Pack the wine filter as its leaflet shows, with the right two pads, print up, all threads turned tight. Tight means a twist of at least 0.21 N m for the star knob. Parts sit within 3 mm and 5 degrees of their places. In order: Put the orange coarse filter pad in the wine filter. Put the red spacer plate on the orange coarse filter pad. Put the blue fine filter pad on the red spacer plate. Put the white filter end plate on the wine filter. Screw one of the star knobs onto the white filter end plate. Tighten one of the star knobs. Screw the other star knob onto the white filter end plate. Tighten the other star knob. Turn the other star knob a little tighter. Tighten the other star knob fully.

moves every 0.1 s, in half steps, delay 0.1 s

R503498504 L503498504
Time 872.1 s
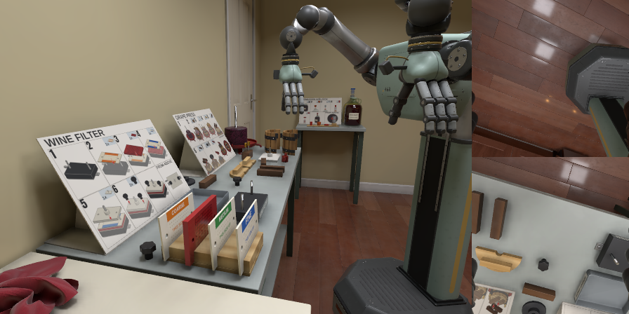C514 R547516501501600501507501400126t500425645i523574647m500574647r477574647e590431562 L597519404500600500492500600126t500576645i523426647m500426647r477426647e669423391

B501502499
L502498501 B503509495
B506518489
R500500496 B510527484
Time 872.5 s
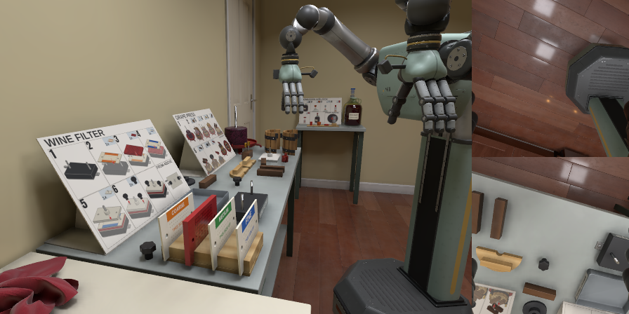C514 R546516501501600500506500400126t500425645i523574647m500574647r477574647e590431561 L595518403500600500493500600126t500576645i523426647m500426647r477426647e668423389

B513534481
B516542476
B518547472
B520553469
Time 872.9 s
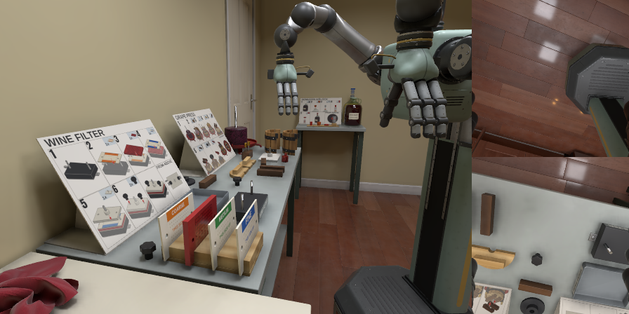C514 R539516491501600501498501400126t500425645i523574647m500574647r477574647e588431547 L581519390500600500501500600126t500576645i523426647m500426647r477426647e651423371

B521556467
B522559465
B523560465
B523561465
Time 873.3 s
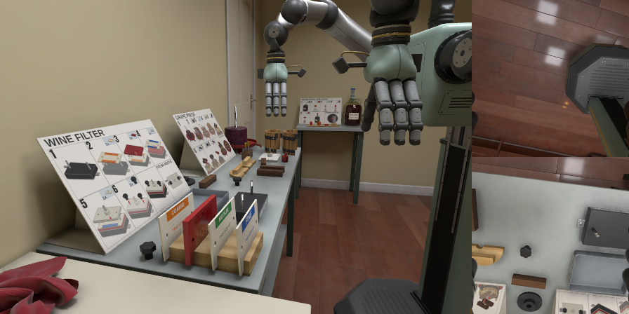C514 R529516480501600501488501401126t500425645i523574647m500574647r477574647e583431531 L560519375500600501511499599126t500576645i523426647m500426647r477426647e628423349

B523560465
B522557466
B521554468
B518549471
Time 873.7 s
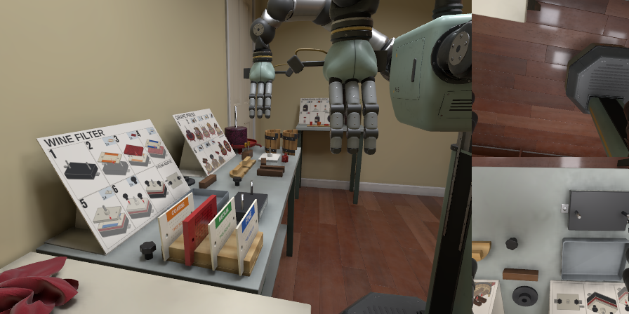C514 R519516471501600501479501402126t500425645i523574647m500574647r477574647e579431519 L540519364500600501520499598126t500576645i523426647m500426647r477426647e609423334

B516542475
B513535479
B510528484
B507520488
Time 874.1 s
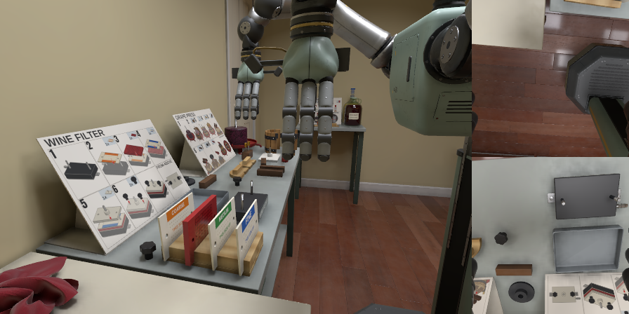C514 R510516465501600501471501404126t500425645i523574647m500574647r477574647e573431507 L523519356500600501528499596126t500576645i523426647m500426647r477426647e586423319

B504511493
hold
hold
hold
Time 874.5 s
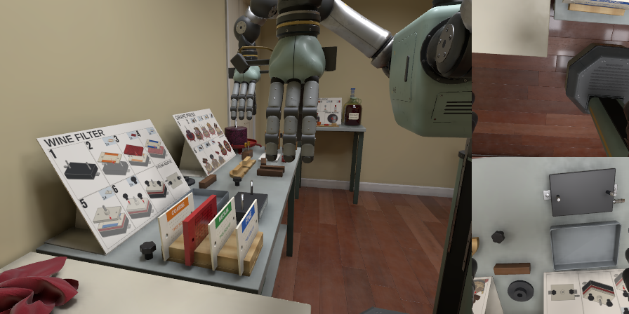C514 R509516464501600500470501405126t500425645i523574647m500574647r477574647e572431505 L520518355500600500529500596126t500576645i523426647m500426647r477426647e583423317

hold
hold
hold
L504498502
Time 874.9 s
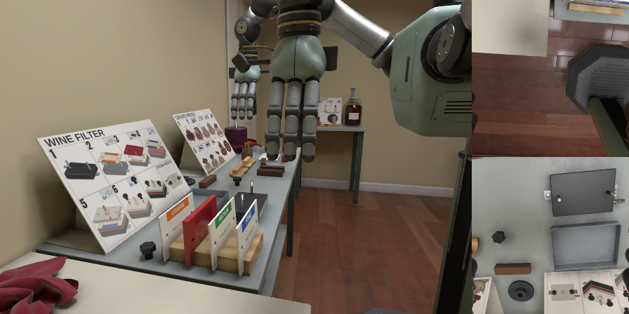C514 R508516464501600501470501405126t500425645i523574647m500574647r477574647e571431505 L520519355500600501529499596126t500576645i523426647m500426647r477426647e583423317

hold
hold
hold
R505496504500496500500 L499500502506486501500t500497500i500503500m500503500r500503500
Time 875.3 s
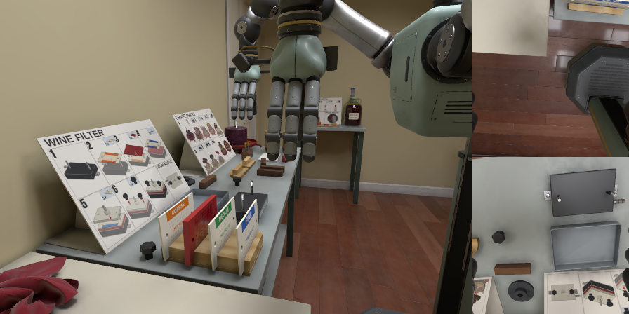C514 R509516464501600500470501405126t500425645i523574647m500574647r477574647e572431505 L520519355500600500529500596126t500576645i523426647m500426647r477426647e583423317

R508494511500494500500 L494504504514468502500t500493500i500507500m500507500r500507500
R513492515498490499500 L485516508525454503500t500490500i500510500m500510500r500510500
R515494520498486499500 L478526514535444501500t500489500i500510500m500510500r500510500
R517496525499484497500 L469536519541440497500t500490500i500510500m500510500r500510500
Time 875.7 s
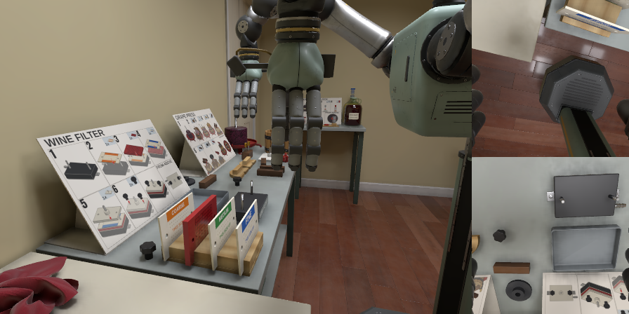C514 R511515467501600500478500403126t500425645i523574647m500574647r477574647e573430508 L517522357497598518497482598112t500566645i523436647m500436647r477436647e584435307

R518496528499482497500 L462542524542440495500t500492500i500510500m500510500r500510500
R521496532498478499500 L455546530542442491500t500494500i500511500m500511500r500511500
R522496537498476499500 L450548536541444488500t500494500i500511500m500511500r500511500
R524496538496476498500 L452544537534450485500t500494500i500511500m500511500r500511500
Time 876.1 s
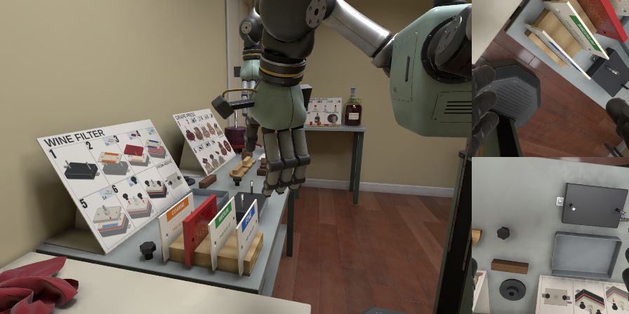C514 R514515474503600499494499400126t500425645i523574647m500574647r477574647e577428514 L506533364489588545454455577092t500558646i523449647m500449647r477449647e582457297

R523498535496476498500 L455536534525460485500t500493499i500511500m500511500r500511500
R523498535498476499500 L465526528516470490500t500492499i500512500m500512500r500512500
R523498535500476500500 L472516522510480493500t500491500i500512500m500512500r500512500
R523498535498476499500 L479510517505484494500t500490500i500512500m500512500r500512500
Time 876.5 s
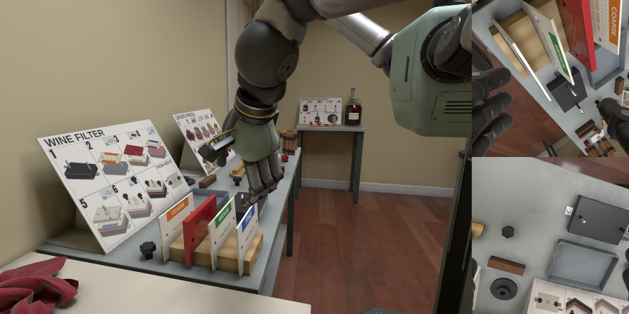C514 R519515481504600498512497401126t500425645i523574647m500574647r477574647e581426521 L497539370485583554433451556070t500550645i523462647m500462647r477462647e576471297

R523498535498476499500e520490518 L484510515503486493500t500490500i500512500m500512500r500512500e464616510
R521498536498476499500e521488516 L484510515503488493500t500490500i500512500m500512500r500512500e466604517
R522498534500476500500 L483510517503490495500t500490500i500511500m500511500r500511500e464570521
R522498537500478500500 L483510518499490493500t500489500i500506500m500506500r500506500e462548524
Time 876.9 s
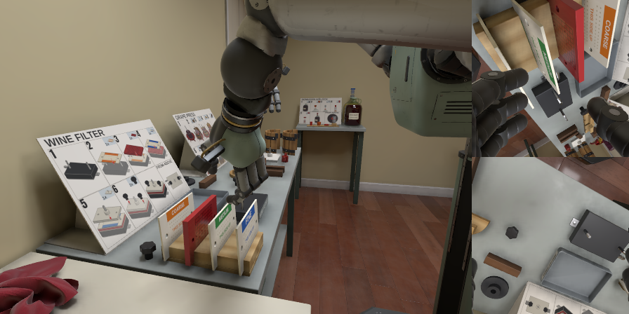C514 R523514489505600497531496405126t500425645i523574647m500574647r477574647e586424526 L493542373485582555425454548046t500539645i523476647m500476647r477476647e569491299

R522500537498478499500 L479508521499488493500t500488500i500504500m500504500r500504500e462534524
R522500537497476501500 L476508522499488493500t500488500e459528527
R523500535499476502500 L479508521497490492500e460524528
R522498534499478502500 L480506519495490491500t500494498i500504499m500504499r500504499e460514528
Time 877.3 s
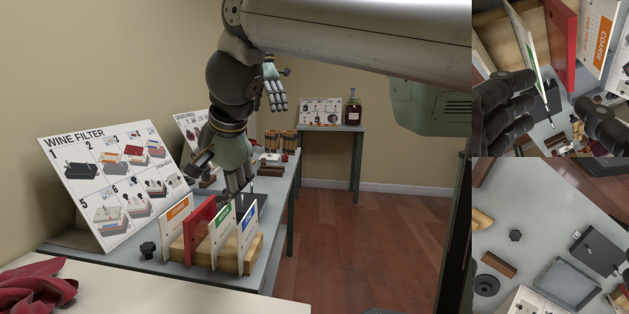C514 R527515495505600497545495411126t500425645i523574647m500574647r477574647e590423530 L488544377485583554420458542031t500528645i523479647m500479647r477479647e563495303

R522498534500478500500 L481504518494490493500t500498500i500501500m500501500r500501500e460508528
R522500537500476500500e516506523 L483504518494492493500t500496500e463506527
R522500537499476502500e515514534 L483504517494492493500t500495499i500502499m500502499r500501499e465500528
R521500536499478502500 L483502518494492495500t500489496i500505498m500505498r500505498e467492524
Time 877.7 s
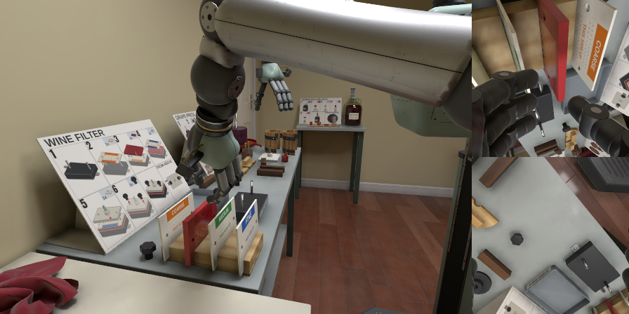C514 R531515503505600497560495420126t500425645i523574647m500574647r477574647e596423535 L484546381487586550414465538025t500524645i523481647m500481647r477481647e555497309

R522500537499478502500 L483502518492492494500t500499500i500499500m500499500r500499500e466488526
R523502535501478503500 L486504516492494494500t500501501e467480524
R522500534501478503500 L486502516491494496500e469478523
R521502536501476503500 L485500517489494495500e467478529
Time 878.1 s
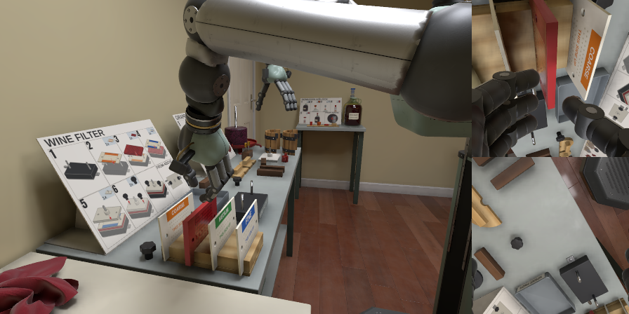C514 R536515511504600498573496432126t500425645i523574647m500574647r477574647e601423541 L480547385489589544411471536021t500520644i523481646m500481646r477481646e548494313

R521502536501478503500e518512524 L483502517489494495500e465476532
R521502536501478503500e514520531 L484502519489496495500e465472532
R519504535501478503500 L485500517487496494500e465470537
R518504533501480503500 L484500519487494494500e462464540
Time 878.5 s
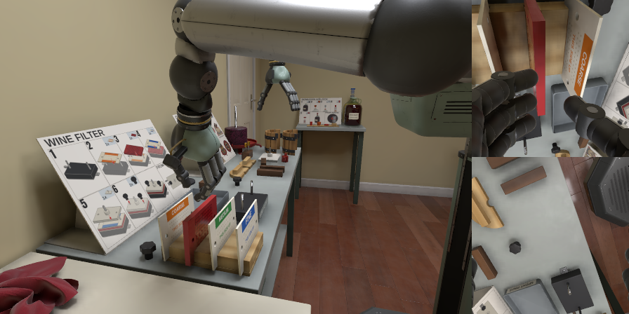C514 R539516518502600498584497445126t500425645i523574647m500574647r477574647e606425547 L476548388492593536409478534023t500521645i523481646m500481646r477481646e542489319

R518504528502484501500 L483500518486494496500e465466541
R516504523502488501500 L483500518485496495500e464464549
R512504517501490503500 L483500518483496494500e463456556
R507506512501492503500 L483500518480496495500e463460560
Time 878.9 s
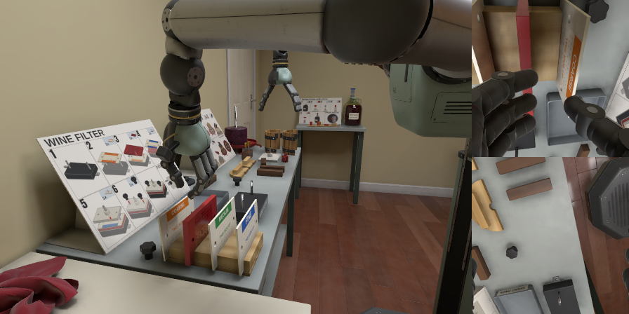C514 R542517524501600499589499455126t500425645i523574647m500574647r477574647e611427550 L471549392495596526407486533023t500521645i523481646m500481646r477481646e534481328

R505506509502496501500 L482502520480496495500e464462567
L484504521478498494500e466456577
L482506520476498495500e469460585
L485508517479498497500e474474579
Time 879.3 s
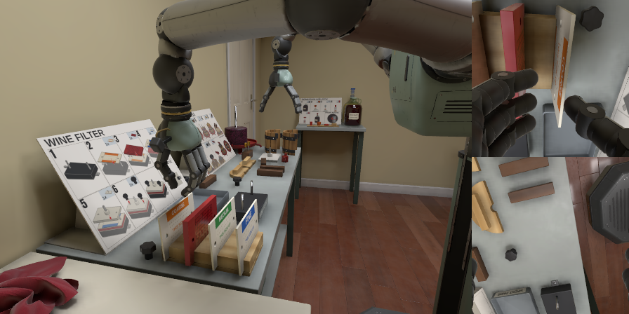C514 R543518525500600500591500458126t500425645i523574647m500574647r477574647e612427552 L467550396499599510406495533023t500521645i523481646m500481646r477481646e527472342

R504498500 L490514513483498499500e479486568
L495510506e488496541
R503498499 L501502503497500501500e493502519
Le496504509
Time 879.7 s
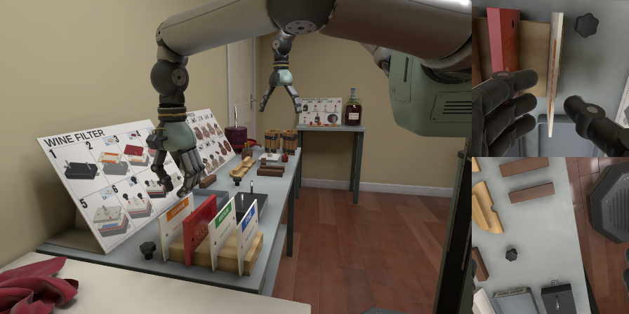C514 R543518525500600500591500458126t500425645i523574647m500574647r477574647e612427552 L465552398500600500405500532023t500521645i523481646m500481646r477481646e523468355

L504498497500500500500
hold
hold
hold
R504498500 L504498500
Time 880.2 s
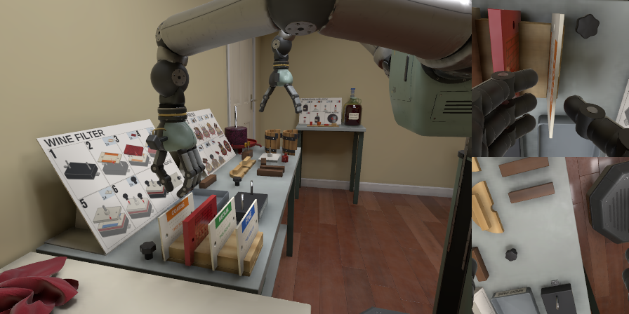C514 R543518525500600500591500458126t500425645i523574647m500574647r477574647e612427552 L465552398500600500405500532023t500521645i523481646m500481646r477481646e523468355

R504496500 L504496500
L504496500
R503498499
hold
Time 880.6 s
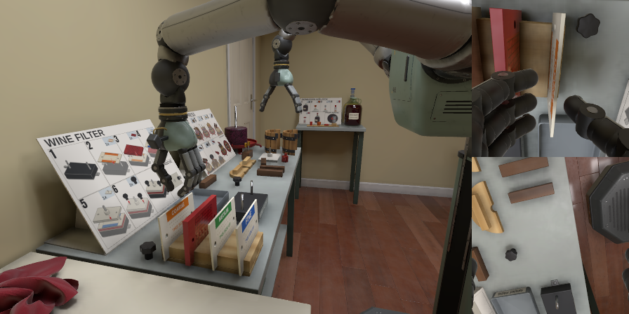C514 R543518525500600500591500458126t500425645i523574647m500574647r477574647e612427552 L465552398500600500405500532023t500521645i523481646m500481646r477481646e523468354

hold
L499518502e494504517
L496536505500498500500t500499500i500501500m500501500r500501500e493504523
L494540504t500495500i500505500m500505500r500505500e493504525
L496534503500498500500e495506515
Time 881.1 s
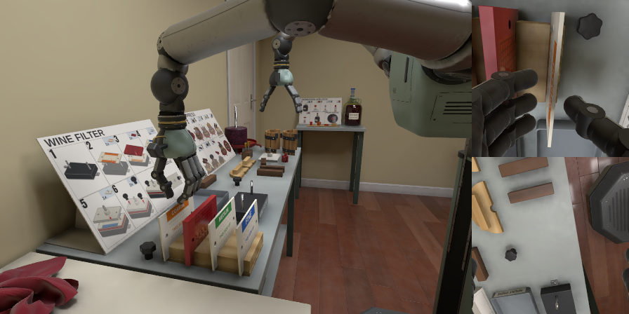C514 R543518525500600500591500458126t500425645i523574647m500574647r477574647e612427552 L464557398500600500405500531022t500521645i523481647m500481647r477481646e523468356

L502528501t500495500i500505500m500505500r500505500e496504514
L504524497t500495500i500505500m500505500r500505500e497502512
L503512499t500495500i500505500m500505500r500505500e497508505
Lt500495500i500505500m500505500r500505500e497506505
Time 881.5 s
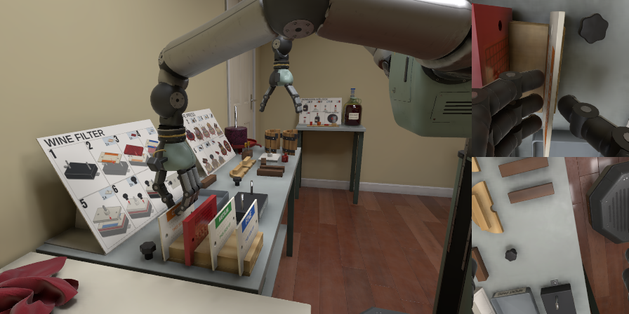C514 R543518525500600500591500458126t500425645i523574647m500574647r477574647e612427552 L464563399500600500405500530009t500514645i523488647m500488647r477488647e522469358

Lt500495500i500505500m500505500r500505500
Lt500495500i500505500m500505500r500505500
Lt500495500i500505500m500505500r500505500
Lt500496498i500502499m500502499r500502499
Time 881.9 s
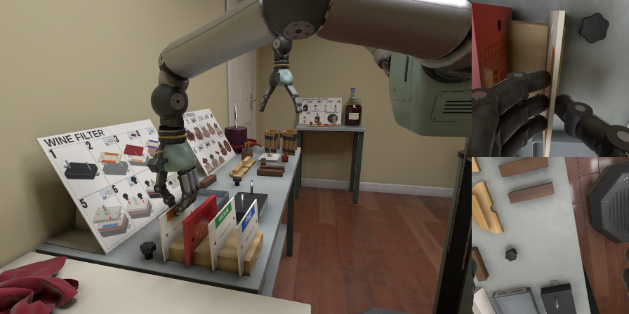C514 R543518525500600500591500458126t500425645i523574647m500574647r477574647e612427552 L464563399500600500405500530001t500511645i523492647m500492647r477492647e522469358

L503498499t500487494i500506497m500506497r500506497
Lt500479487i500510494m500510494r500510494
L503494499t500478487i500512494m500512494r500512494
L503474499t500478487m500512494r500513494
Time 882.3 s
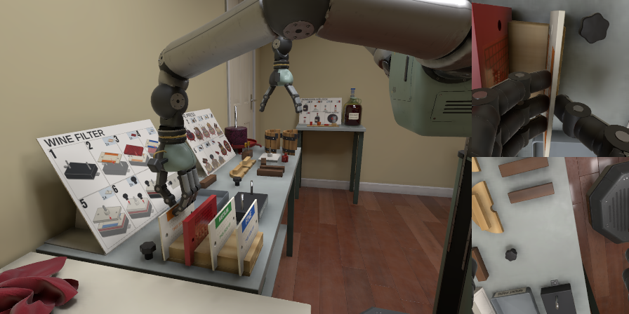C514 R543518525500600500591500458126t500425645i523574647m500574647r477574647e612427552 L464563398500600500405500531000t500509644i523493646m500493646r477493646e522469358

L502454501503500499500i500512495e505472504
L505446509514494498500e510468489
L508446521530488496500e512484464
L511458534545484492500e516508441
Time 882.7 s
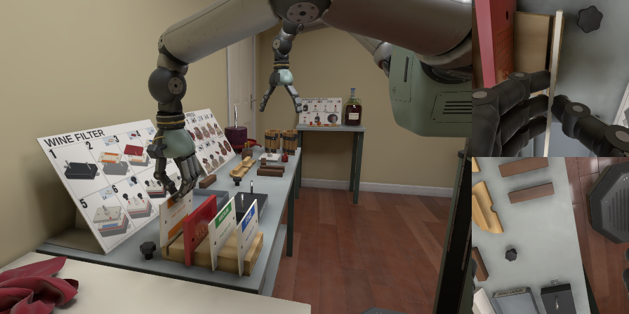C514 R543518526500600500591500458126t500425645i523574647m500574647r477574647e612427552 L464554400501600507404499528000t500508644i523493646m500493646r477493646e524464356

L515472543553482490500
L519478549558482485500
L520480551559482481500
L524482553559482477500
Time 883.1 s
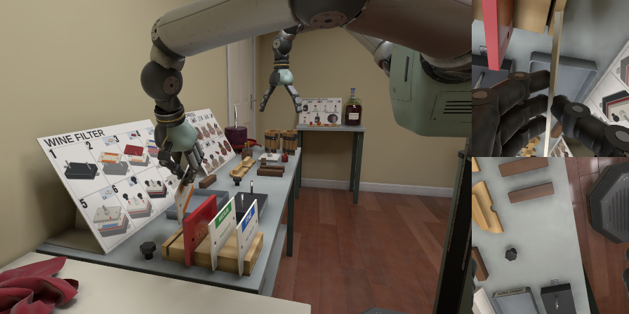C514 R543518525500600500591500458126t500425645i523574647m500574647r477574647e612427552 L468547413507586551401501512000t500508644i523493646m500493646r477493646e529471339

L528484553559482472500
L531486552556480469500
L533488548553478467500
L536490546549478466500
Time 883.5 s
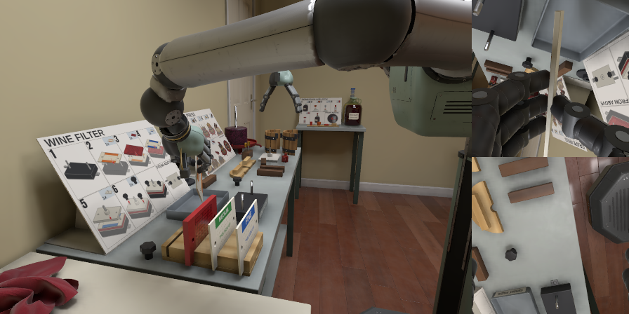C514 R543518525500600500591500458126t500425645i523574647m500574647r477574647e612427552 L474543424512556582402520501000t500508644i523493646m500493646r477493646e534486329

L535492538545478466500
L534494536540476466500
L536496532538476467500t500480489i500513494m500513495
L537496529535476468500
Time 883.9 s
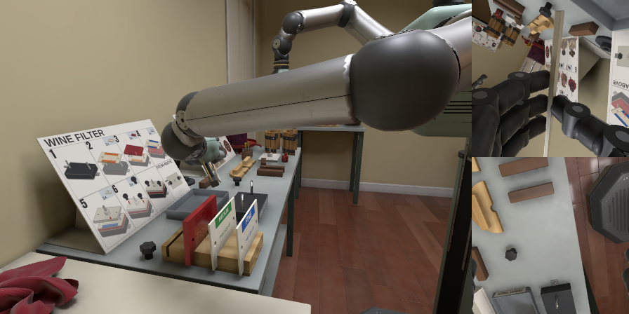C514 R543518525500600500591500458126t500425645i523574647m500574647r477574647e612427552 L481541433507527596411545494000t500508644i523493646m500493646r477493646e542501321

L538498527530474468500
L539498525530472468500
L540498523530470468500
L541500521529468467500
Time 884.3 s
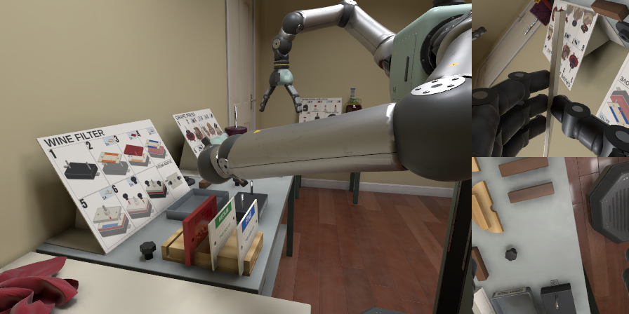C514 R543518525500600500591500458126t500425645i523574647m500574647r477574647e612427552 L488540438490505599426567490000t500508644i523493646m500493647r477493646e553512316

L544502520529466467500
L544504518529464467500
L545504517529462467500
L547506513526458468500
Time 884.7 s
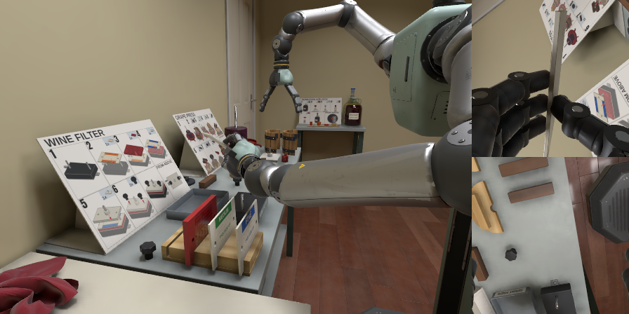C514 R543518525500600500591500458126t500425645i523574647m500574647r477574647e612427552 L496541441463490592449585488000t500508644i523493646m500493647r477493646e562521314

L550510512526456468500
L547512509524454472500
L548516507522454473500
L547522504521452474500
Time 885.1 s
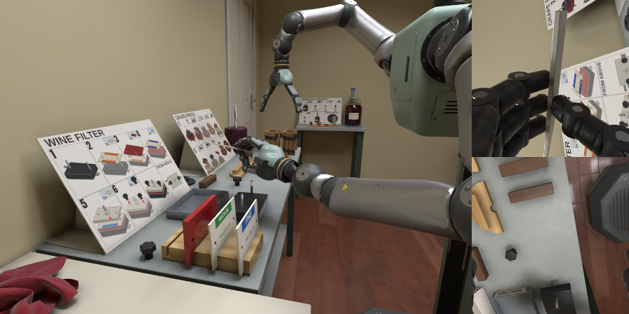C514 R543518525500600500591500458126t500425645i523574647m500574647r477574647e612427552 L505543443435488575471595491000t500508644i523493646m500493647r477493646e570532317

L545530503520452476500
L542538500516452479500e583598596
L538550498514454480500
L531566499509462485500
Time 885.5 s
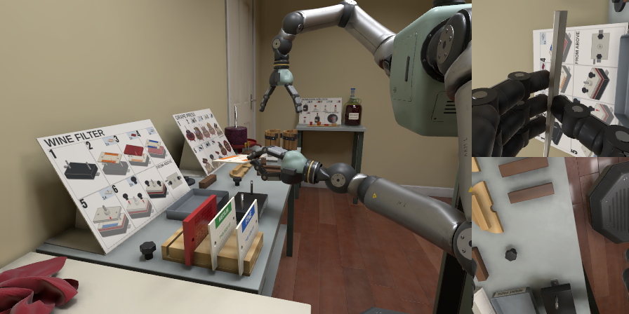C514 R543518525500600500591500458126t500425645i523574647m500574647r477574647e612427552 L514553441410495543493600498000t500508644i523493646m500493647r477493646e591558338

L524574500507470490500
L513556500504482495500
L506532501
L503514499
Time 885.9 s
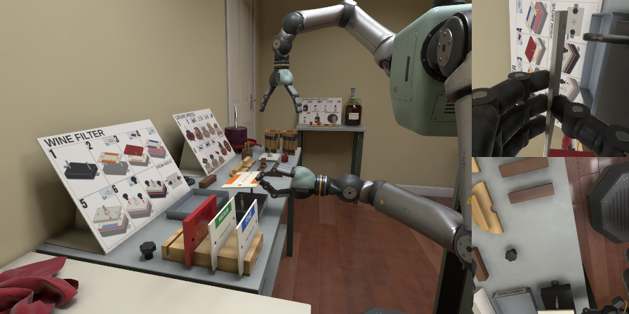C514 R543518526500600500591500458126t500425645i523574647m500574647r477574647e612427551 L518565441404498529498600501000t500508644i523493646m500493647r477493646e601563348

Lm500514493
hold
hold
L503500499500498500500
L504504497499496502500
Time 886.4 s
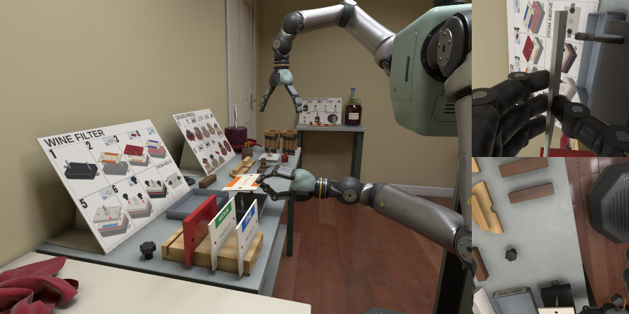C514 R543518525500600500591500458126t500425645i523574647m500574647r477574647e612427552 L518566441404498529498600501000t500508644i523493646m500493646r477493646e601564349

L504508495499494502500
L506508496499494502500
L504508495
L504510497
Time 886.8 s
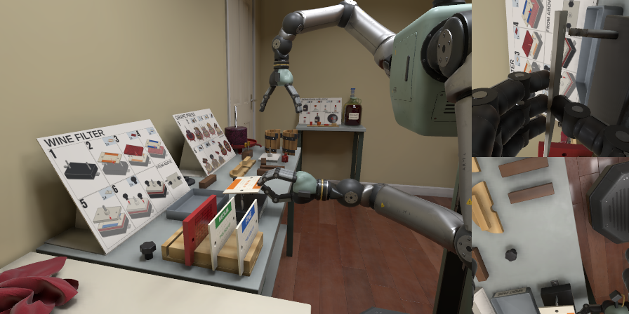C514 R543518526500600500591500458126t500425645i523574647m500574647r477574647e612427552 L519568440403498525497600500000t500508644i523493646m500493646r477493646e603564351

L501512498
L500512500
L501508498
hold
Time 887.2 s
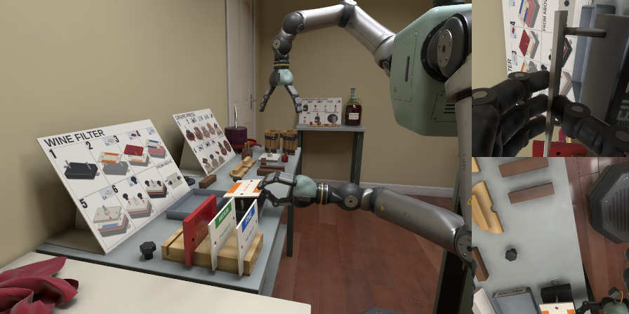C514 R543518526500600500591500458126t500425645i523574647m500574647r477574647e612427552 L519571440403497525497600500000t500508644i523493646m500493646r477493646e604564351

hold
Lt500481490i500514493
hold
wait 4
L499506497499500493500
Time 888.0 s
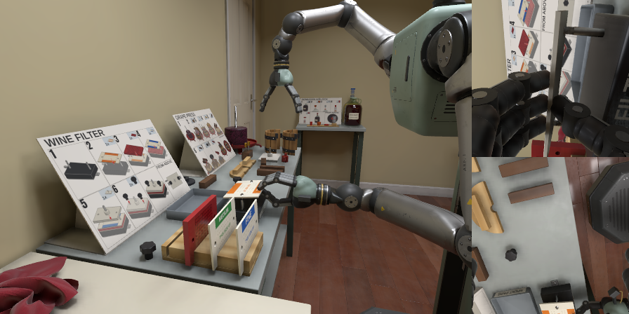C514 R543518526500600500591500458126t500425645i523574647m500574647r477574647e612427552 L519571440403498525497600500000t500508644i523493646m500493646r477493646e604564351

L499514497498500486500
L500516500497500483500
L500516500495500482500t500485493i500510496m500511495r500510496
L501506498497500488500t500495498i500504499m500504499r500503499
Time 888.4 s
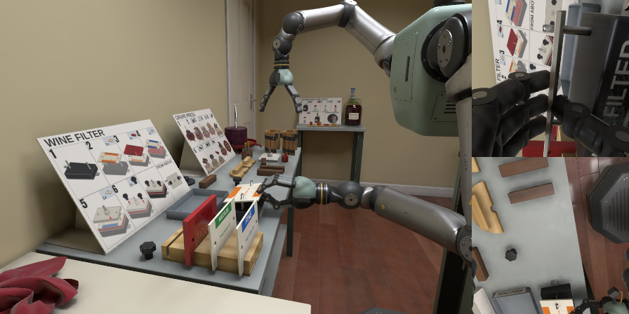C514 R543518525500600500591500458126t500425645i523574647m500574647r477574647e612427552 L519574440404508525507600498000t500509644i523493646m500493646r477493646e604564351

L501498498499500493500t500500499i500499500m500499500r500499500e493502501
L506496496497500492500t500501500e496500500
L513498495496500489500m500499500r500499500
L519504493496500485500t500500499i500499500
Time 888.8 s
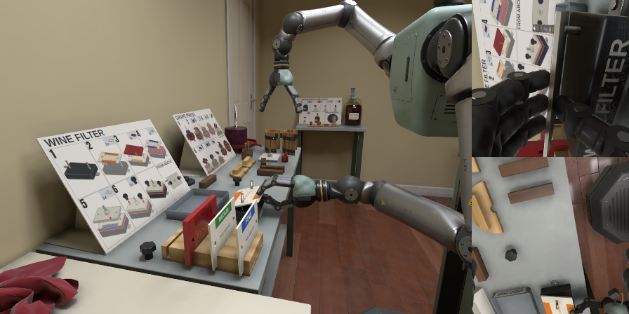C514 R543518526500600500591500458126t500425645i523574647m500574647r477574647e612427551 L519575440404516525515599495002t500511644i523491647m500491647r477491647e605564351

L521508492496500485500t500502499i500497499m500497499r500497499
L521504492496500489500t500506500i500494500m500494500r500494500
L523494493t500502501i500498500m500498500r500498500
L518468495499504502500t500505501i500496500m500496500r500496500
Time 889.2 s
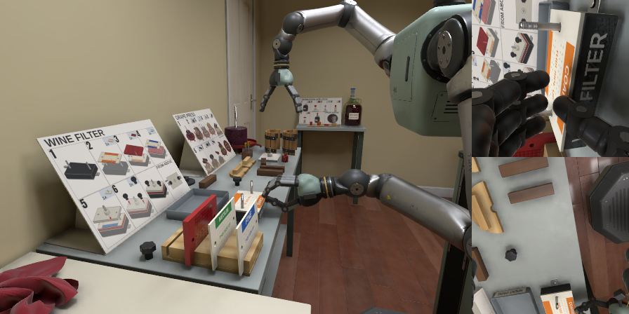C514 R543518525500600500591500458126t500425645i523574647m500574647r477574647e612427552 L524576439406525524524597493008t500514644i523488646m500488647r477488646e608564350

L506442501498512504500t500507501i500494500m500494500r500494500
L496424509498528508500t500510500i500491500m500490500r500491500
L491420515496540514500t500509500i500491500m500490500r500491500e420460416
L487432518494546517500e402442403
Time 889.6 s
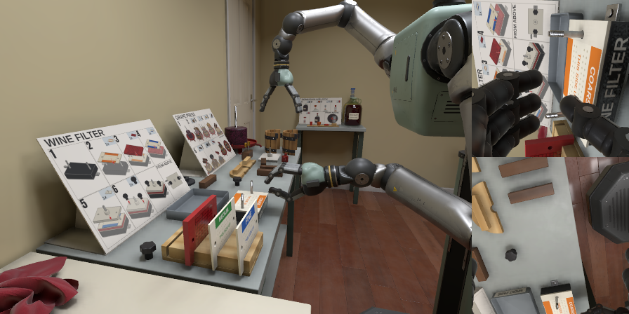C514 R543518526500600500591500458126t500425645i523574647m500574647r477574647e612427551 L525565440409523534520597489019t500519645i523483646m500483647r477483646e604562344

L485448517496546518500
L485460517495546520500t500502500m500499500
L485466517494546522500
L482470514493546523500
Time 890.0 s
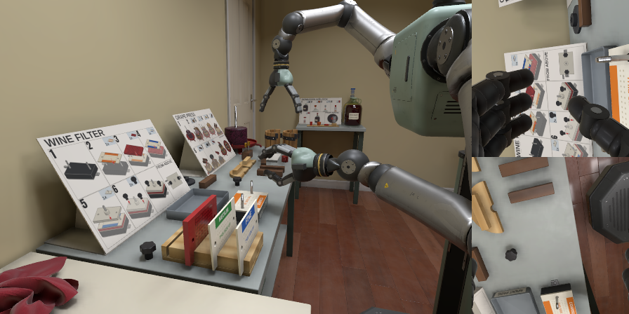C514 R543518525500600500591500458126t500425645i523574647m500574647r477574647e612427552 L521552445425512565499598481031t500525645i523477646m500476647r477477646e580543321

L479474512493546525500
L477478511490546526500
L473480510489546528500
L472480507489546533500
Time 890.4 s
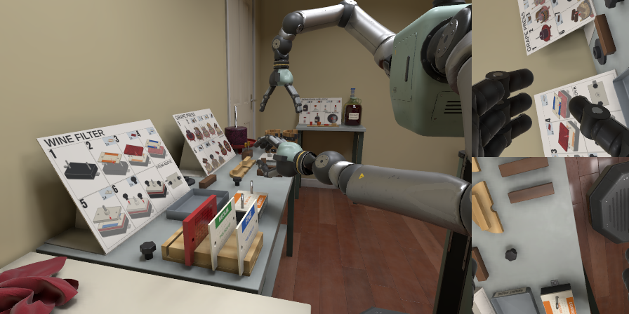C514 R543518525500600500591500458126t500425645i523574647m500574647r477574647e612427552 L516546449449504586473594479032t500525645i523477646m500476647r477477646e568526313

L469482505488544536500
L468484503487544538500
L468484498486544540500
L465486495482542543500
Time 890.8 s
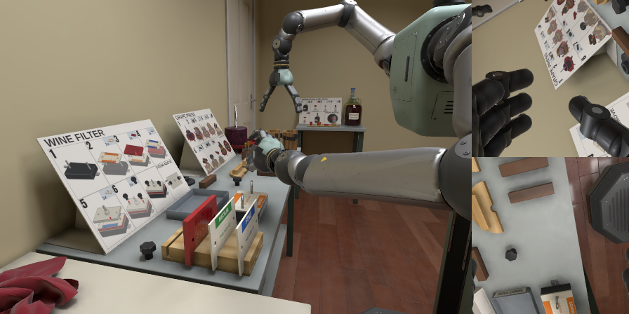C514 R543518525500600500591500458126t500425645i523574647m500574647r477574647e612427552 L511543450475503597447583484032t500526645i523477646m500476647r477477646e561520314

L465486490479540545500
L465488486479536545500
L465490479476534546500
L467492476473530545500
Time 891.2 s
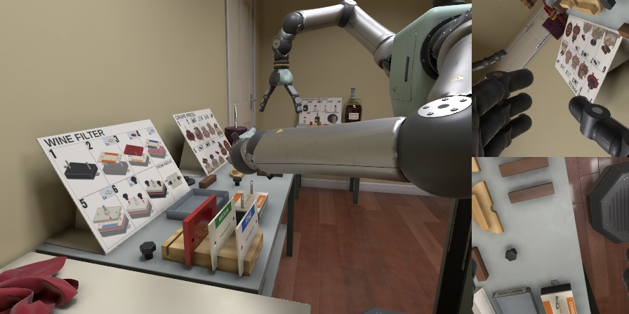C514 R543518525500600500591500458126t500425645i523574647m500574647r477574647e612427552 L502540448505515599416555496032t500526645i523477646m500476647r477477646e549511319

L467492471471528544500
L469496463468526545500
L467498456464524543500
L468500450458522542500e466432522
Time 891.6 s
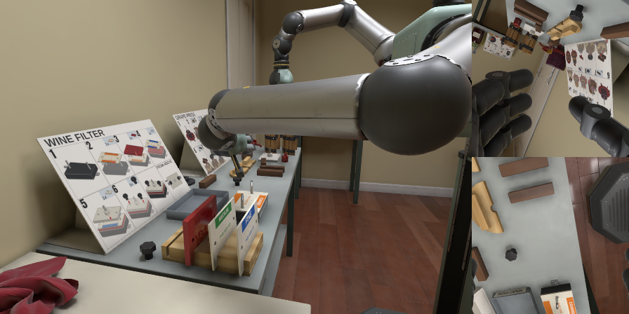C514 R543518525500600500591500458126t500425645i523574647m500574647r477574647e612427552 L495540440515540590403524506032t500526645i523477646m500476647r477477646e541499323

L469500444455520541500e466426522
L470504437452518537500e469432523
L470506431446518535500e472440531
L471510425444516531500
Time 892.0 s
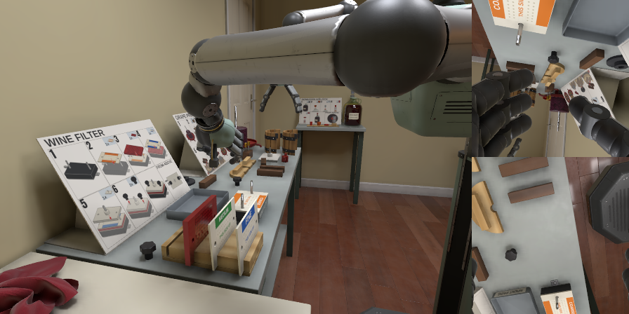C514 R543518525500600500591500458126t500425645i523574647m500574647r477574647e612427552 L488541427512571569401499517032t500526645i523477646m500476647r477477646e535485327

L473514421442512524500e476440537
L477516421443508518500e478432543
L481516423445506514500e481426546
L485520429449504509500e481432551
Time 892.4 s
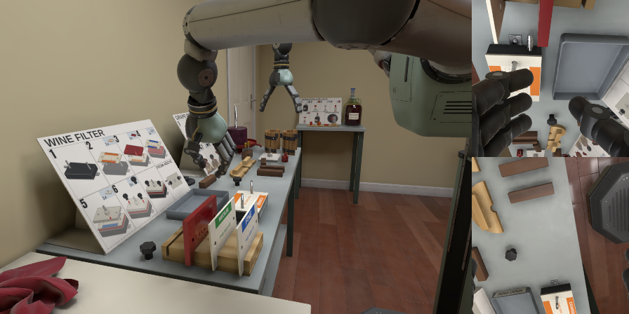C514 R543518525500600500591500458126t500425645i523574647m500574647r477574647e612427551 L482545409503594534404493528032t500526645i523477646m500476647r477477646e532471333

L486522436454502505500e479446554
L489528448463500503500e481466551
L493530464473498501500e488474541
L499520479
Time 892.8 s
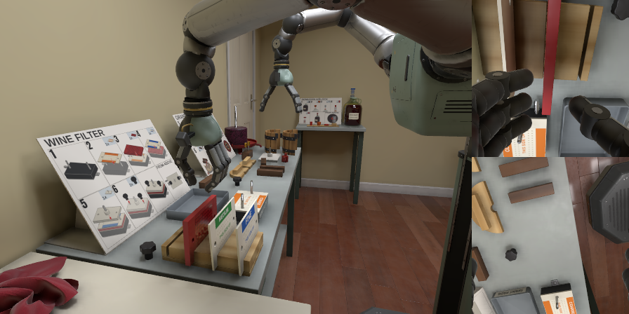C514 R543518525500600500591500458126t500425645i523574647m500574647r477574647e612427552 L478550395500600504405499531032t500526645i523477646m500476647r477477646e529462342

hold
hold
hold
hold
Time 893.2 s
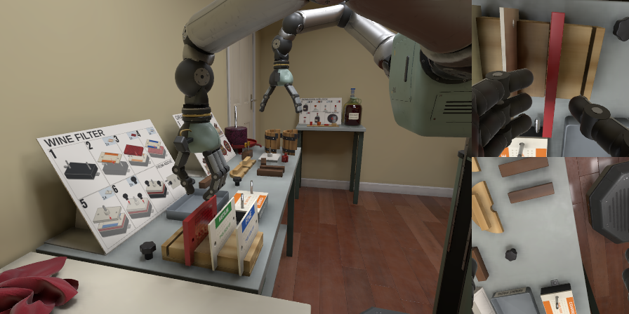C514 R543518525500600500591500458126t500425645i523574647m500574647r477574647e612427552 L478552393500600500405500531032t500526645i523477646m500476647r477477646e529461343

hold
hold
L503500504
hold
hold
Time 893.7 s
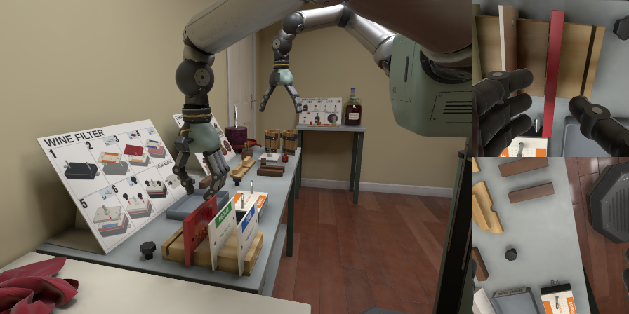C514 R543518525500600500591500458126t500425645i523574647m500574647r477574647e612427552 L478552394500600500405500531032t500526645i523477646m500476647r477477646e529461343

hold
L501516498e495500511
L501534498t500498500i500501500m500502500r500501500e493500515
L501538498t500495500i500504500m500505500r500504500
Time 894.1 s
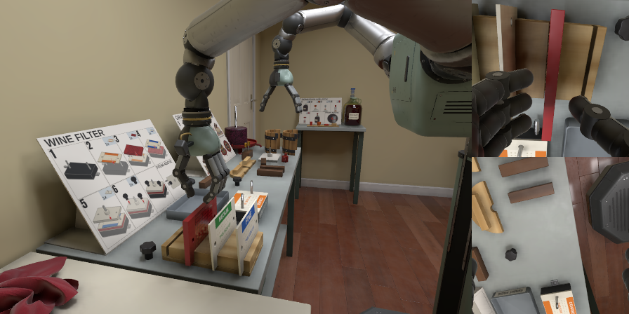C514 R543518525500600500591500458126t500425645i523574647m500574647r477574647e612427552 L478555394500600500405500531032t500525645i523477646m500476647r477477646e528461343

L503534499
L503528499t500495500i500504500m500505500r500504500
L502522501t500495500i500504500m500505500r500504500
L502512501t500495500i500504500m500505500r500504500
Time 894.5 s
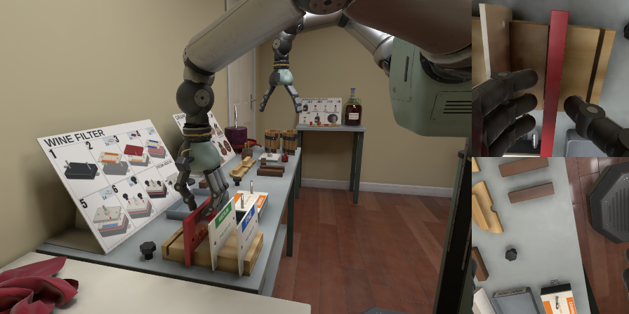C514 R543518525500600500591500458126t500425645i523574647m500574647r477574647e612427552 L478563394500600500405500531020t500520645i523481646m500482647r477481646e527464344

Lt500495500i500504500m500505500r500504500
Lt500495500i500504500m500505500r500504500
Lt500495500i500504500m500505500r500504500
Lt500495500i500504500m500505500r500504500
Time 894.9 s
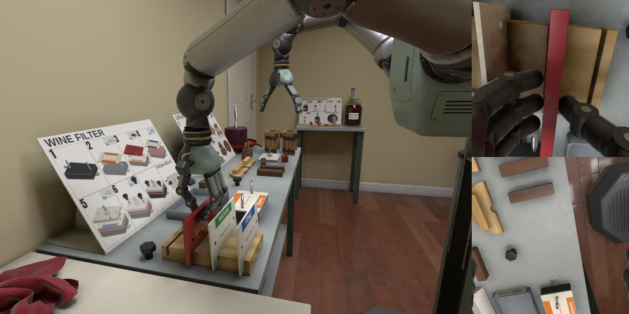C514 R543518525500600500591500458126t500425645i523574647m500574647r477574647e612427552 L478564394500600500405500531010t500515645i523486646m500487647r477486646e527465344

Lt500501500i500504500m500500499r500504500
Li500504500m500500499r500505500
Lt500494497i500501499m500504498r500502499
Lt500483493i500505498m500509497r500505498
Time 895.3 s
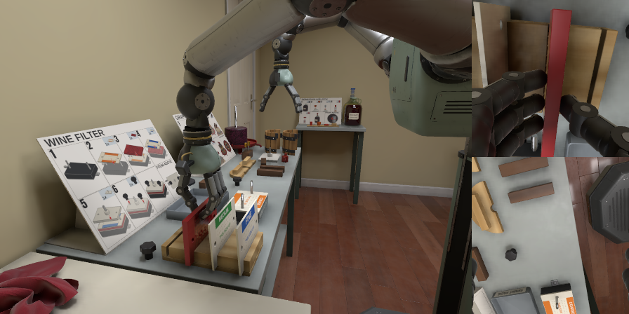C514 R543518525500600500591500458126t500425645i523574647m500574647r477574647e612427552 L478563394500600500405500531011t500516645i523489647m500488646r477489647e527465344

Lt500475488i500509496m500513496r500508496
Lt500476487i500511495m500513495r500511495
L503496499t500477488m500514494
hold
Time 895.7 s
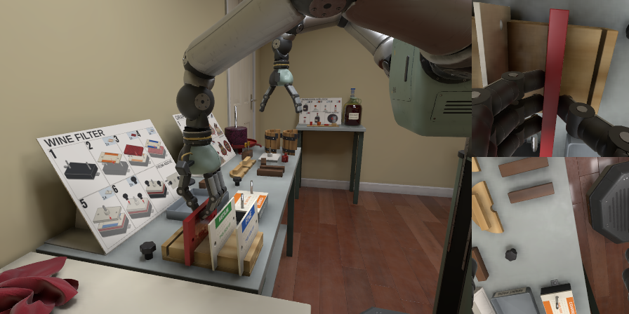C514 R543518525500600500591500458126t500425645i523574647m500574647r477574647e612427552 L478564394500600500405500531006t500512644i523488646m500489646r477488646e527465344

L501496498
hold
hold
L503476499
L502452501
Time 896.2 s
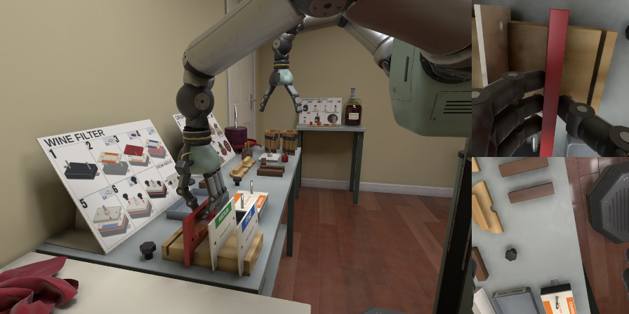C514 R543518525500600500591500458126t500425645i523574647m500574647r477574647e612427552 L478563394500600500405500531006t500512644i523488646m500489646r477488646e527464344

L497434512504498502500
L489426524512496503500
L473430549531490504500
L463444571549482503500
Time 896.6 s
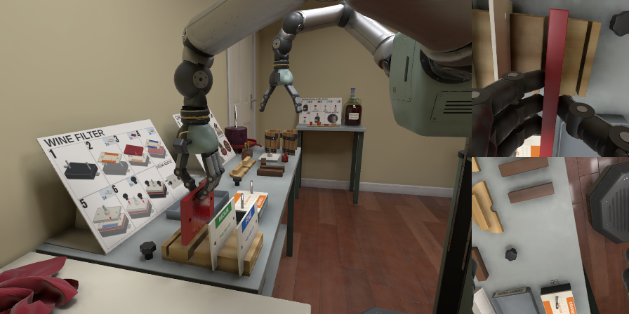C514 R543518525500600500591500458126t500425645i523574647m500574647r477574647e612427552 L476551396499600505404498529006t500512644i523488646m500489646r477488646e529460343

L461460579557478500500
L466470577560478495500e506536472
L475478572560478490500e506546472
L486482568561478489500
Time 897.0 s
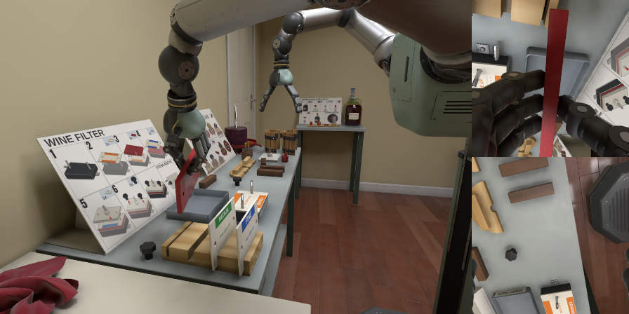C514 R543518525500600500591500458126t500425645i523574647m500574647r477574647e612427552 L468541413496591542401490512006t500512644i523488646m500489646r477488646e531465337

L494486561559476483500
L500488553558476481500
L508492545554478479500
L515496540550478479500
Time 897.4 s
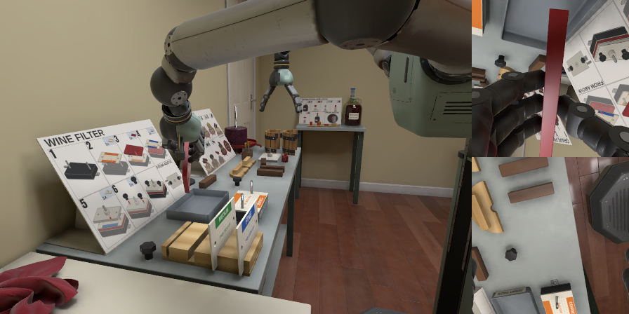C514 R543518525500600500591500458126t500425645i523574647m500574647r477574647e612427552 L465538429494562578401504490006t500512644i523488646m500489646r477488646e535482328

L516498536548478478500
L522498534546478477500
L526498530542478476500
L528500524540478475500t500479489m500515494
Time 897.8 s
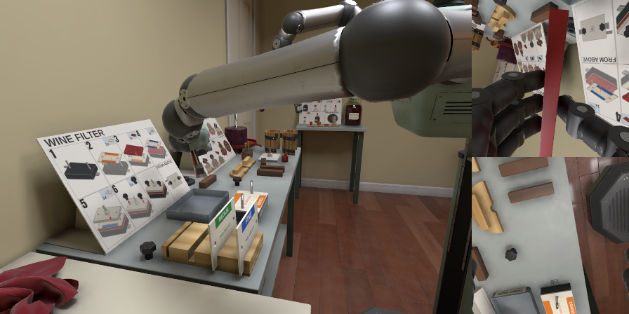C514 R543518525500600500591500458126t500425645i523574647m500574647r477574647e612427552 L469537437488534593406526478006t500512644i523488646m500489646r477488646e540495322

L532502521540478477500
L535502521540476477500
L538502518540476475500
L542504515539474474500e524546496
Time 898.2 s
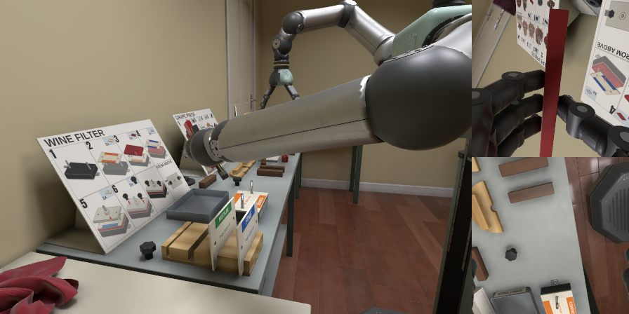C514 R543518525500600500591500458126t500425645i523574647m500574647r477574647e612427552 L475537441475510596417550474006t500512644i523488646m500489646r477488646e547506319

L546506515537472473500
L547504513537472473500
L551506508537472473500
L554508507537470473500
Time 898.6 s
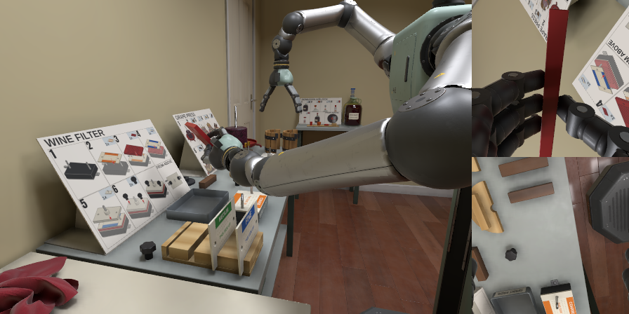C514 R543518525500600500591500458126t500425645i523574647m500574647r477574647e612427552 L484538444456491589436573475006t500512644i523488646m500489646r477488646e552516318

L556510504534468474500
L556512502532468475500
L559516501532466475500
L560520499531466477500
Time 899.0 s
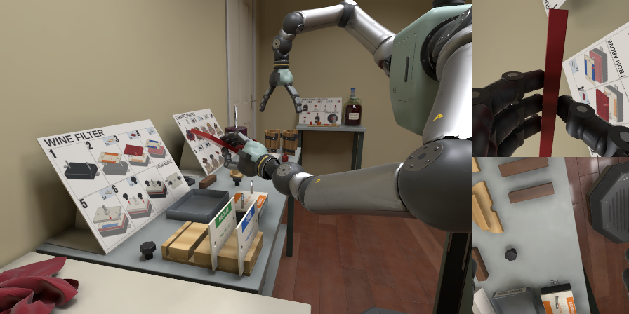C514 R543518525500600500591500458126t500425645i523574647m500574647r477574647e612427552 L495541444433483572458589483006t500512644i523488646m500489646r477488646e560532323

L563526496529466476500e547588560
L564532495527464475500
L565546493524464476500t500479490m500516493r500512495e587598578
L566560491524464478500e624598580
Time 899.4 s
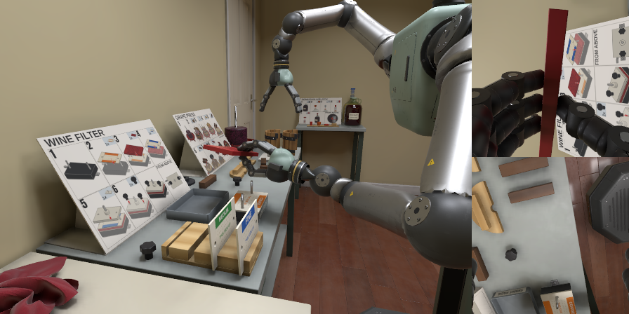C514 R543518525500600500591500458126t500425645i523574647m500574647r477574647e612427552 L507546442416484552477597492006t500512644i523488646m500489646r477488646e568546333

L553568491518470484500e626574565
L536570493511480490500e603546548
L517552497504490495500e558522527
L505530498
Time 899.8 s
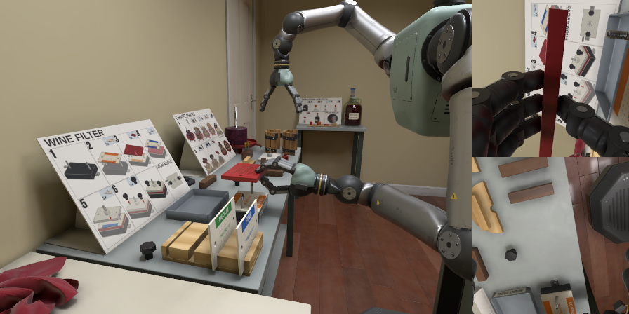C514 R544518526500600500591500458126t500425645i523574647m500574647r477574647e612427551 L518563440405492530492600502006t500512644i523488646m500489646r477488646e595562347

L501512498
hold
hold
hold
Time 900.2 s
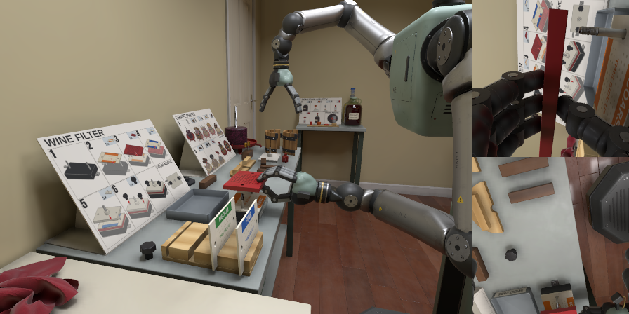C514 R543518525500600500591500458126t500425645i523574647m500574647r477574647e612427551 L518566440405492529492600502006t500512644i523488646m500489646r477488646e596563347

L501502503499498493500
L497506505498496486500e518508517
L498508504499496488500
L500508500e520504509
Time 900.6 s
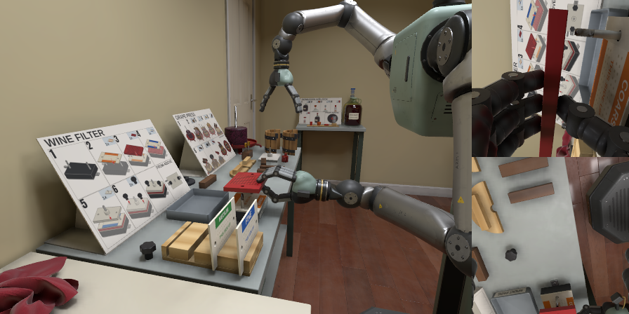C514 R543518525500600500591500458126t500425645i523574647m500574647r477574647e612427551 L518567440404498527499600501006t500512644i523488646m500489646r477488646e599564349

L501512498e516502503
L501514498
hold
hold
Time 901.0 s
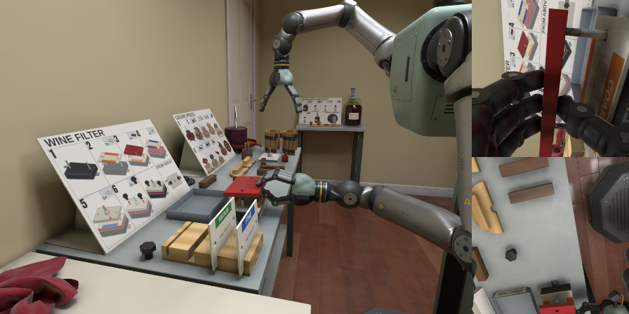C514 R543518525500600500591500458126t500425645i523574647m500574647r477574647e612427551 L518570440404499527499600501006t500512644i523488646m500489646r477488646e601564350

hold
L503504499497500496500
L503512499496500494500t500485493i500508497m500513494r500509496
L501514498497500492500t500495498i500503499m500504498r500503499
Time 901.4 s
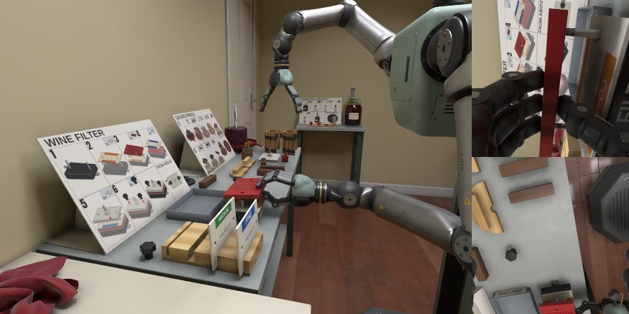C514 R543518525500600500591500458126t500425645i523574647m500574647r477574647e612427551 L518572440404502527502600499006t500512644i523488646m500489646r477488646e601564350

L501512498497500492500t500501500i500499500m500499500r500499500
L502504496496500494500
L504496497498500495500i500499500m500499500r500499500
L508496497497500492500t500500499i500499500m500499500r500499500
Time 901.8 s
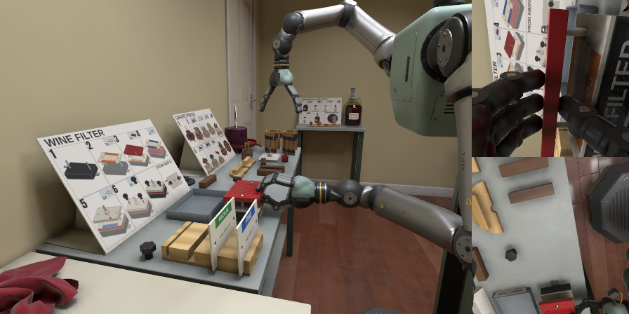C514 R543518526500600500591500458126t500425645i523574647m500574647r477574647e612427551 L518573440404507527507600497010t500515645i523487646m500487647r477487647e602564350

L513498495497500488500t500502500i500497500m500497500r500497500
L519502493496500485500t500505500i500495500m500494500r500494500
L519508491496500485500t500507500
L521506492t500507500
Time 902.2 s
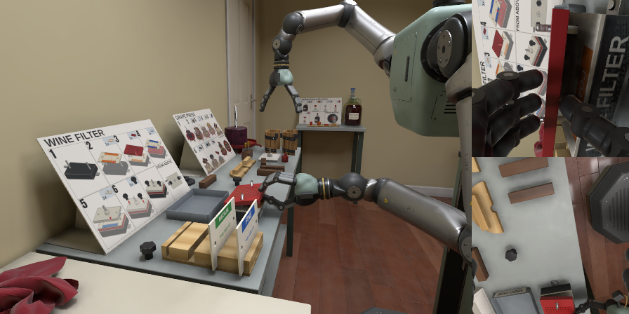C514 R543518525500600500591500458126t500425645i523574647m500574647r477574647e612427551 L521574439405518526518598494019t500519645i523483646m500483647r477482647e604564349

L524498491495504497500t500504499m500499500r500499500
L517492492479520503500t500502500i500498500m500499500r500499500
L505486494462536506500t500499500m500499500r500499500
L495482491451546506500e423446409
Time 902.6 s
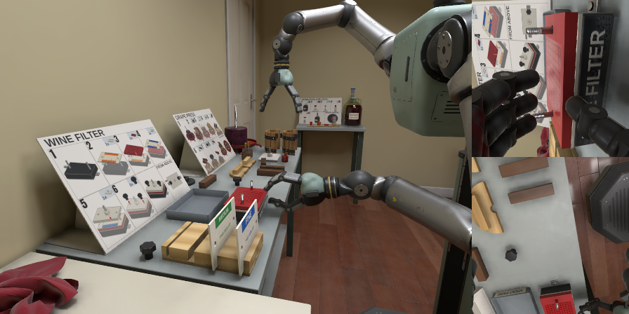C514 R543518526500600500591500458126t500425645i523574647m500574647r477574647e612427552 L525573438410522536514596476024t500523645i523481646m500481647r477481647e601560339

L491482491447548504500e413436411
L492484494450542503500e421434428
L494484495457536502500e428436442
L495486496465530499500
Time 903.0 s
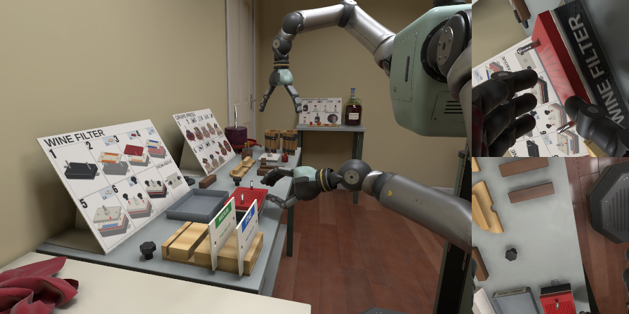C514 R543518525500600500591500458126t500425645i523574647m500574647r477574647e612427551 L523570437424537553499581441024t500521645i523480646m500480647r477480647e584546323

L495488496470524499500
L495488496477520498500
L495490496479518497500
L496492494481518498500
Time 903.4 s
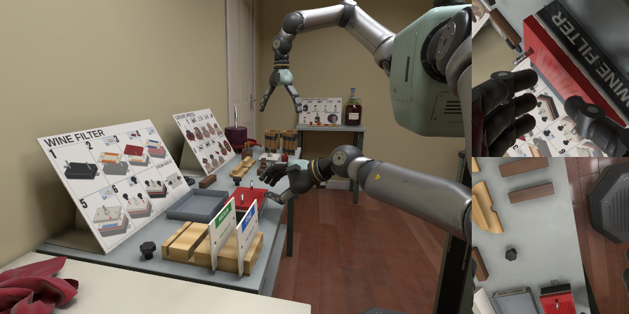C514 R543518525500600500591500458126t500425645i523574647m500574647r477574647e612427551 L521568436432548556491570429024t500521645i523480646m500480647r477480647e576538318

L498494495481516498500
L499492497482516496500
L497492496484516497500
L498494495484514497500
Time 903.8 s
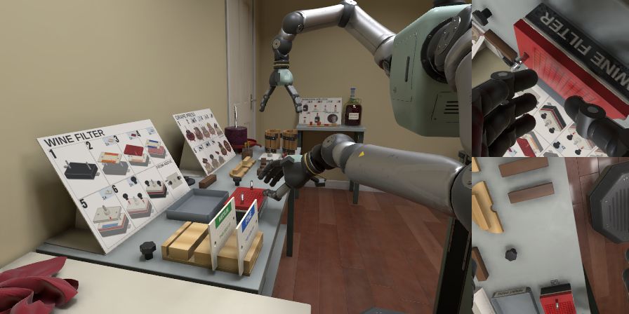C514 R543518525500600500591500458126t500425645i523574647m500574647r477574647e612427551 L520567435440557556482558421024t500521645i523480646m500480647r477480647e566525314

L498494495482514496500
L496494494482516496500
L496496494482516496500
L496496494483514494500
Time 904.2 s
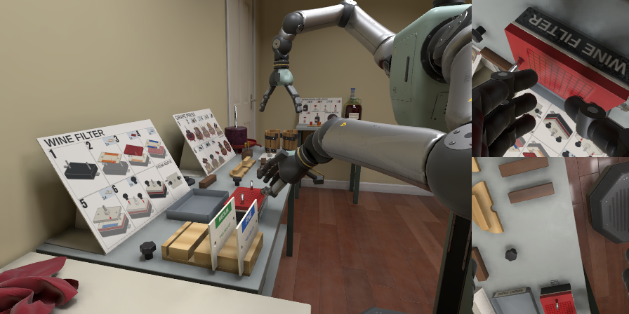C514 R543518525500600500591500458126t500425645i523574647m500574647r477574647e612427552 L519565434447565555475550417024t500521645i523480646m500480647r477480647e560520314

L496494494483514494500
L497494492482516496500
L497492492482516496500
L494492493481516493500
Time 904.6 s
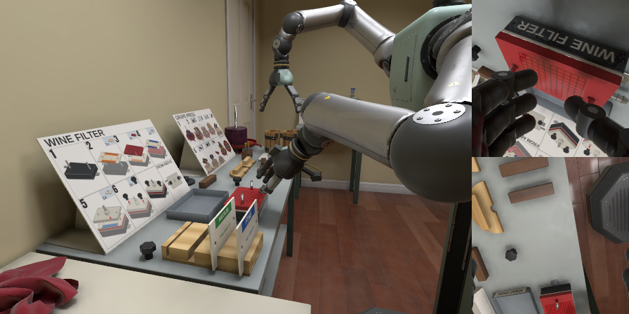C514 R543518525500600500591500458126t500425645i523574647m500574647r477574647e612427552 L518564433456574551465539415024t500521645i523480646m500480647r477480647e550515320

L491492491479518493500
L492490489477522493500
L491488487475524493500e457466535
L491488487471526491500e450450536
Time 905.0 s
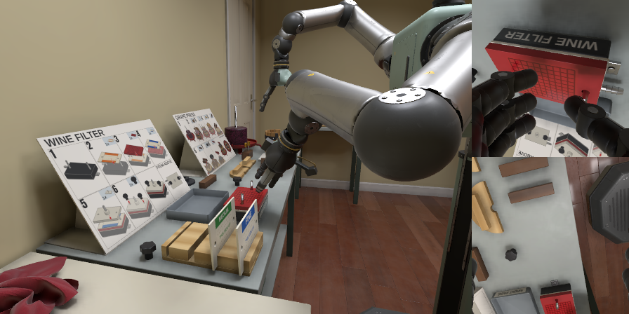C514 R543518525500600500591500458126t500425645i523574647m500574647r477574647e612427552 L516562431468584545453527416024t500521645i523480646m500480647r477480647e542510326

L488486483470530488500e452438533
L489484482472530489500e459438532
L488484479472530489500e463438531
L488484479473532487500e467438533
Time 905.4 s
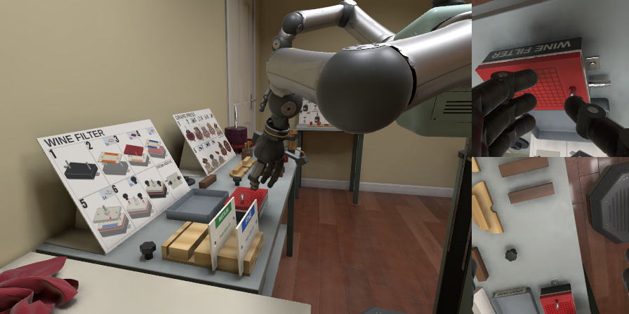C514 R543518525500600500591500458126t500425645i523574647m500574647r477574647e612427552 L514560427482593533439516423024t500521645i523480646m500480647r477480647e535500331

L487484476475534488500e473440534
L486484474475536488500e474436536
L486484469475538486500e479430535
L485482460475542486500e484424534
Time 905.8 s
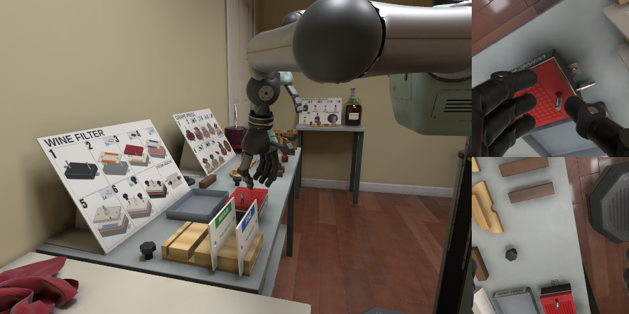C514 R543518525500600500591500458126t500425645i523574647m500574647r477574647e612426552 L511557421498598517421509440024t500521645i523480646m500480647r477480647e529486338

L484480453476548489500e490418531
L482480439478556490500e498420523
L481478423482566492500e508424511
L481480403489576499500e527428475
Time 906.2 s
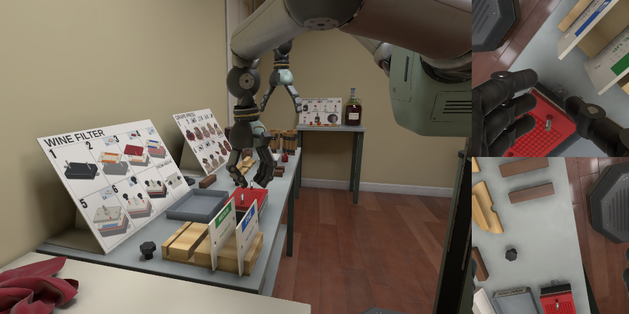C514 R543518525500600500591500458126t500425645i523574647m500574647r477574647e612427552 L507553409509600499404509474024t500521645i523480646m500480647r477480647e527469343

L486486392499578506500e548432445
L494496404508564511500e555462424
L500506429513544510500e549502424
L502508463508524506500e528512454
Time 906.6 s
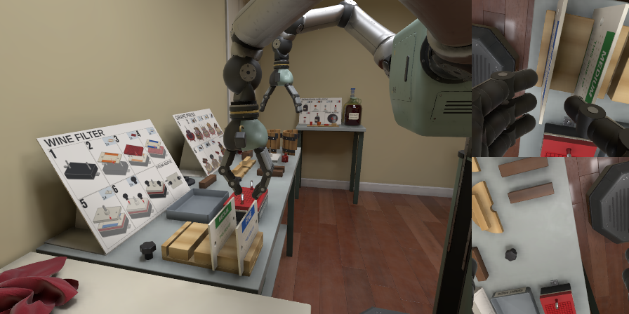C514 R543518525500600500591500458126t500425645i523574647m500574647r477574647e612427552 L504551388503600498403503524024t500521645i523480646m500480647r477480647e536455332

L502504490503508504500e508506488
hold
hold
L502516501
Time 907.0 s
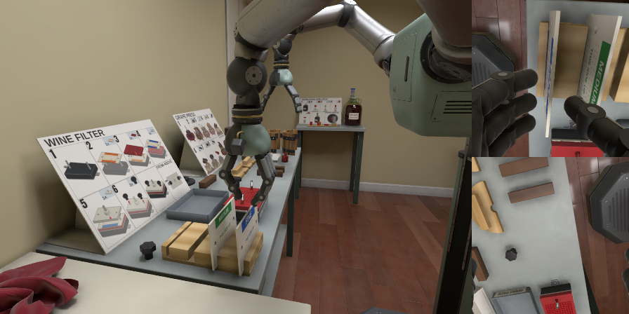C514 R543518525500600500591500458126t500425645i523574647m500574647r477574647e612427552 L504552386500600500405500531024t500521645i523480646m500480647r477480647e540457326

L501534498t500499500i500501500m500502500r500502500
L501540498t500496500i500504500m500505500r500505500
L502536501m500505500
L504528502t500496500i500504500m500505500r500505500
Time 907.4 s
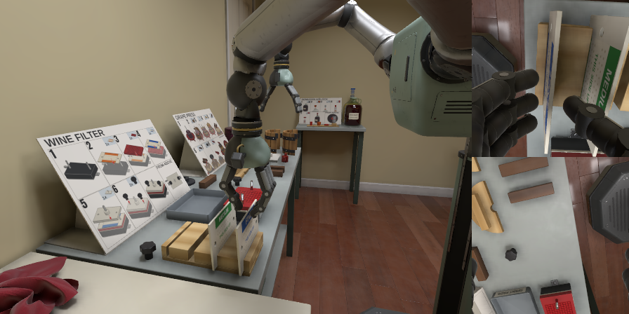C514 R543518525500600500591500458126t500425645i523574647m500574647r477574647e612427552 L503560385500600500405500531018t500519645i523483646m500484647r477484647e539461326

L502520501t500496500i500505500m500505500r500505500
L502512501t500496500m500505500r500505500
Lt500496500i500505500m500505500r500505500
Lt500496500i500505500m500505500r500505500
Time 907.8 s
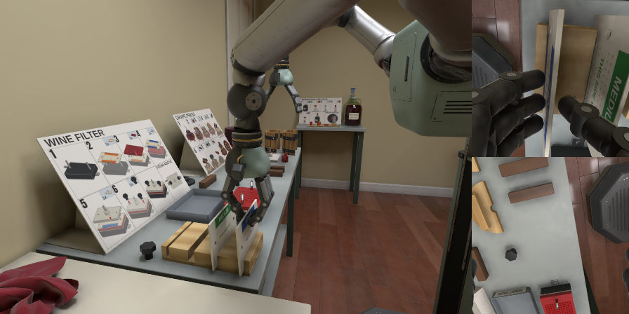C514 R543518525500600500591500458126t500425645i523574647m500574647r477574647e612427552 L503563386500600500405500531008t500515645i523488646m500489647r477489647e538462327

Lt500496500i500505500m500505500r500505500
L503498499t500496500i500505500m500506500r500505500
Lt500496500i500505500m500501499r500501499
Lt500499500i500501500m500502499r500502499
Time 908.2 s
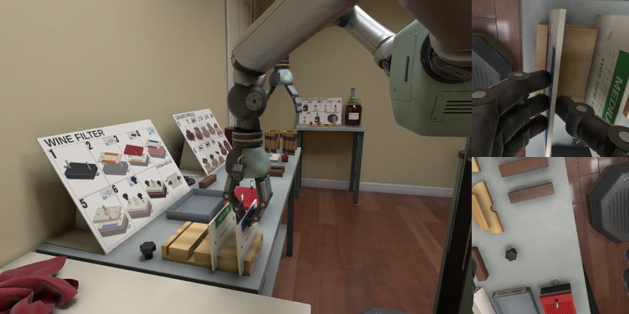C514 R543518525500600500591500458126t500425645i523574647m500574647r477574647e612427552 L504563385500600500405500531002t500512645i523493647m500492647r477492647e538462327

Lt500491496i500504498m500506497r500506497
L502496501t500483491i500508495m500511495r500511495
L502476501t500478487i500512494m500514494r500514494
L502450501
L501428507505500498500e513470495
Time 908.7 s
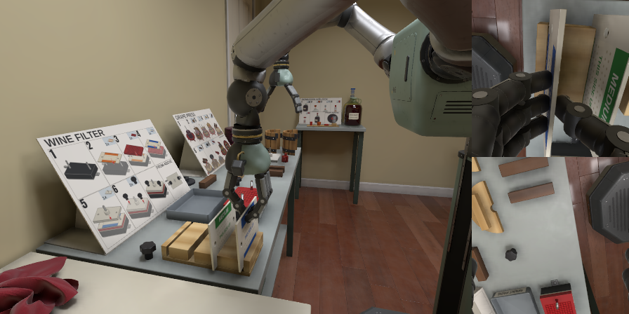C514 R543518525500600500591500458126t500425645i523574647m500574647r477574647e612427552 L503558386500600500405500531000t500510644i523494646m500494646r477494646e539460326

L500418515511502494500m500513494e516470494
L496420531526502488500t500480489e516484490
L493430548539500478500
L491444558548498474500
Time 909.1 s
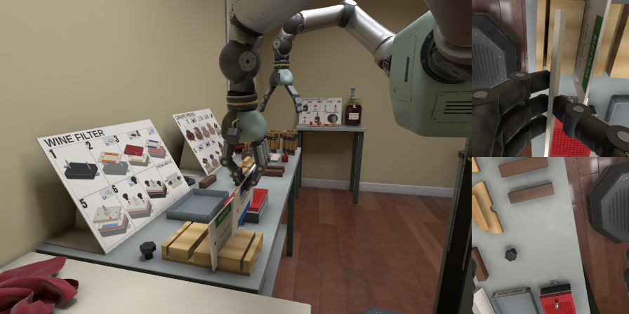C514 R543518525500600500591500458126t500425645i523574647m500574647r477574647e612427552 L503542393509598518405503532000t500509643i523493646m500494647r477494647e543456323

L489458561549496470500
L491470562548494467500
L494476565550492464500
L495484562547488460500
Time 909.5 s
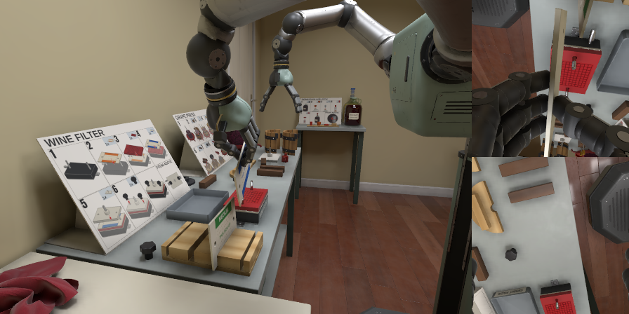C514 R543518525500600500591500458126t500425645i523574647m500574647r477574647e612427552 L501534407530580552406515530000t500509643i523493646m500494647r477494647e541463323

L498488561544486457500
L499494559541484455500
L501498555536482455500
L504502548531480457500
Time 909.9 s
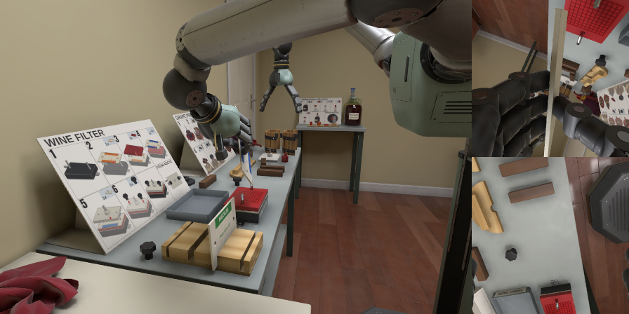C514 R543518525500600500591500458126t500425645i523574647m500574647r477574647e612427552 L500532419542552574410534528000t500509643i523493646m500494647r477494647e538472324

L506504545527480457500
L506504538523480460500
L507506536520480461500
L508508535519478460500
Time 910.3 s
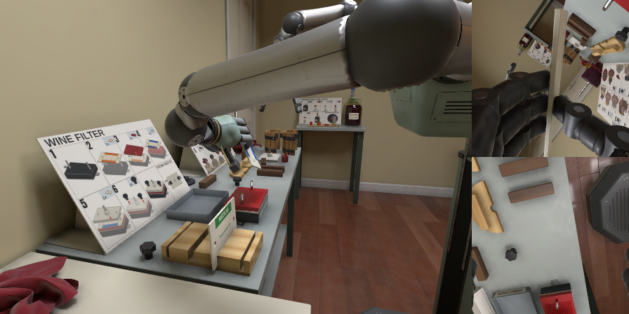C514 R543518525500600500591500458126t500425645i523574647m500574647r477574647e612427552 L501532430542520589422558524000t500509643i523493646m500494647r477494647e539492322

L509510533518476462500
L512512532516474461500
L512512530514472460500
L516514527512470459500e539552483
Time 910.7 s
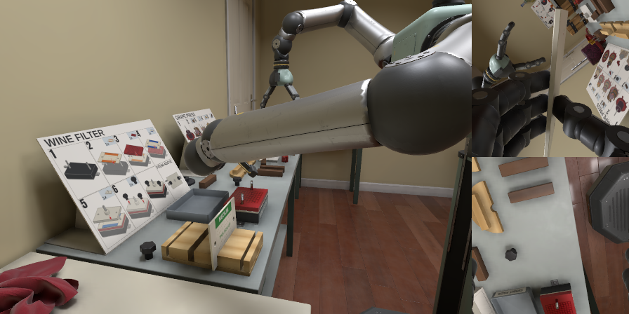C514 R543518525500600500591500458126t500425645i523574647m500574647r477574647e612427552 L502534437528499596438576518000t500509643i523493646m500494647r477494647e547507319

L517514525510468459500e542544482
L519516525510464459500
L520518523509462462500
L520516518507462466500
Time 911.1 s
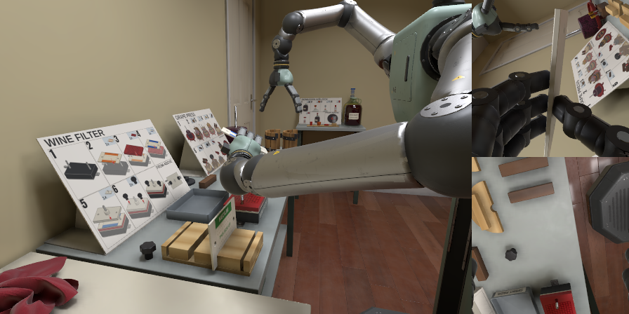C514 R543518525500600500591500458126t500425645i523574647m500574647r477574647e612427552 L504537441504489599457589512000t500509643i523493646m500494647r477494647e554513316

L520516514506462468500
L519518511505462471500
L518518508503462475500
L521520507504462478500
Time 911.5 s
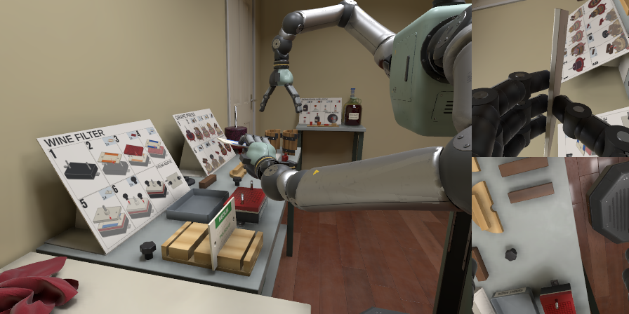C514 R543518525500600500591500458126t500425645i523574647m500574647r477574647e612427552 L507541444469488594478597505000t500509643i523493646m500494647r477494647e563520312

L522522506504460478500
L522522504503456479500
L522524501501454483500e530564530
L522526499502454486500
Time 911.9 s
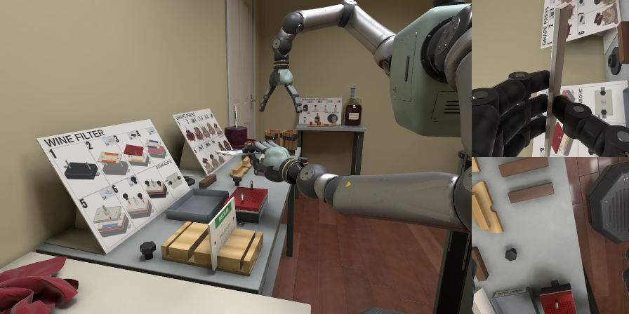C514 R543518525500600500591500458126t500425645i523574647m500574647r477574647e612427552 L511546444443493582491600502000t500509643i523493646m500494647r477494647e568528314

L521528497503454488500
L520532494502452492500
L520536494500452496500
L521544492501450498500
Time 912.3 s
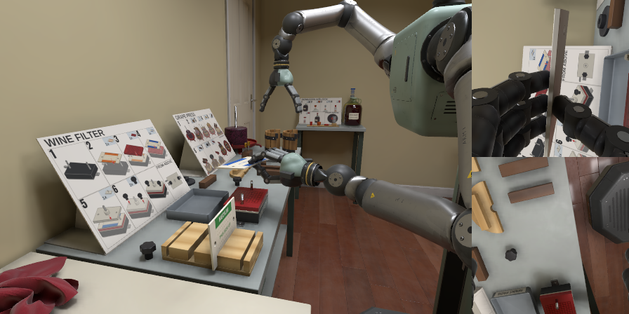C514 R543518525500600500591500458126t500425645i523574647m500574647r477574647e612427552 L515553442418498558499600502000t500509643i523493646m500494647r477494647e579546325

L522552490500452500500t500481490i500512494m500514493
L517548492499464502500
L509540495499480502500e528524548
L504524497499490502500e507510523
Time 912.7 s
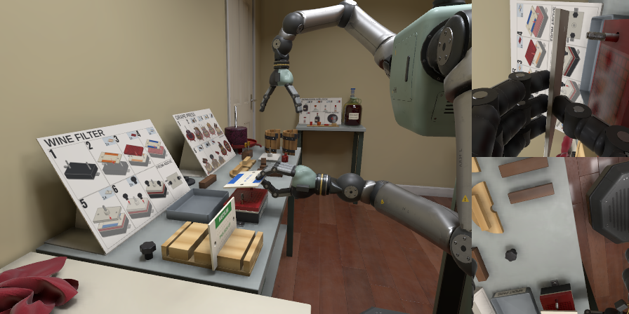C514 R543518526500600500591500458126t500425645i523574647m500574647r477574647e612427551 L518565440405499530499600501000t500509643i523493646m500494647r477494647e596562346

L501506498
hold
hold
L500504500500498504500
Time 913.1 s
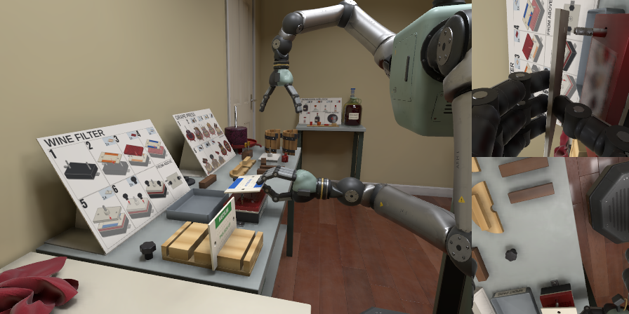C514 R543518525500600500591500458126t500425645i523574647m500574647r477574647e612427551 L518566440404498529499600501000t500509643i523493646m500494647r477494647e597563347

L496510503501496507500
L497510501
L498510499
L501514498
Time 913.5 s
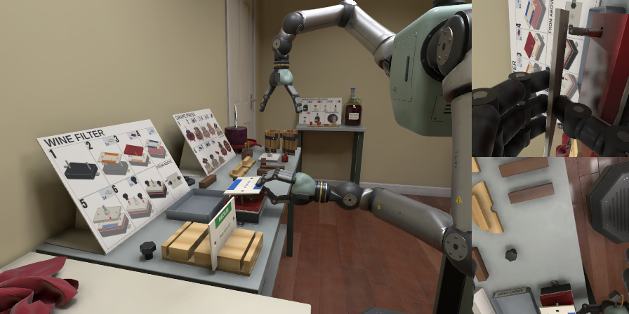C514 R543518526500600500591500458126t500425645i523574647m500574647r477574647e612427552 L518568440404495527495600501000t500509643i523493646m500494647r477494647e597563349

L501514498
hold
hold
L503500499
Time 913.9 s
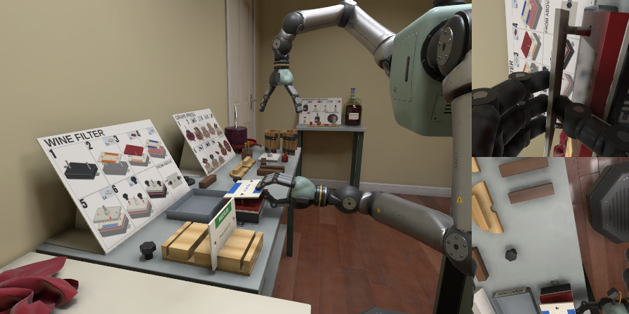C514 R543518525500600500591500458126t500425645i523574647m500574647r477574647e612427552 L518571440404495527495600501000t500509643i523493646m500494647r477494647e597563349

Lr500514493
hold
hold
L498498499496500494500
L498498499495500487500
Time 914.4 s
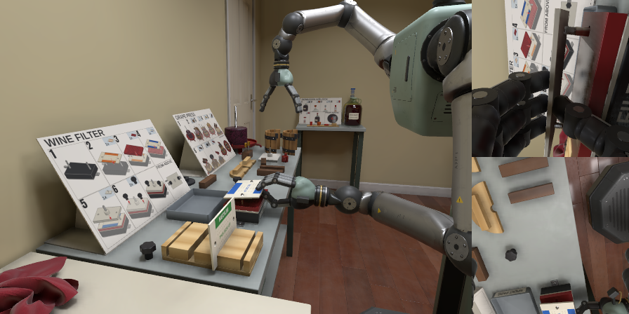C514 R543518525500600500591500458126t500425645i523574647m500574647r477574647e612427552 L518571440404496527496600501000t500509643i523493646m500494647r477494646e597563349

L499498497494500484500
L501498498494500484500t500486493i500509496m500511495r500510495
L500496500497500488500t500495498i500503499m500504499r500504499
L503494499499500493500t500501500i500499500m500499500r500499500
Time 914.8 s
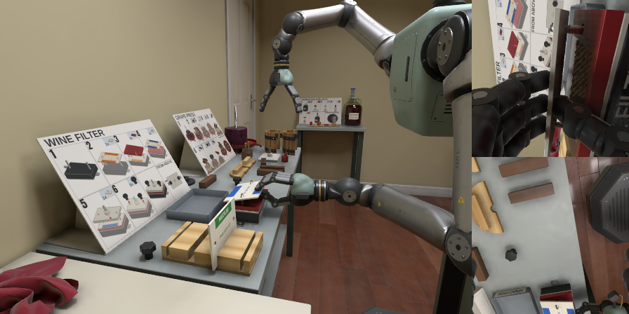C514 R543518525500600500591500458126t500425645i523574647m500574647r477574647e612427552 L517571440404508527508600496000t500510644i523493646m500494647r477494646e598563349

L508494497497500492500
L515498496497500488500i500499500e520502500
L519504493496500485500t500500499m500499499r500499499e530502501
L521508492496500485500t500502500i500497500m500497500r500497500e530502501
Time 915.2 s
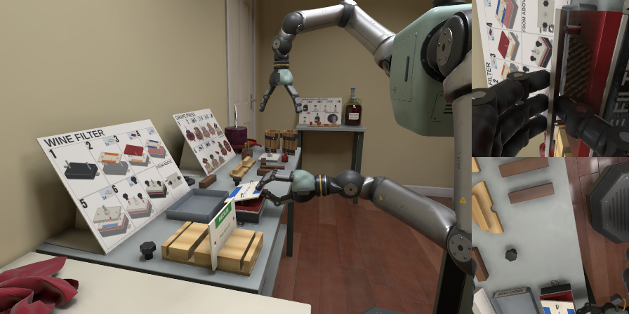C514 R543518526500600500591500458126t500425645i523574647m500574647r477574647e612427552 L519571440405515527514599495002t500512644i523491646m500492647r477492647e599563349

L524504491t500506500i500494500m500493500r500492500e525502498
L524496491t500507501m500493500r500493500
L516476494503500508500t500505501m500495500
L508456497505500518500t500501501i500498500m500498500r500498500
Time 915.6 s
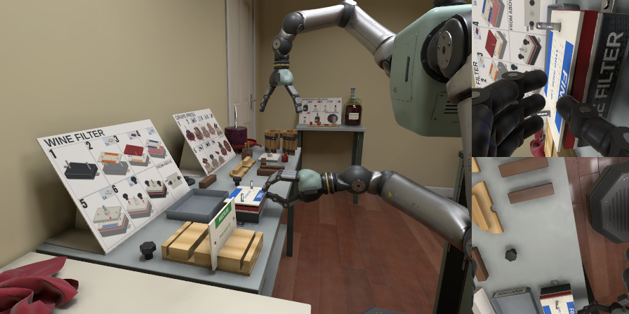C514 R543518525500600500591500458126t500425645i523574647m500574647r477574647e612427551 L524571438406521527520598493013t500517644i523486646m500486647r477486646e606564348

L506448496507500523500
L506450496508500521500
L505470498505500513500
L503488499
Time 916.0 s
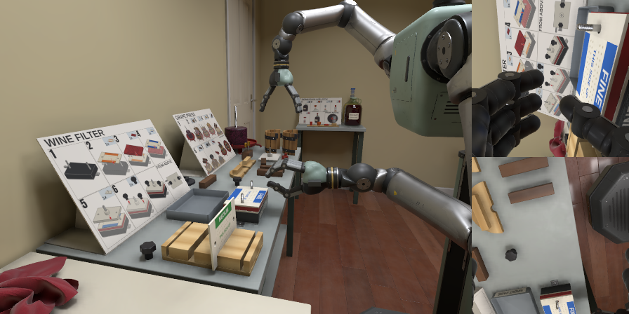C514 R543518526500600500591500458126t500425645i523574647m500574647r477574647e612427551 L525561438404507527507600497015t500517645i523485646m500485647r477485646e606563347

hold
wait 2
Ri500505498r500505498
Ri500514493r500514493
Ri500523487r500523487
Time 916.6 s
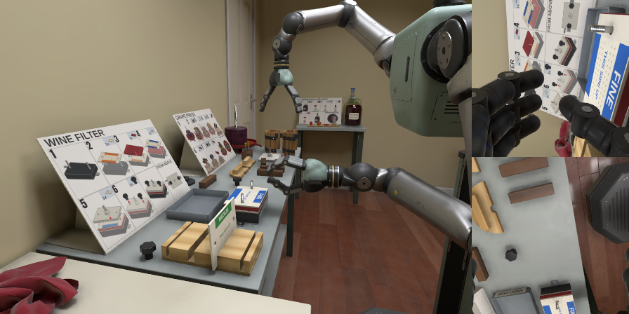C514 R543518525500600500591500458126t500425645i523576646m500574647r477576646e612427551 L525560438404505527505600498014t500517645i523485646m500485647r477485646e606563347

hold
Ri500513491r500513491
Ri500509493r500509493
hold
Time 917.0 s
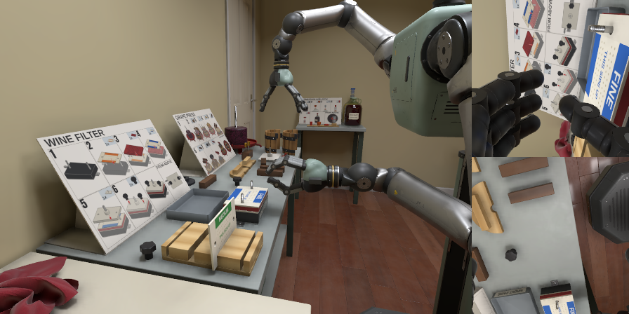C514 R543518525500600500591500458126t500424645i523597634m500574647r477597634e612427551 L525560438404505527505600498014t500517645i523485646m500485647r477485646e606563347

hold
R501506512498510499500t500502500i500501499m500499500r500501499 L499478502489508506500t500502500i500498500m500498500r500499500
R500514529496520498500t500505500m500495500 L496456505475520515500t500505500i500495500m500495500r500495500
R499522546495530497500t500508500m500492500 L487442509456532528500t500509500i500491500m500492500r500492500e424460427
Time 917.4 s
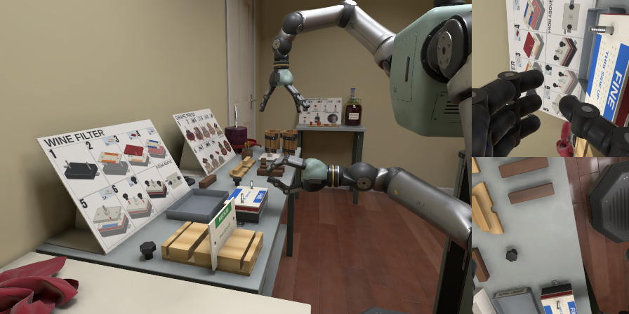C514 R543519527501600499588499453126t500426645i523602630m500573647r477602630e612429553 L524557438405504531502600492016t500517645i523484646m500484647r477484646e602561343

R498526556495536497500t500510500m500490500 L478436514439542542500t500511500i500489500m500490500r500489500
R498530561495538497500t500510500m500490500 L472440513429542548500t500512500i500488500m500488500r500488500
R499530564495538497500t500509500m500489500 L472444513424538549500t500512500i500488500m500488500r500488500
R500532566495538497500t500507499m500489499e503542528 L471448511423534546500t500512500i500488500m500488500r500488500
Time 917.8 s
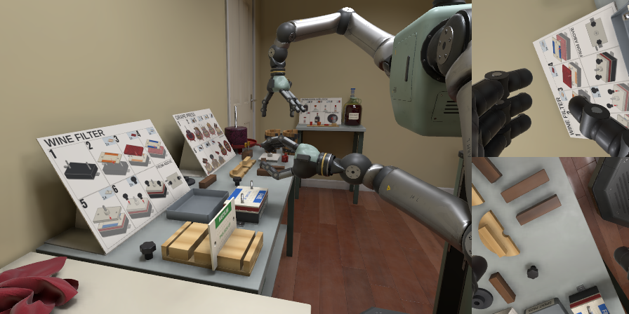C514 R542525540502600494573494432107t500437646i523602629m500561647r477602629e613435559 L519544442418498558465581453039t500529645i523472647m500473647r477472647e581546325

R501532569496536498500t500506499m500489499e501544527 L471454506424528544500t500513500i500488500m500488500r500488500
R502534567497534496500t500506500m500490500 L471462500429522538500t500513500i500488500m500488500r500488500
R503532565497534496500t500507500m500489500 L475466497437516530500t500513500i500488500m500488500r500488500
R503532565500532496500t500508500m500489500 L480474495448512522500t500513500i500488500m500488500r500488500
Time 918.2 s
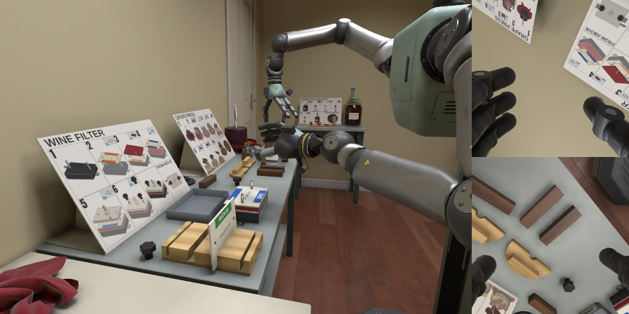C514 R542533555502599490552490415087t500443645i523602629m500548646r477602629e614444564 L512535444430511570436532431066t500542645i523458647m500459647r477458647e566528315

R502532567502532496500t500509500m500488500 L484476492454508518500t500513500i500488500m500488500r500488500
R501532564501532498500t500509500m500488500 L485482491461506513500t500513500i500488500m500488500r500488500
R504532563501530498500t500509500m500494500 L486484491468504512500t500513500i500488500m500488500r500488500
R504534566502530496500t500509500m500495500e487536509 L489486490472504509500t500513500i500488500m500488500r500488500
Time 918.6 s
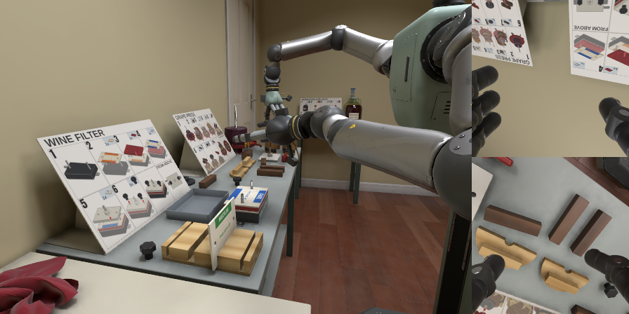C514 R542540569503599489529489405064t500452645i523602629m500534647r477602629e612449566 L508531442432525568429500429095t500556646i523444647m500444647r477444647e559517313

R503534565504530497500t500509500m500496500 L491490491474504508500t500513499i500489499m500488499r500489499
R504534563503528499500t500509500 L491490491477502507500t500513499i500492500m500491500r500492500
R504534562504526500500t500510500m500498500 L493492490478502505500t500511499i500493500m500492500r500493500
R504536562505526498500t500505499i500499501m500490498r500499501 L494492489479502503500t500506500i500494500m500494500r500494500
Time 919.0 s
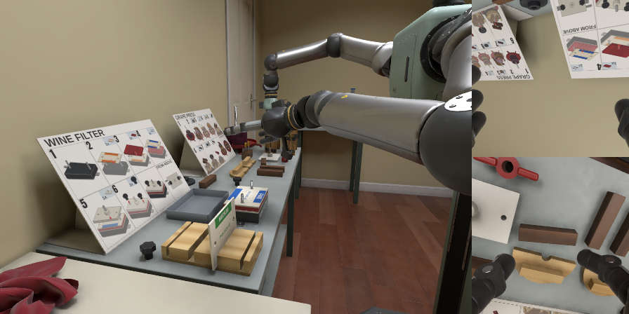C514 R543547582503599490510490401052t500461645i523602629m500531647r477602629e610455567 L506529441431533565428484432120t500569645i523432647m500432647r477432647e556512313

R504536562505526498500t500501500i500500499m500499500r500500499e479538501 L494492489480502504500r500496500
R504536562506524501500t500502500 L493492488480500504500
R505538560506524501500t500503500i500501499m500504501r500501499 L493494488479500501500
R506540558508522502500 L493492488479502501500
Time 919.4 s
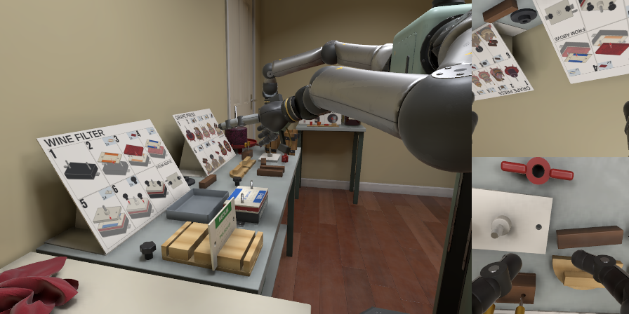C514 R544556596502600493490493401044t500465645i523601630m500527646r477601630e606462568 L504527439431540560428472436126t500575645i523426646m500425647r477426647e550506315

R506542554508520502500e480546500 L492494485481500502500
R506540545508516502500m500501500 L492494485481500502500
R506538534506512501500 L492494485479500501500
R503528521504506502500 L491494482479500501500
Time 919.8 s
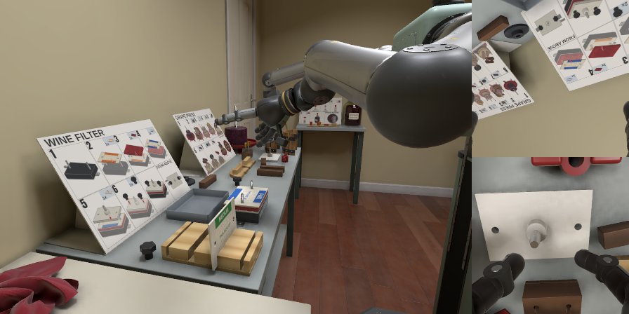C514 R544565608501600498475498403043t500468645i523603629m500529647r477603629e602471567 L502526436430547555428462441126t500575645i523426647m500425647r477426647e544501320

R502520510504504502500e494528499 L491492481479500501500
R502508501e496518498 L492492479480500500500e472460527
L492492479478500499500e473446520
L490490478478500499500e478448518
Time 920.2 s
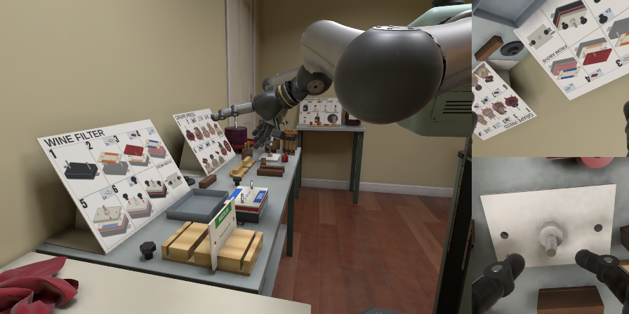C514 R545571611500600500472500404044t500468645i523603629m500530647r477603629e601475567 L500525432430554548428453448126t500575645i523426647m500425647r477426647e537495326

L489492475478500499500e484452515
L489492471477502498500e493452510
L490490469476502495500e491452509
L489490462473502492500e497446505
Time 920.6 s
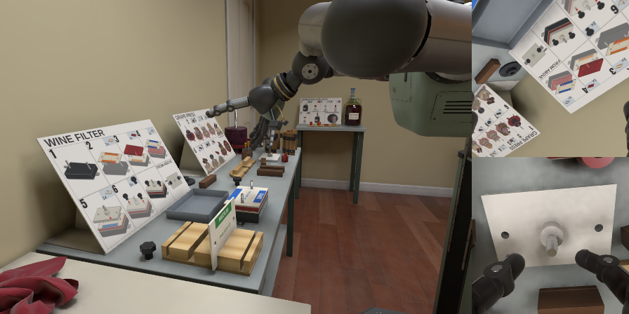C514 R545570611500600500472500404044t500468645i523603629m500530647r477603629e601475567 L497523427431561539428446458126t500575645i523426647m500425647r477426647e534483328

L487490457471502491500e504434500
L485490447470504488500e515432492
L483490437467506485500e521438483
L483490424465508479500e527442480
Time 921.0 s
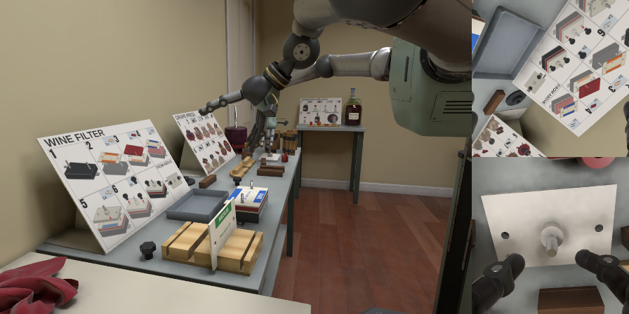C514 R545571611500600500472500404044t500468645i523603629m500530647r477603629e601475567 L494521418437573526423443472126t500575645i523426647m500426647r477426647e536470327

L482492415465512475500e531444481
L483492408470514470500e532456478
L483494404472516465500e530456483
L487498401477518465500e529456489
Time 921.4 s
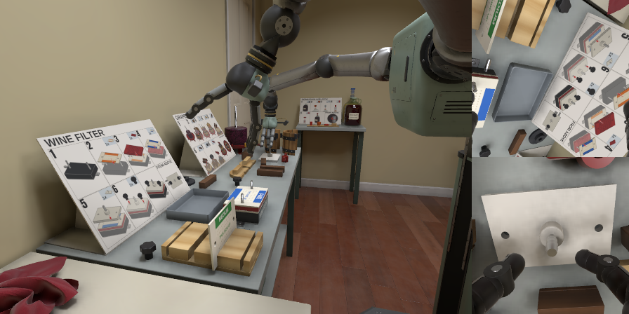C514 R545570611500600500472500404044t500468645i523603629m500530647r477603629e601475567 L490520397456589510410456495126t500575645i523426647m500426647r477426647e545456321

L488498404481518465500e523454498
L490502407486518463500e514456509
L490506407489520462500e506456520
L492512417492518465500e496464527
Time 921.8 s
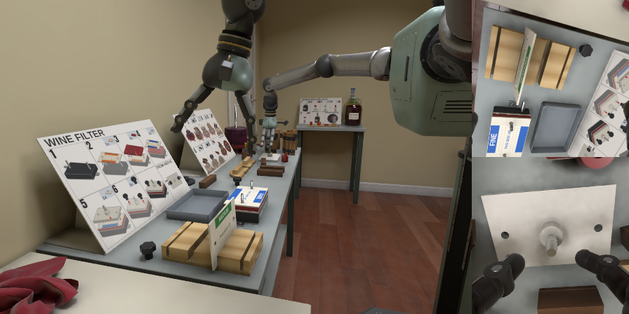C514 R545570611500600500472500404044t500468645i523603629m500530647r477603629e601475567 L488520378480598503403479511126t500575645i523426647m500426647r477426647e549449320

L496512434496514471500e490470531
L500508462499508484500
hold
L504500497
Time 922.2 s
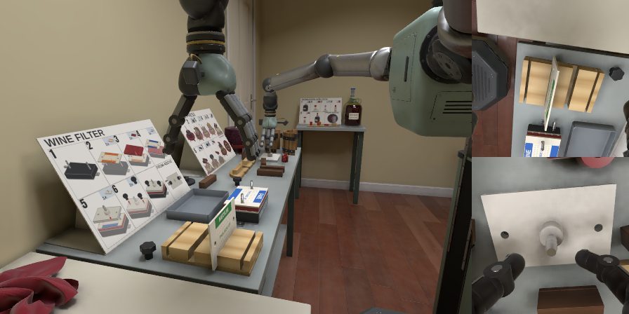C514 R544570611500600500472500404044t500468645i523603629m500530647r477603629e601475567 L487523364501600501402500522126t500575645i523426647m500426647r477426647e549443324

hold
hold
hold
R502498496
R502498496
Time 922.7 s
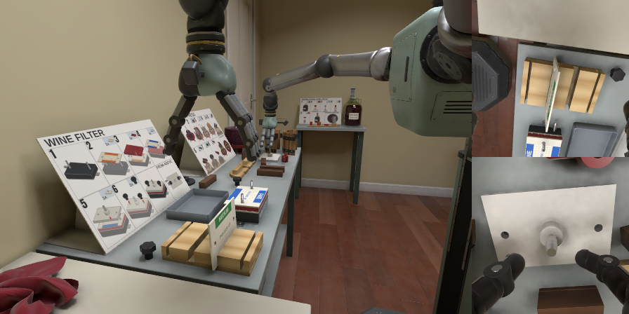C514 R545570611500600500472500404044t500468645i523603629m500530647r477603629e601475567 L487523364500600500402500522126t500575645i523426647m500426647r477426647e549443324

hold
L503498499
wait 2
R505518494
R508538493500498500500
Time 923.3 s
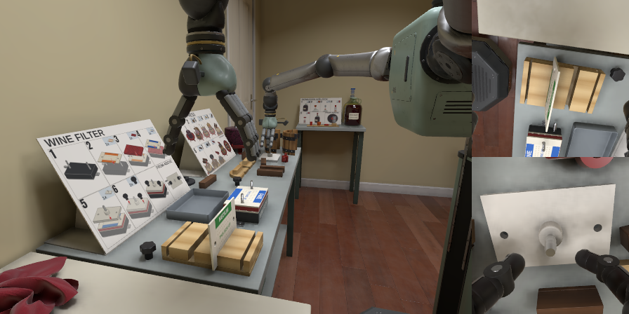C514 R544571611500600500472500404044t500468645i523603629m500530647r477603629e602476568 L487523364500600500402500522126t500575645i523426647m500426647r477426647e549443324

R507544494
R504540495t500502500m500498500
R504532497t500505500m500495500
R504526497t500505500
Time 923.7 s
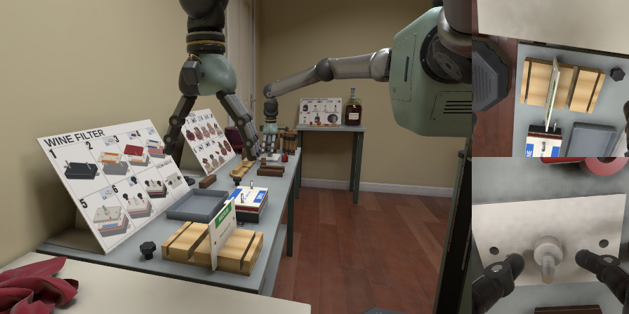C514 R545580610500600500473500404042t500469645i523603629m500529647r477603629e601481568 L487523364500600500402500522126t500575645i523426647m500426647r477426647e549443324

R504514497t500505500m500495500
Rt500505500m500495500
Rt500505500m500495500
Rt500505500m500495500
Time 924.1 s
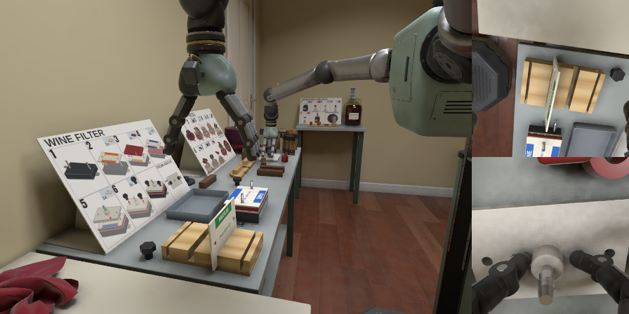C514 R546583610500600500473500404033t500474645i523603629m500524647r477603629e601482568 L487523364500600500402500522126t500575645i523426647m500426647r477426647e549443324

Rt500505500m500495500
R501500498t500501500m500495500
Rt500499500m500495500
Rt500506498i500499501m500493497r500499501
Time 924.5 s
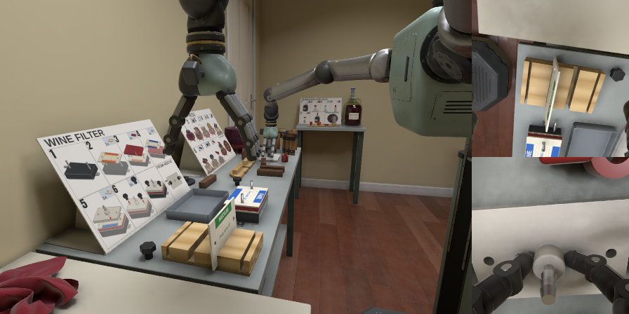C514 R546583610500600500473500404025t500477645i523603629m500519647r477603629e601482567 L487523364500600500402500522126t500575645i523426647m500426647r477426647e549443324

R503496499t500516494i500495505m500480491r500495504
R503478499t500525490i500494505m500469484r500494505
R502456496t500523491i500494505m500471485r500494505
R498440486t500523490i500494505m500469483r500494505
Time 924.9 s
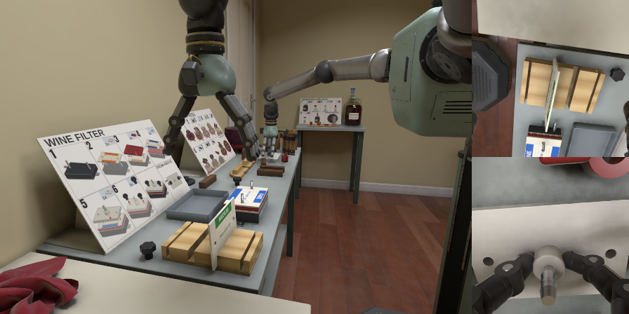C514 R546579610500600500473500404021t500479644i523597634m500517646r477598633e602479568 L487523364500600500402500522126t500575645i523426647m500426647r477426647e549443324

R495440469498500499500t500520492i500494505m500472486r500494505
R486452436t500522491i500493505m500469484r500493505
R478468406496500498500t500523490m500467482r500493504
R474474386r500493504
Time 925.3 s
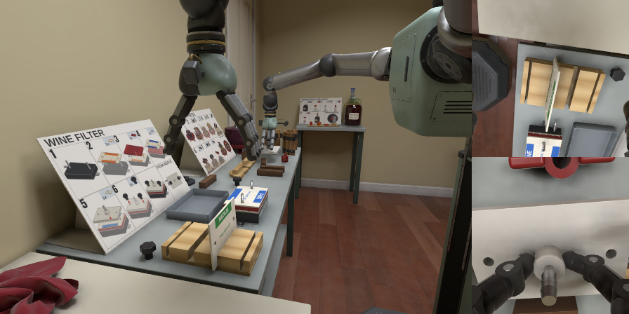C514 R542569597501600499473499404020t500479644i523590639m500517646r477590639e606473570 L487523364500600500402500522126t500575645i523426647m500426647r477426647e549443324

R472476381496500498500i500496503r500493504
R471476378i500495503r500493504
R472478376496498498500i500496502r500493504e470482484
R472480376i500499500e464476479
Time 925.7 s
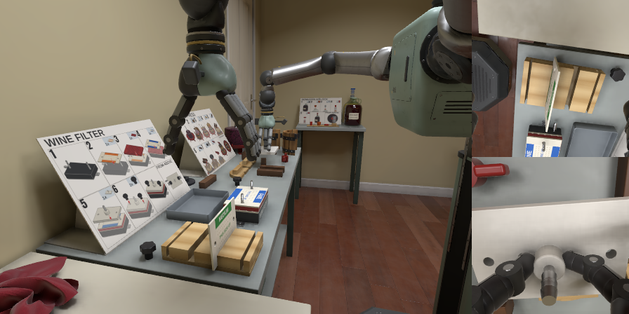C514 R536565571502600497473498404020t500479644i523585642m500517646r477582643e605470568 L487523364500600500402500522126t500575645i523426647m500426647r477426647e549443324

R472482376i500499500e457474473
R473482379498500499500i500497502e453474469
R473482377e451484468
R473484377i500496502e446492464
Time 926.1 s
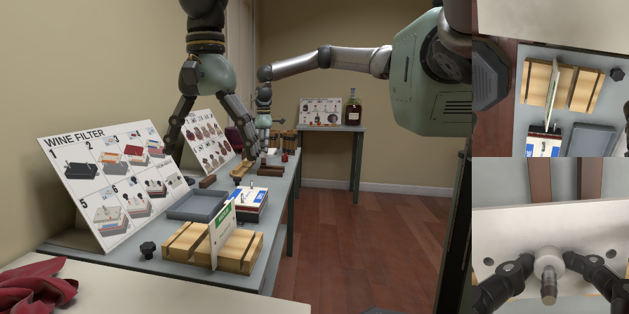C514 R529561544502600497473498404020t500479644i523583643m500517646r477579645e595465563 L487523364500600500402500522126t500575645i523426647m500426647r477426647e549443324

R474486380498500499500i500499500e444492459
R473486379e438476444
R474486375i500499500e438478440
R475486378e440488439
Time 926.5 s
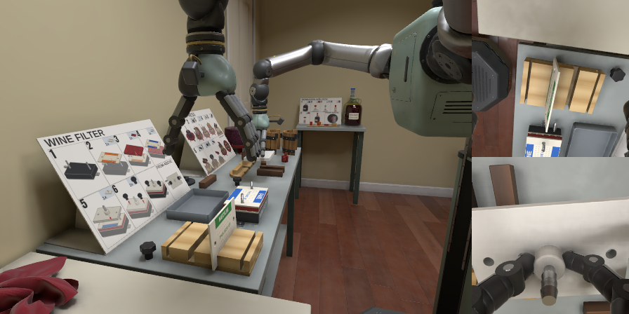C514 R523559521503600497473498404020t500479644i523582644m500517646r477579645e586462555 L487523364500600500402500522126t500575645i523426647m500426647r477426647e549443324

R475488378i500497501e440498435
R474488380499502502500e441500428
R475490378e441496417
R477490379e446484407
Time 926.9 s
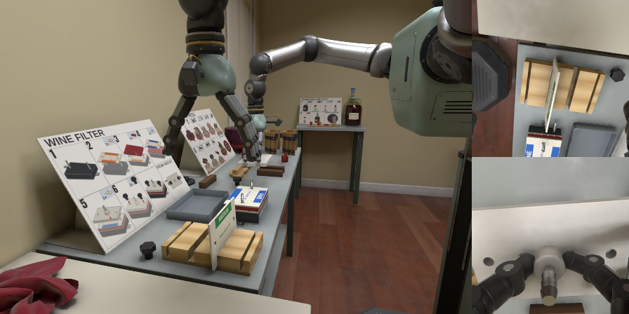C514 R516557491503600497472498404020t500479644i523578645m500517646r477579645e570460536 L487523364500600500402500522126t500575645i523426647m500426647r477426647e549443324

R475490378501500503500e450488399
R476494381e453500397
R478498382502502501500
R477500379501502503500
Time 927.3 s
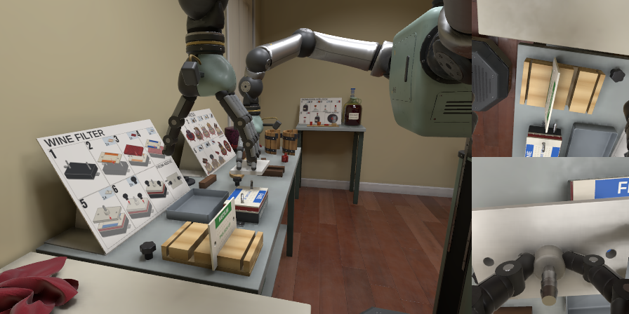C514 R511556468502600498472499404020t500479644i523578645m500517646r477579645e563458520 L487523364500600500402500522126t500575645i523426647m500426647r477426647e549443324

R479506384501500503500
R485514414501500503500
R491518443501502503500
R498512477
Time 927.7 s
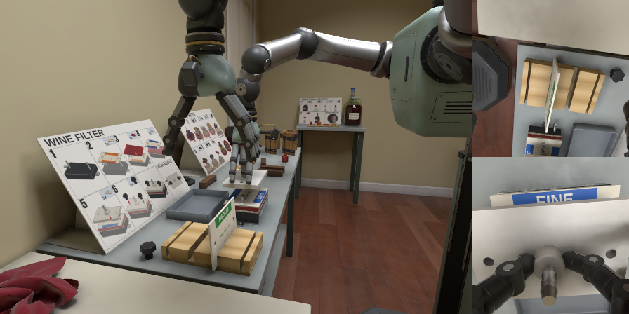C514 R506559444501600500471500404020t500479644i523578645m500517646r477579645e556463495 L487523364500600501402500522126t500575645i523426647m500426647r477426647e549443324

R502502496
hold
R504496502
hold
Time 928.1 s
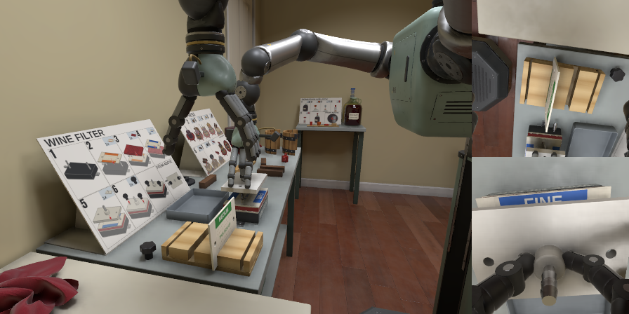C514 R506560444500600500471500404020t500479644i523578645m500517646r477579645e556464494 L487523364500600500402500522126t500575645i523426647m500426647r477426647e549443324

hold
hold
R503496504
hold
R503498504
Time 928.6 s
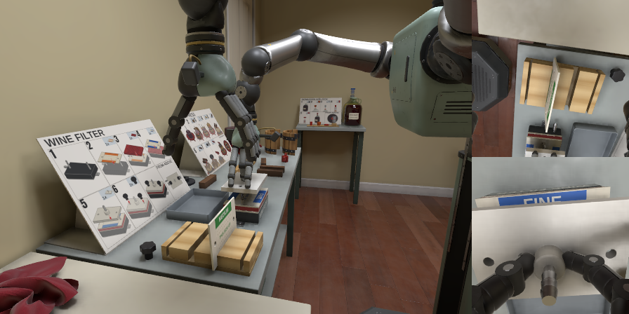C514 R506560443500600500471500404020t500479644i523578645m500517646r477579645e556464494 L487523364500600500402500522126t500575645i523426647m500426647r477426647e549443324

hold
hold
R505498503502498501500
R507502503
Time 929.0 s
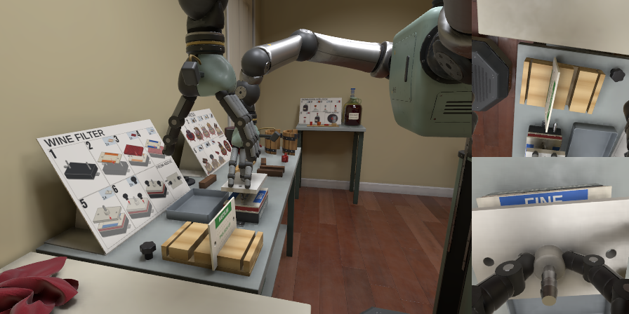C514 R506560444500600500471500404020t500479644i523578645m500517646r477579645e556464495 L487523364500600500402500522126t500575645i523426647m500426647r477426647e549443324

R508506502
R508508502501498498500
R505508503
R504508502
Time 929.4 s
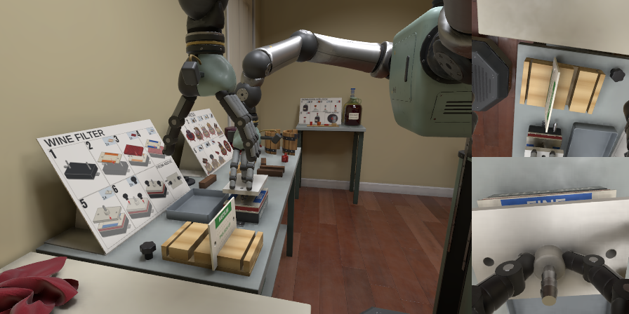C514 R507562444501600501472501404020t500479644i523578645m500517646r477579645e556465494 L487523364500600500402500522126t500575645i523426647m500426647r477426647e549443324

R504508502
R504508502
R504508502
R502508501
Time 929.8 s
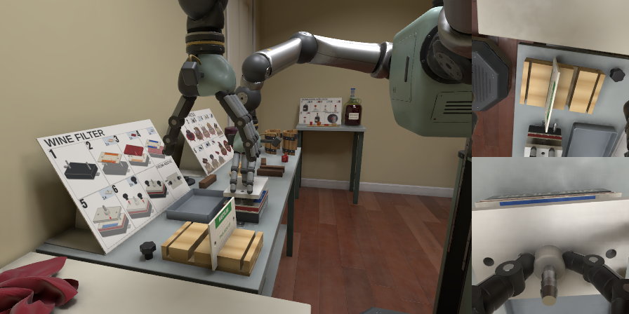C514 R507564444501600501473501404020t500479644i523578645m500517646r477579645e555466494 L487523364500600500402500522126t500575645i523426647m500426647r477426647e549443324

R502508501
R502506501e500500491
hold
R504500502
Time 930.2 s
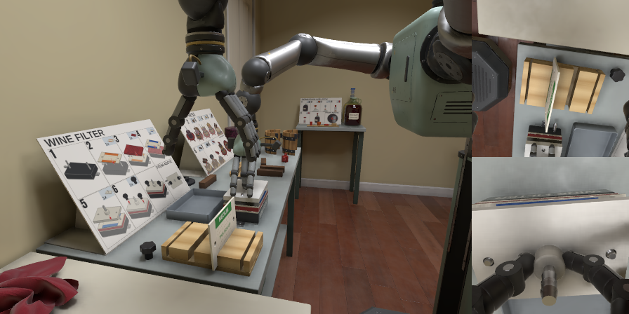C514 R507566444501600501473501404020t500479644i523578645m500517646r477579645e555467493 L487523364500600500402500522126t500575645i523426647m500426647r477426647e549443324

R504502502
R504504502
R502502501
R502502501
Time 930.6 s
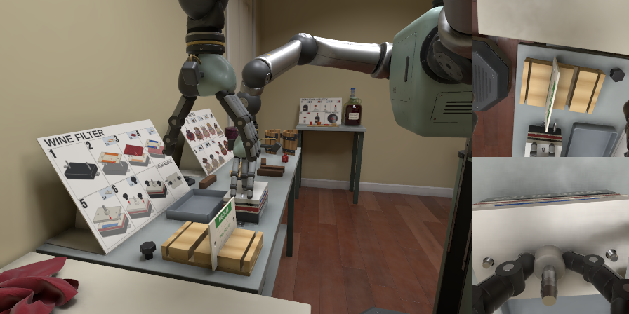C514 R507567444501600501473501404020t500479644i523578645m500517646r477579645e555467493 L487523364500600500402500522126t500575645i523426647m500426647r477426647e549443324

R504504502
R504504502
R504502502
R502500501
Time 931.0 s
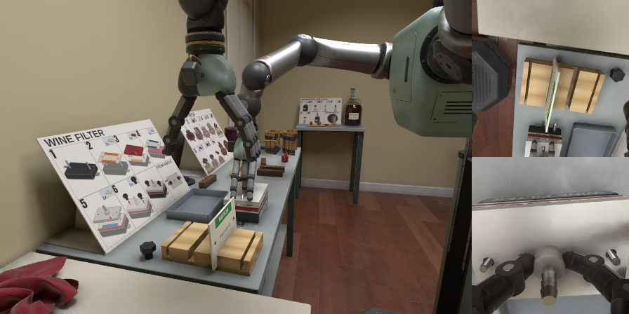C514 R507569444501600501473501404020t500479644i523578645m500517646r477579645e555468493 L487523364500600500402500522126t500575645i523426647m500426647r477426647e549443324

R502500501
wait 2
R504498502t500516494m500476489
R504496502t500505499m500492498
Rt500499500m500500501
R504494502m500501500
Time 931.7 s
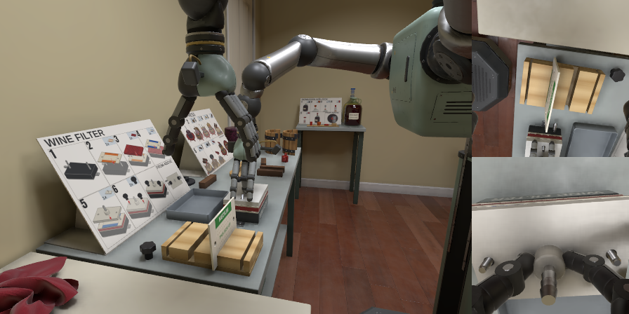C514 R507569444501600501473501404023t500478645i523578645m500518647r477579645e555468493 L487523364500600500402500522126t500575645i523426647m500426647r477426647e549443324

R504494502t500499499
R502490501m500500499
R502470501t500497500m500502499
R504450502t500492500i500509495m500509499r500509495
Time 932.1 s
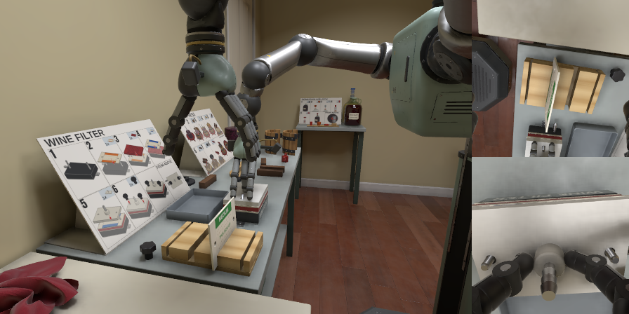C514 R507566444501600501473501404026t500476644i523578645m500519646r477579645e555467494 L487523364500600500402500522126t500575645i523426647m500426647r477426647e549443324

R504440502t500491500i500514492m500511500r500514492
R504438506499500502500t500499500i500514492m500503500r500517489
R502448525498500504500t500498500i500512492m500502500r500514490
R499460550497498507500t500498500i500510493m500503500r500510492
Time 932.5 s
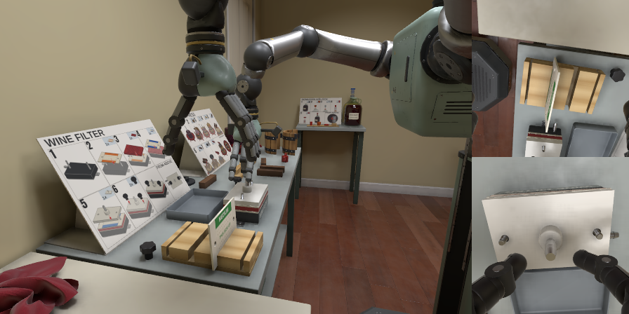C514 R507553446499600500472500404038t500471645i523593637m500527646r477595635e557459498 L487523364500600501402500522126t500575645i523426647m500426647r477426647e549443324

R493480587496498509500i500508494r500507495
R488498616495498511500i500506495e524490600
R487512628i500504497r500502498
R486520624498500504500
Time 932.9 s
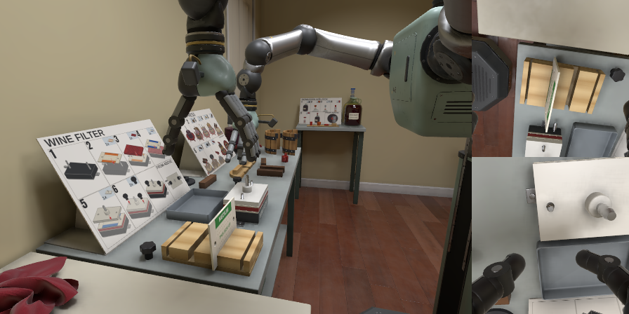C514 R505552465493600497474496404044t500468645i523601631m500530646r477602630e561457513 L487523364500600500402500522126t500575645i523426647m500426647r477426647e549443324

R485528623500500500500r500502498
R485534621502500496500
R485544617503502493500e506522525
R485552608504502491500
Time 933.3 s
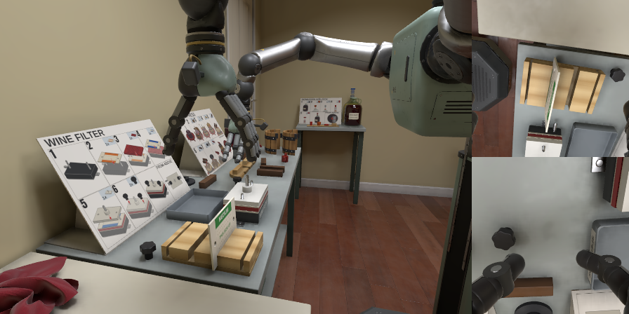C514 R501560495495600498473497404045t500468645i523603629m500530646r477601631e566461529 L487523364500600500402500522126t500575645i523426647m500426647r477426647e549443324

R489550576503500493500r500503497
R494542546504500495500
R500524518
hold
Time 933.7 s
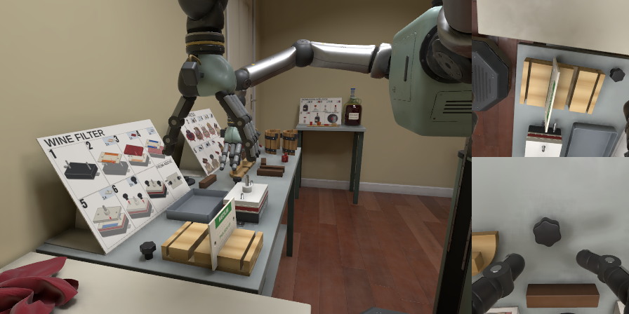C514 R499569506500600500473500404045t500468645i523603629m500530646r477601631e565466529 L486523364500600500402500522126t500575645i523426647m500426647r477426647e549443324

R504498502
hold
hold
hold
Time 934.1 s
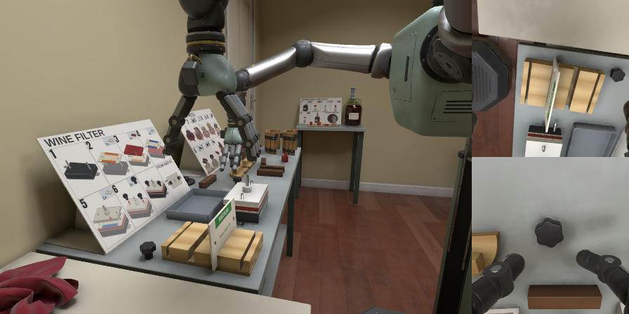C514 R499569506499600500473500404045t500468645i523603629m500530646r477601631e564466529 L487523364500600500402500522126t500575645i523426647m500426647r477426647e549443324

R507518499
R510538498
R509544500
R505538503t500501500m500499500r500502498
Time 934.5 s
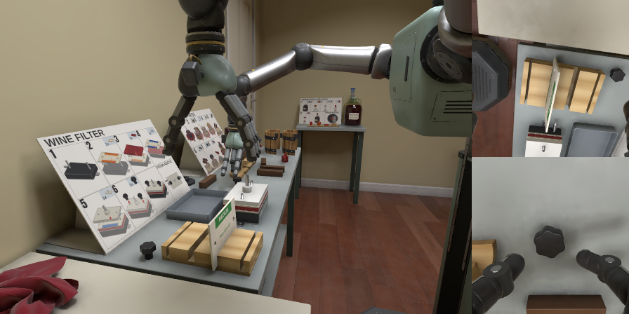C514 R500576506500600500473500404045t500468645i523603629m500530646r477601631e564471529 L487523364500600500402500522126t500575645i523426647m500426647r477426647e549443324

R504532502t500504500m500496500
R503524499
R503514499t500504500m500496500
Rt500504500m500496500
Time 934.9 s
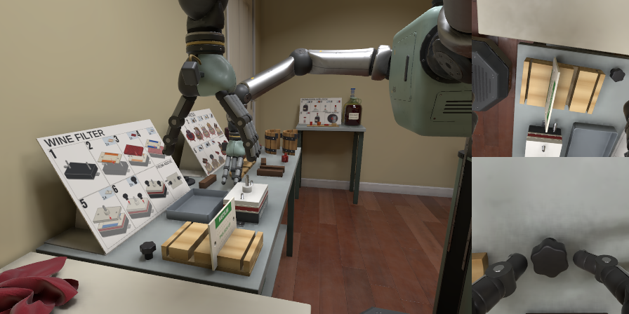C514 R500582506500600500473500404038t500471645i523603629m500527646r477600632e563474529 L487523364500600500402500522126t500575645i523426647m500426647r477426647e549443324

Rt500504501m500496501
Rt500504501m500496501
Rt500504500m500496500
Rt500505500m500495500
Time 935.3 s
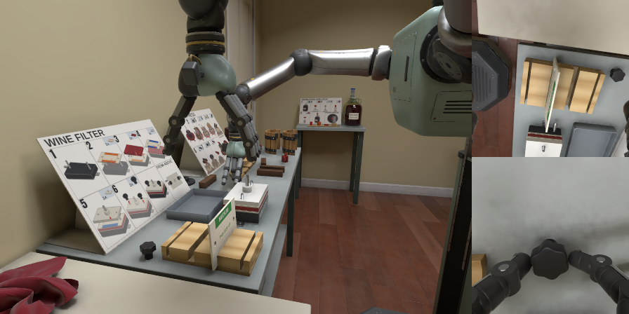C514 R500582506499600500473500404030t500475645i523603629m500523647r477600632e563474529 L487523364500600500402500522126t500575645i523426647m500426647r477426647e549443324

Rt500501500m500494500
Rt500508497i500499501m500488496r500502498
R504494502t500515494i500496503m500477490r500499501
R504474502t500522491i500493506m500469485r500496504
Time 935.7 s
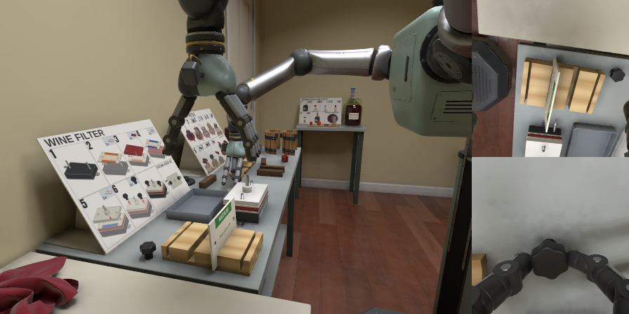C514 R500582506499600500473500404026t500477645i523601631m500520647r477599632e563474529 L487523364500600500402500522126t500575645i523426647m500426647r477426647e549443324

R504452502500496500500i500494505r500494505
R508440497498472504500t500522491i500494505r500493505e510454507
R515438492496444505500i500494505r500494505e519444516
R521446488496420509500i500494505m500469485e525448523
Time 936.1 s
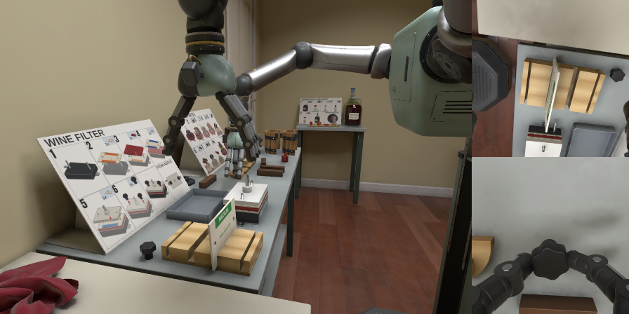C514 R501572505498600499488499401025t500478644i523595636m500520646r477593637e565468531 L487523364500600500402500522126t500575645i523426647m500426647r477426647e549443324

R525460485494406513500r500496503
R525470481495402515500t500521492i500497502r500498501e529476533
R524474478499402517500e528480531
R525476474501400521500e525476523
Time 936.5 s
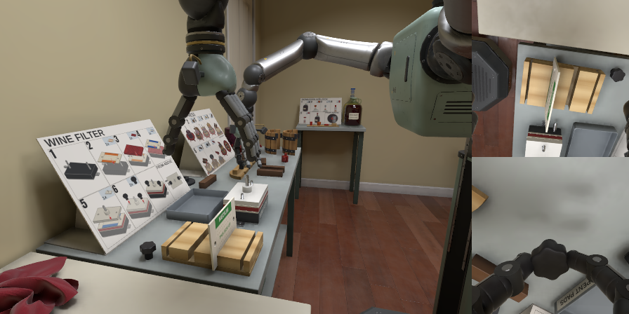C514 R505564501491599492555498416024t500478644i523588641m500520646r477587641e572458537 L487523364500600500402500522126t500575645i523426647m500426647r477426647e549443324

R525478470503400521500e522486524
R523480469506402520500
R521484468508404521500
R520484467510402522500e510492507
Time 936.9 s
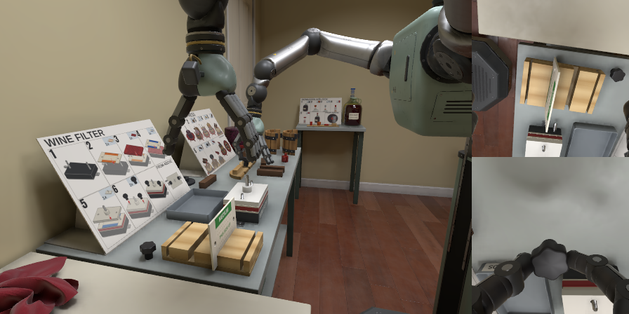C514 R510559494484597485598514485024t500478644i523587641m500520646r477585643e578452542 L487523364500600500402500522126t500575645i523426647m500426647r477426647e549443324

R521484465512402521500e504492500
R518484462517402521500
R515484458517402521500e491484481
R511486457518404517500e488492479
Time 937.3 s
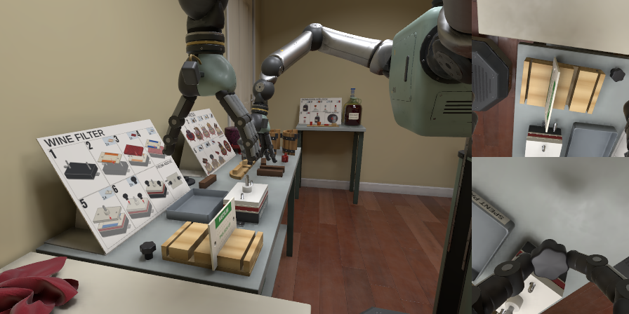C514 R513556485481597482578526557024t500478644i523587641m500520646r477584643e578449541 L487523364500600500402500522126t500575645i523426647m500426647r477426647e549443324

R510488456521402516500e483482466
R506488454522402515500e478470448
R505488452522402510500
R501488450523404507500
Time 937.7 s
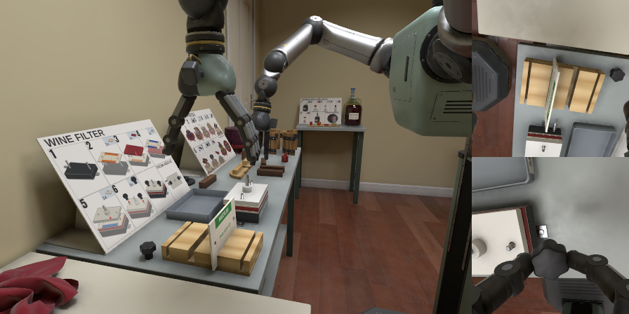C514 R514553475484598484516518597024t500478644i523587641m500520646r477584643e574443531 L487523364500600500402500522126t500575645i523426647m500426647r477426647e549443324

R496490447525404503500e467488423
R490494445525402498500
R490500447523408493500
R488506455520424490500
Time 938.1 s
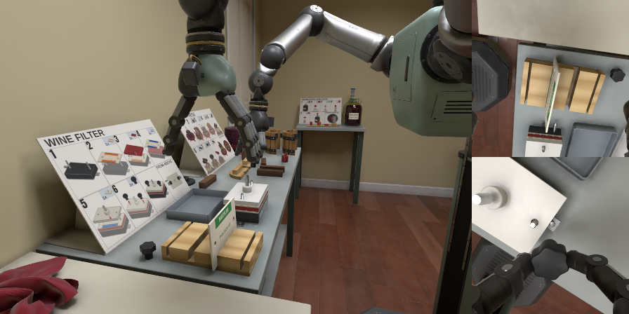C514 R513552465493599493454503589024t500478644i523587641m500520646r477584643e569441517 L487523364500600500402500522126t500575645i523426647m500426647r477426647e549443324

R490512469513448491500
R496508485507472494500
R501502498
hold
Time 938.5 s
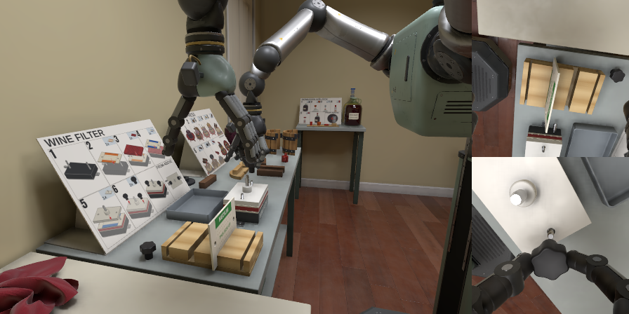C514 R511554459500600500427500569024t500478644i523587641m500520646r477584643e564441499 L486523364500600501402500522126t500575645i523426647m500426647r477426647e549443324

hold
hold
R503502499
R502508501
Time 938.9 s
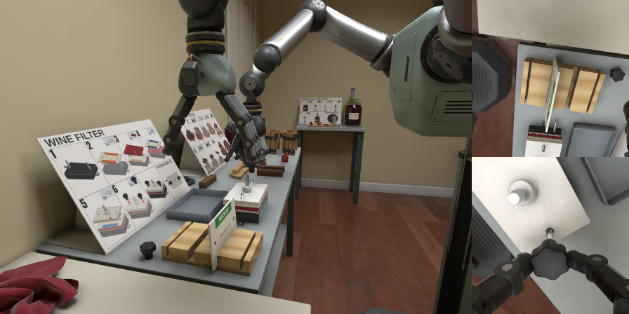C514 R511555459500600500428500569024t500478644i523587641m500520646r477584643e564441499 L487523364500600500402500522126t500575645i523426647m500426647r477426647e549443324

R503510504
R503510504
R504510502
R504510502
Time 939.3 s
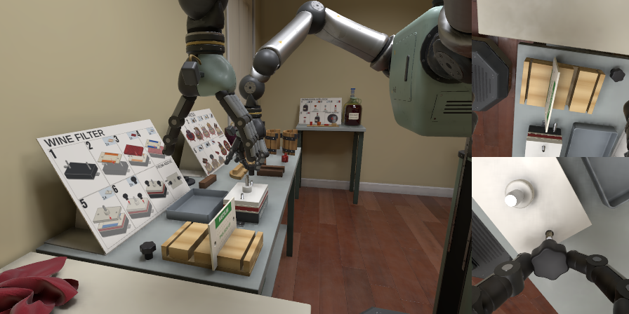C514 R511557459500600500428500569024t500478644i523587641m500520646r477584643e563442499 L487523364500600500402500522126t500575645i523426647m500426647r477426647e549443324

R504510502
R502510501
R502508501
R502508501
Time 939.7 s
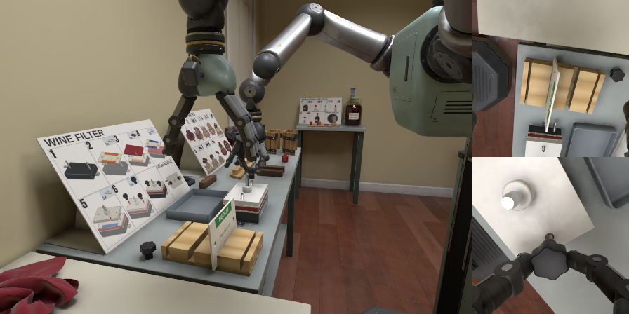C514 R511560459500600500428500569024t500478644i523587641m500520646r477584643e563444499 L487523364500600500402500522126t500575645i523426647m500426647r477426647e549443324

R504508502
R504510502
R502510501
R502508501
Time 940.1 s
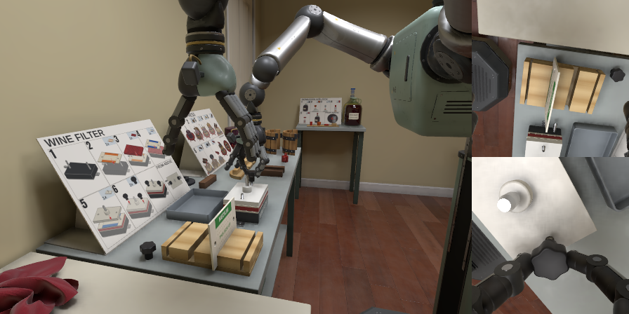C514 R511562459500600500428500569024t500478644i523587641m500520646r477584643e562446498 L487523364500600500402500522126t500575645i523426647m500426647r477426647e549443324

R502508501
R504508502
R504508502
R503508504
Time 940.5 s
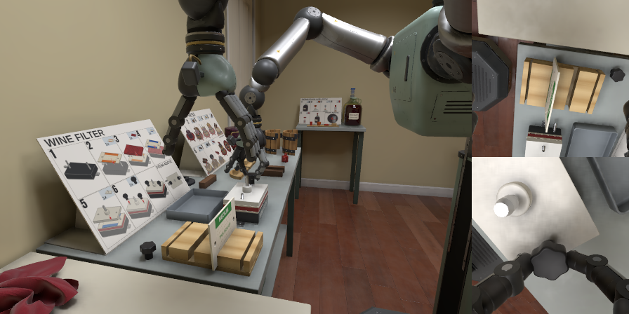C514 R511564459500600500428500569024t500478645i523587641m500520646r477584643e561447498 L487523364500600500402500522126t500575645i523426647m500426647r477426647e549443324

R504498502
hold
hold
hold
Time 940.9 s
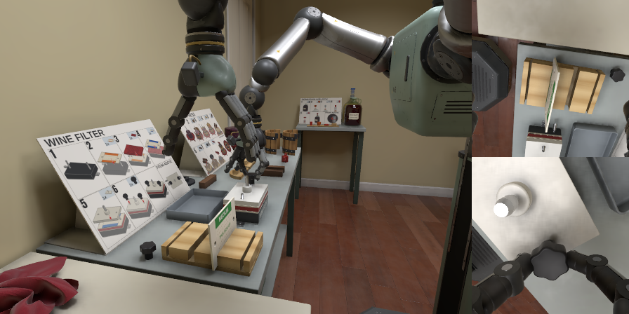C514 R511564459500600500428500569024t500478645i523587641m500520646r477584643e562447498 L486523364500600500402500522126t500575645i523426647m500426647r477426647e549443324

hold
hold
R504498502500542500500
R504498502500584500500
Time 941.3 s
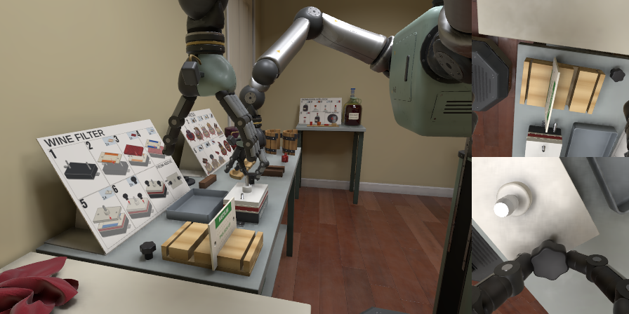C514 R511564459500600500436499577024t500478645i523587641m500520646r477584643e561447499 L487523364500600500402500522126t500575645i523426647m500426647r477426647e549443324

R504498500498600499500
R504498500497600501500
R505498498497600501500
R504498497498598499500
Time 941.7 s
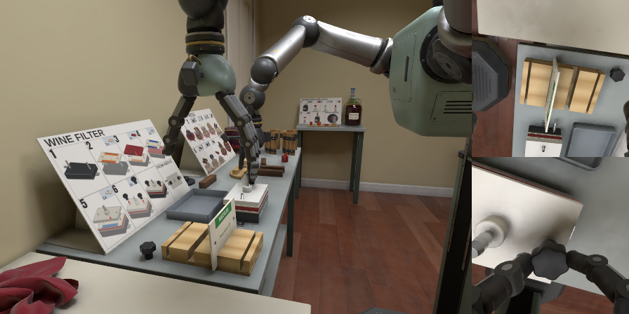C514 R511564459499600500507500600024t500478645i523587641m500520646r477584643e560454505 L487523364500600500402500522126t500575645i523426647m500426647r477426647e549443324

R504498497498598499500
R504498495500594500500
R504498495500558500500
R504498497
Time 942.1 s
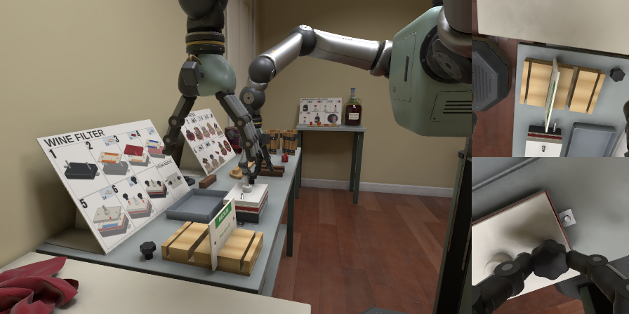C514 R511564458500600501564499577024t500478645i523587641m500520646r477584643e558459507 L487523364500600500402500522126t500575645i523426647m500426647r477426647e549443324

hold
hold
R507496510t500511497i500501499m500483494r500502499
R509494524t500501500i500501500m500499500r500501500
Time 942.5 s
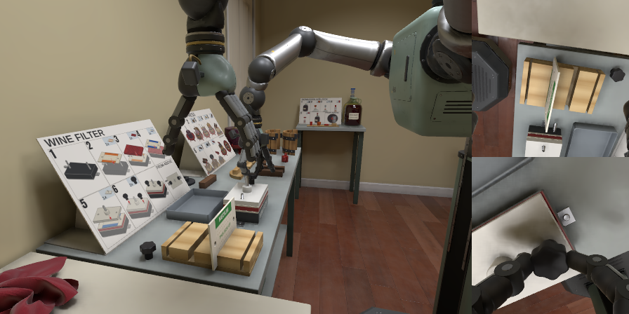C514 R511564459500600501565500576024t500478645i523587641m500520646r477584643e558459507 L487523364500600500402500522126t500575645i523426647m500426647r477426647e549443324

R500494538500500500500t500500499m500501500
R491496547t500502499i500501499m500503500
R498498547m500504500r500499500
R512498536t500505498m500504500r500501500
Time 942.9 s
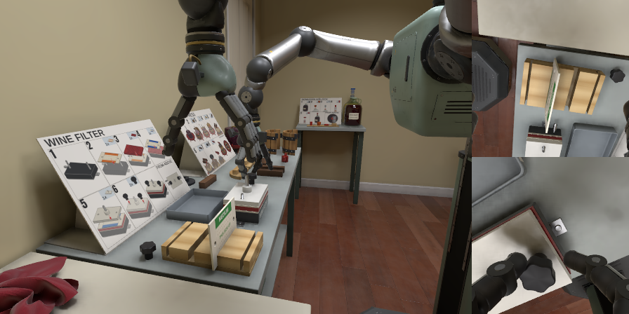C514 R510563465500600500565500576031t500471646i523587641m500520646r477585643e559459511 L487523364500600501402500522126t500575645i523426647m500426647r477426647e549443324

R526498521t500500499i500503499m500506501r500503498
R537498506t500497500i500510493m500506501r500511493
R540498490i500510492r500511492
R538500471t500496500i500506496m500503500r500513490e500494496
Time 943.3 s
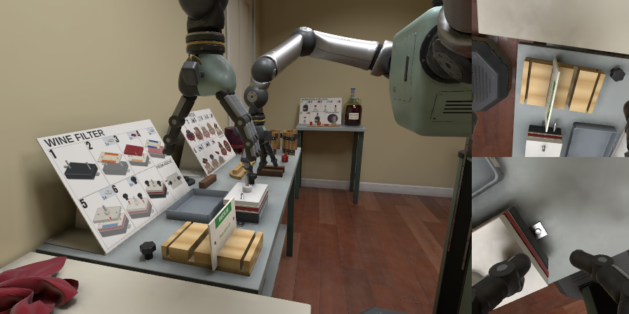C514 R516563469499600501566500575033t500475644i523592638m500526647r477593637e562457518 L487523364500600500402500522126t500575645i523426647m500426647r477426647e549443324

R527500455t500494501i500505496r500508493
R511500452t500491502i500509492r500508493
R490500460t500488503i500506495r500507494
R472502476t500486503i500505495r500506495
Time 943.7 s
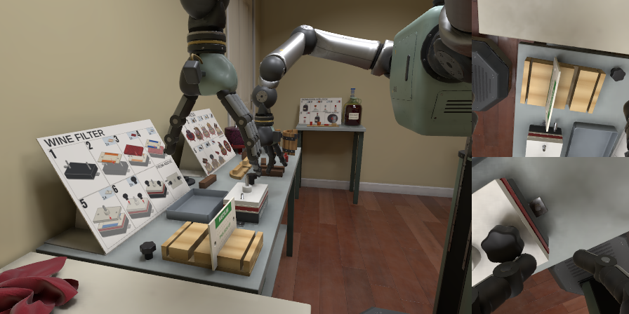C514 R520563461500600501565499576031t500479643i523600631m500528647r477598633e561457513 L487523364500600500402500522126t500575645i523426647m500426647r477426647e549443324

R461502499t500484503i500503498r500504496
R457500522t500485502r500502498
R463502538
R473500538t500498500r500501499
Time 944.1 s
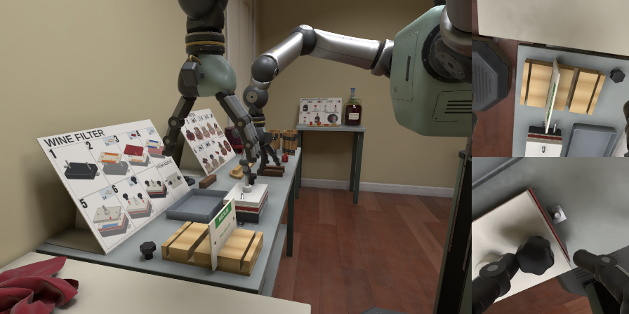C514 R511564463500600501565500576048t500462646i523603629m500528647r477602630e559458511 L486523364500600500402500522126t500575645i523426647m500426647r477426647e548443324

R494498532t500503500
R512496526t500507500
R527498517t500508499
R536498508
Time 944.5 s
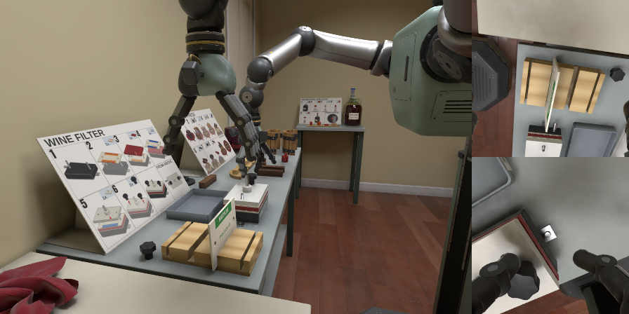C514 R512563469499600500565500576045t500465646i523603629m500528647r477602629e561457516 L487523364500600500402500522126t500575645i523426647m500426647r477426647e549443324

R542500491t500506499
R545500470t500506499
R536500451
R514500447
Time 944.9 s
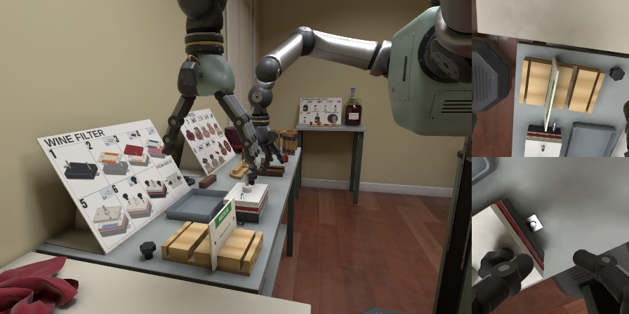C514 R520563466500600501566500575031t500479643i523603629m500528647r477602629e562457517 L487523365500600500402500522126t500575645i523426647m500426647r477426647e549443324

R490502460t500492502
R473502477t500489503
R462502500t500487503
R456500519t500486503
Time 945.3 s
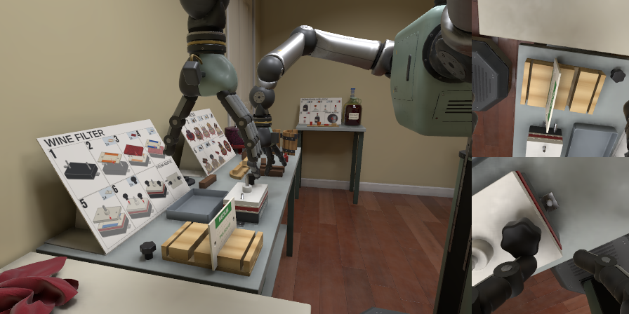C514 R518563459501600500564500577032t500478643i523603629m500528647r477602629e560458512 L487523363500600501402500522126t500575645i523426647m500426647r477426647e549443324

R457502540t500489502
R473504545
R491498538t500501500
R511496527t500504500
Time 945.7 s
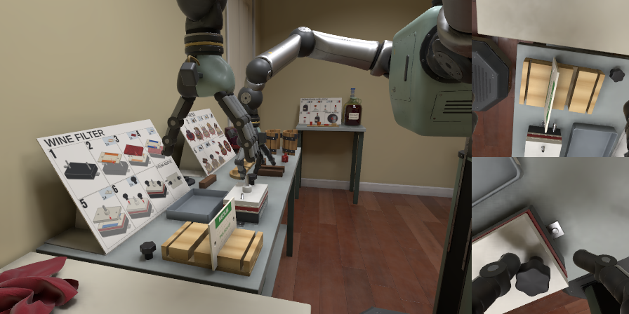C514 R510564467500600500565500576046t500464646i523603629m500528647r477602629e560459513 L486523364500600500402500522126t500575645i523426647m500426647r477426647e548443324

R527496517t500506499
R537498506
R540500490t500505499e507490510
R543502469t500505499
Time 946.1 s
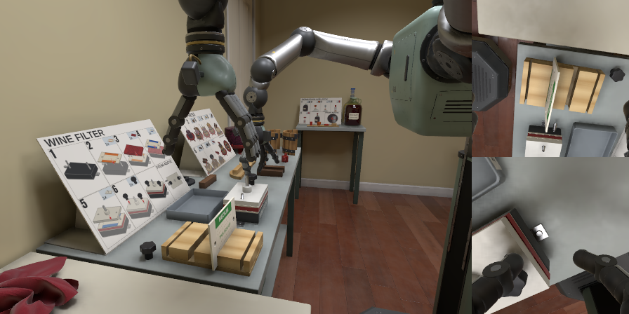C514 R515564470499600501566500575039t500471645i523603629m500528647r477602629e562457518 L486523364500600500402500522126t500575645i523426647m500426647r477426647e549443324

R536500451
R516500448
R490502460t500491503
R473502477t500489503
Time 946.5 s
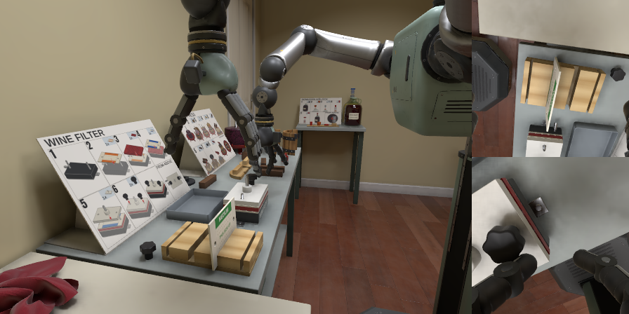C514 R520564461500600501565500576031t500479643i523603629m500528647r477602629e561457513 L487523364500600501402500522126t500575645i523426647m500426647r477426647e549443324

R462502500t500487503
R457500522t500487503
R460502539t500491502
R474502541t500498500
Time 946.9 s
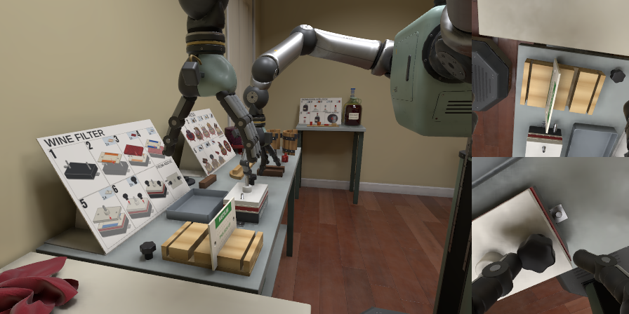C514 R512564462500600500565500576046t500464646i523603629m500528647r477602629e559458510 L486523364500600501402500522126t500575645i523426647m500426647r477426647e548443324

R494500537t500501500
R511498529t500505499
R527496517t500506499
R537498506
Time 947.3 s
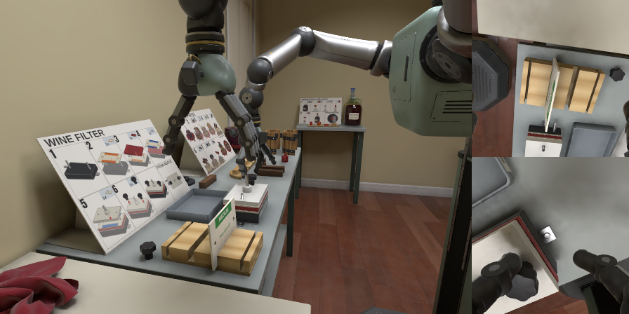C514 R512564469500600500565500576044t500466646i523603629m500528647r477602629e560458514 L487523364500600500402500522126t500575645i523426647m500426647r477426647e549443324

R540500490t500504499
R543500469t500504499
R535500453
R514500447
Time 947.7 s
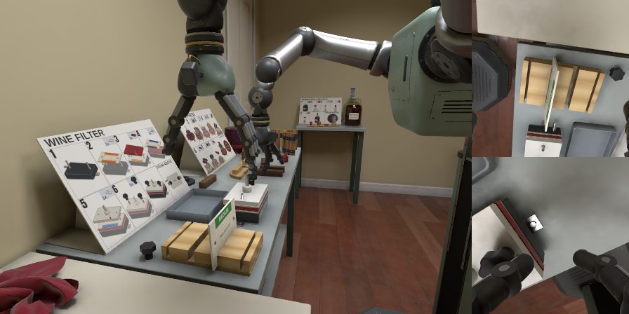C514 R520564466500600501566500575032t500478643i523603629m500528647r477602629e562457517 L487523365500600500402500522126t500575645i523426647m500426647r477426647e549443324

R491502458t500491502
R473502477t500489503
R462502500t500487503
R457500517t500487503
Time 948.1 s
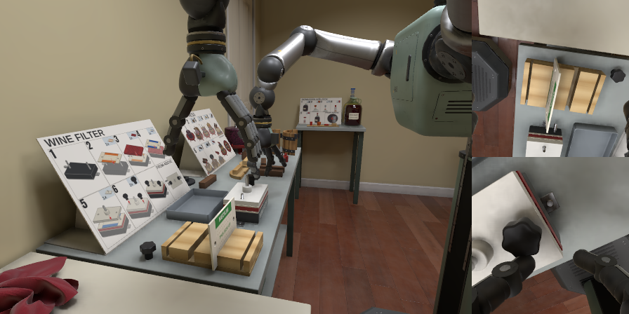C514 R517564458500600500564500577037t500473644i523603629m500528647r477602629e560458511 L487523363500600501402500522126t500575645i523426647m500426647r477426647e549443324

R463502514t500491502
R476502495
R488498488t500502500
Rt500505499
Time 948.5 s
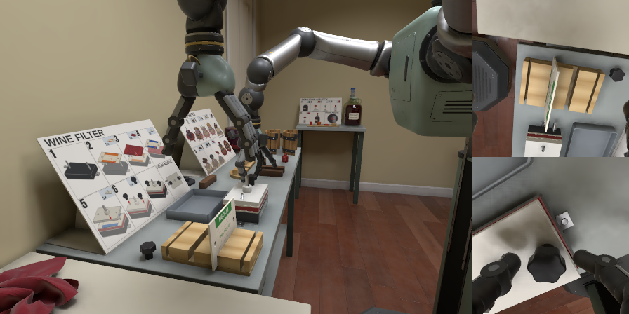C514 R510564459500600500565500576046t500464646i523603629m500528647r477602629e558459507 L486523364500600500402500522126t500575645i523426647m500426647r477426647e548443324

Rt500506499
hold
R502500501499492502500m500501500
R502500501500456500500
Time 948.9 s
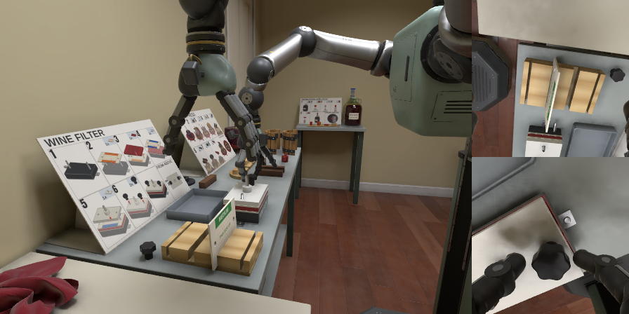C514 R510564459499600500563500578041t500469645i523603629m500528647r477602629e558459507 L487523364500600500402500522126t500575645i523426647m500426647r477426647e549443324

R504498502500418500500
R504498502500402500500
R504498502502404501500t500502500m500498500e505472476
R502500501502440501500t500506500m500495500
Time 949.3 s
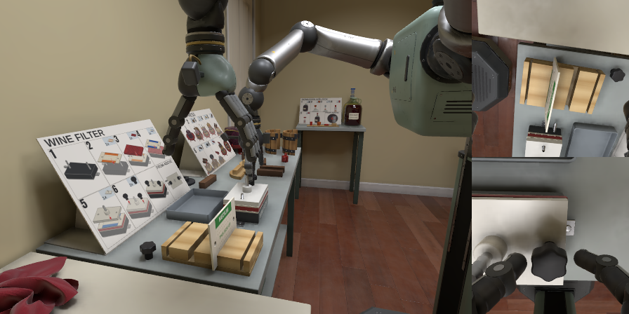C514 R510564459500600500510500599041t500470645i523603629m500528647r477602629e559456505 L487523364500600500402500522126t500575645i523426647m500426647r477426647e549443324

R502502501500478500500m500495500
Rt500506500m500495500
Rt500506500m500495500
Rt500501500m500495500
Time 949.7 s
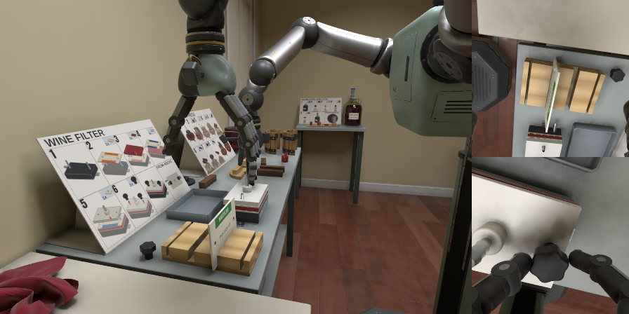C514 R510565459500600500492500600031t500475645i523603629m500523647r477602629e559453503 L487523364500600500402500522126t500575645i523426647m500426647r477426647e549443324

R504498502500508500500m500495500
R503498504500546500500t500506498m500494498
R504500502499584502500t500516495i500496503m500481493r500496504
R504500502497602501500t500524490i500494505m500469485r500494505
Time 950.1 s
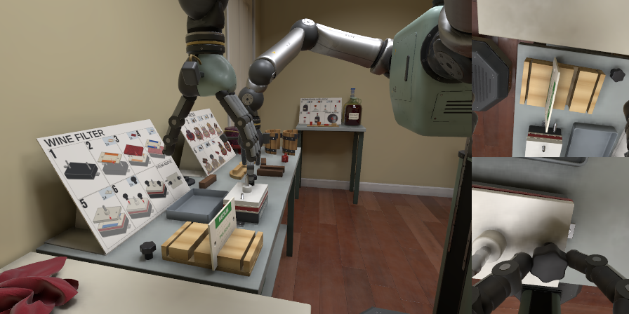C514 R510565459500600501525500597026t500476645i523602630m500520647r477602630e559456505 L487523364500600500402500522126t500575645i523426647m500426647r477426647e549443324

R502498501498606499500t500526489i500494505m500465482r500494505
R502498501498608499500i500494505r500494505
R502498501500606500500i500494505m500465481r500494505
R502498501500606500500i500493505r500493505e496526505
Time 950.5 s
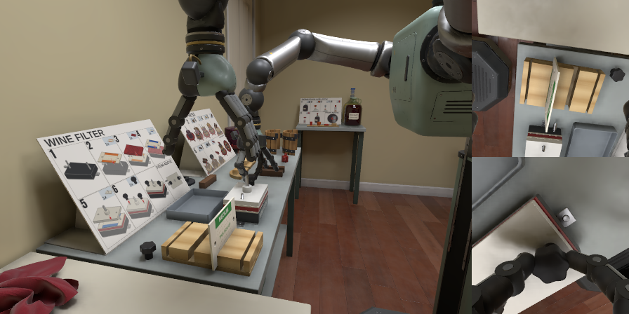C514 R510565459500600500587500550024t500478645i523595636m500520646r477595636e558463509 L487523364500600500402500522126t500575645i523426647m500426647r477426647e549443324

R500498500499606502500i500493504
R500498500497606501500i500494504e498514504
R498498499497608501500i500494504r500496503
R498498499499606502500i500493504r500495503e498502495
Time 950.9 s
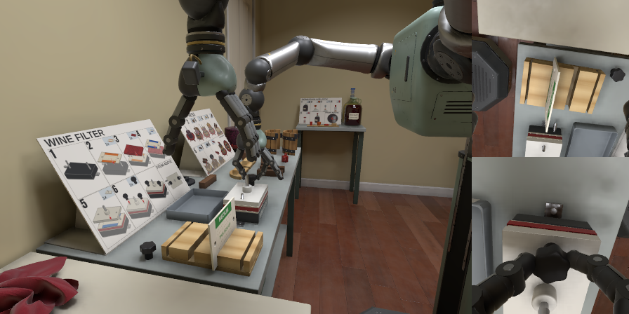C514 R511565459500600500596500471024t500479644i523587641m500521646r477589640e557467510 L487523364500600500402500522126t500575645i523426647m500426647r477426647e549443324

R498498499499606502500i500496502r500496502e498502495
R496498498499608502500r500499500e500496496
R496498500499606502500t500522490i500498501r500499500e500498496
R494498499499606502500i500497501r500497502e499498493
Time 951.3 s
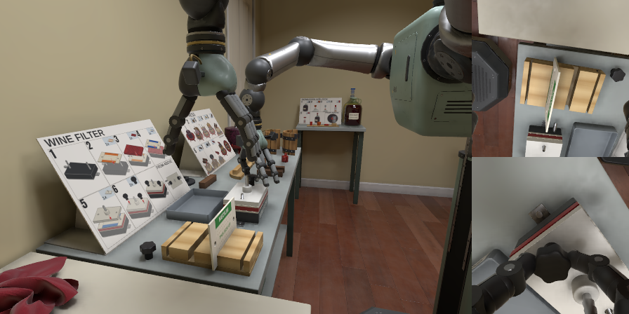C514 R511565459500600500555500416024t500480644i523583643m500521646r477585642e557467510 L487523364500600500402500522126t500575645i523426647m500426647r477426647e549443324

R493498501499606502500e500496496
R493498501499608502500i500498501r500496502e499502497
R492498503499608502500i500497501r500499500e499502497
R491498505499606502500e499502497
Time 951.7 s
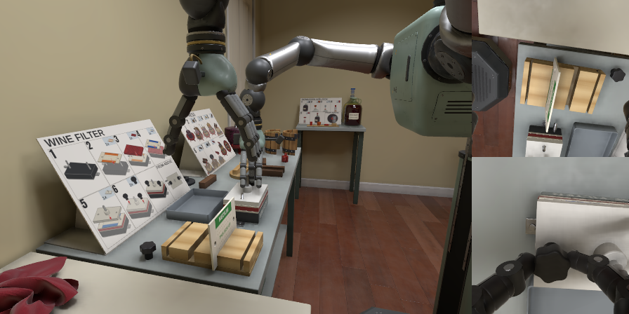C514 R512565458501600500468500405024t500479645i523579645m500521646r477581644e557467510 L487523364500600500402500522126t500575645i523426647m500426647r477426647e549443324

R491498505501608503500t500523490r500499500e500496496
R492498507501608503500r500497501e499502497
R494498508499600502500e499500497
R494498508499564502500e501494498
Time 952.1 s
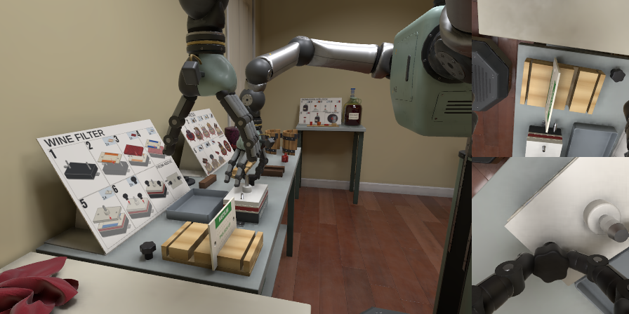C514 R511565458500600500411500455024t500478645i523577645m500520646r477579644e557467510 L487523364500600501402500522126t500575645i523426647m500426647r477426647e549443324

Re500496496
hold
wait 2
Li500495498r500495498
Li500485493r500486493
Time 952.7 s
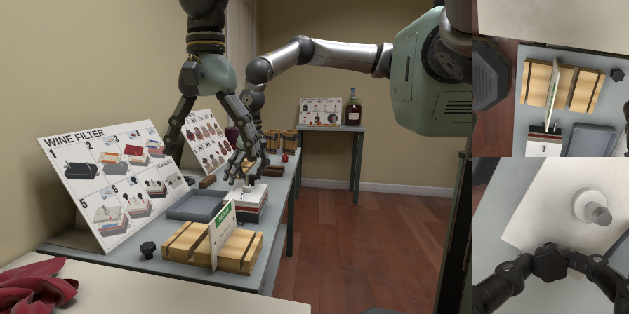C514 R511565458500600500407500463024t500478645i523577645m500520646r477579645e557466510 L487523364500600500402500522126t500575645i523426647m500426647r477426647e549443324

Li500484492r500481490
Li500479487r500481488
Li500484489r500487491
Li500488491r500489491
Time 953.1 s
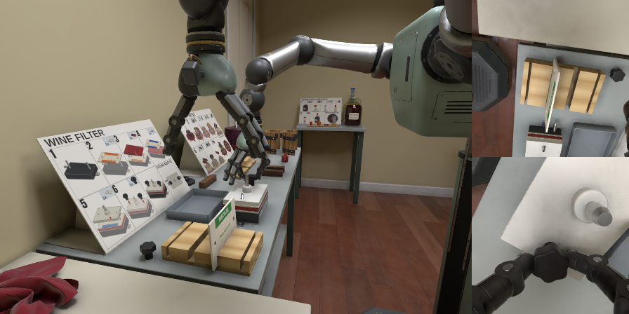C514 R511565458500600500407500463024t500478645i523577645m500520646r477579645e557466510 L487523364500600500402500522126t500575645i523406636m500426647r477406636e549443324

Li500494495
hold
Rt500518493m500472487r500499500 L498502504500504500500t500498500m500502500
R496496509t500506498m500490497 L481522518502518496500t500495500m500506500
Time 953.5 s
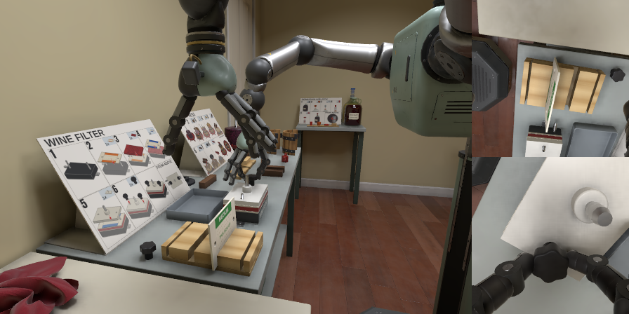C514 R511565458500600500407500463024t500478645i523577645m500520646r477579645e557466510 L487523364500600501402500522126t500575645i523398630m500426647r477398630e549443324

R496494509t500499500m500500501r500501500 L460548530506538492500t500492500m500509500
R496492509m500501500r500501500 L443572542508558493500t500490499m500510499
R498488508 L435588549506574496500t500490499m500510499
R501476503t500500499m500501499 L434596551505584503500t500492499m500510499e433546581
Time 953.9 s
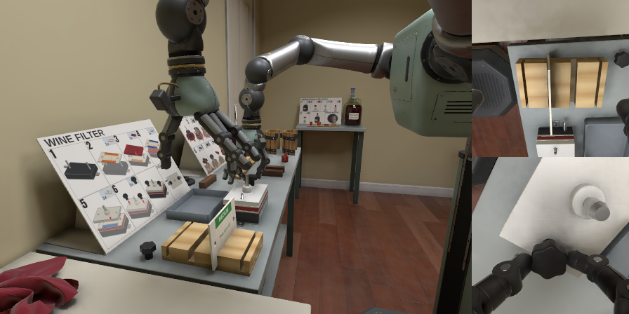C514 R510564459500600500407500464028t500475645i523577645m500521647r477579645e558465510 L477536371506600503415503553111t500566645i523397629m500437647r477398629e536447339

R503462499t500498500m500503500 L435598549506588507500t500493500m500510500e437568574
R504452497t500494500i500508496m500507500r500508496e506466492 L441598545502588510500t500494500m500511500e445582567
R507448503t500493500i500514493m500508500r500514492e510454493 L445600543501586512500t500493500m500511500e453588564
R518452524t500494500i500514492r500516491e517458517 L460586534499568511500t500493499m500512500e467574551
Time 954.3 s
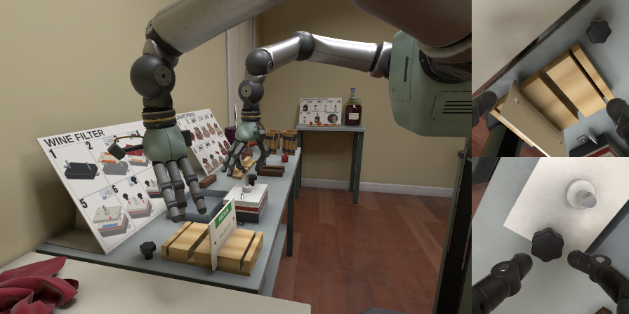C514 R510558459499600500407499464032t500474645i523578645m500524646r477580644e559461510 L464555380506600502458500591094t500559645i523397629m500447646r477398629e527458350

R530456549502500501500i500513491r500513491e524466544 L476562524498544510500t500492499m500512500e482554534
R546458577i500512491r500511492e536468570 L489530515499522506500t500492500m500512501e490530517
R556456597502500501500r500507494e551450579 Lt500492500m500512500e497514507
R561458606r500505496e562450584 Lt500491500m500505500
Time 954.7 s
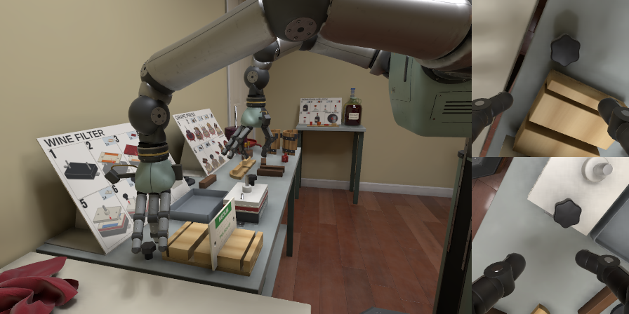C514 R517547471499600501407499464044t500469645i523597633m500530646r477599632e568448525 L457570385501600501494500600069t500550645i523397629m500463647r477398629e522470357

R561462606i500504497e565466583 Lt500491500m500505500
R560466608503500499500e571478584 L503498499499500502500t500491500
R558468607e576486579 Lt500490500
R560468608e581490577 Lt500498500m500504499
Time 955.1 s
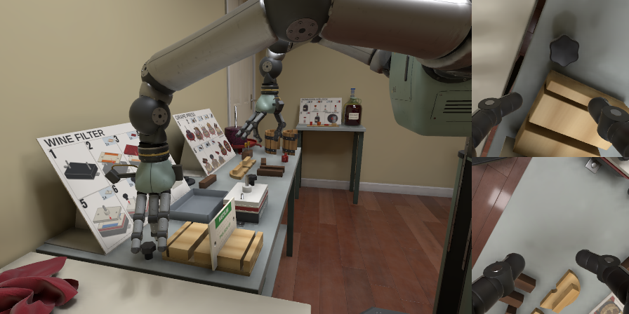C514 R530539495498600502407499464044t500468645i523602629m500530646r477602629e585442544 L457570385500600500494500600054t500540645i523397629m500469647r477398629e522470357

R560470608e586494571 Lt500491499i500502502m500515496r500502502
R561472610e592494563 Lt500498500i500500499m500499500r500499500
R561476610499500497500e594488550 Lt500495500m500496501
R561478610e595496547
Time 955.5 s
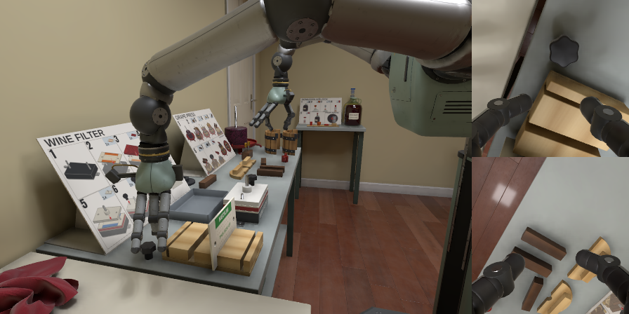C514 R541533515498600502407499464044t500468645i523602629m500530646r477602630e601441556 L457570385500600500494500600040t500534645i523399630m500477645r477398630e522470357

R557482604e586512542 Li500496496
R548492586499500497500e566520533 Li500496496
R535500563
R518502533
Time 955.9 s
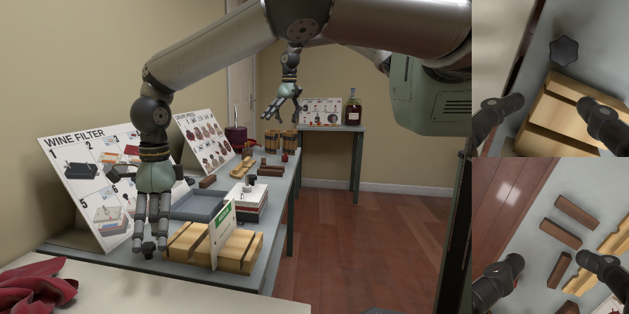C514 R554530537499600500407499464044t500468645i523602629m500530646r477602630e621443566 L457569385500600500494500600045t500532645i523401632m500470647r477397629e522470357

hold
hold
Li500496496
hold
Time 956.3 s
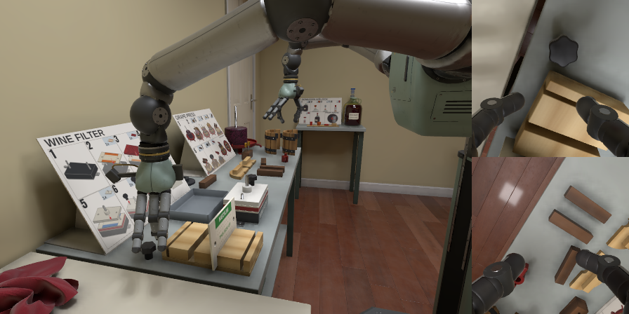C514 R556530542500600500407500464044t500468645i523602629m500530646r477602630e624444567 L457570385500600500494500600045t500532645i523401632m500470647r477397629e522470357

hold
Li500496496 B503499501
B513498502
B523497504
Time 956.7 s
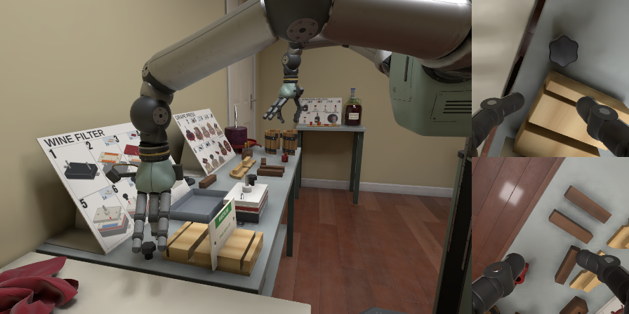C514 R555530542500600501407500464044t500468645i523602629m500530646r477602630e621444568 L457569385500600500494500600045t500532645i523401633m500470647r477397629e520470358

Li500496496 B525496504
B519496503
hold
Li500496496
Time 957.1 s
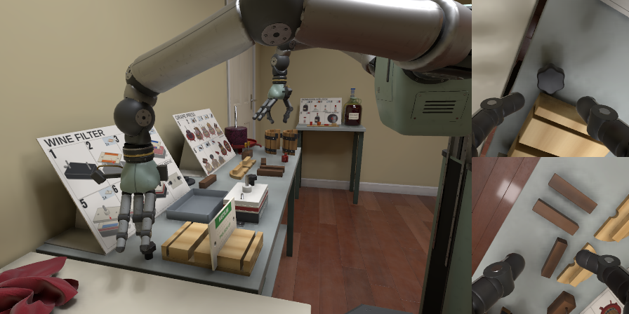C514 R543532546501600500407501463044t500468645i523602629m500530646r477602630e613444572 L447571389501600500493500600045t500532645i523402633m500470647r477397629e514470360

hold
hold
hold
Li500496496
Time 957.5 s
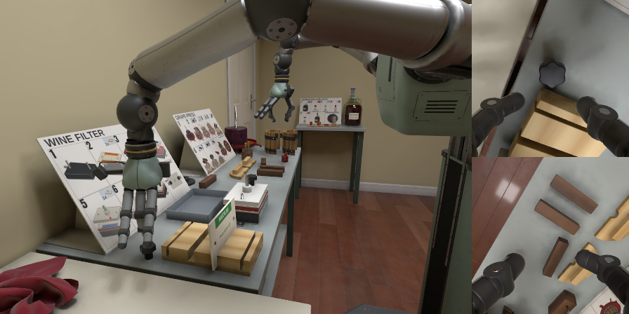C514 R546530545499600501407500463044t500468645i523602629m500530646r477602630e613444571 L450569387500600500493500600045t500532645i523402633m500470647r477397629e514470360

hold
Li500494494
hold
hold
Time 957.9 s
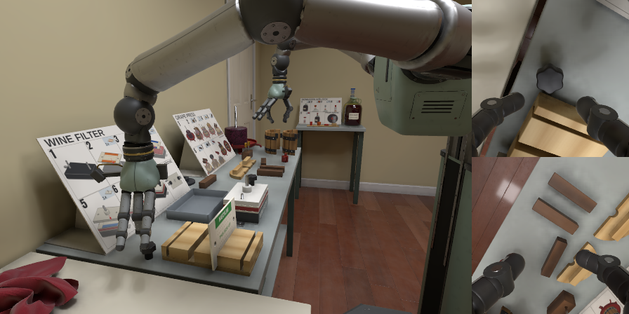C514 R545530545500600500407500463044t500468645i523602629m500530646r477602630e613444571 L449569388500600500493500600045t500532645i523402633m500470647r477397629e514470360

L498522499i500496496
L496544498
L499548497
L501542498t500499500m500502500e495542511
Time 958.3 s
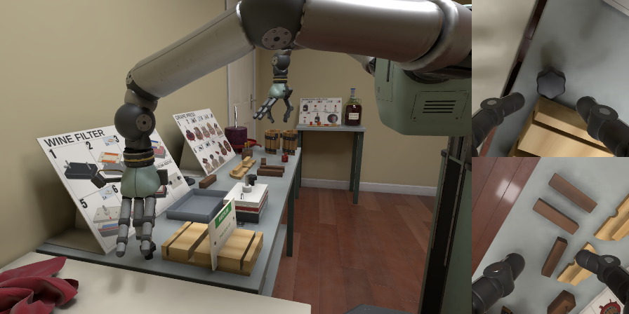C514 R545531545500600500407500463044t500468645i523602629m500530646r477602630e613444571 L448576388500600500493500600045t500532645i523401633m500470647r477397629e513474362

L501534498t500495500m500505500
L503528499i500496496
L502514501t500495500m500505500
L503504499t500495500m500505500
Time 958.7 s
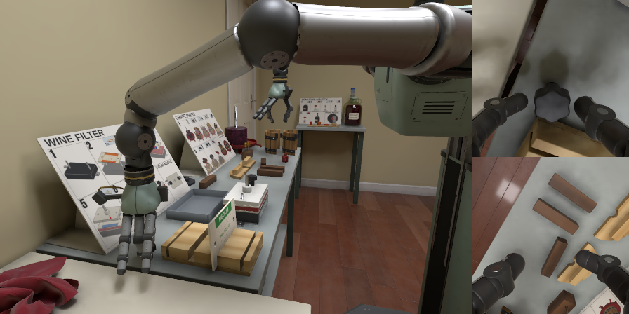C514 R545530545500600501407500463044t500468645i523602629m500530646r477602630e613444571 L448582387500600500493500600038t500529645i523402633m500473647r477397629e513479363

Lt500495500m500505500
L503498499t500495500m500505500
Lt500495500m500505500
Lt500496499i500496496m500507498r500501501
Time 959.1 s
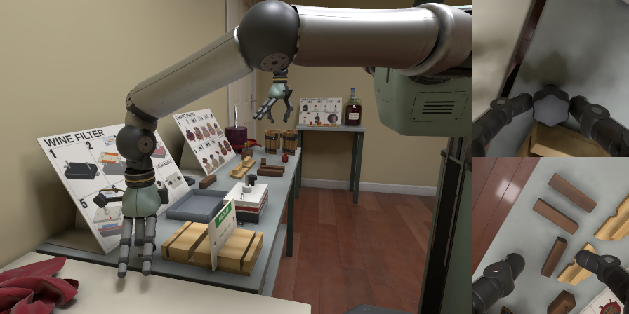C514 R545530545500600500407500463044t500468645i523602629m500530646r477602630e613444571 L448583387500600500493500600028t500524645i523402633m500478647r477397629e513480363

Lt500489496i500499499m500519493r500504503
Lt500481492i500502501m500530486r500506505
L503494499t500480492i500504503m500531485r500506505
L503476499t500479492i500505503m500532485r500506505
L503454499500496500500i500503502r500506505
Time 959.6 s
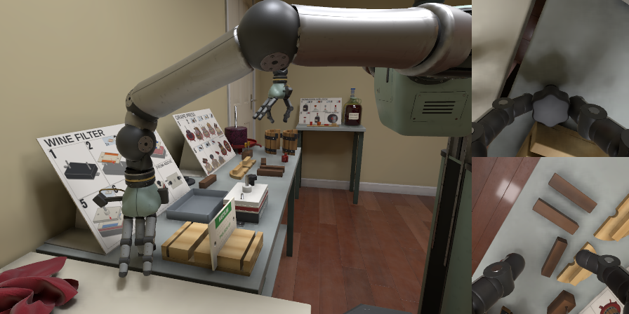C514 R545530545500600501407500463044t500468645i523602629m500530646r477602630e613444571 L448581387500600500493500600025t500522644i523409639m500480646r477404634e513479362

L506434505500476500500i500501501r500507505
L513426510501454498500r500507505
L521434521504430497500
L528446531504414495500i500499499r500504503e505480489
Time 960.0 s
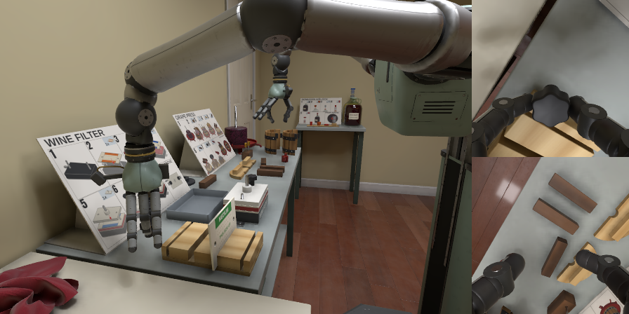C514 R546530545500600500407500463044t500468645i523602629m500530646r477602630e613444571 L450567390500600502461499592025t500522644i523411640m500480646r477411640e514472358

L532456535503410493500e504470500
L537464539504410491500r500501500e504470500
L540470541504410491500r500499499e504480497
L541474539502414492500e504482497
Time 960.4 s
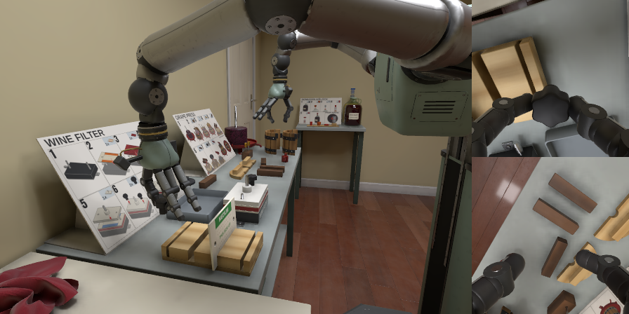C514 R545530545500600500407500463044t500468645i523602629m500530646r477602630e613444571 L457560398503600505416500554025t500522644i523415642m500480646r477414642e516467357

L543480540500416491500e504482502
L545480541500416491500e504482500
L545482541500420491500e503490499
L546484539500422491500e503490499
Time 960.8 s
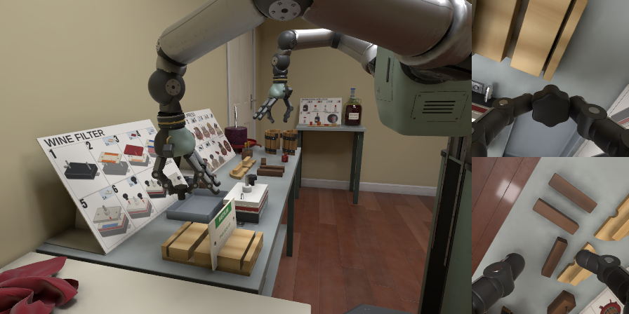C514 R545530545500600500407500463044t500468645i523602629m500530646r477602630e613444571 L467555408505600508401506486025t500522644i523415643m500480646r477416643e517462354

L548486538498422490500e502490501
L550488539497422492500e501486507
L550488539496424494500
L550490534494426493500e499496506
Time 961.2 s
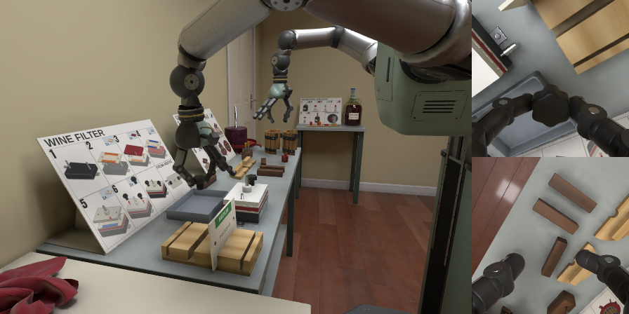C514 R546531545500600500407500463044t500468645i523602629m500530646r477602630e613444571 L477552417505599509425510434025t500522644i523415643m500480646r477416643e518460354

L553492533494424493500e499490513
L555492534494426495500e498490514
L554494532495428497500e499486517
L556496531492428498500e498486519
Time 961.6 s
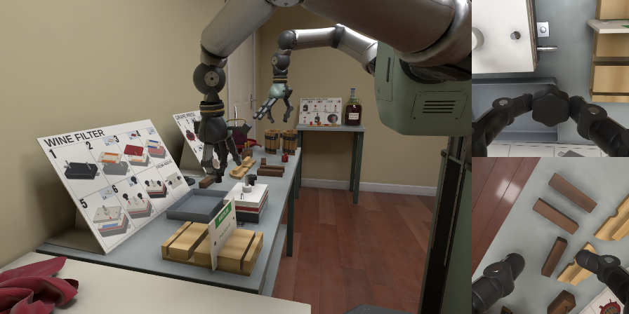C514 R545530545500600500407500463044t500468645i523602629m500530646r477602630e613444571 L487551424504600507466508406025t500522644i523415643m500480646r477416643e518458355

L558500527491430500500e494494522
L555506524491434500500e495488529
L545518517492446503500e494492532
L533524509494462504500e493504525
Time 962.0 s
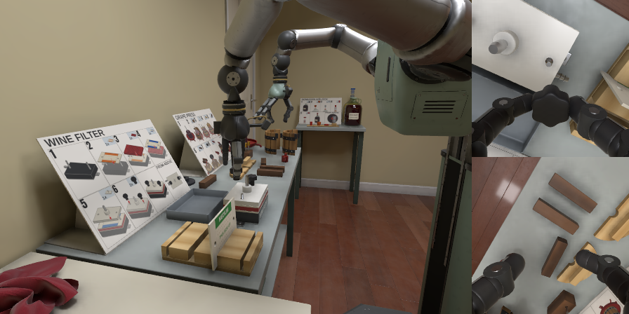C514 R546531545500600500407500463044t500468645i523602629m500530646r477602630e613444571 L500553430501600501520501402025t500522644i523415643m500480646r477416643e517455362

L518516504497482501500
L507504499500494500500
hold
hold
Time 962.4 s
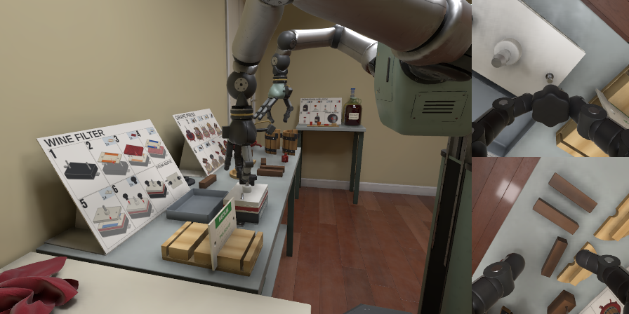C514 R545530545500600500407500463044t500468645i523602629m500530646r477602630e613444571 L502555431500600500528500404025t500522644i523415643m500480646r477416643e517456363

hold
hold
L501502498
L501506498
L500510500
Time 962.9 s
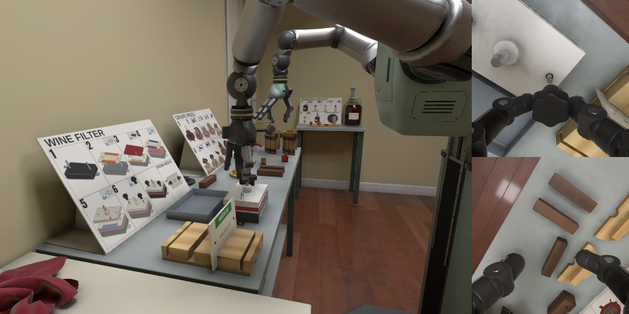C514 R545530545500600500407500463044t500468645i523602629m500530646r477602630e613444571 L502556431500600500528500404025t500522644i523415643m500480646r477416643e517456363

L500510500
L501510498
L501510498
L500510500
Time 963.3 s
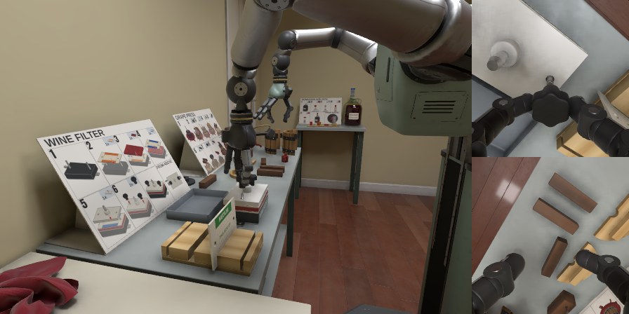C514 R545531545500600500407500463044t500468645i523602629m500530646r477602630e613444571 L502558431500600500528500404025t500522644i523415643m500480646r477416643e516458363

L502510501
L503510499
L501510498
L501508498
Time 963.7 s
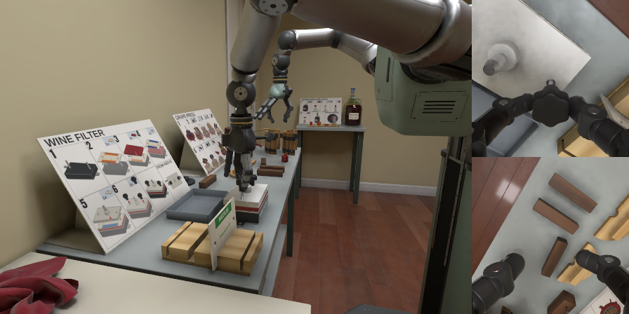C514 R545531545500600500407500463044t500468645i523602629m500530646r477602630e613444571 L502561431500600500528500404025t500522644i523415643m500480646r477416643e515459364

L501508498
L501510498
L503510499
L503508499
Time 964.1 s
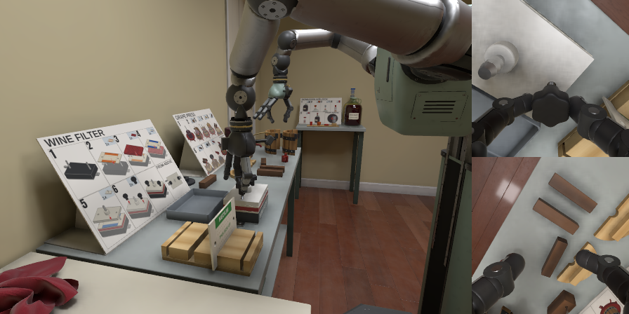C514 R545530545500600500407500463044t500468645i523602629m500530646r477602630e613444571 L502563431500600500528500404025t500522644i523415643m500480646r477416643e515461364

L501508498
L501508498
L501508498
L501508498
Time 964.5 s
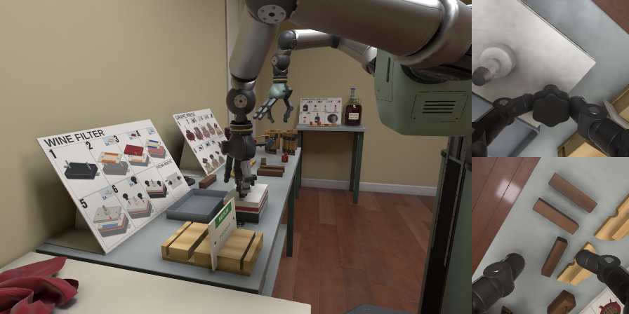C514 R546530545500600500407500463044t500468645i523602629m500530646r477602630e613444571 L502565431500600500528500404025t500523644i523415643m500480646r477416643e515462365

L501498498
hold
hold
hold
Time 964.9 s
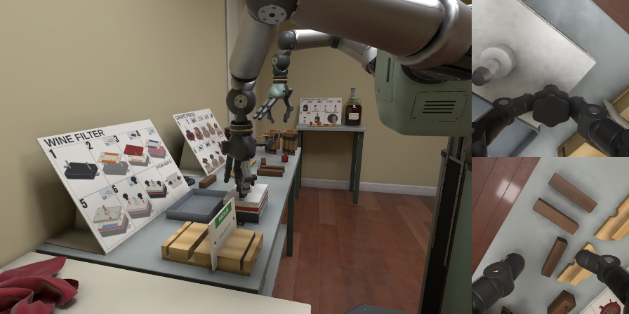C514 R545531545500600500407500463044t500468645i523602629m500530646r477602630e613444571 L502565431500600500528500404025t500523644i523415643m500480646r477416643e515462364

hold
hold
L502500501500542500500
L502500501500584500500
L502498501500598500500e502482514
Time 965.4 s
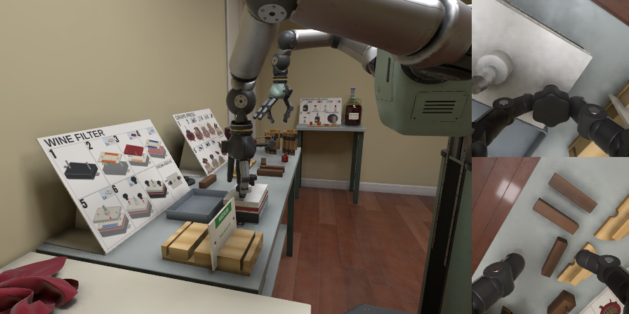C514 R546530545500600500407500463044t500468645i523602629m500530646r477602630e613444571 L502565431500600500507500400025t500523644i523415643m500480646r477416643e515461365

L502500501500600500500
L504500502500600500500
L504500500500602500500e504480515
L504500500500600500500
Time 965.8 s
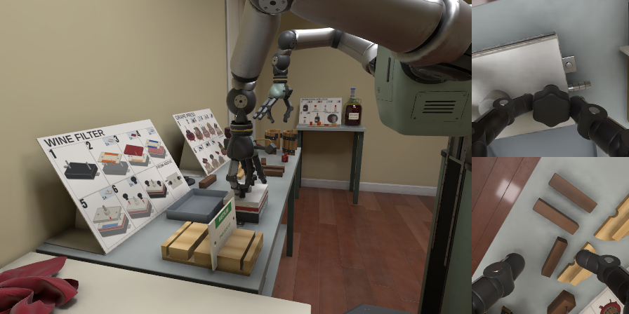C514 R545531545500600500407500463044t500468645i523602629m500530646r477602630e613444571 L502565431500600500430500429025t500523645i523415643m500480646r477416643e516456367

L504500500500592500500
L504500500500558500500
L504500500500522500500
hold
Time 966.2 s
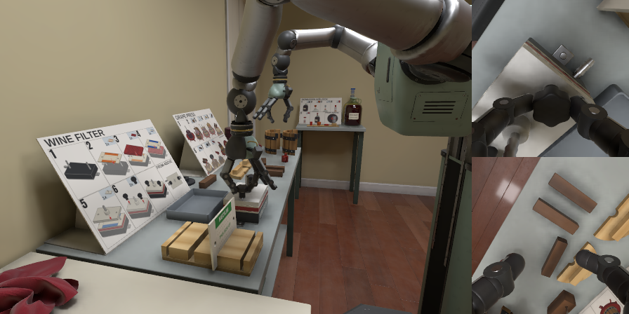C514 R545530545500600500407500463044t500468645i523602629m500530646r477602630e613444571 L502565431500600500406500466025t500523645i523415643m500480646r477416643e516454368

hold
L513494501t500489496i500498499m500516494r500498499
L521490507t500499500i500499500m500501500r500499500
L520490523500500500500t500499500m500499500
L520492538t500497499m500496500
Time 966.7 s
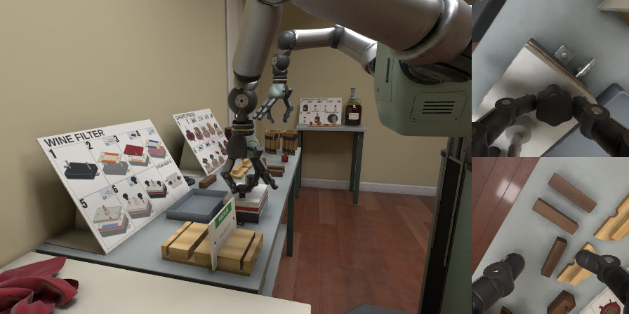C514 R545531545500600500407500463044t500468645i523602629m500530646r477602630e613444571 L503565431500600500406500466027t500527645i523415642m500483646r477415643e516454368

L524494538t500495498i500501500r500501500
L530496525i500500501m500496500r500499500e498496528
L536500503t500497498i500497498m500493500r500497498
L538500485i500489493m500494501r500489493
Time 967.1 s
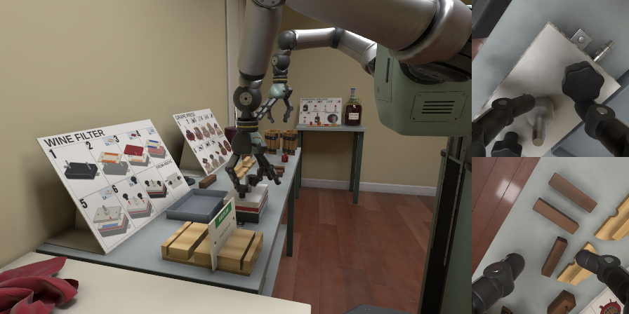C514 R546531546500600500407500463044t500468645i523602629m500530646r477602630e613444571 L508564439499600500406500467033t500529645i523414642m500478646r477415643e516453374

L531500466t500501499i500492495r500489492
L521500450t500502500i500487490m500497501r500490493
L501502445t500506501i500492494r500495496
L484502453t500509502i500493494m500499500r500495496
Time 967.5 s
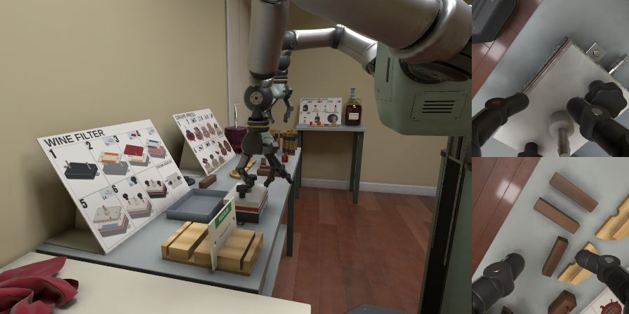C514 R546530546500600500407500463044t500468645i523602629m500530646r477602630e613444571 L514563433500600500405500468033t500523643i523405636m500473647r477406636e517453367

L471502473t500511503i500494495r500496497
L468502494t500511503r500496497
L471500515t500509502r500496497
L476498533t500508501r500496496
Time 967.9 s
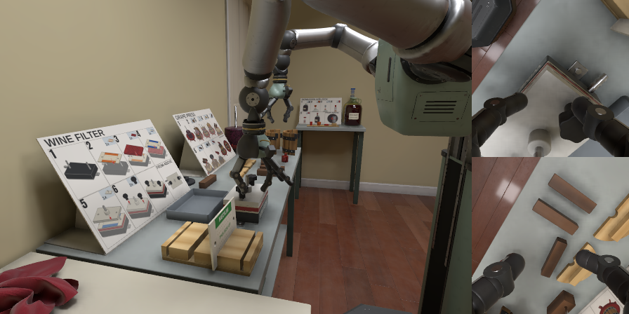C514 R545530545500600501407500463044t500468645i523602629m500530646r477602630e613444571 L508564428500600500406500467041t500530645i523399631m500472647r477402633e517454365

L486498544e492498545
L498498543t500499500i500499499r500497497
L511498534t500496500
L522500519t500495500
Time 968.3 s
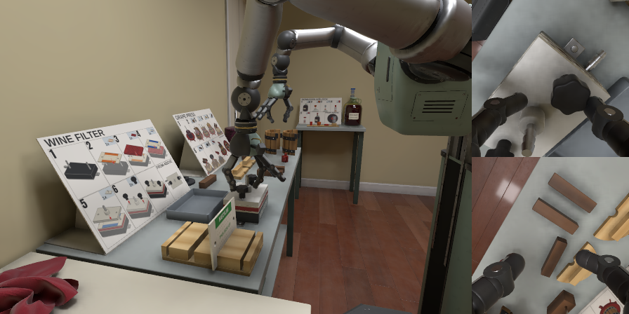C514 R545531545500600500407500463044t500468645i523602629m500530646r477602630e613444571 L505564437500600500406500467048t500537646i523398630m500472647r477398630e516453373

L530500501t500494499
L535500486t500493499
L534500465t500492499i500498498
L525500446t500492499
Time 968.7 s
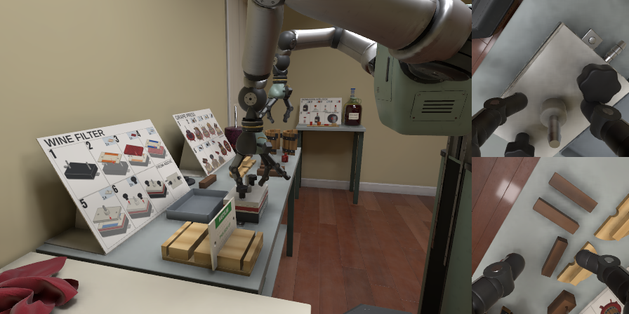C514 R545531546500600500407500463044t500468645i523602629m500530646r477602630e613444571 L511564439499600502405500468043t500533645i523399631m500472647r477398629e516453372

L506500435
L484502449t500504501
L471504471t500507502
L468502494t500508501e502494505
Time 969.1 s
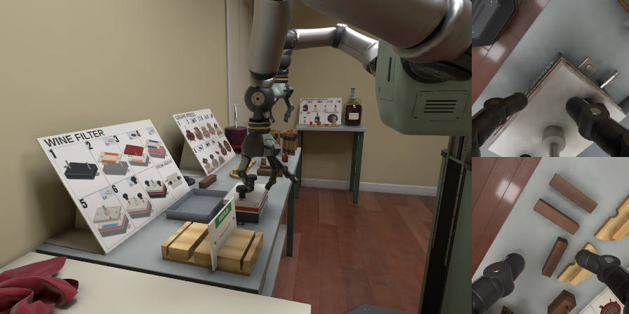C514 R546530544500600501407500463044t500468645i523602629m500530646r477602630e613444571 L512564428500600501406500467035t500524644i523399631m500472647r477398629e517454364

L473498516t500507501e498496523
L478496534t500507501
L485496546t500504501
L496498547t500499500
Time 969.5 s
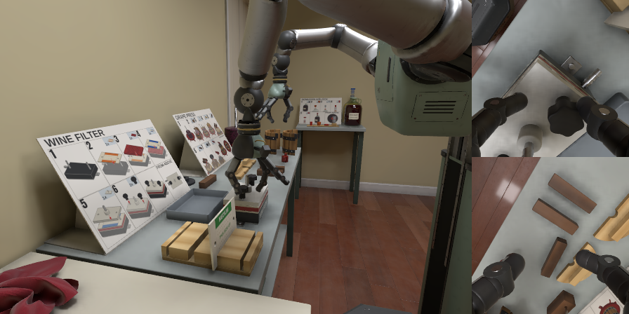C514 R545530545500600501407500463044t500468645i523602629m500530646r477602630e613444571 L506564430500600500406500466045t500535645i523399631m500472647r477398629e517453367

L511500538t500496500
L525500523t500494499
L532498502t500494499
L536498484t500494499
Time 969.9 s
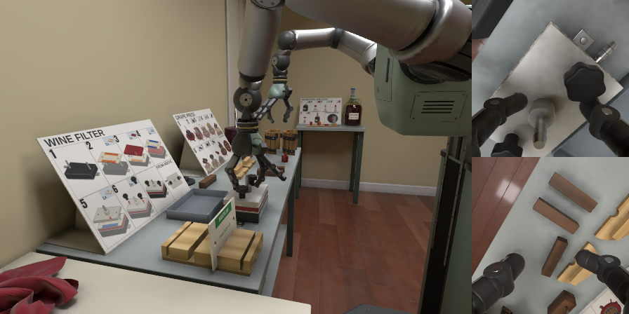C514 R546531546500600500407500463044t500468645i523602629m500530646r477602630e613444571 L507564439500600500406500466045t500535646i523399631m500472647r477398629e515454374

L532500464t500494499
L523500447t500495499
L504500440
L483502450t500506501e506498468
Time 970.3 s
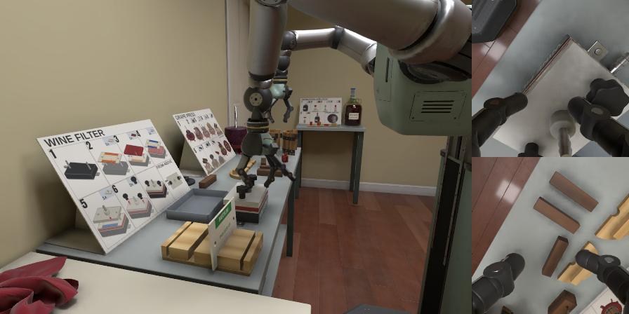C514 R546530546500600500407500463044t500468645i523602629m500530646r477602630e613444571 L514564433500600500405500468033t500523643i523399631m500472647r477398629e517454367

L471502471t500508502
L469500496t500508502
L473500516
L476498533t500506501
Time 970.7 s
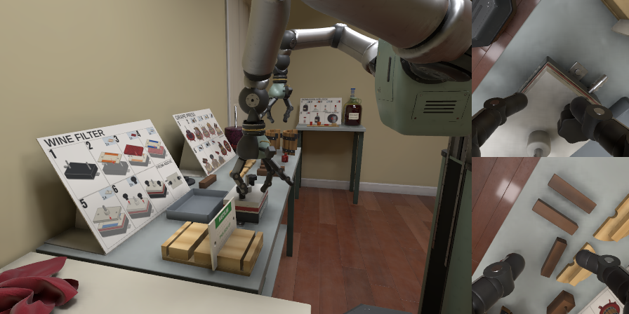C514 R545530545500600501407500463044t500468645i523602629m500530646r477602630e613444571 L509564427500600500406500466037t500527644i523399631m500472647r477398629e517453364

L485498546
L498500547
L512500536t500495500
L524498520t500494500
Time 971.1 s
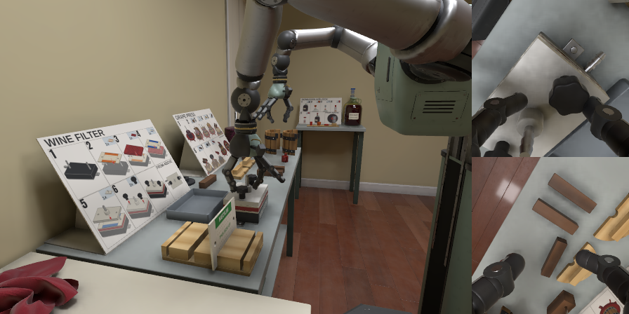C514 R545531545500600501407500463044t500468645i523602629m500530646r477602630e613444571 L505564435500600500406500466047t500536646i523399631m500472647r477398629e516454372

L533498500t500494499
L536500484
L532500464t500494499
L523502447e507494466
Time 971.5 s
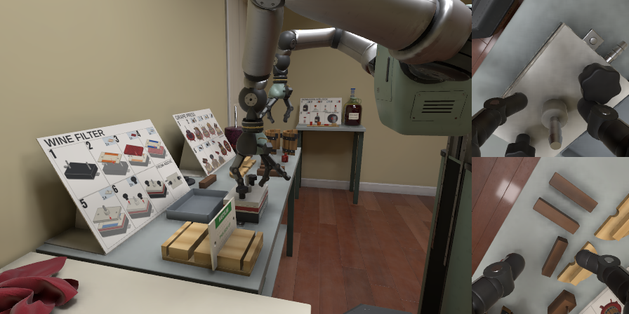C514 R546531546500600500407500463044t500468645i523602629m500530646r477602630e613444571 L511564439500600501405500468040t500530645i523399631m500472647r477398629e515454372

L503500442
L484502453t500506502
L471502471t500508502
L468502494t500509502
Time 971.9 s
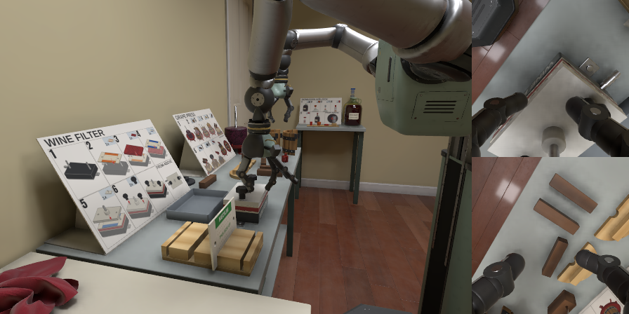C514 R546530545500600501407500463044t500468645i523602629m500530646r477602630e613444571 L512564428500600500406500467035t500524644i523399631m500472647r477398629e517453364

L471500515t500508501
L473498529t500508501
L473498525
L475500506
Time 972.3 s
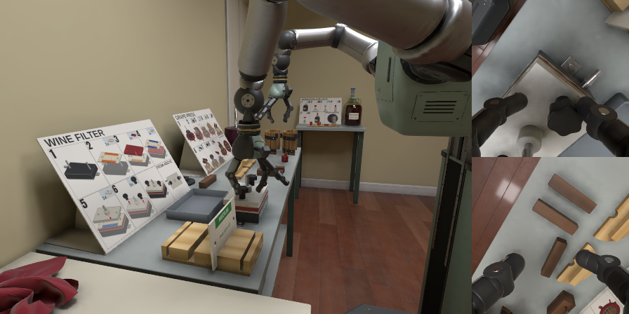C514 R545530545500600501407500463044t500468645i523602629m500530646r477602630e613444571 L505565431500600500406500466045t500535646i523399631m500472647r477398629e516454368

L485500495t500498500
Lt500496500
Lt500495500
hold
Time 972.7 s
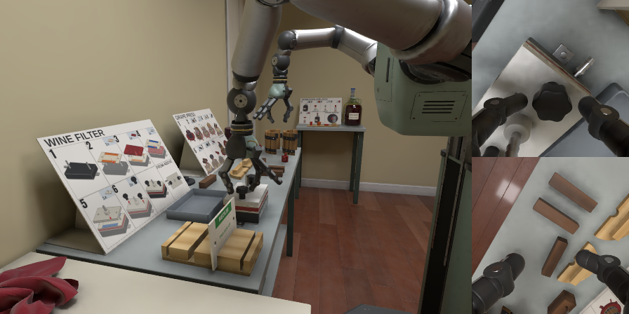C514 R546530545500600500407500463044t500468645i523602629m500530646r477602630e613444571 L502565431500600500406500466043t500533646i523399630m500472647r477398629e516454368

hold
hold
L501498498500456500500m500499500
L501498498500412500500e495516496
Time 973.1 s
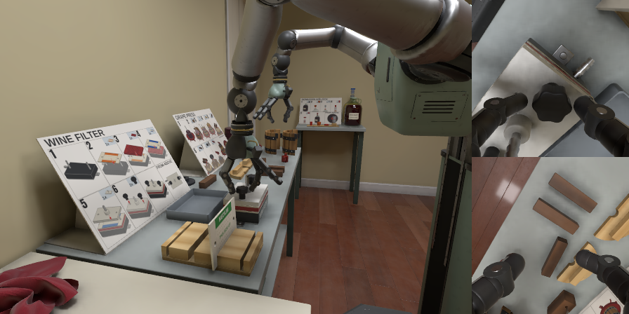C514 R545531545500600500407500463044t500468645i523602629m500530646r477602630e613444571 L502565431500600500407500463040t500530646i523399630m500472647r477398629e516455367

L501498498500396500500
L501500498500394500500e495518496
L502500496500394500500
L503498499501394503500
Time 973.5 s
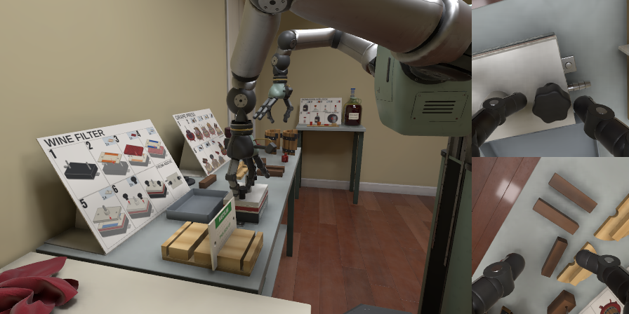C514 R545531545500600500407500463044t500468645i523602629m500530646r477602630e613444571 L502565431500600500461500408041t500530646i523399630m500472647r477398629e515459365

L503498499501394503500e496518494
L501500498500394500500t500500499
L501500498500394500500
L501498498500394500500e496516498
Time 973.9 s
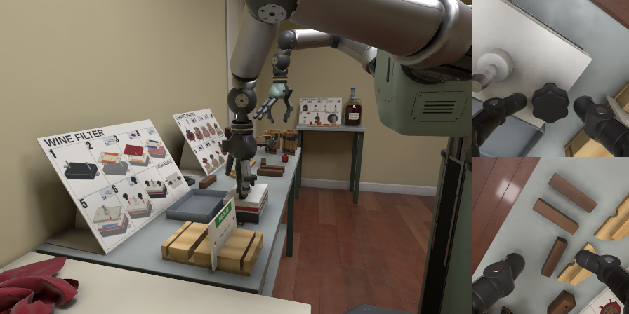C514 R546530545500600500407500463044t500468645i523602629m500530646r477602630e613444571 L502565431500600500539500408041t500530645i523399630m500472647r477398629e514464364

L501498498502396501500
L503498499502404501500t500498500i500499499m500502500
L504502497500438500500t500495500m500505500
L501502498m500505500
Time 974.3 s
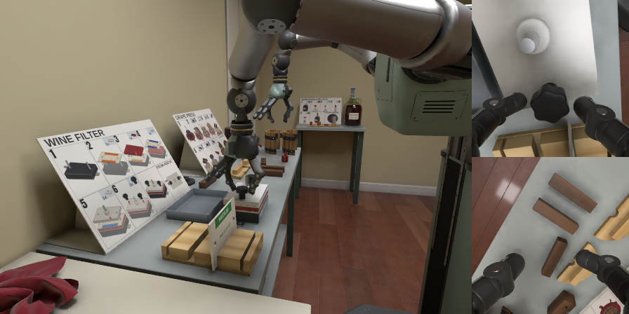C514 R546531545500600500407500463044t500468645i523602629m500530646r477602630e613444571 L502565431500600500590500457039t500529645i523399631m500472647r477398629e514467363

Lt500495500i500498498m500505500
L503500499502500501500t500496500m500505500
Lt500496500m500505500
L501500498500508500500t500496500m500501500
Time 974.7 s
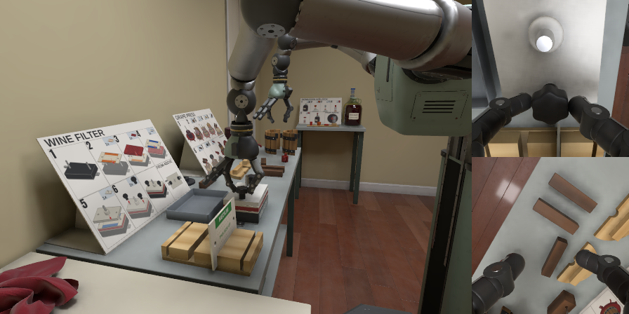C514 R545531545500600500407500463044t500468645i523602629m500530646r477602630e613444571 L502565431500600500592500461029t500524645i523400631m500477647r477398629e514467362

L501500498500542500500t500496499i500498498m500508497r500500501e501486507
L503500499500578500500t500488496i500501500m500522492r500504504
L501498498498596499500t500479491i500504503m500533484r500506505
L501498498498600499500t500477490i500506505m500536482r500508506
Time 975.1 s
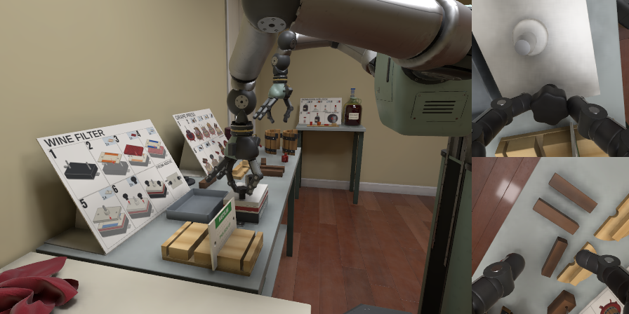C514 R546531545500600500407500463044t500468645i523602629m500530646r477602630e613444571 L502565431500600500576500435027t500523645i523401632m500479647r477397629e514465363

L501498498500600500500t500476490i500505504r500507505e502482505
L501498498500598500500i500503502r500507505
L501498498500600500500i500503502r500507504
L501498498500600500500r500507504e503482508
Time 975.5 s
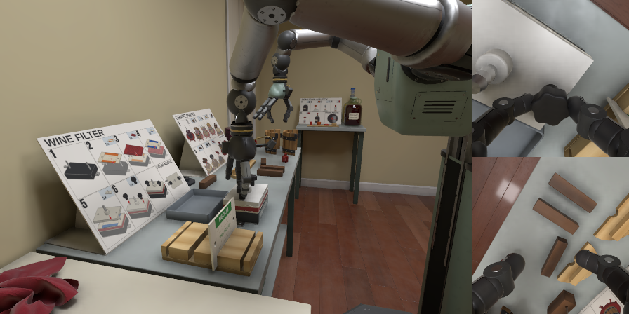C514 R546530545500600500407500463044t500468645i523602629m500530646r477602630e613444571 L502566431500600500511500401025t500522644i523408638m500480646r477407636e515462365

L503498499500600500500i500502501r500507504
L503498499500600500500r500507504
L503498499500600500500e503482512
L503498499500600500500i500503502r500506503
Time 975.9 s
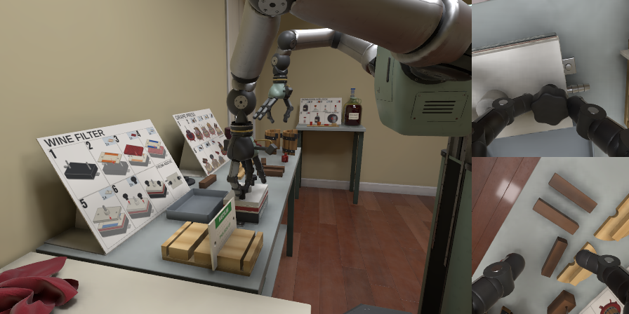C514 R545531545500600500407500463044t500468645i523602629m500530646r477602630e613444571 L502566431500600500433500426025t500522644i523413641m500480646r477416642e516457366

L503498499500598500500i500503502r500505503e505476518
L503498499500600500500
L503498499500600500500i500501500e500496509
L503498499500600500500e498504504
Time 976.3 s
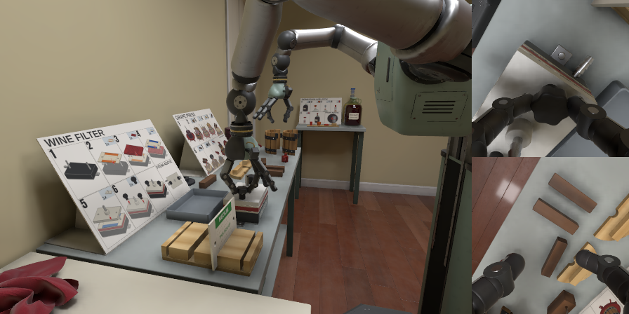C514 R545530545500600500407500463044t500468645i523602629m500530646r477602630e613444571 L502566431500600500402500482025t500522644i523416643m500480646r477421645e516453368

L503498499500598500500
L504498500500600500500i500502501e497508501
L504498500500600500500i500504502
L504498500500598500500
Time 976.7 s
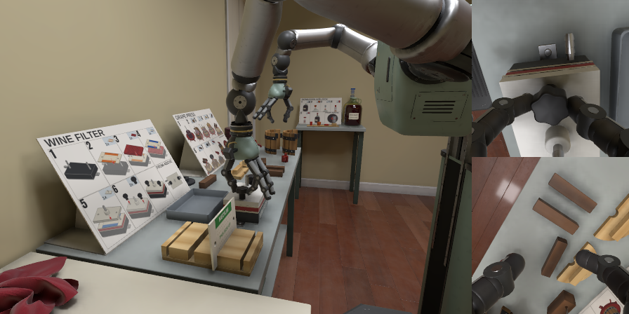C514 R545531545500600500407500463044t500468645i523602629m500530646r477602630e613444571 L502566431500600500422500562025t500522644i523417643m500480646r477422645e516453368

L504498500500598500500e498504504
L504498500500594500500
L504498500500558500500i500502501
hold
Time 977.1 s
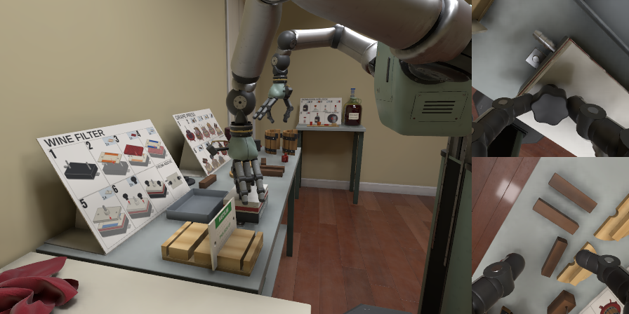C514 R545530545500600500407500463044t500468645i523602629m500530646r477602630e613444571 L502566431500600500479500598025t500522644i523420644m500480646r477422645e516453369

L504498500500502500500
hold
Lt500482493m500527488
L505496498t500494498m500510497
L505494498t500501500m500500501
L503492499m500499500
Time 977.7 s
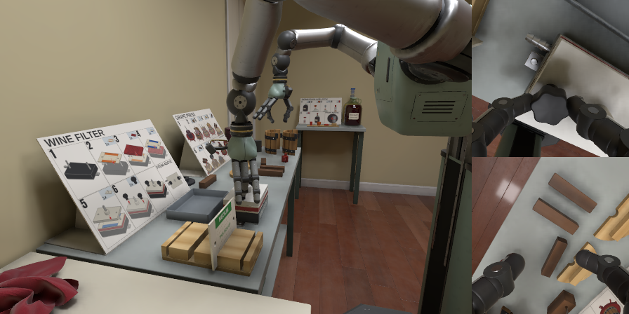C514 R545531545500600500407500463044t500468645i523602629m500530646r477602630e613444571 L502565431500600500483500599026t500523645i523421645m500479647r477422645e517453369

L503492499500492500500
L503494499500458500500t500501500m500500499
L501498498500422500500t500503500m500498499
L499500497502406501500t500507500i500492496m500494500r500492496
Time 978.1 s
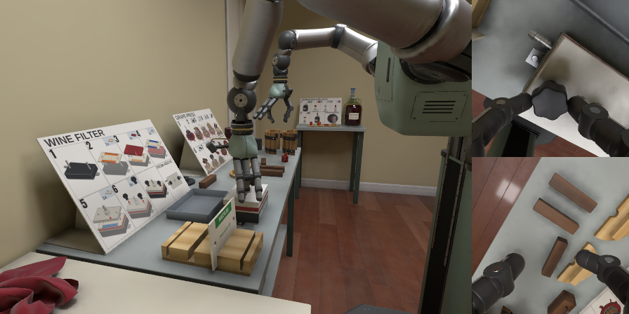C514 R546530545500600500407500463044t500468645i523602629m500530646r477602630e613444571 L502564431500600500463500593029t500524645i523421645m500477647r477422645e516454368

L502500496502404501500i500486492m500494500r500486492
L502498496500406500500t500504500i500486492m500496500r500483489
L501498498500404500500i500488492r500484489
L502498501500404500500i500491493r500488491e496516500
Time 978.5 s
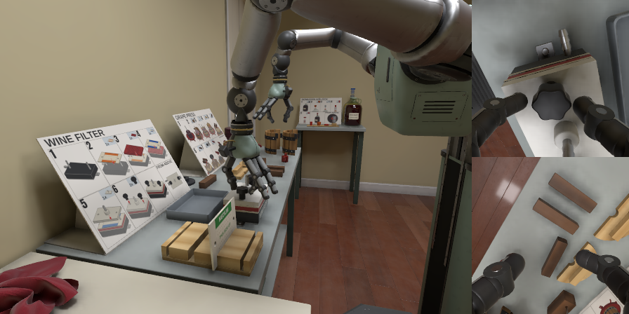C514 R545530545500600500407500463044t500468645i523602629m500530646r477602630e613444571 L502564431500600500411500545041t500530645i523408638m500472647r477408637e515459365

L503500499500404500500i500492493
L501500498499404502500i500493494r500496497
L501500498500404500500i500493494
L501498498500406500500i500496496e497512501
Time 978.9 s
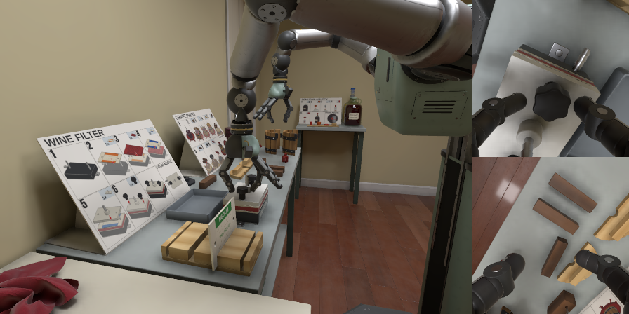C514 R546531545500600500407500463044t500468645i523602629m500530646r477602630e613444571 L502565431500600500402500482041t500530645i523402633m500471647r477398630e515462364

L503498499500404500500i500498498
L503498499502404501500r500499499e501496503
L501500498502412501500t500499500m500502500
L501502498500444500500t500495500m500505500e499496506
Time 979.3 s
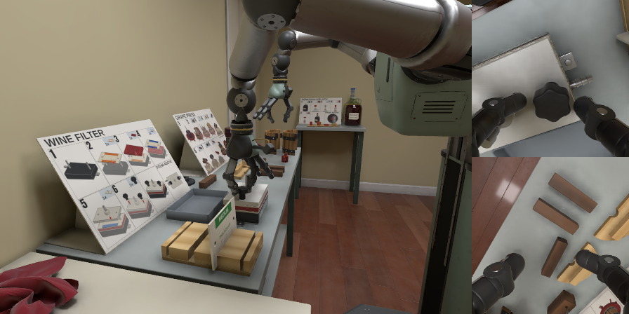C514 R545531545500600500407500463044t500468645i523602629m500530646r477602630e613444571 L502565431500600500445500417041t500530645i523398629m500471647r477399631e514463364

L504506497500480500500
L501502498t500495500m500505500
Lt500495500m500505500
Lt500495500m500505500
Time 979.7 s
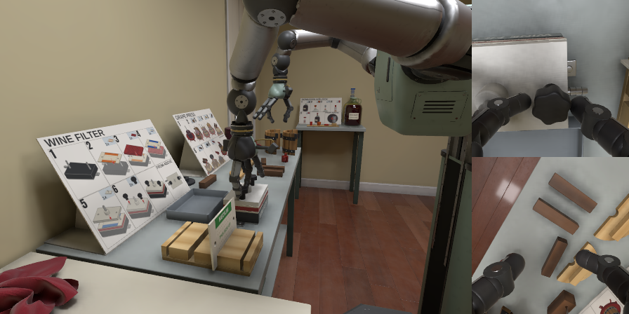C514 R545531545500600500407500463044t500468645i523602629m500530646r477602630e613444571 L502565431500600500460500408032t500526645i523398629m500476646r477399631e514463364

L503500499500506500500t500501500m500505500
L503500499500536500500t500495499i500501501m500507498r500499499
L503500499500568500500t500486495i500505504m500521492r500502501
L501500498498580499500t500477490i500506505m500532484r500505504
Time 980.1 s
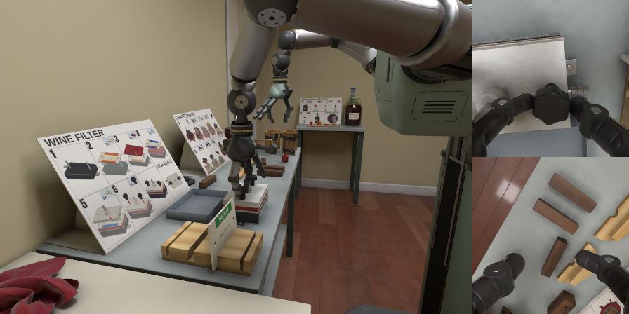C514 R545531545500600500407500463044t500468645i523602629m500530646r477602630e613444571 L502565431500600500443500418028t500524645i523398630m500479647r477399631e515462364

L501498498498582499500t500476490i500506505m500533483r500507505
L501498498500584500500t500475490i500506505m500534483r500505504e502484510
L503498499502578501500i500506505r500503502
L503498499500550500500t500476490i500507505r500501501
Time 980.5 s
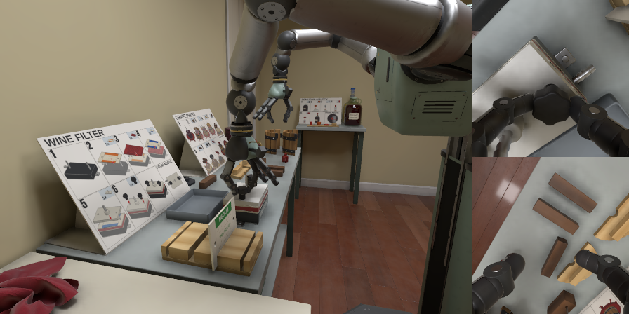C514 R545530545500600500407500463044t500468645i523602629m500530646r477602630e613444571 L502566431500600500406500466025t500522644i523405636m500480646r477410639e515459366

Li500507504r500501501
Li500504502r500502501
Li500505503r500501501
L503498499501506503500i500507504
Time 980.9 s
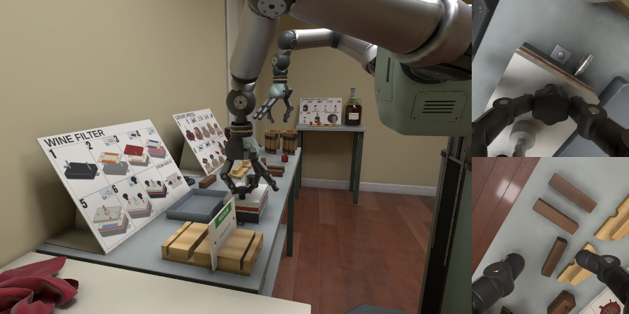C514 R545530545500600500407500463044t500468645i523602629m500530646r477602630e613444571 L502566431500600500402500480025t500522644i523412640m500480646r477412641e515459366

L503498499502536501500
L503498499500566500500
L503498499500580500500e503482517
L503498499500584500500
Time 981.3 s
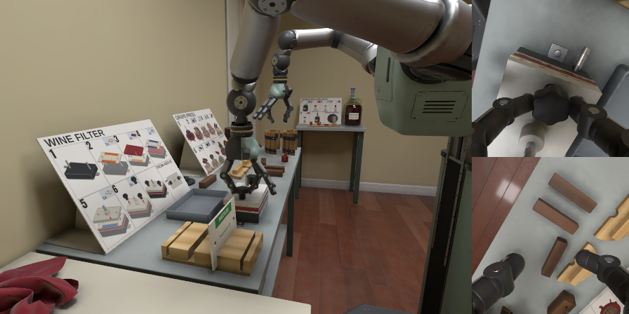C514 R545530545500600500407500463044t500468645i523602629m500530646r477602630e613444571 L502566431500600500401500513025t500522644i523419644m500480646r477412641e516457367

L503498499500584500500
L503498499500578500500
L503498499500550500500
hold
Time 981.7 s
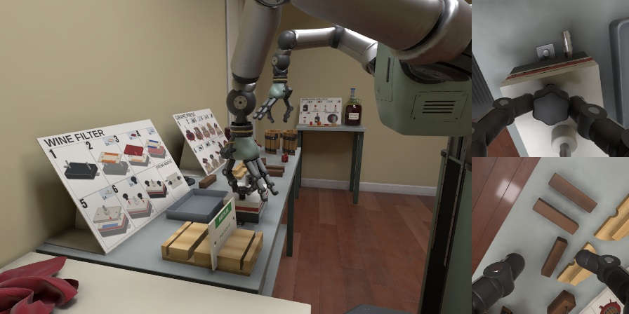C514 R545530545500600500407500463044t500468645i523602629m500530646r477602630e613444571 L502566431500600500424500565025t500522644i523419644m500480646r477412641e516454368

hold
L503498499500502500500
hold
Lt500482493i500501500m500527488r500499499
L503496499t500494498m500510497r500499500
L503494499t500501500i500499500m500500501
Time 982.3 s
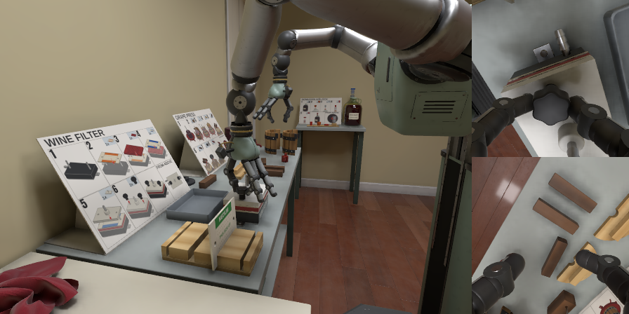C514 R545530545500600500407500463044t500468645i523602629m500530646r477602630e613444571 L502566431500600500426500567025t500523644i523420644m500480646r477413641e516454368

L503492499i500499500m500499500r500499499
L503490499
L501478498t500501500m500500499
L501464498t500503499m500498499
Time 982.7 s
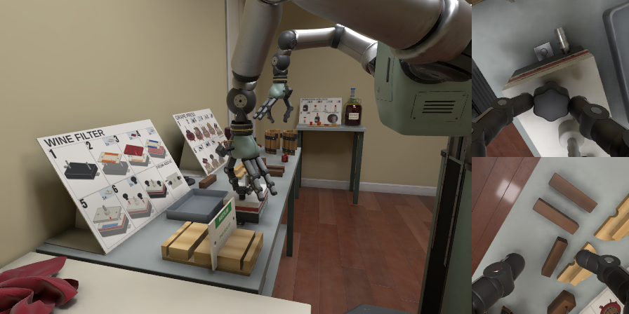C514 R546530545500600500407500463044t500468645i523602629m500530646r477602630e613444571 L502564431500600500426500568029t500525645i523419644m500478647r477413641e517453368

L501454498t500507500i500493496m500493500r500496498e512470497
L503446495t500502500i500488493m500497500r500490493
L508432482t500503500i500488492m500496500r500489492
L515418463t500505500i500490493m500494500
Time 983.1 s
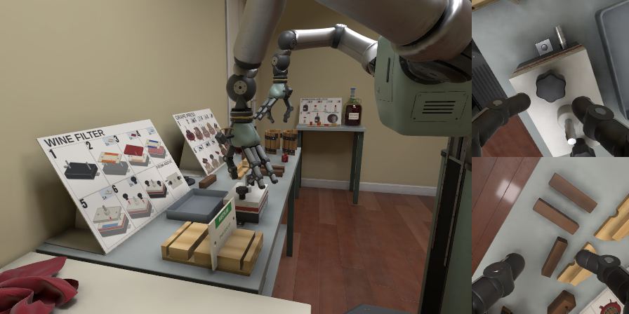C514 R546531545500600500407500463044t500468645i523602629m500530646r477602630e613444571 L502553430500600500426500568037t500528644i523410640m500474646r477407637e520446364

L523416436t500509500i500495496m500491500r500494495
L529426419t500512500i500494495m500489500r500496496
L528446425t500513500m500488500r500497497
L522462439t500513500i500495496m500488500r500497497e537484444
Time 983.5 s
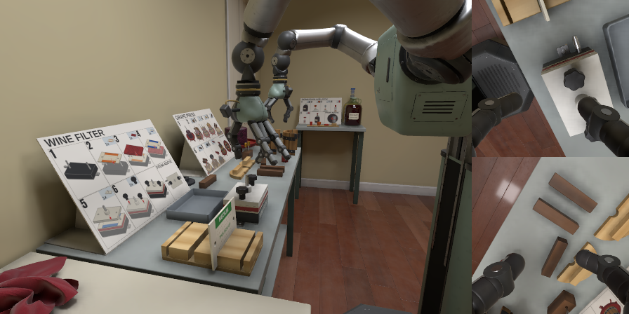C514 R546530545500600500407500463044t500468645i523602629m500530646r477602630e613444571 L507537416500600500426499568055t500537645i523406637m500465646r477400632e530440347

L512482466t500511500m500489500e519490474
L505494489t500507500
Li500496497
Li500496497r500496496
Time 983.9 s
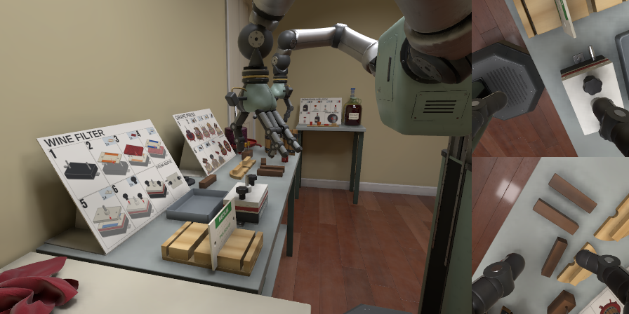C514 R546530545500600500407500463044t500468645i523602629m500530646r477602630e613444571 L509533410500600500427500568076t500548645i523404635m500454646r477400632e533438343

Li500496497
Li500496496
hold
hold
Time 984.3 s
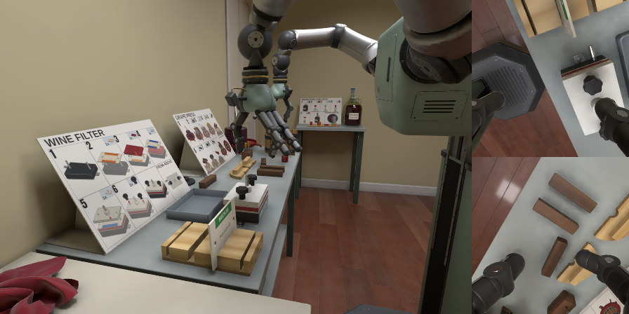C514 R546530545500600501407500463044t500468645i523602629m500530646r477602630e613444571 L509533410500600500426500568079t500549645i523400631m500452646r477400632e533438343

hold
hold
hold
hold
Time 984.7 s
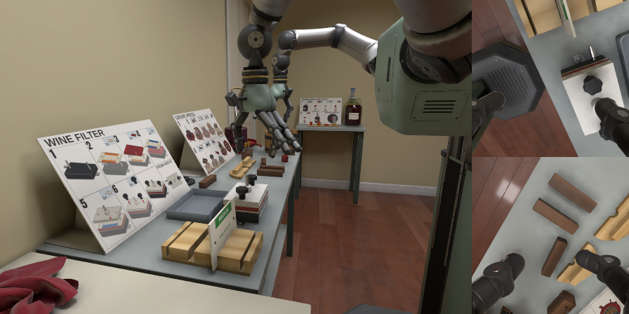C514 R545530545500600500407500463044t500468645i523602629m500530646r477602630e613444571 L509533410500600500426500568079t500549645i523398629m500452646r477400632e533438343

hold
hold
hold
hold
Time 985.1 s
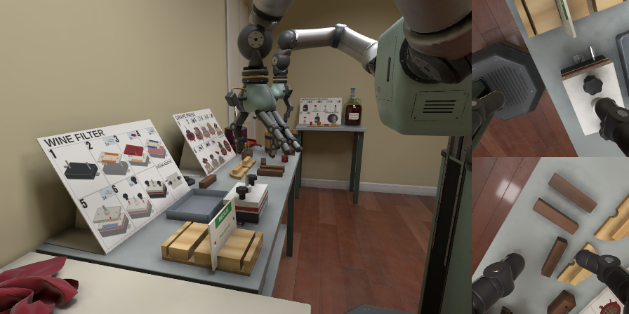C514 R545530545500600500407500463044t500468645i523602629m500530646r477602630e613444571 L509533410500600500426500568079t500549645i523398629m500452646r477400632e533438343

done
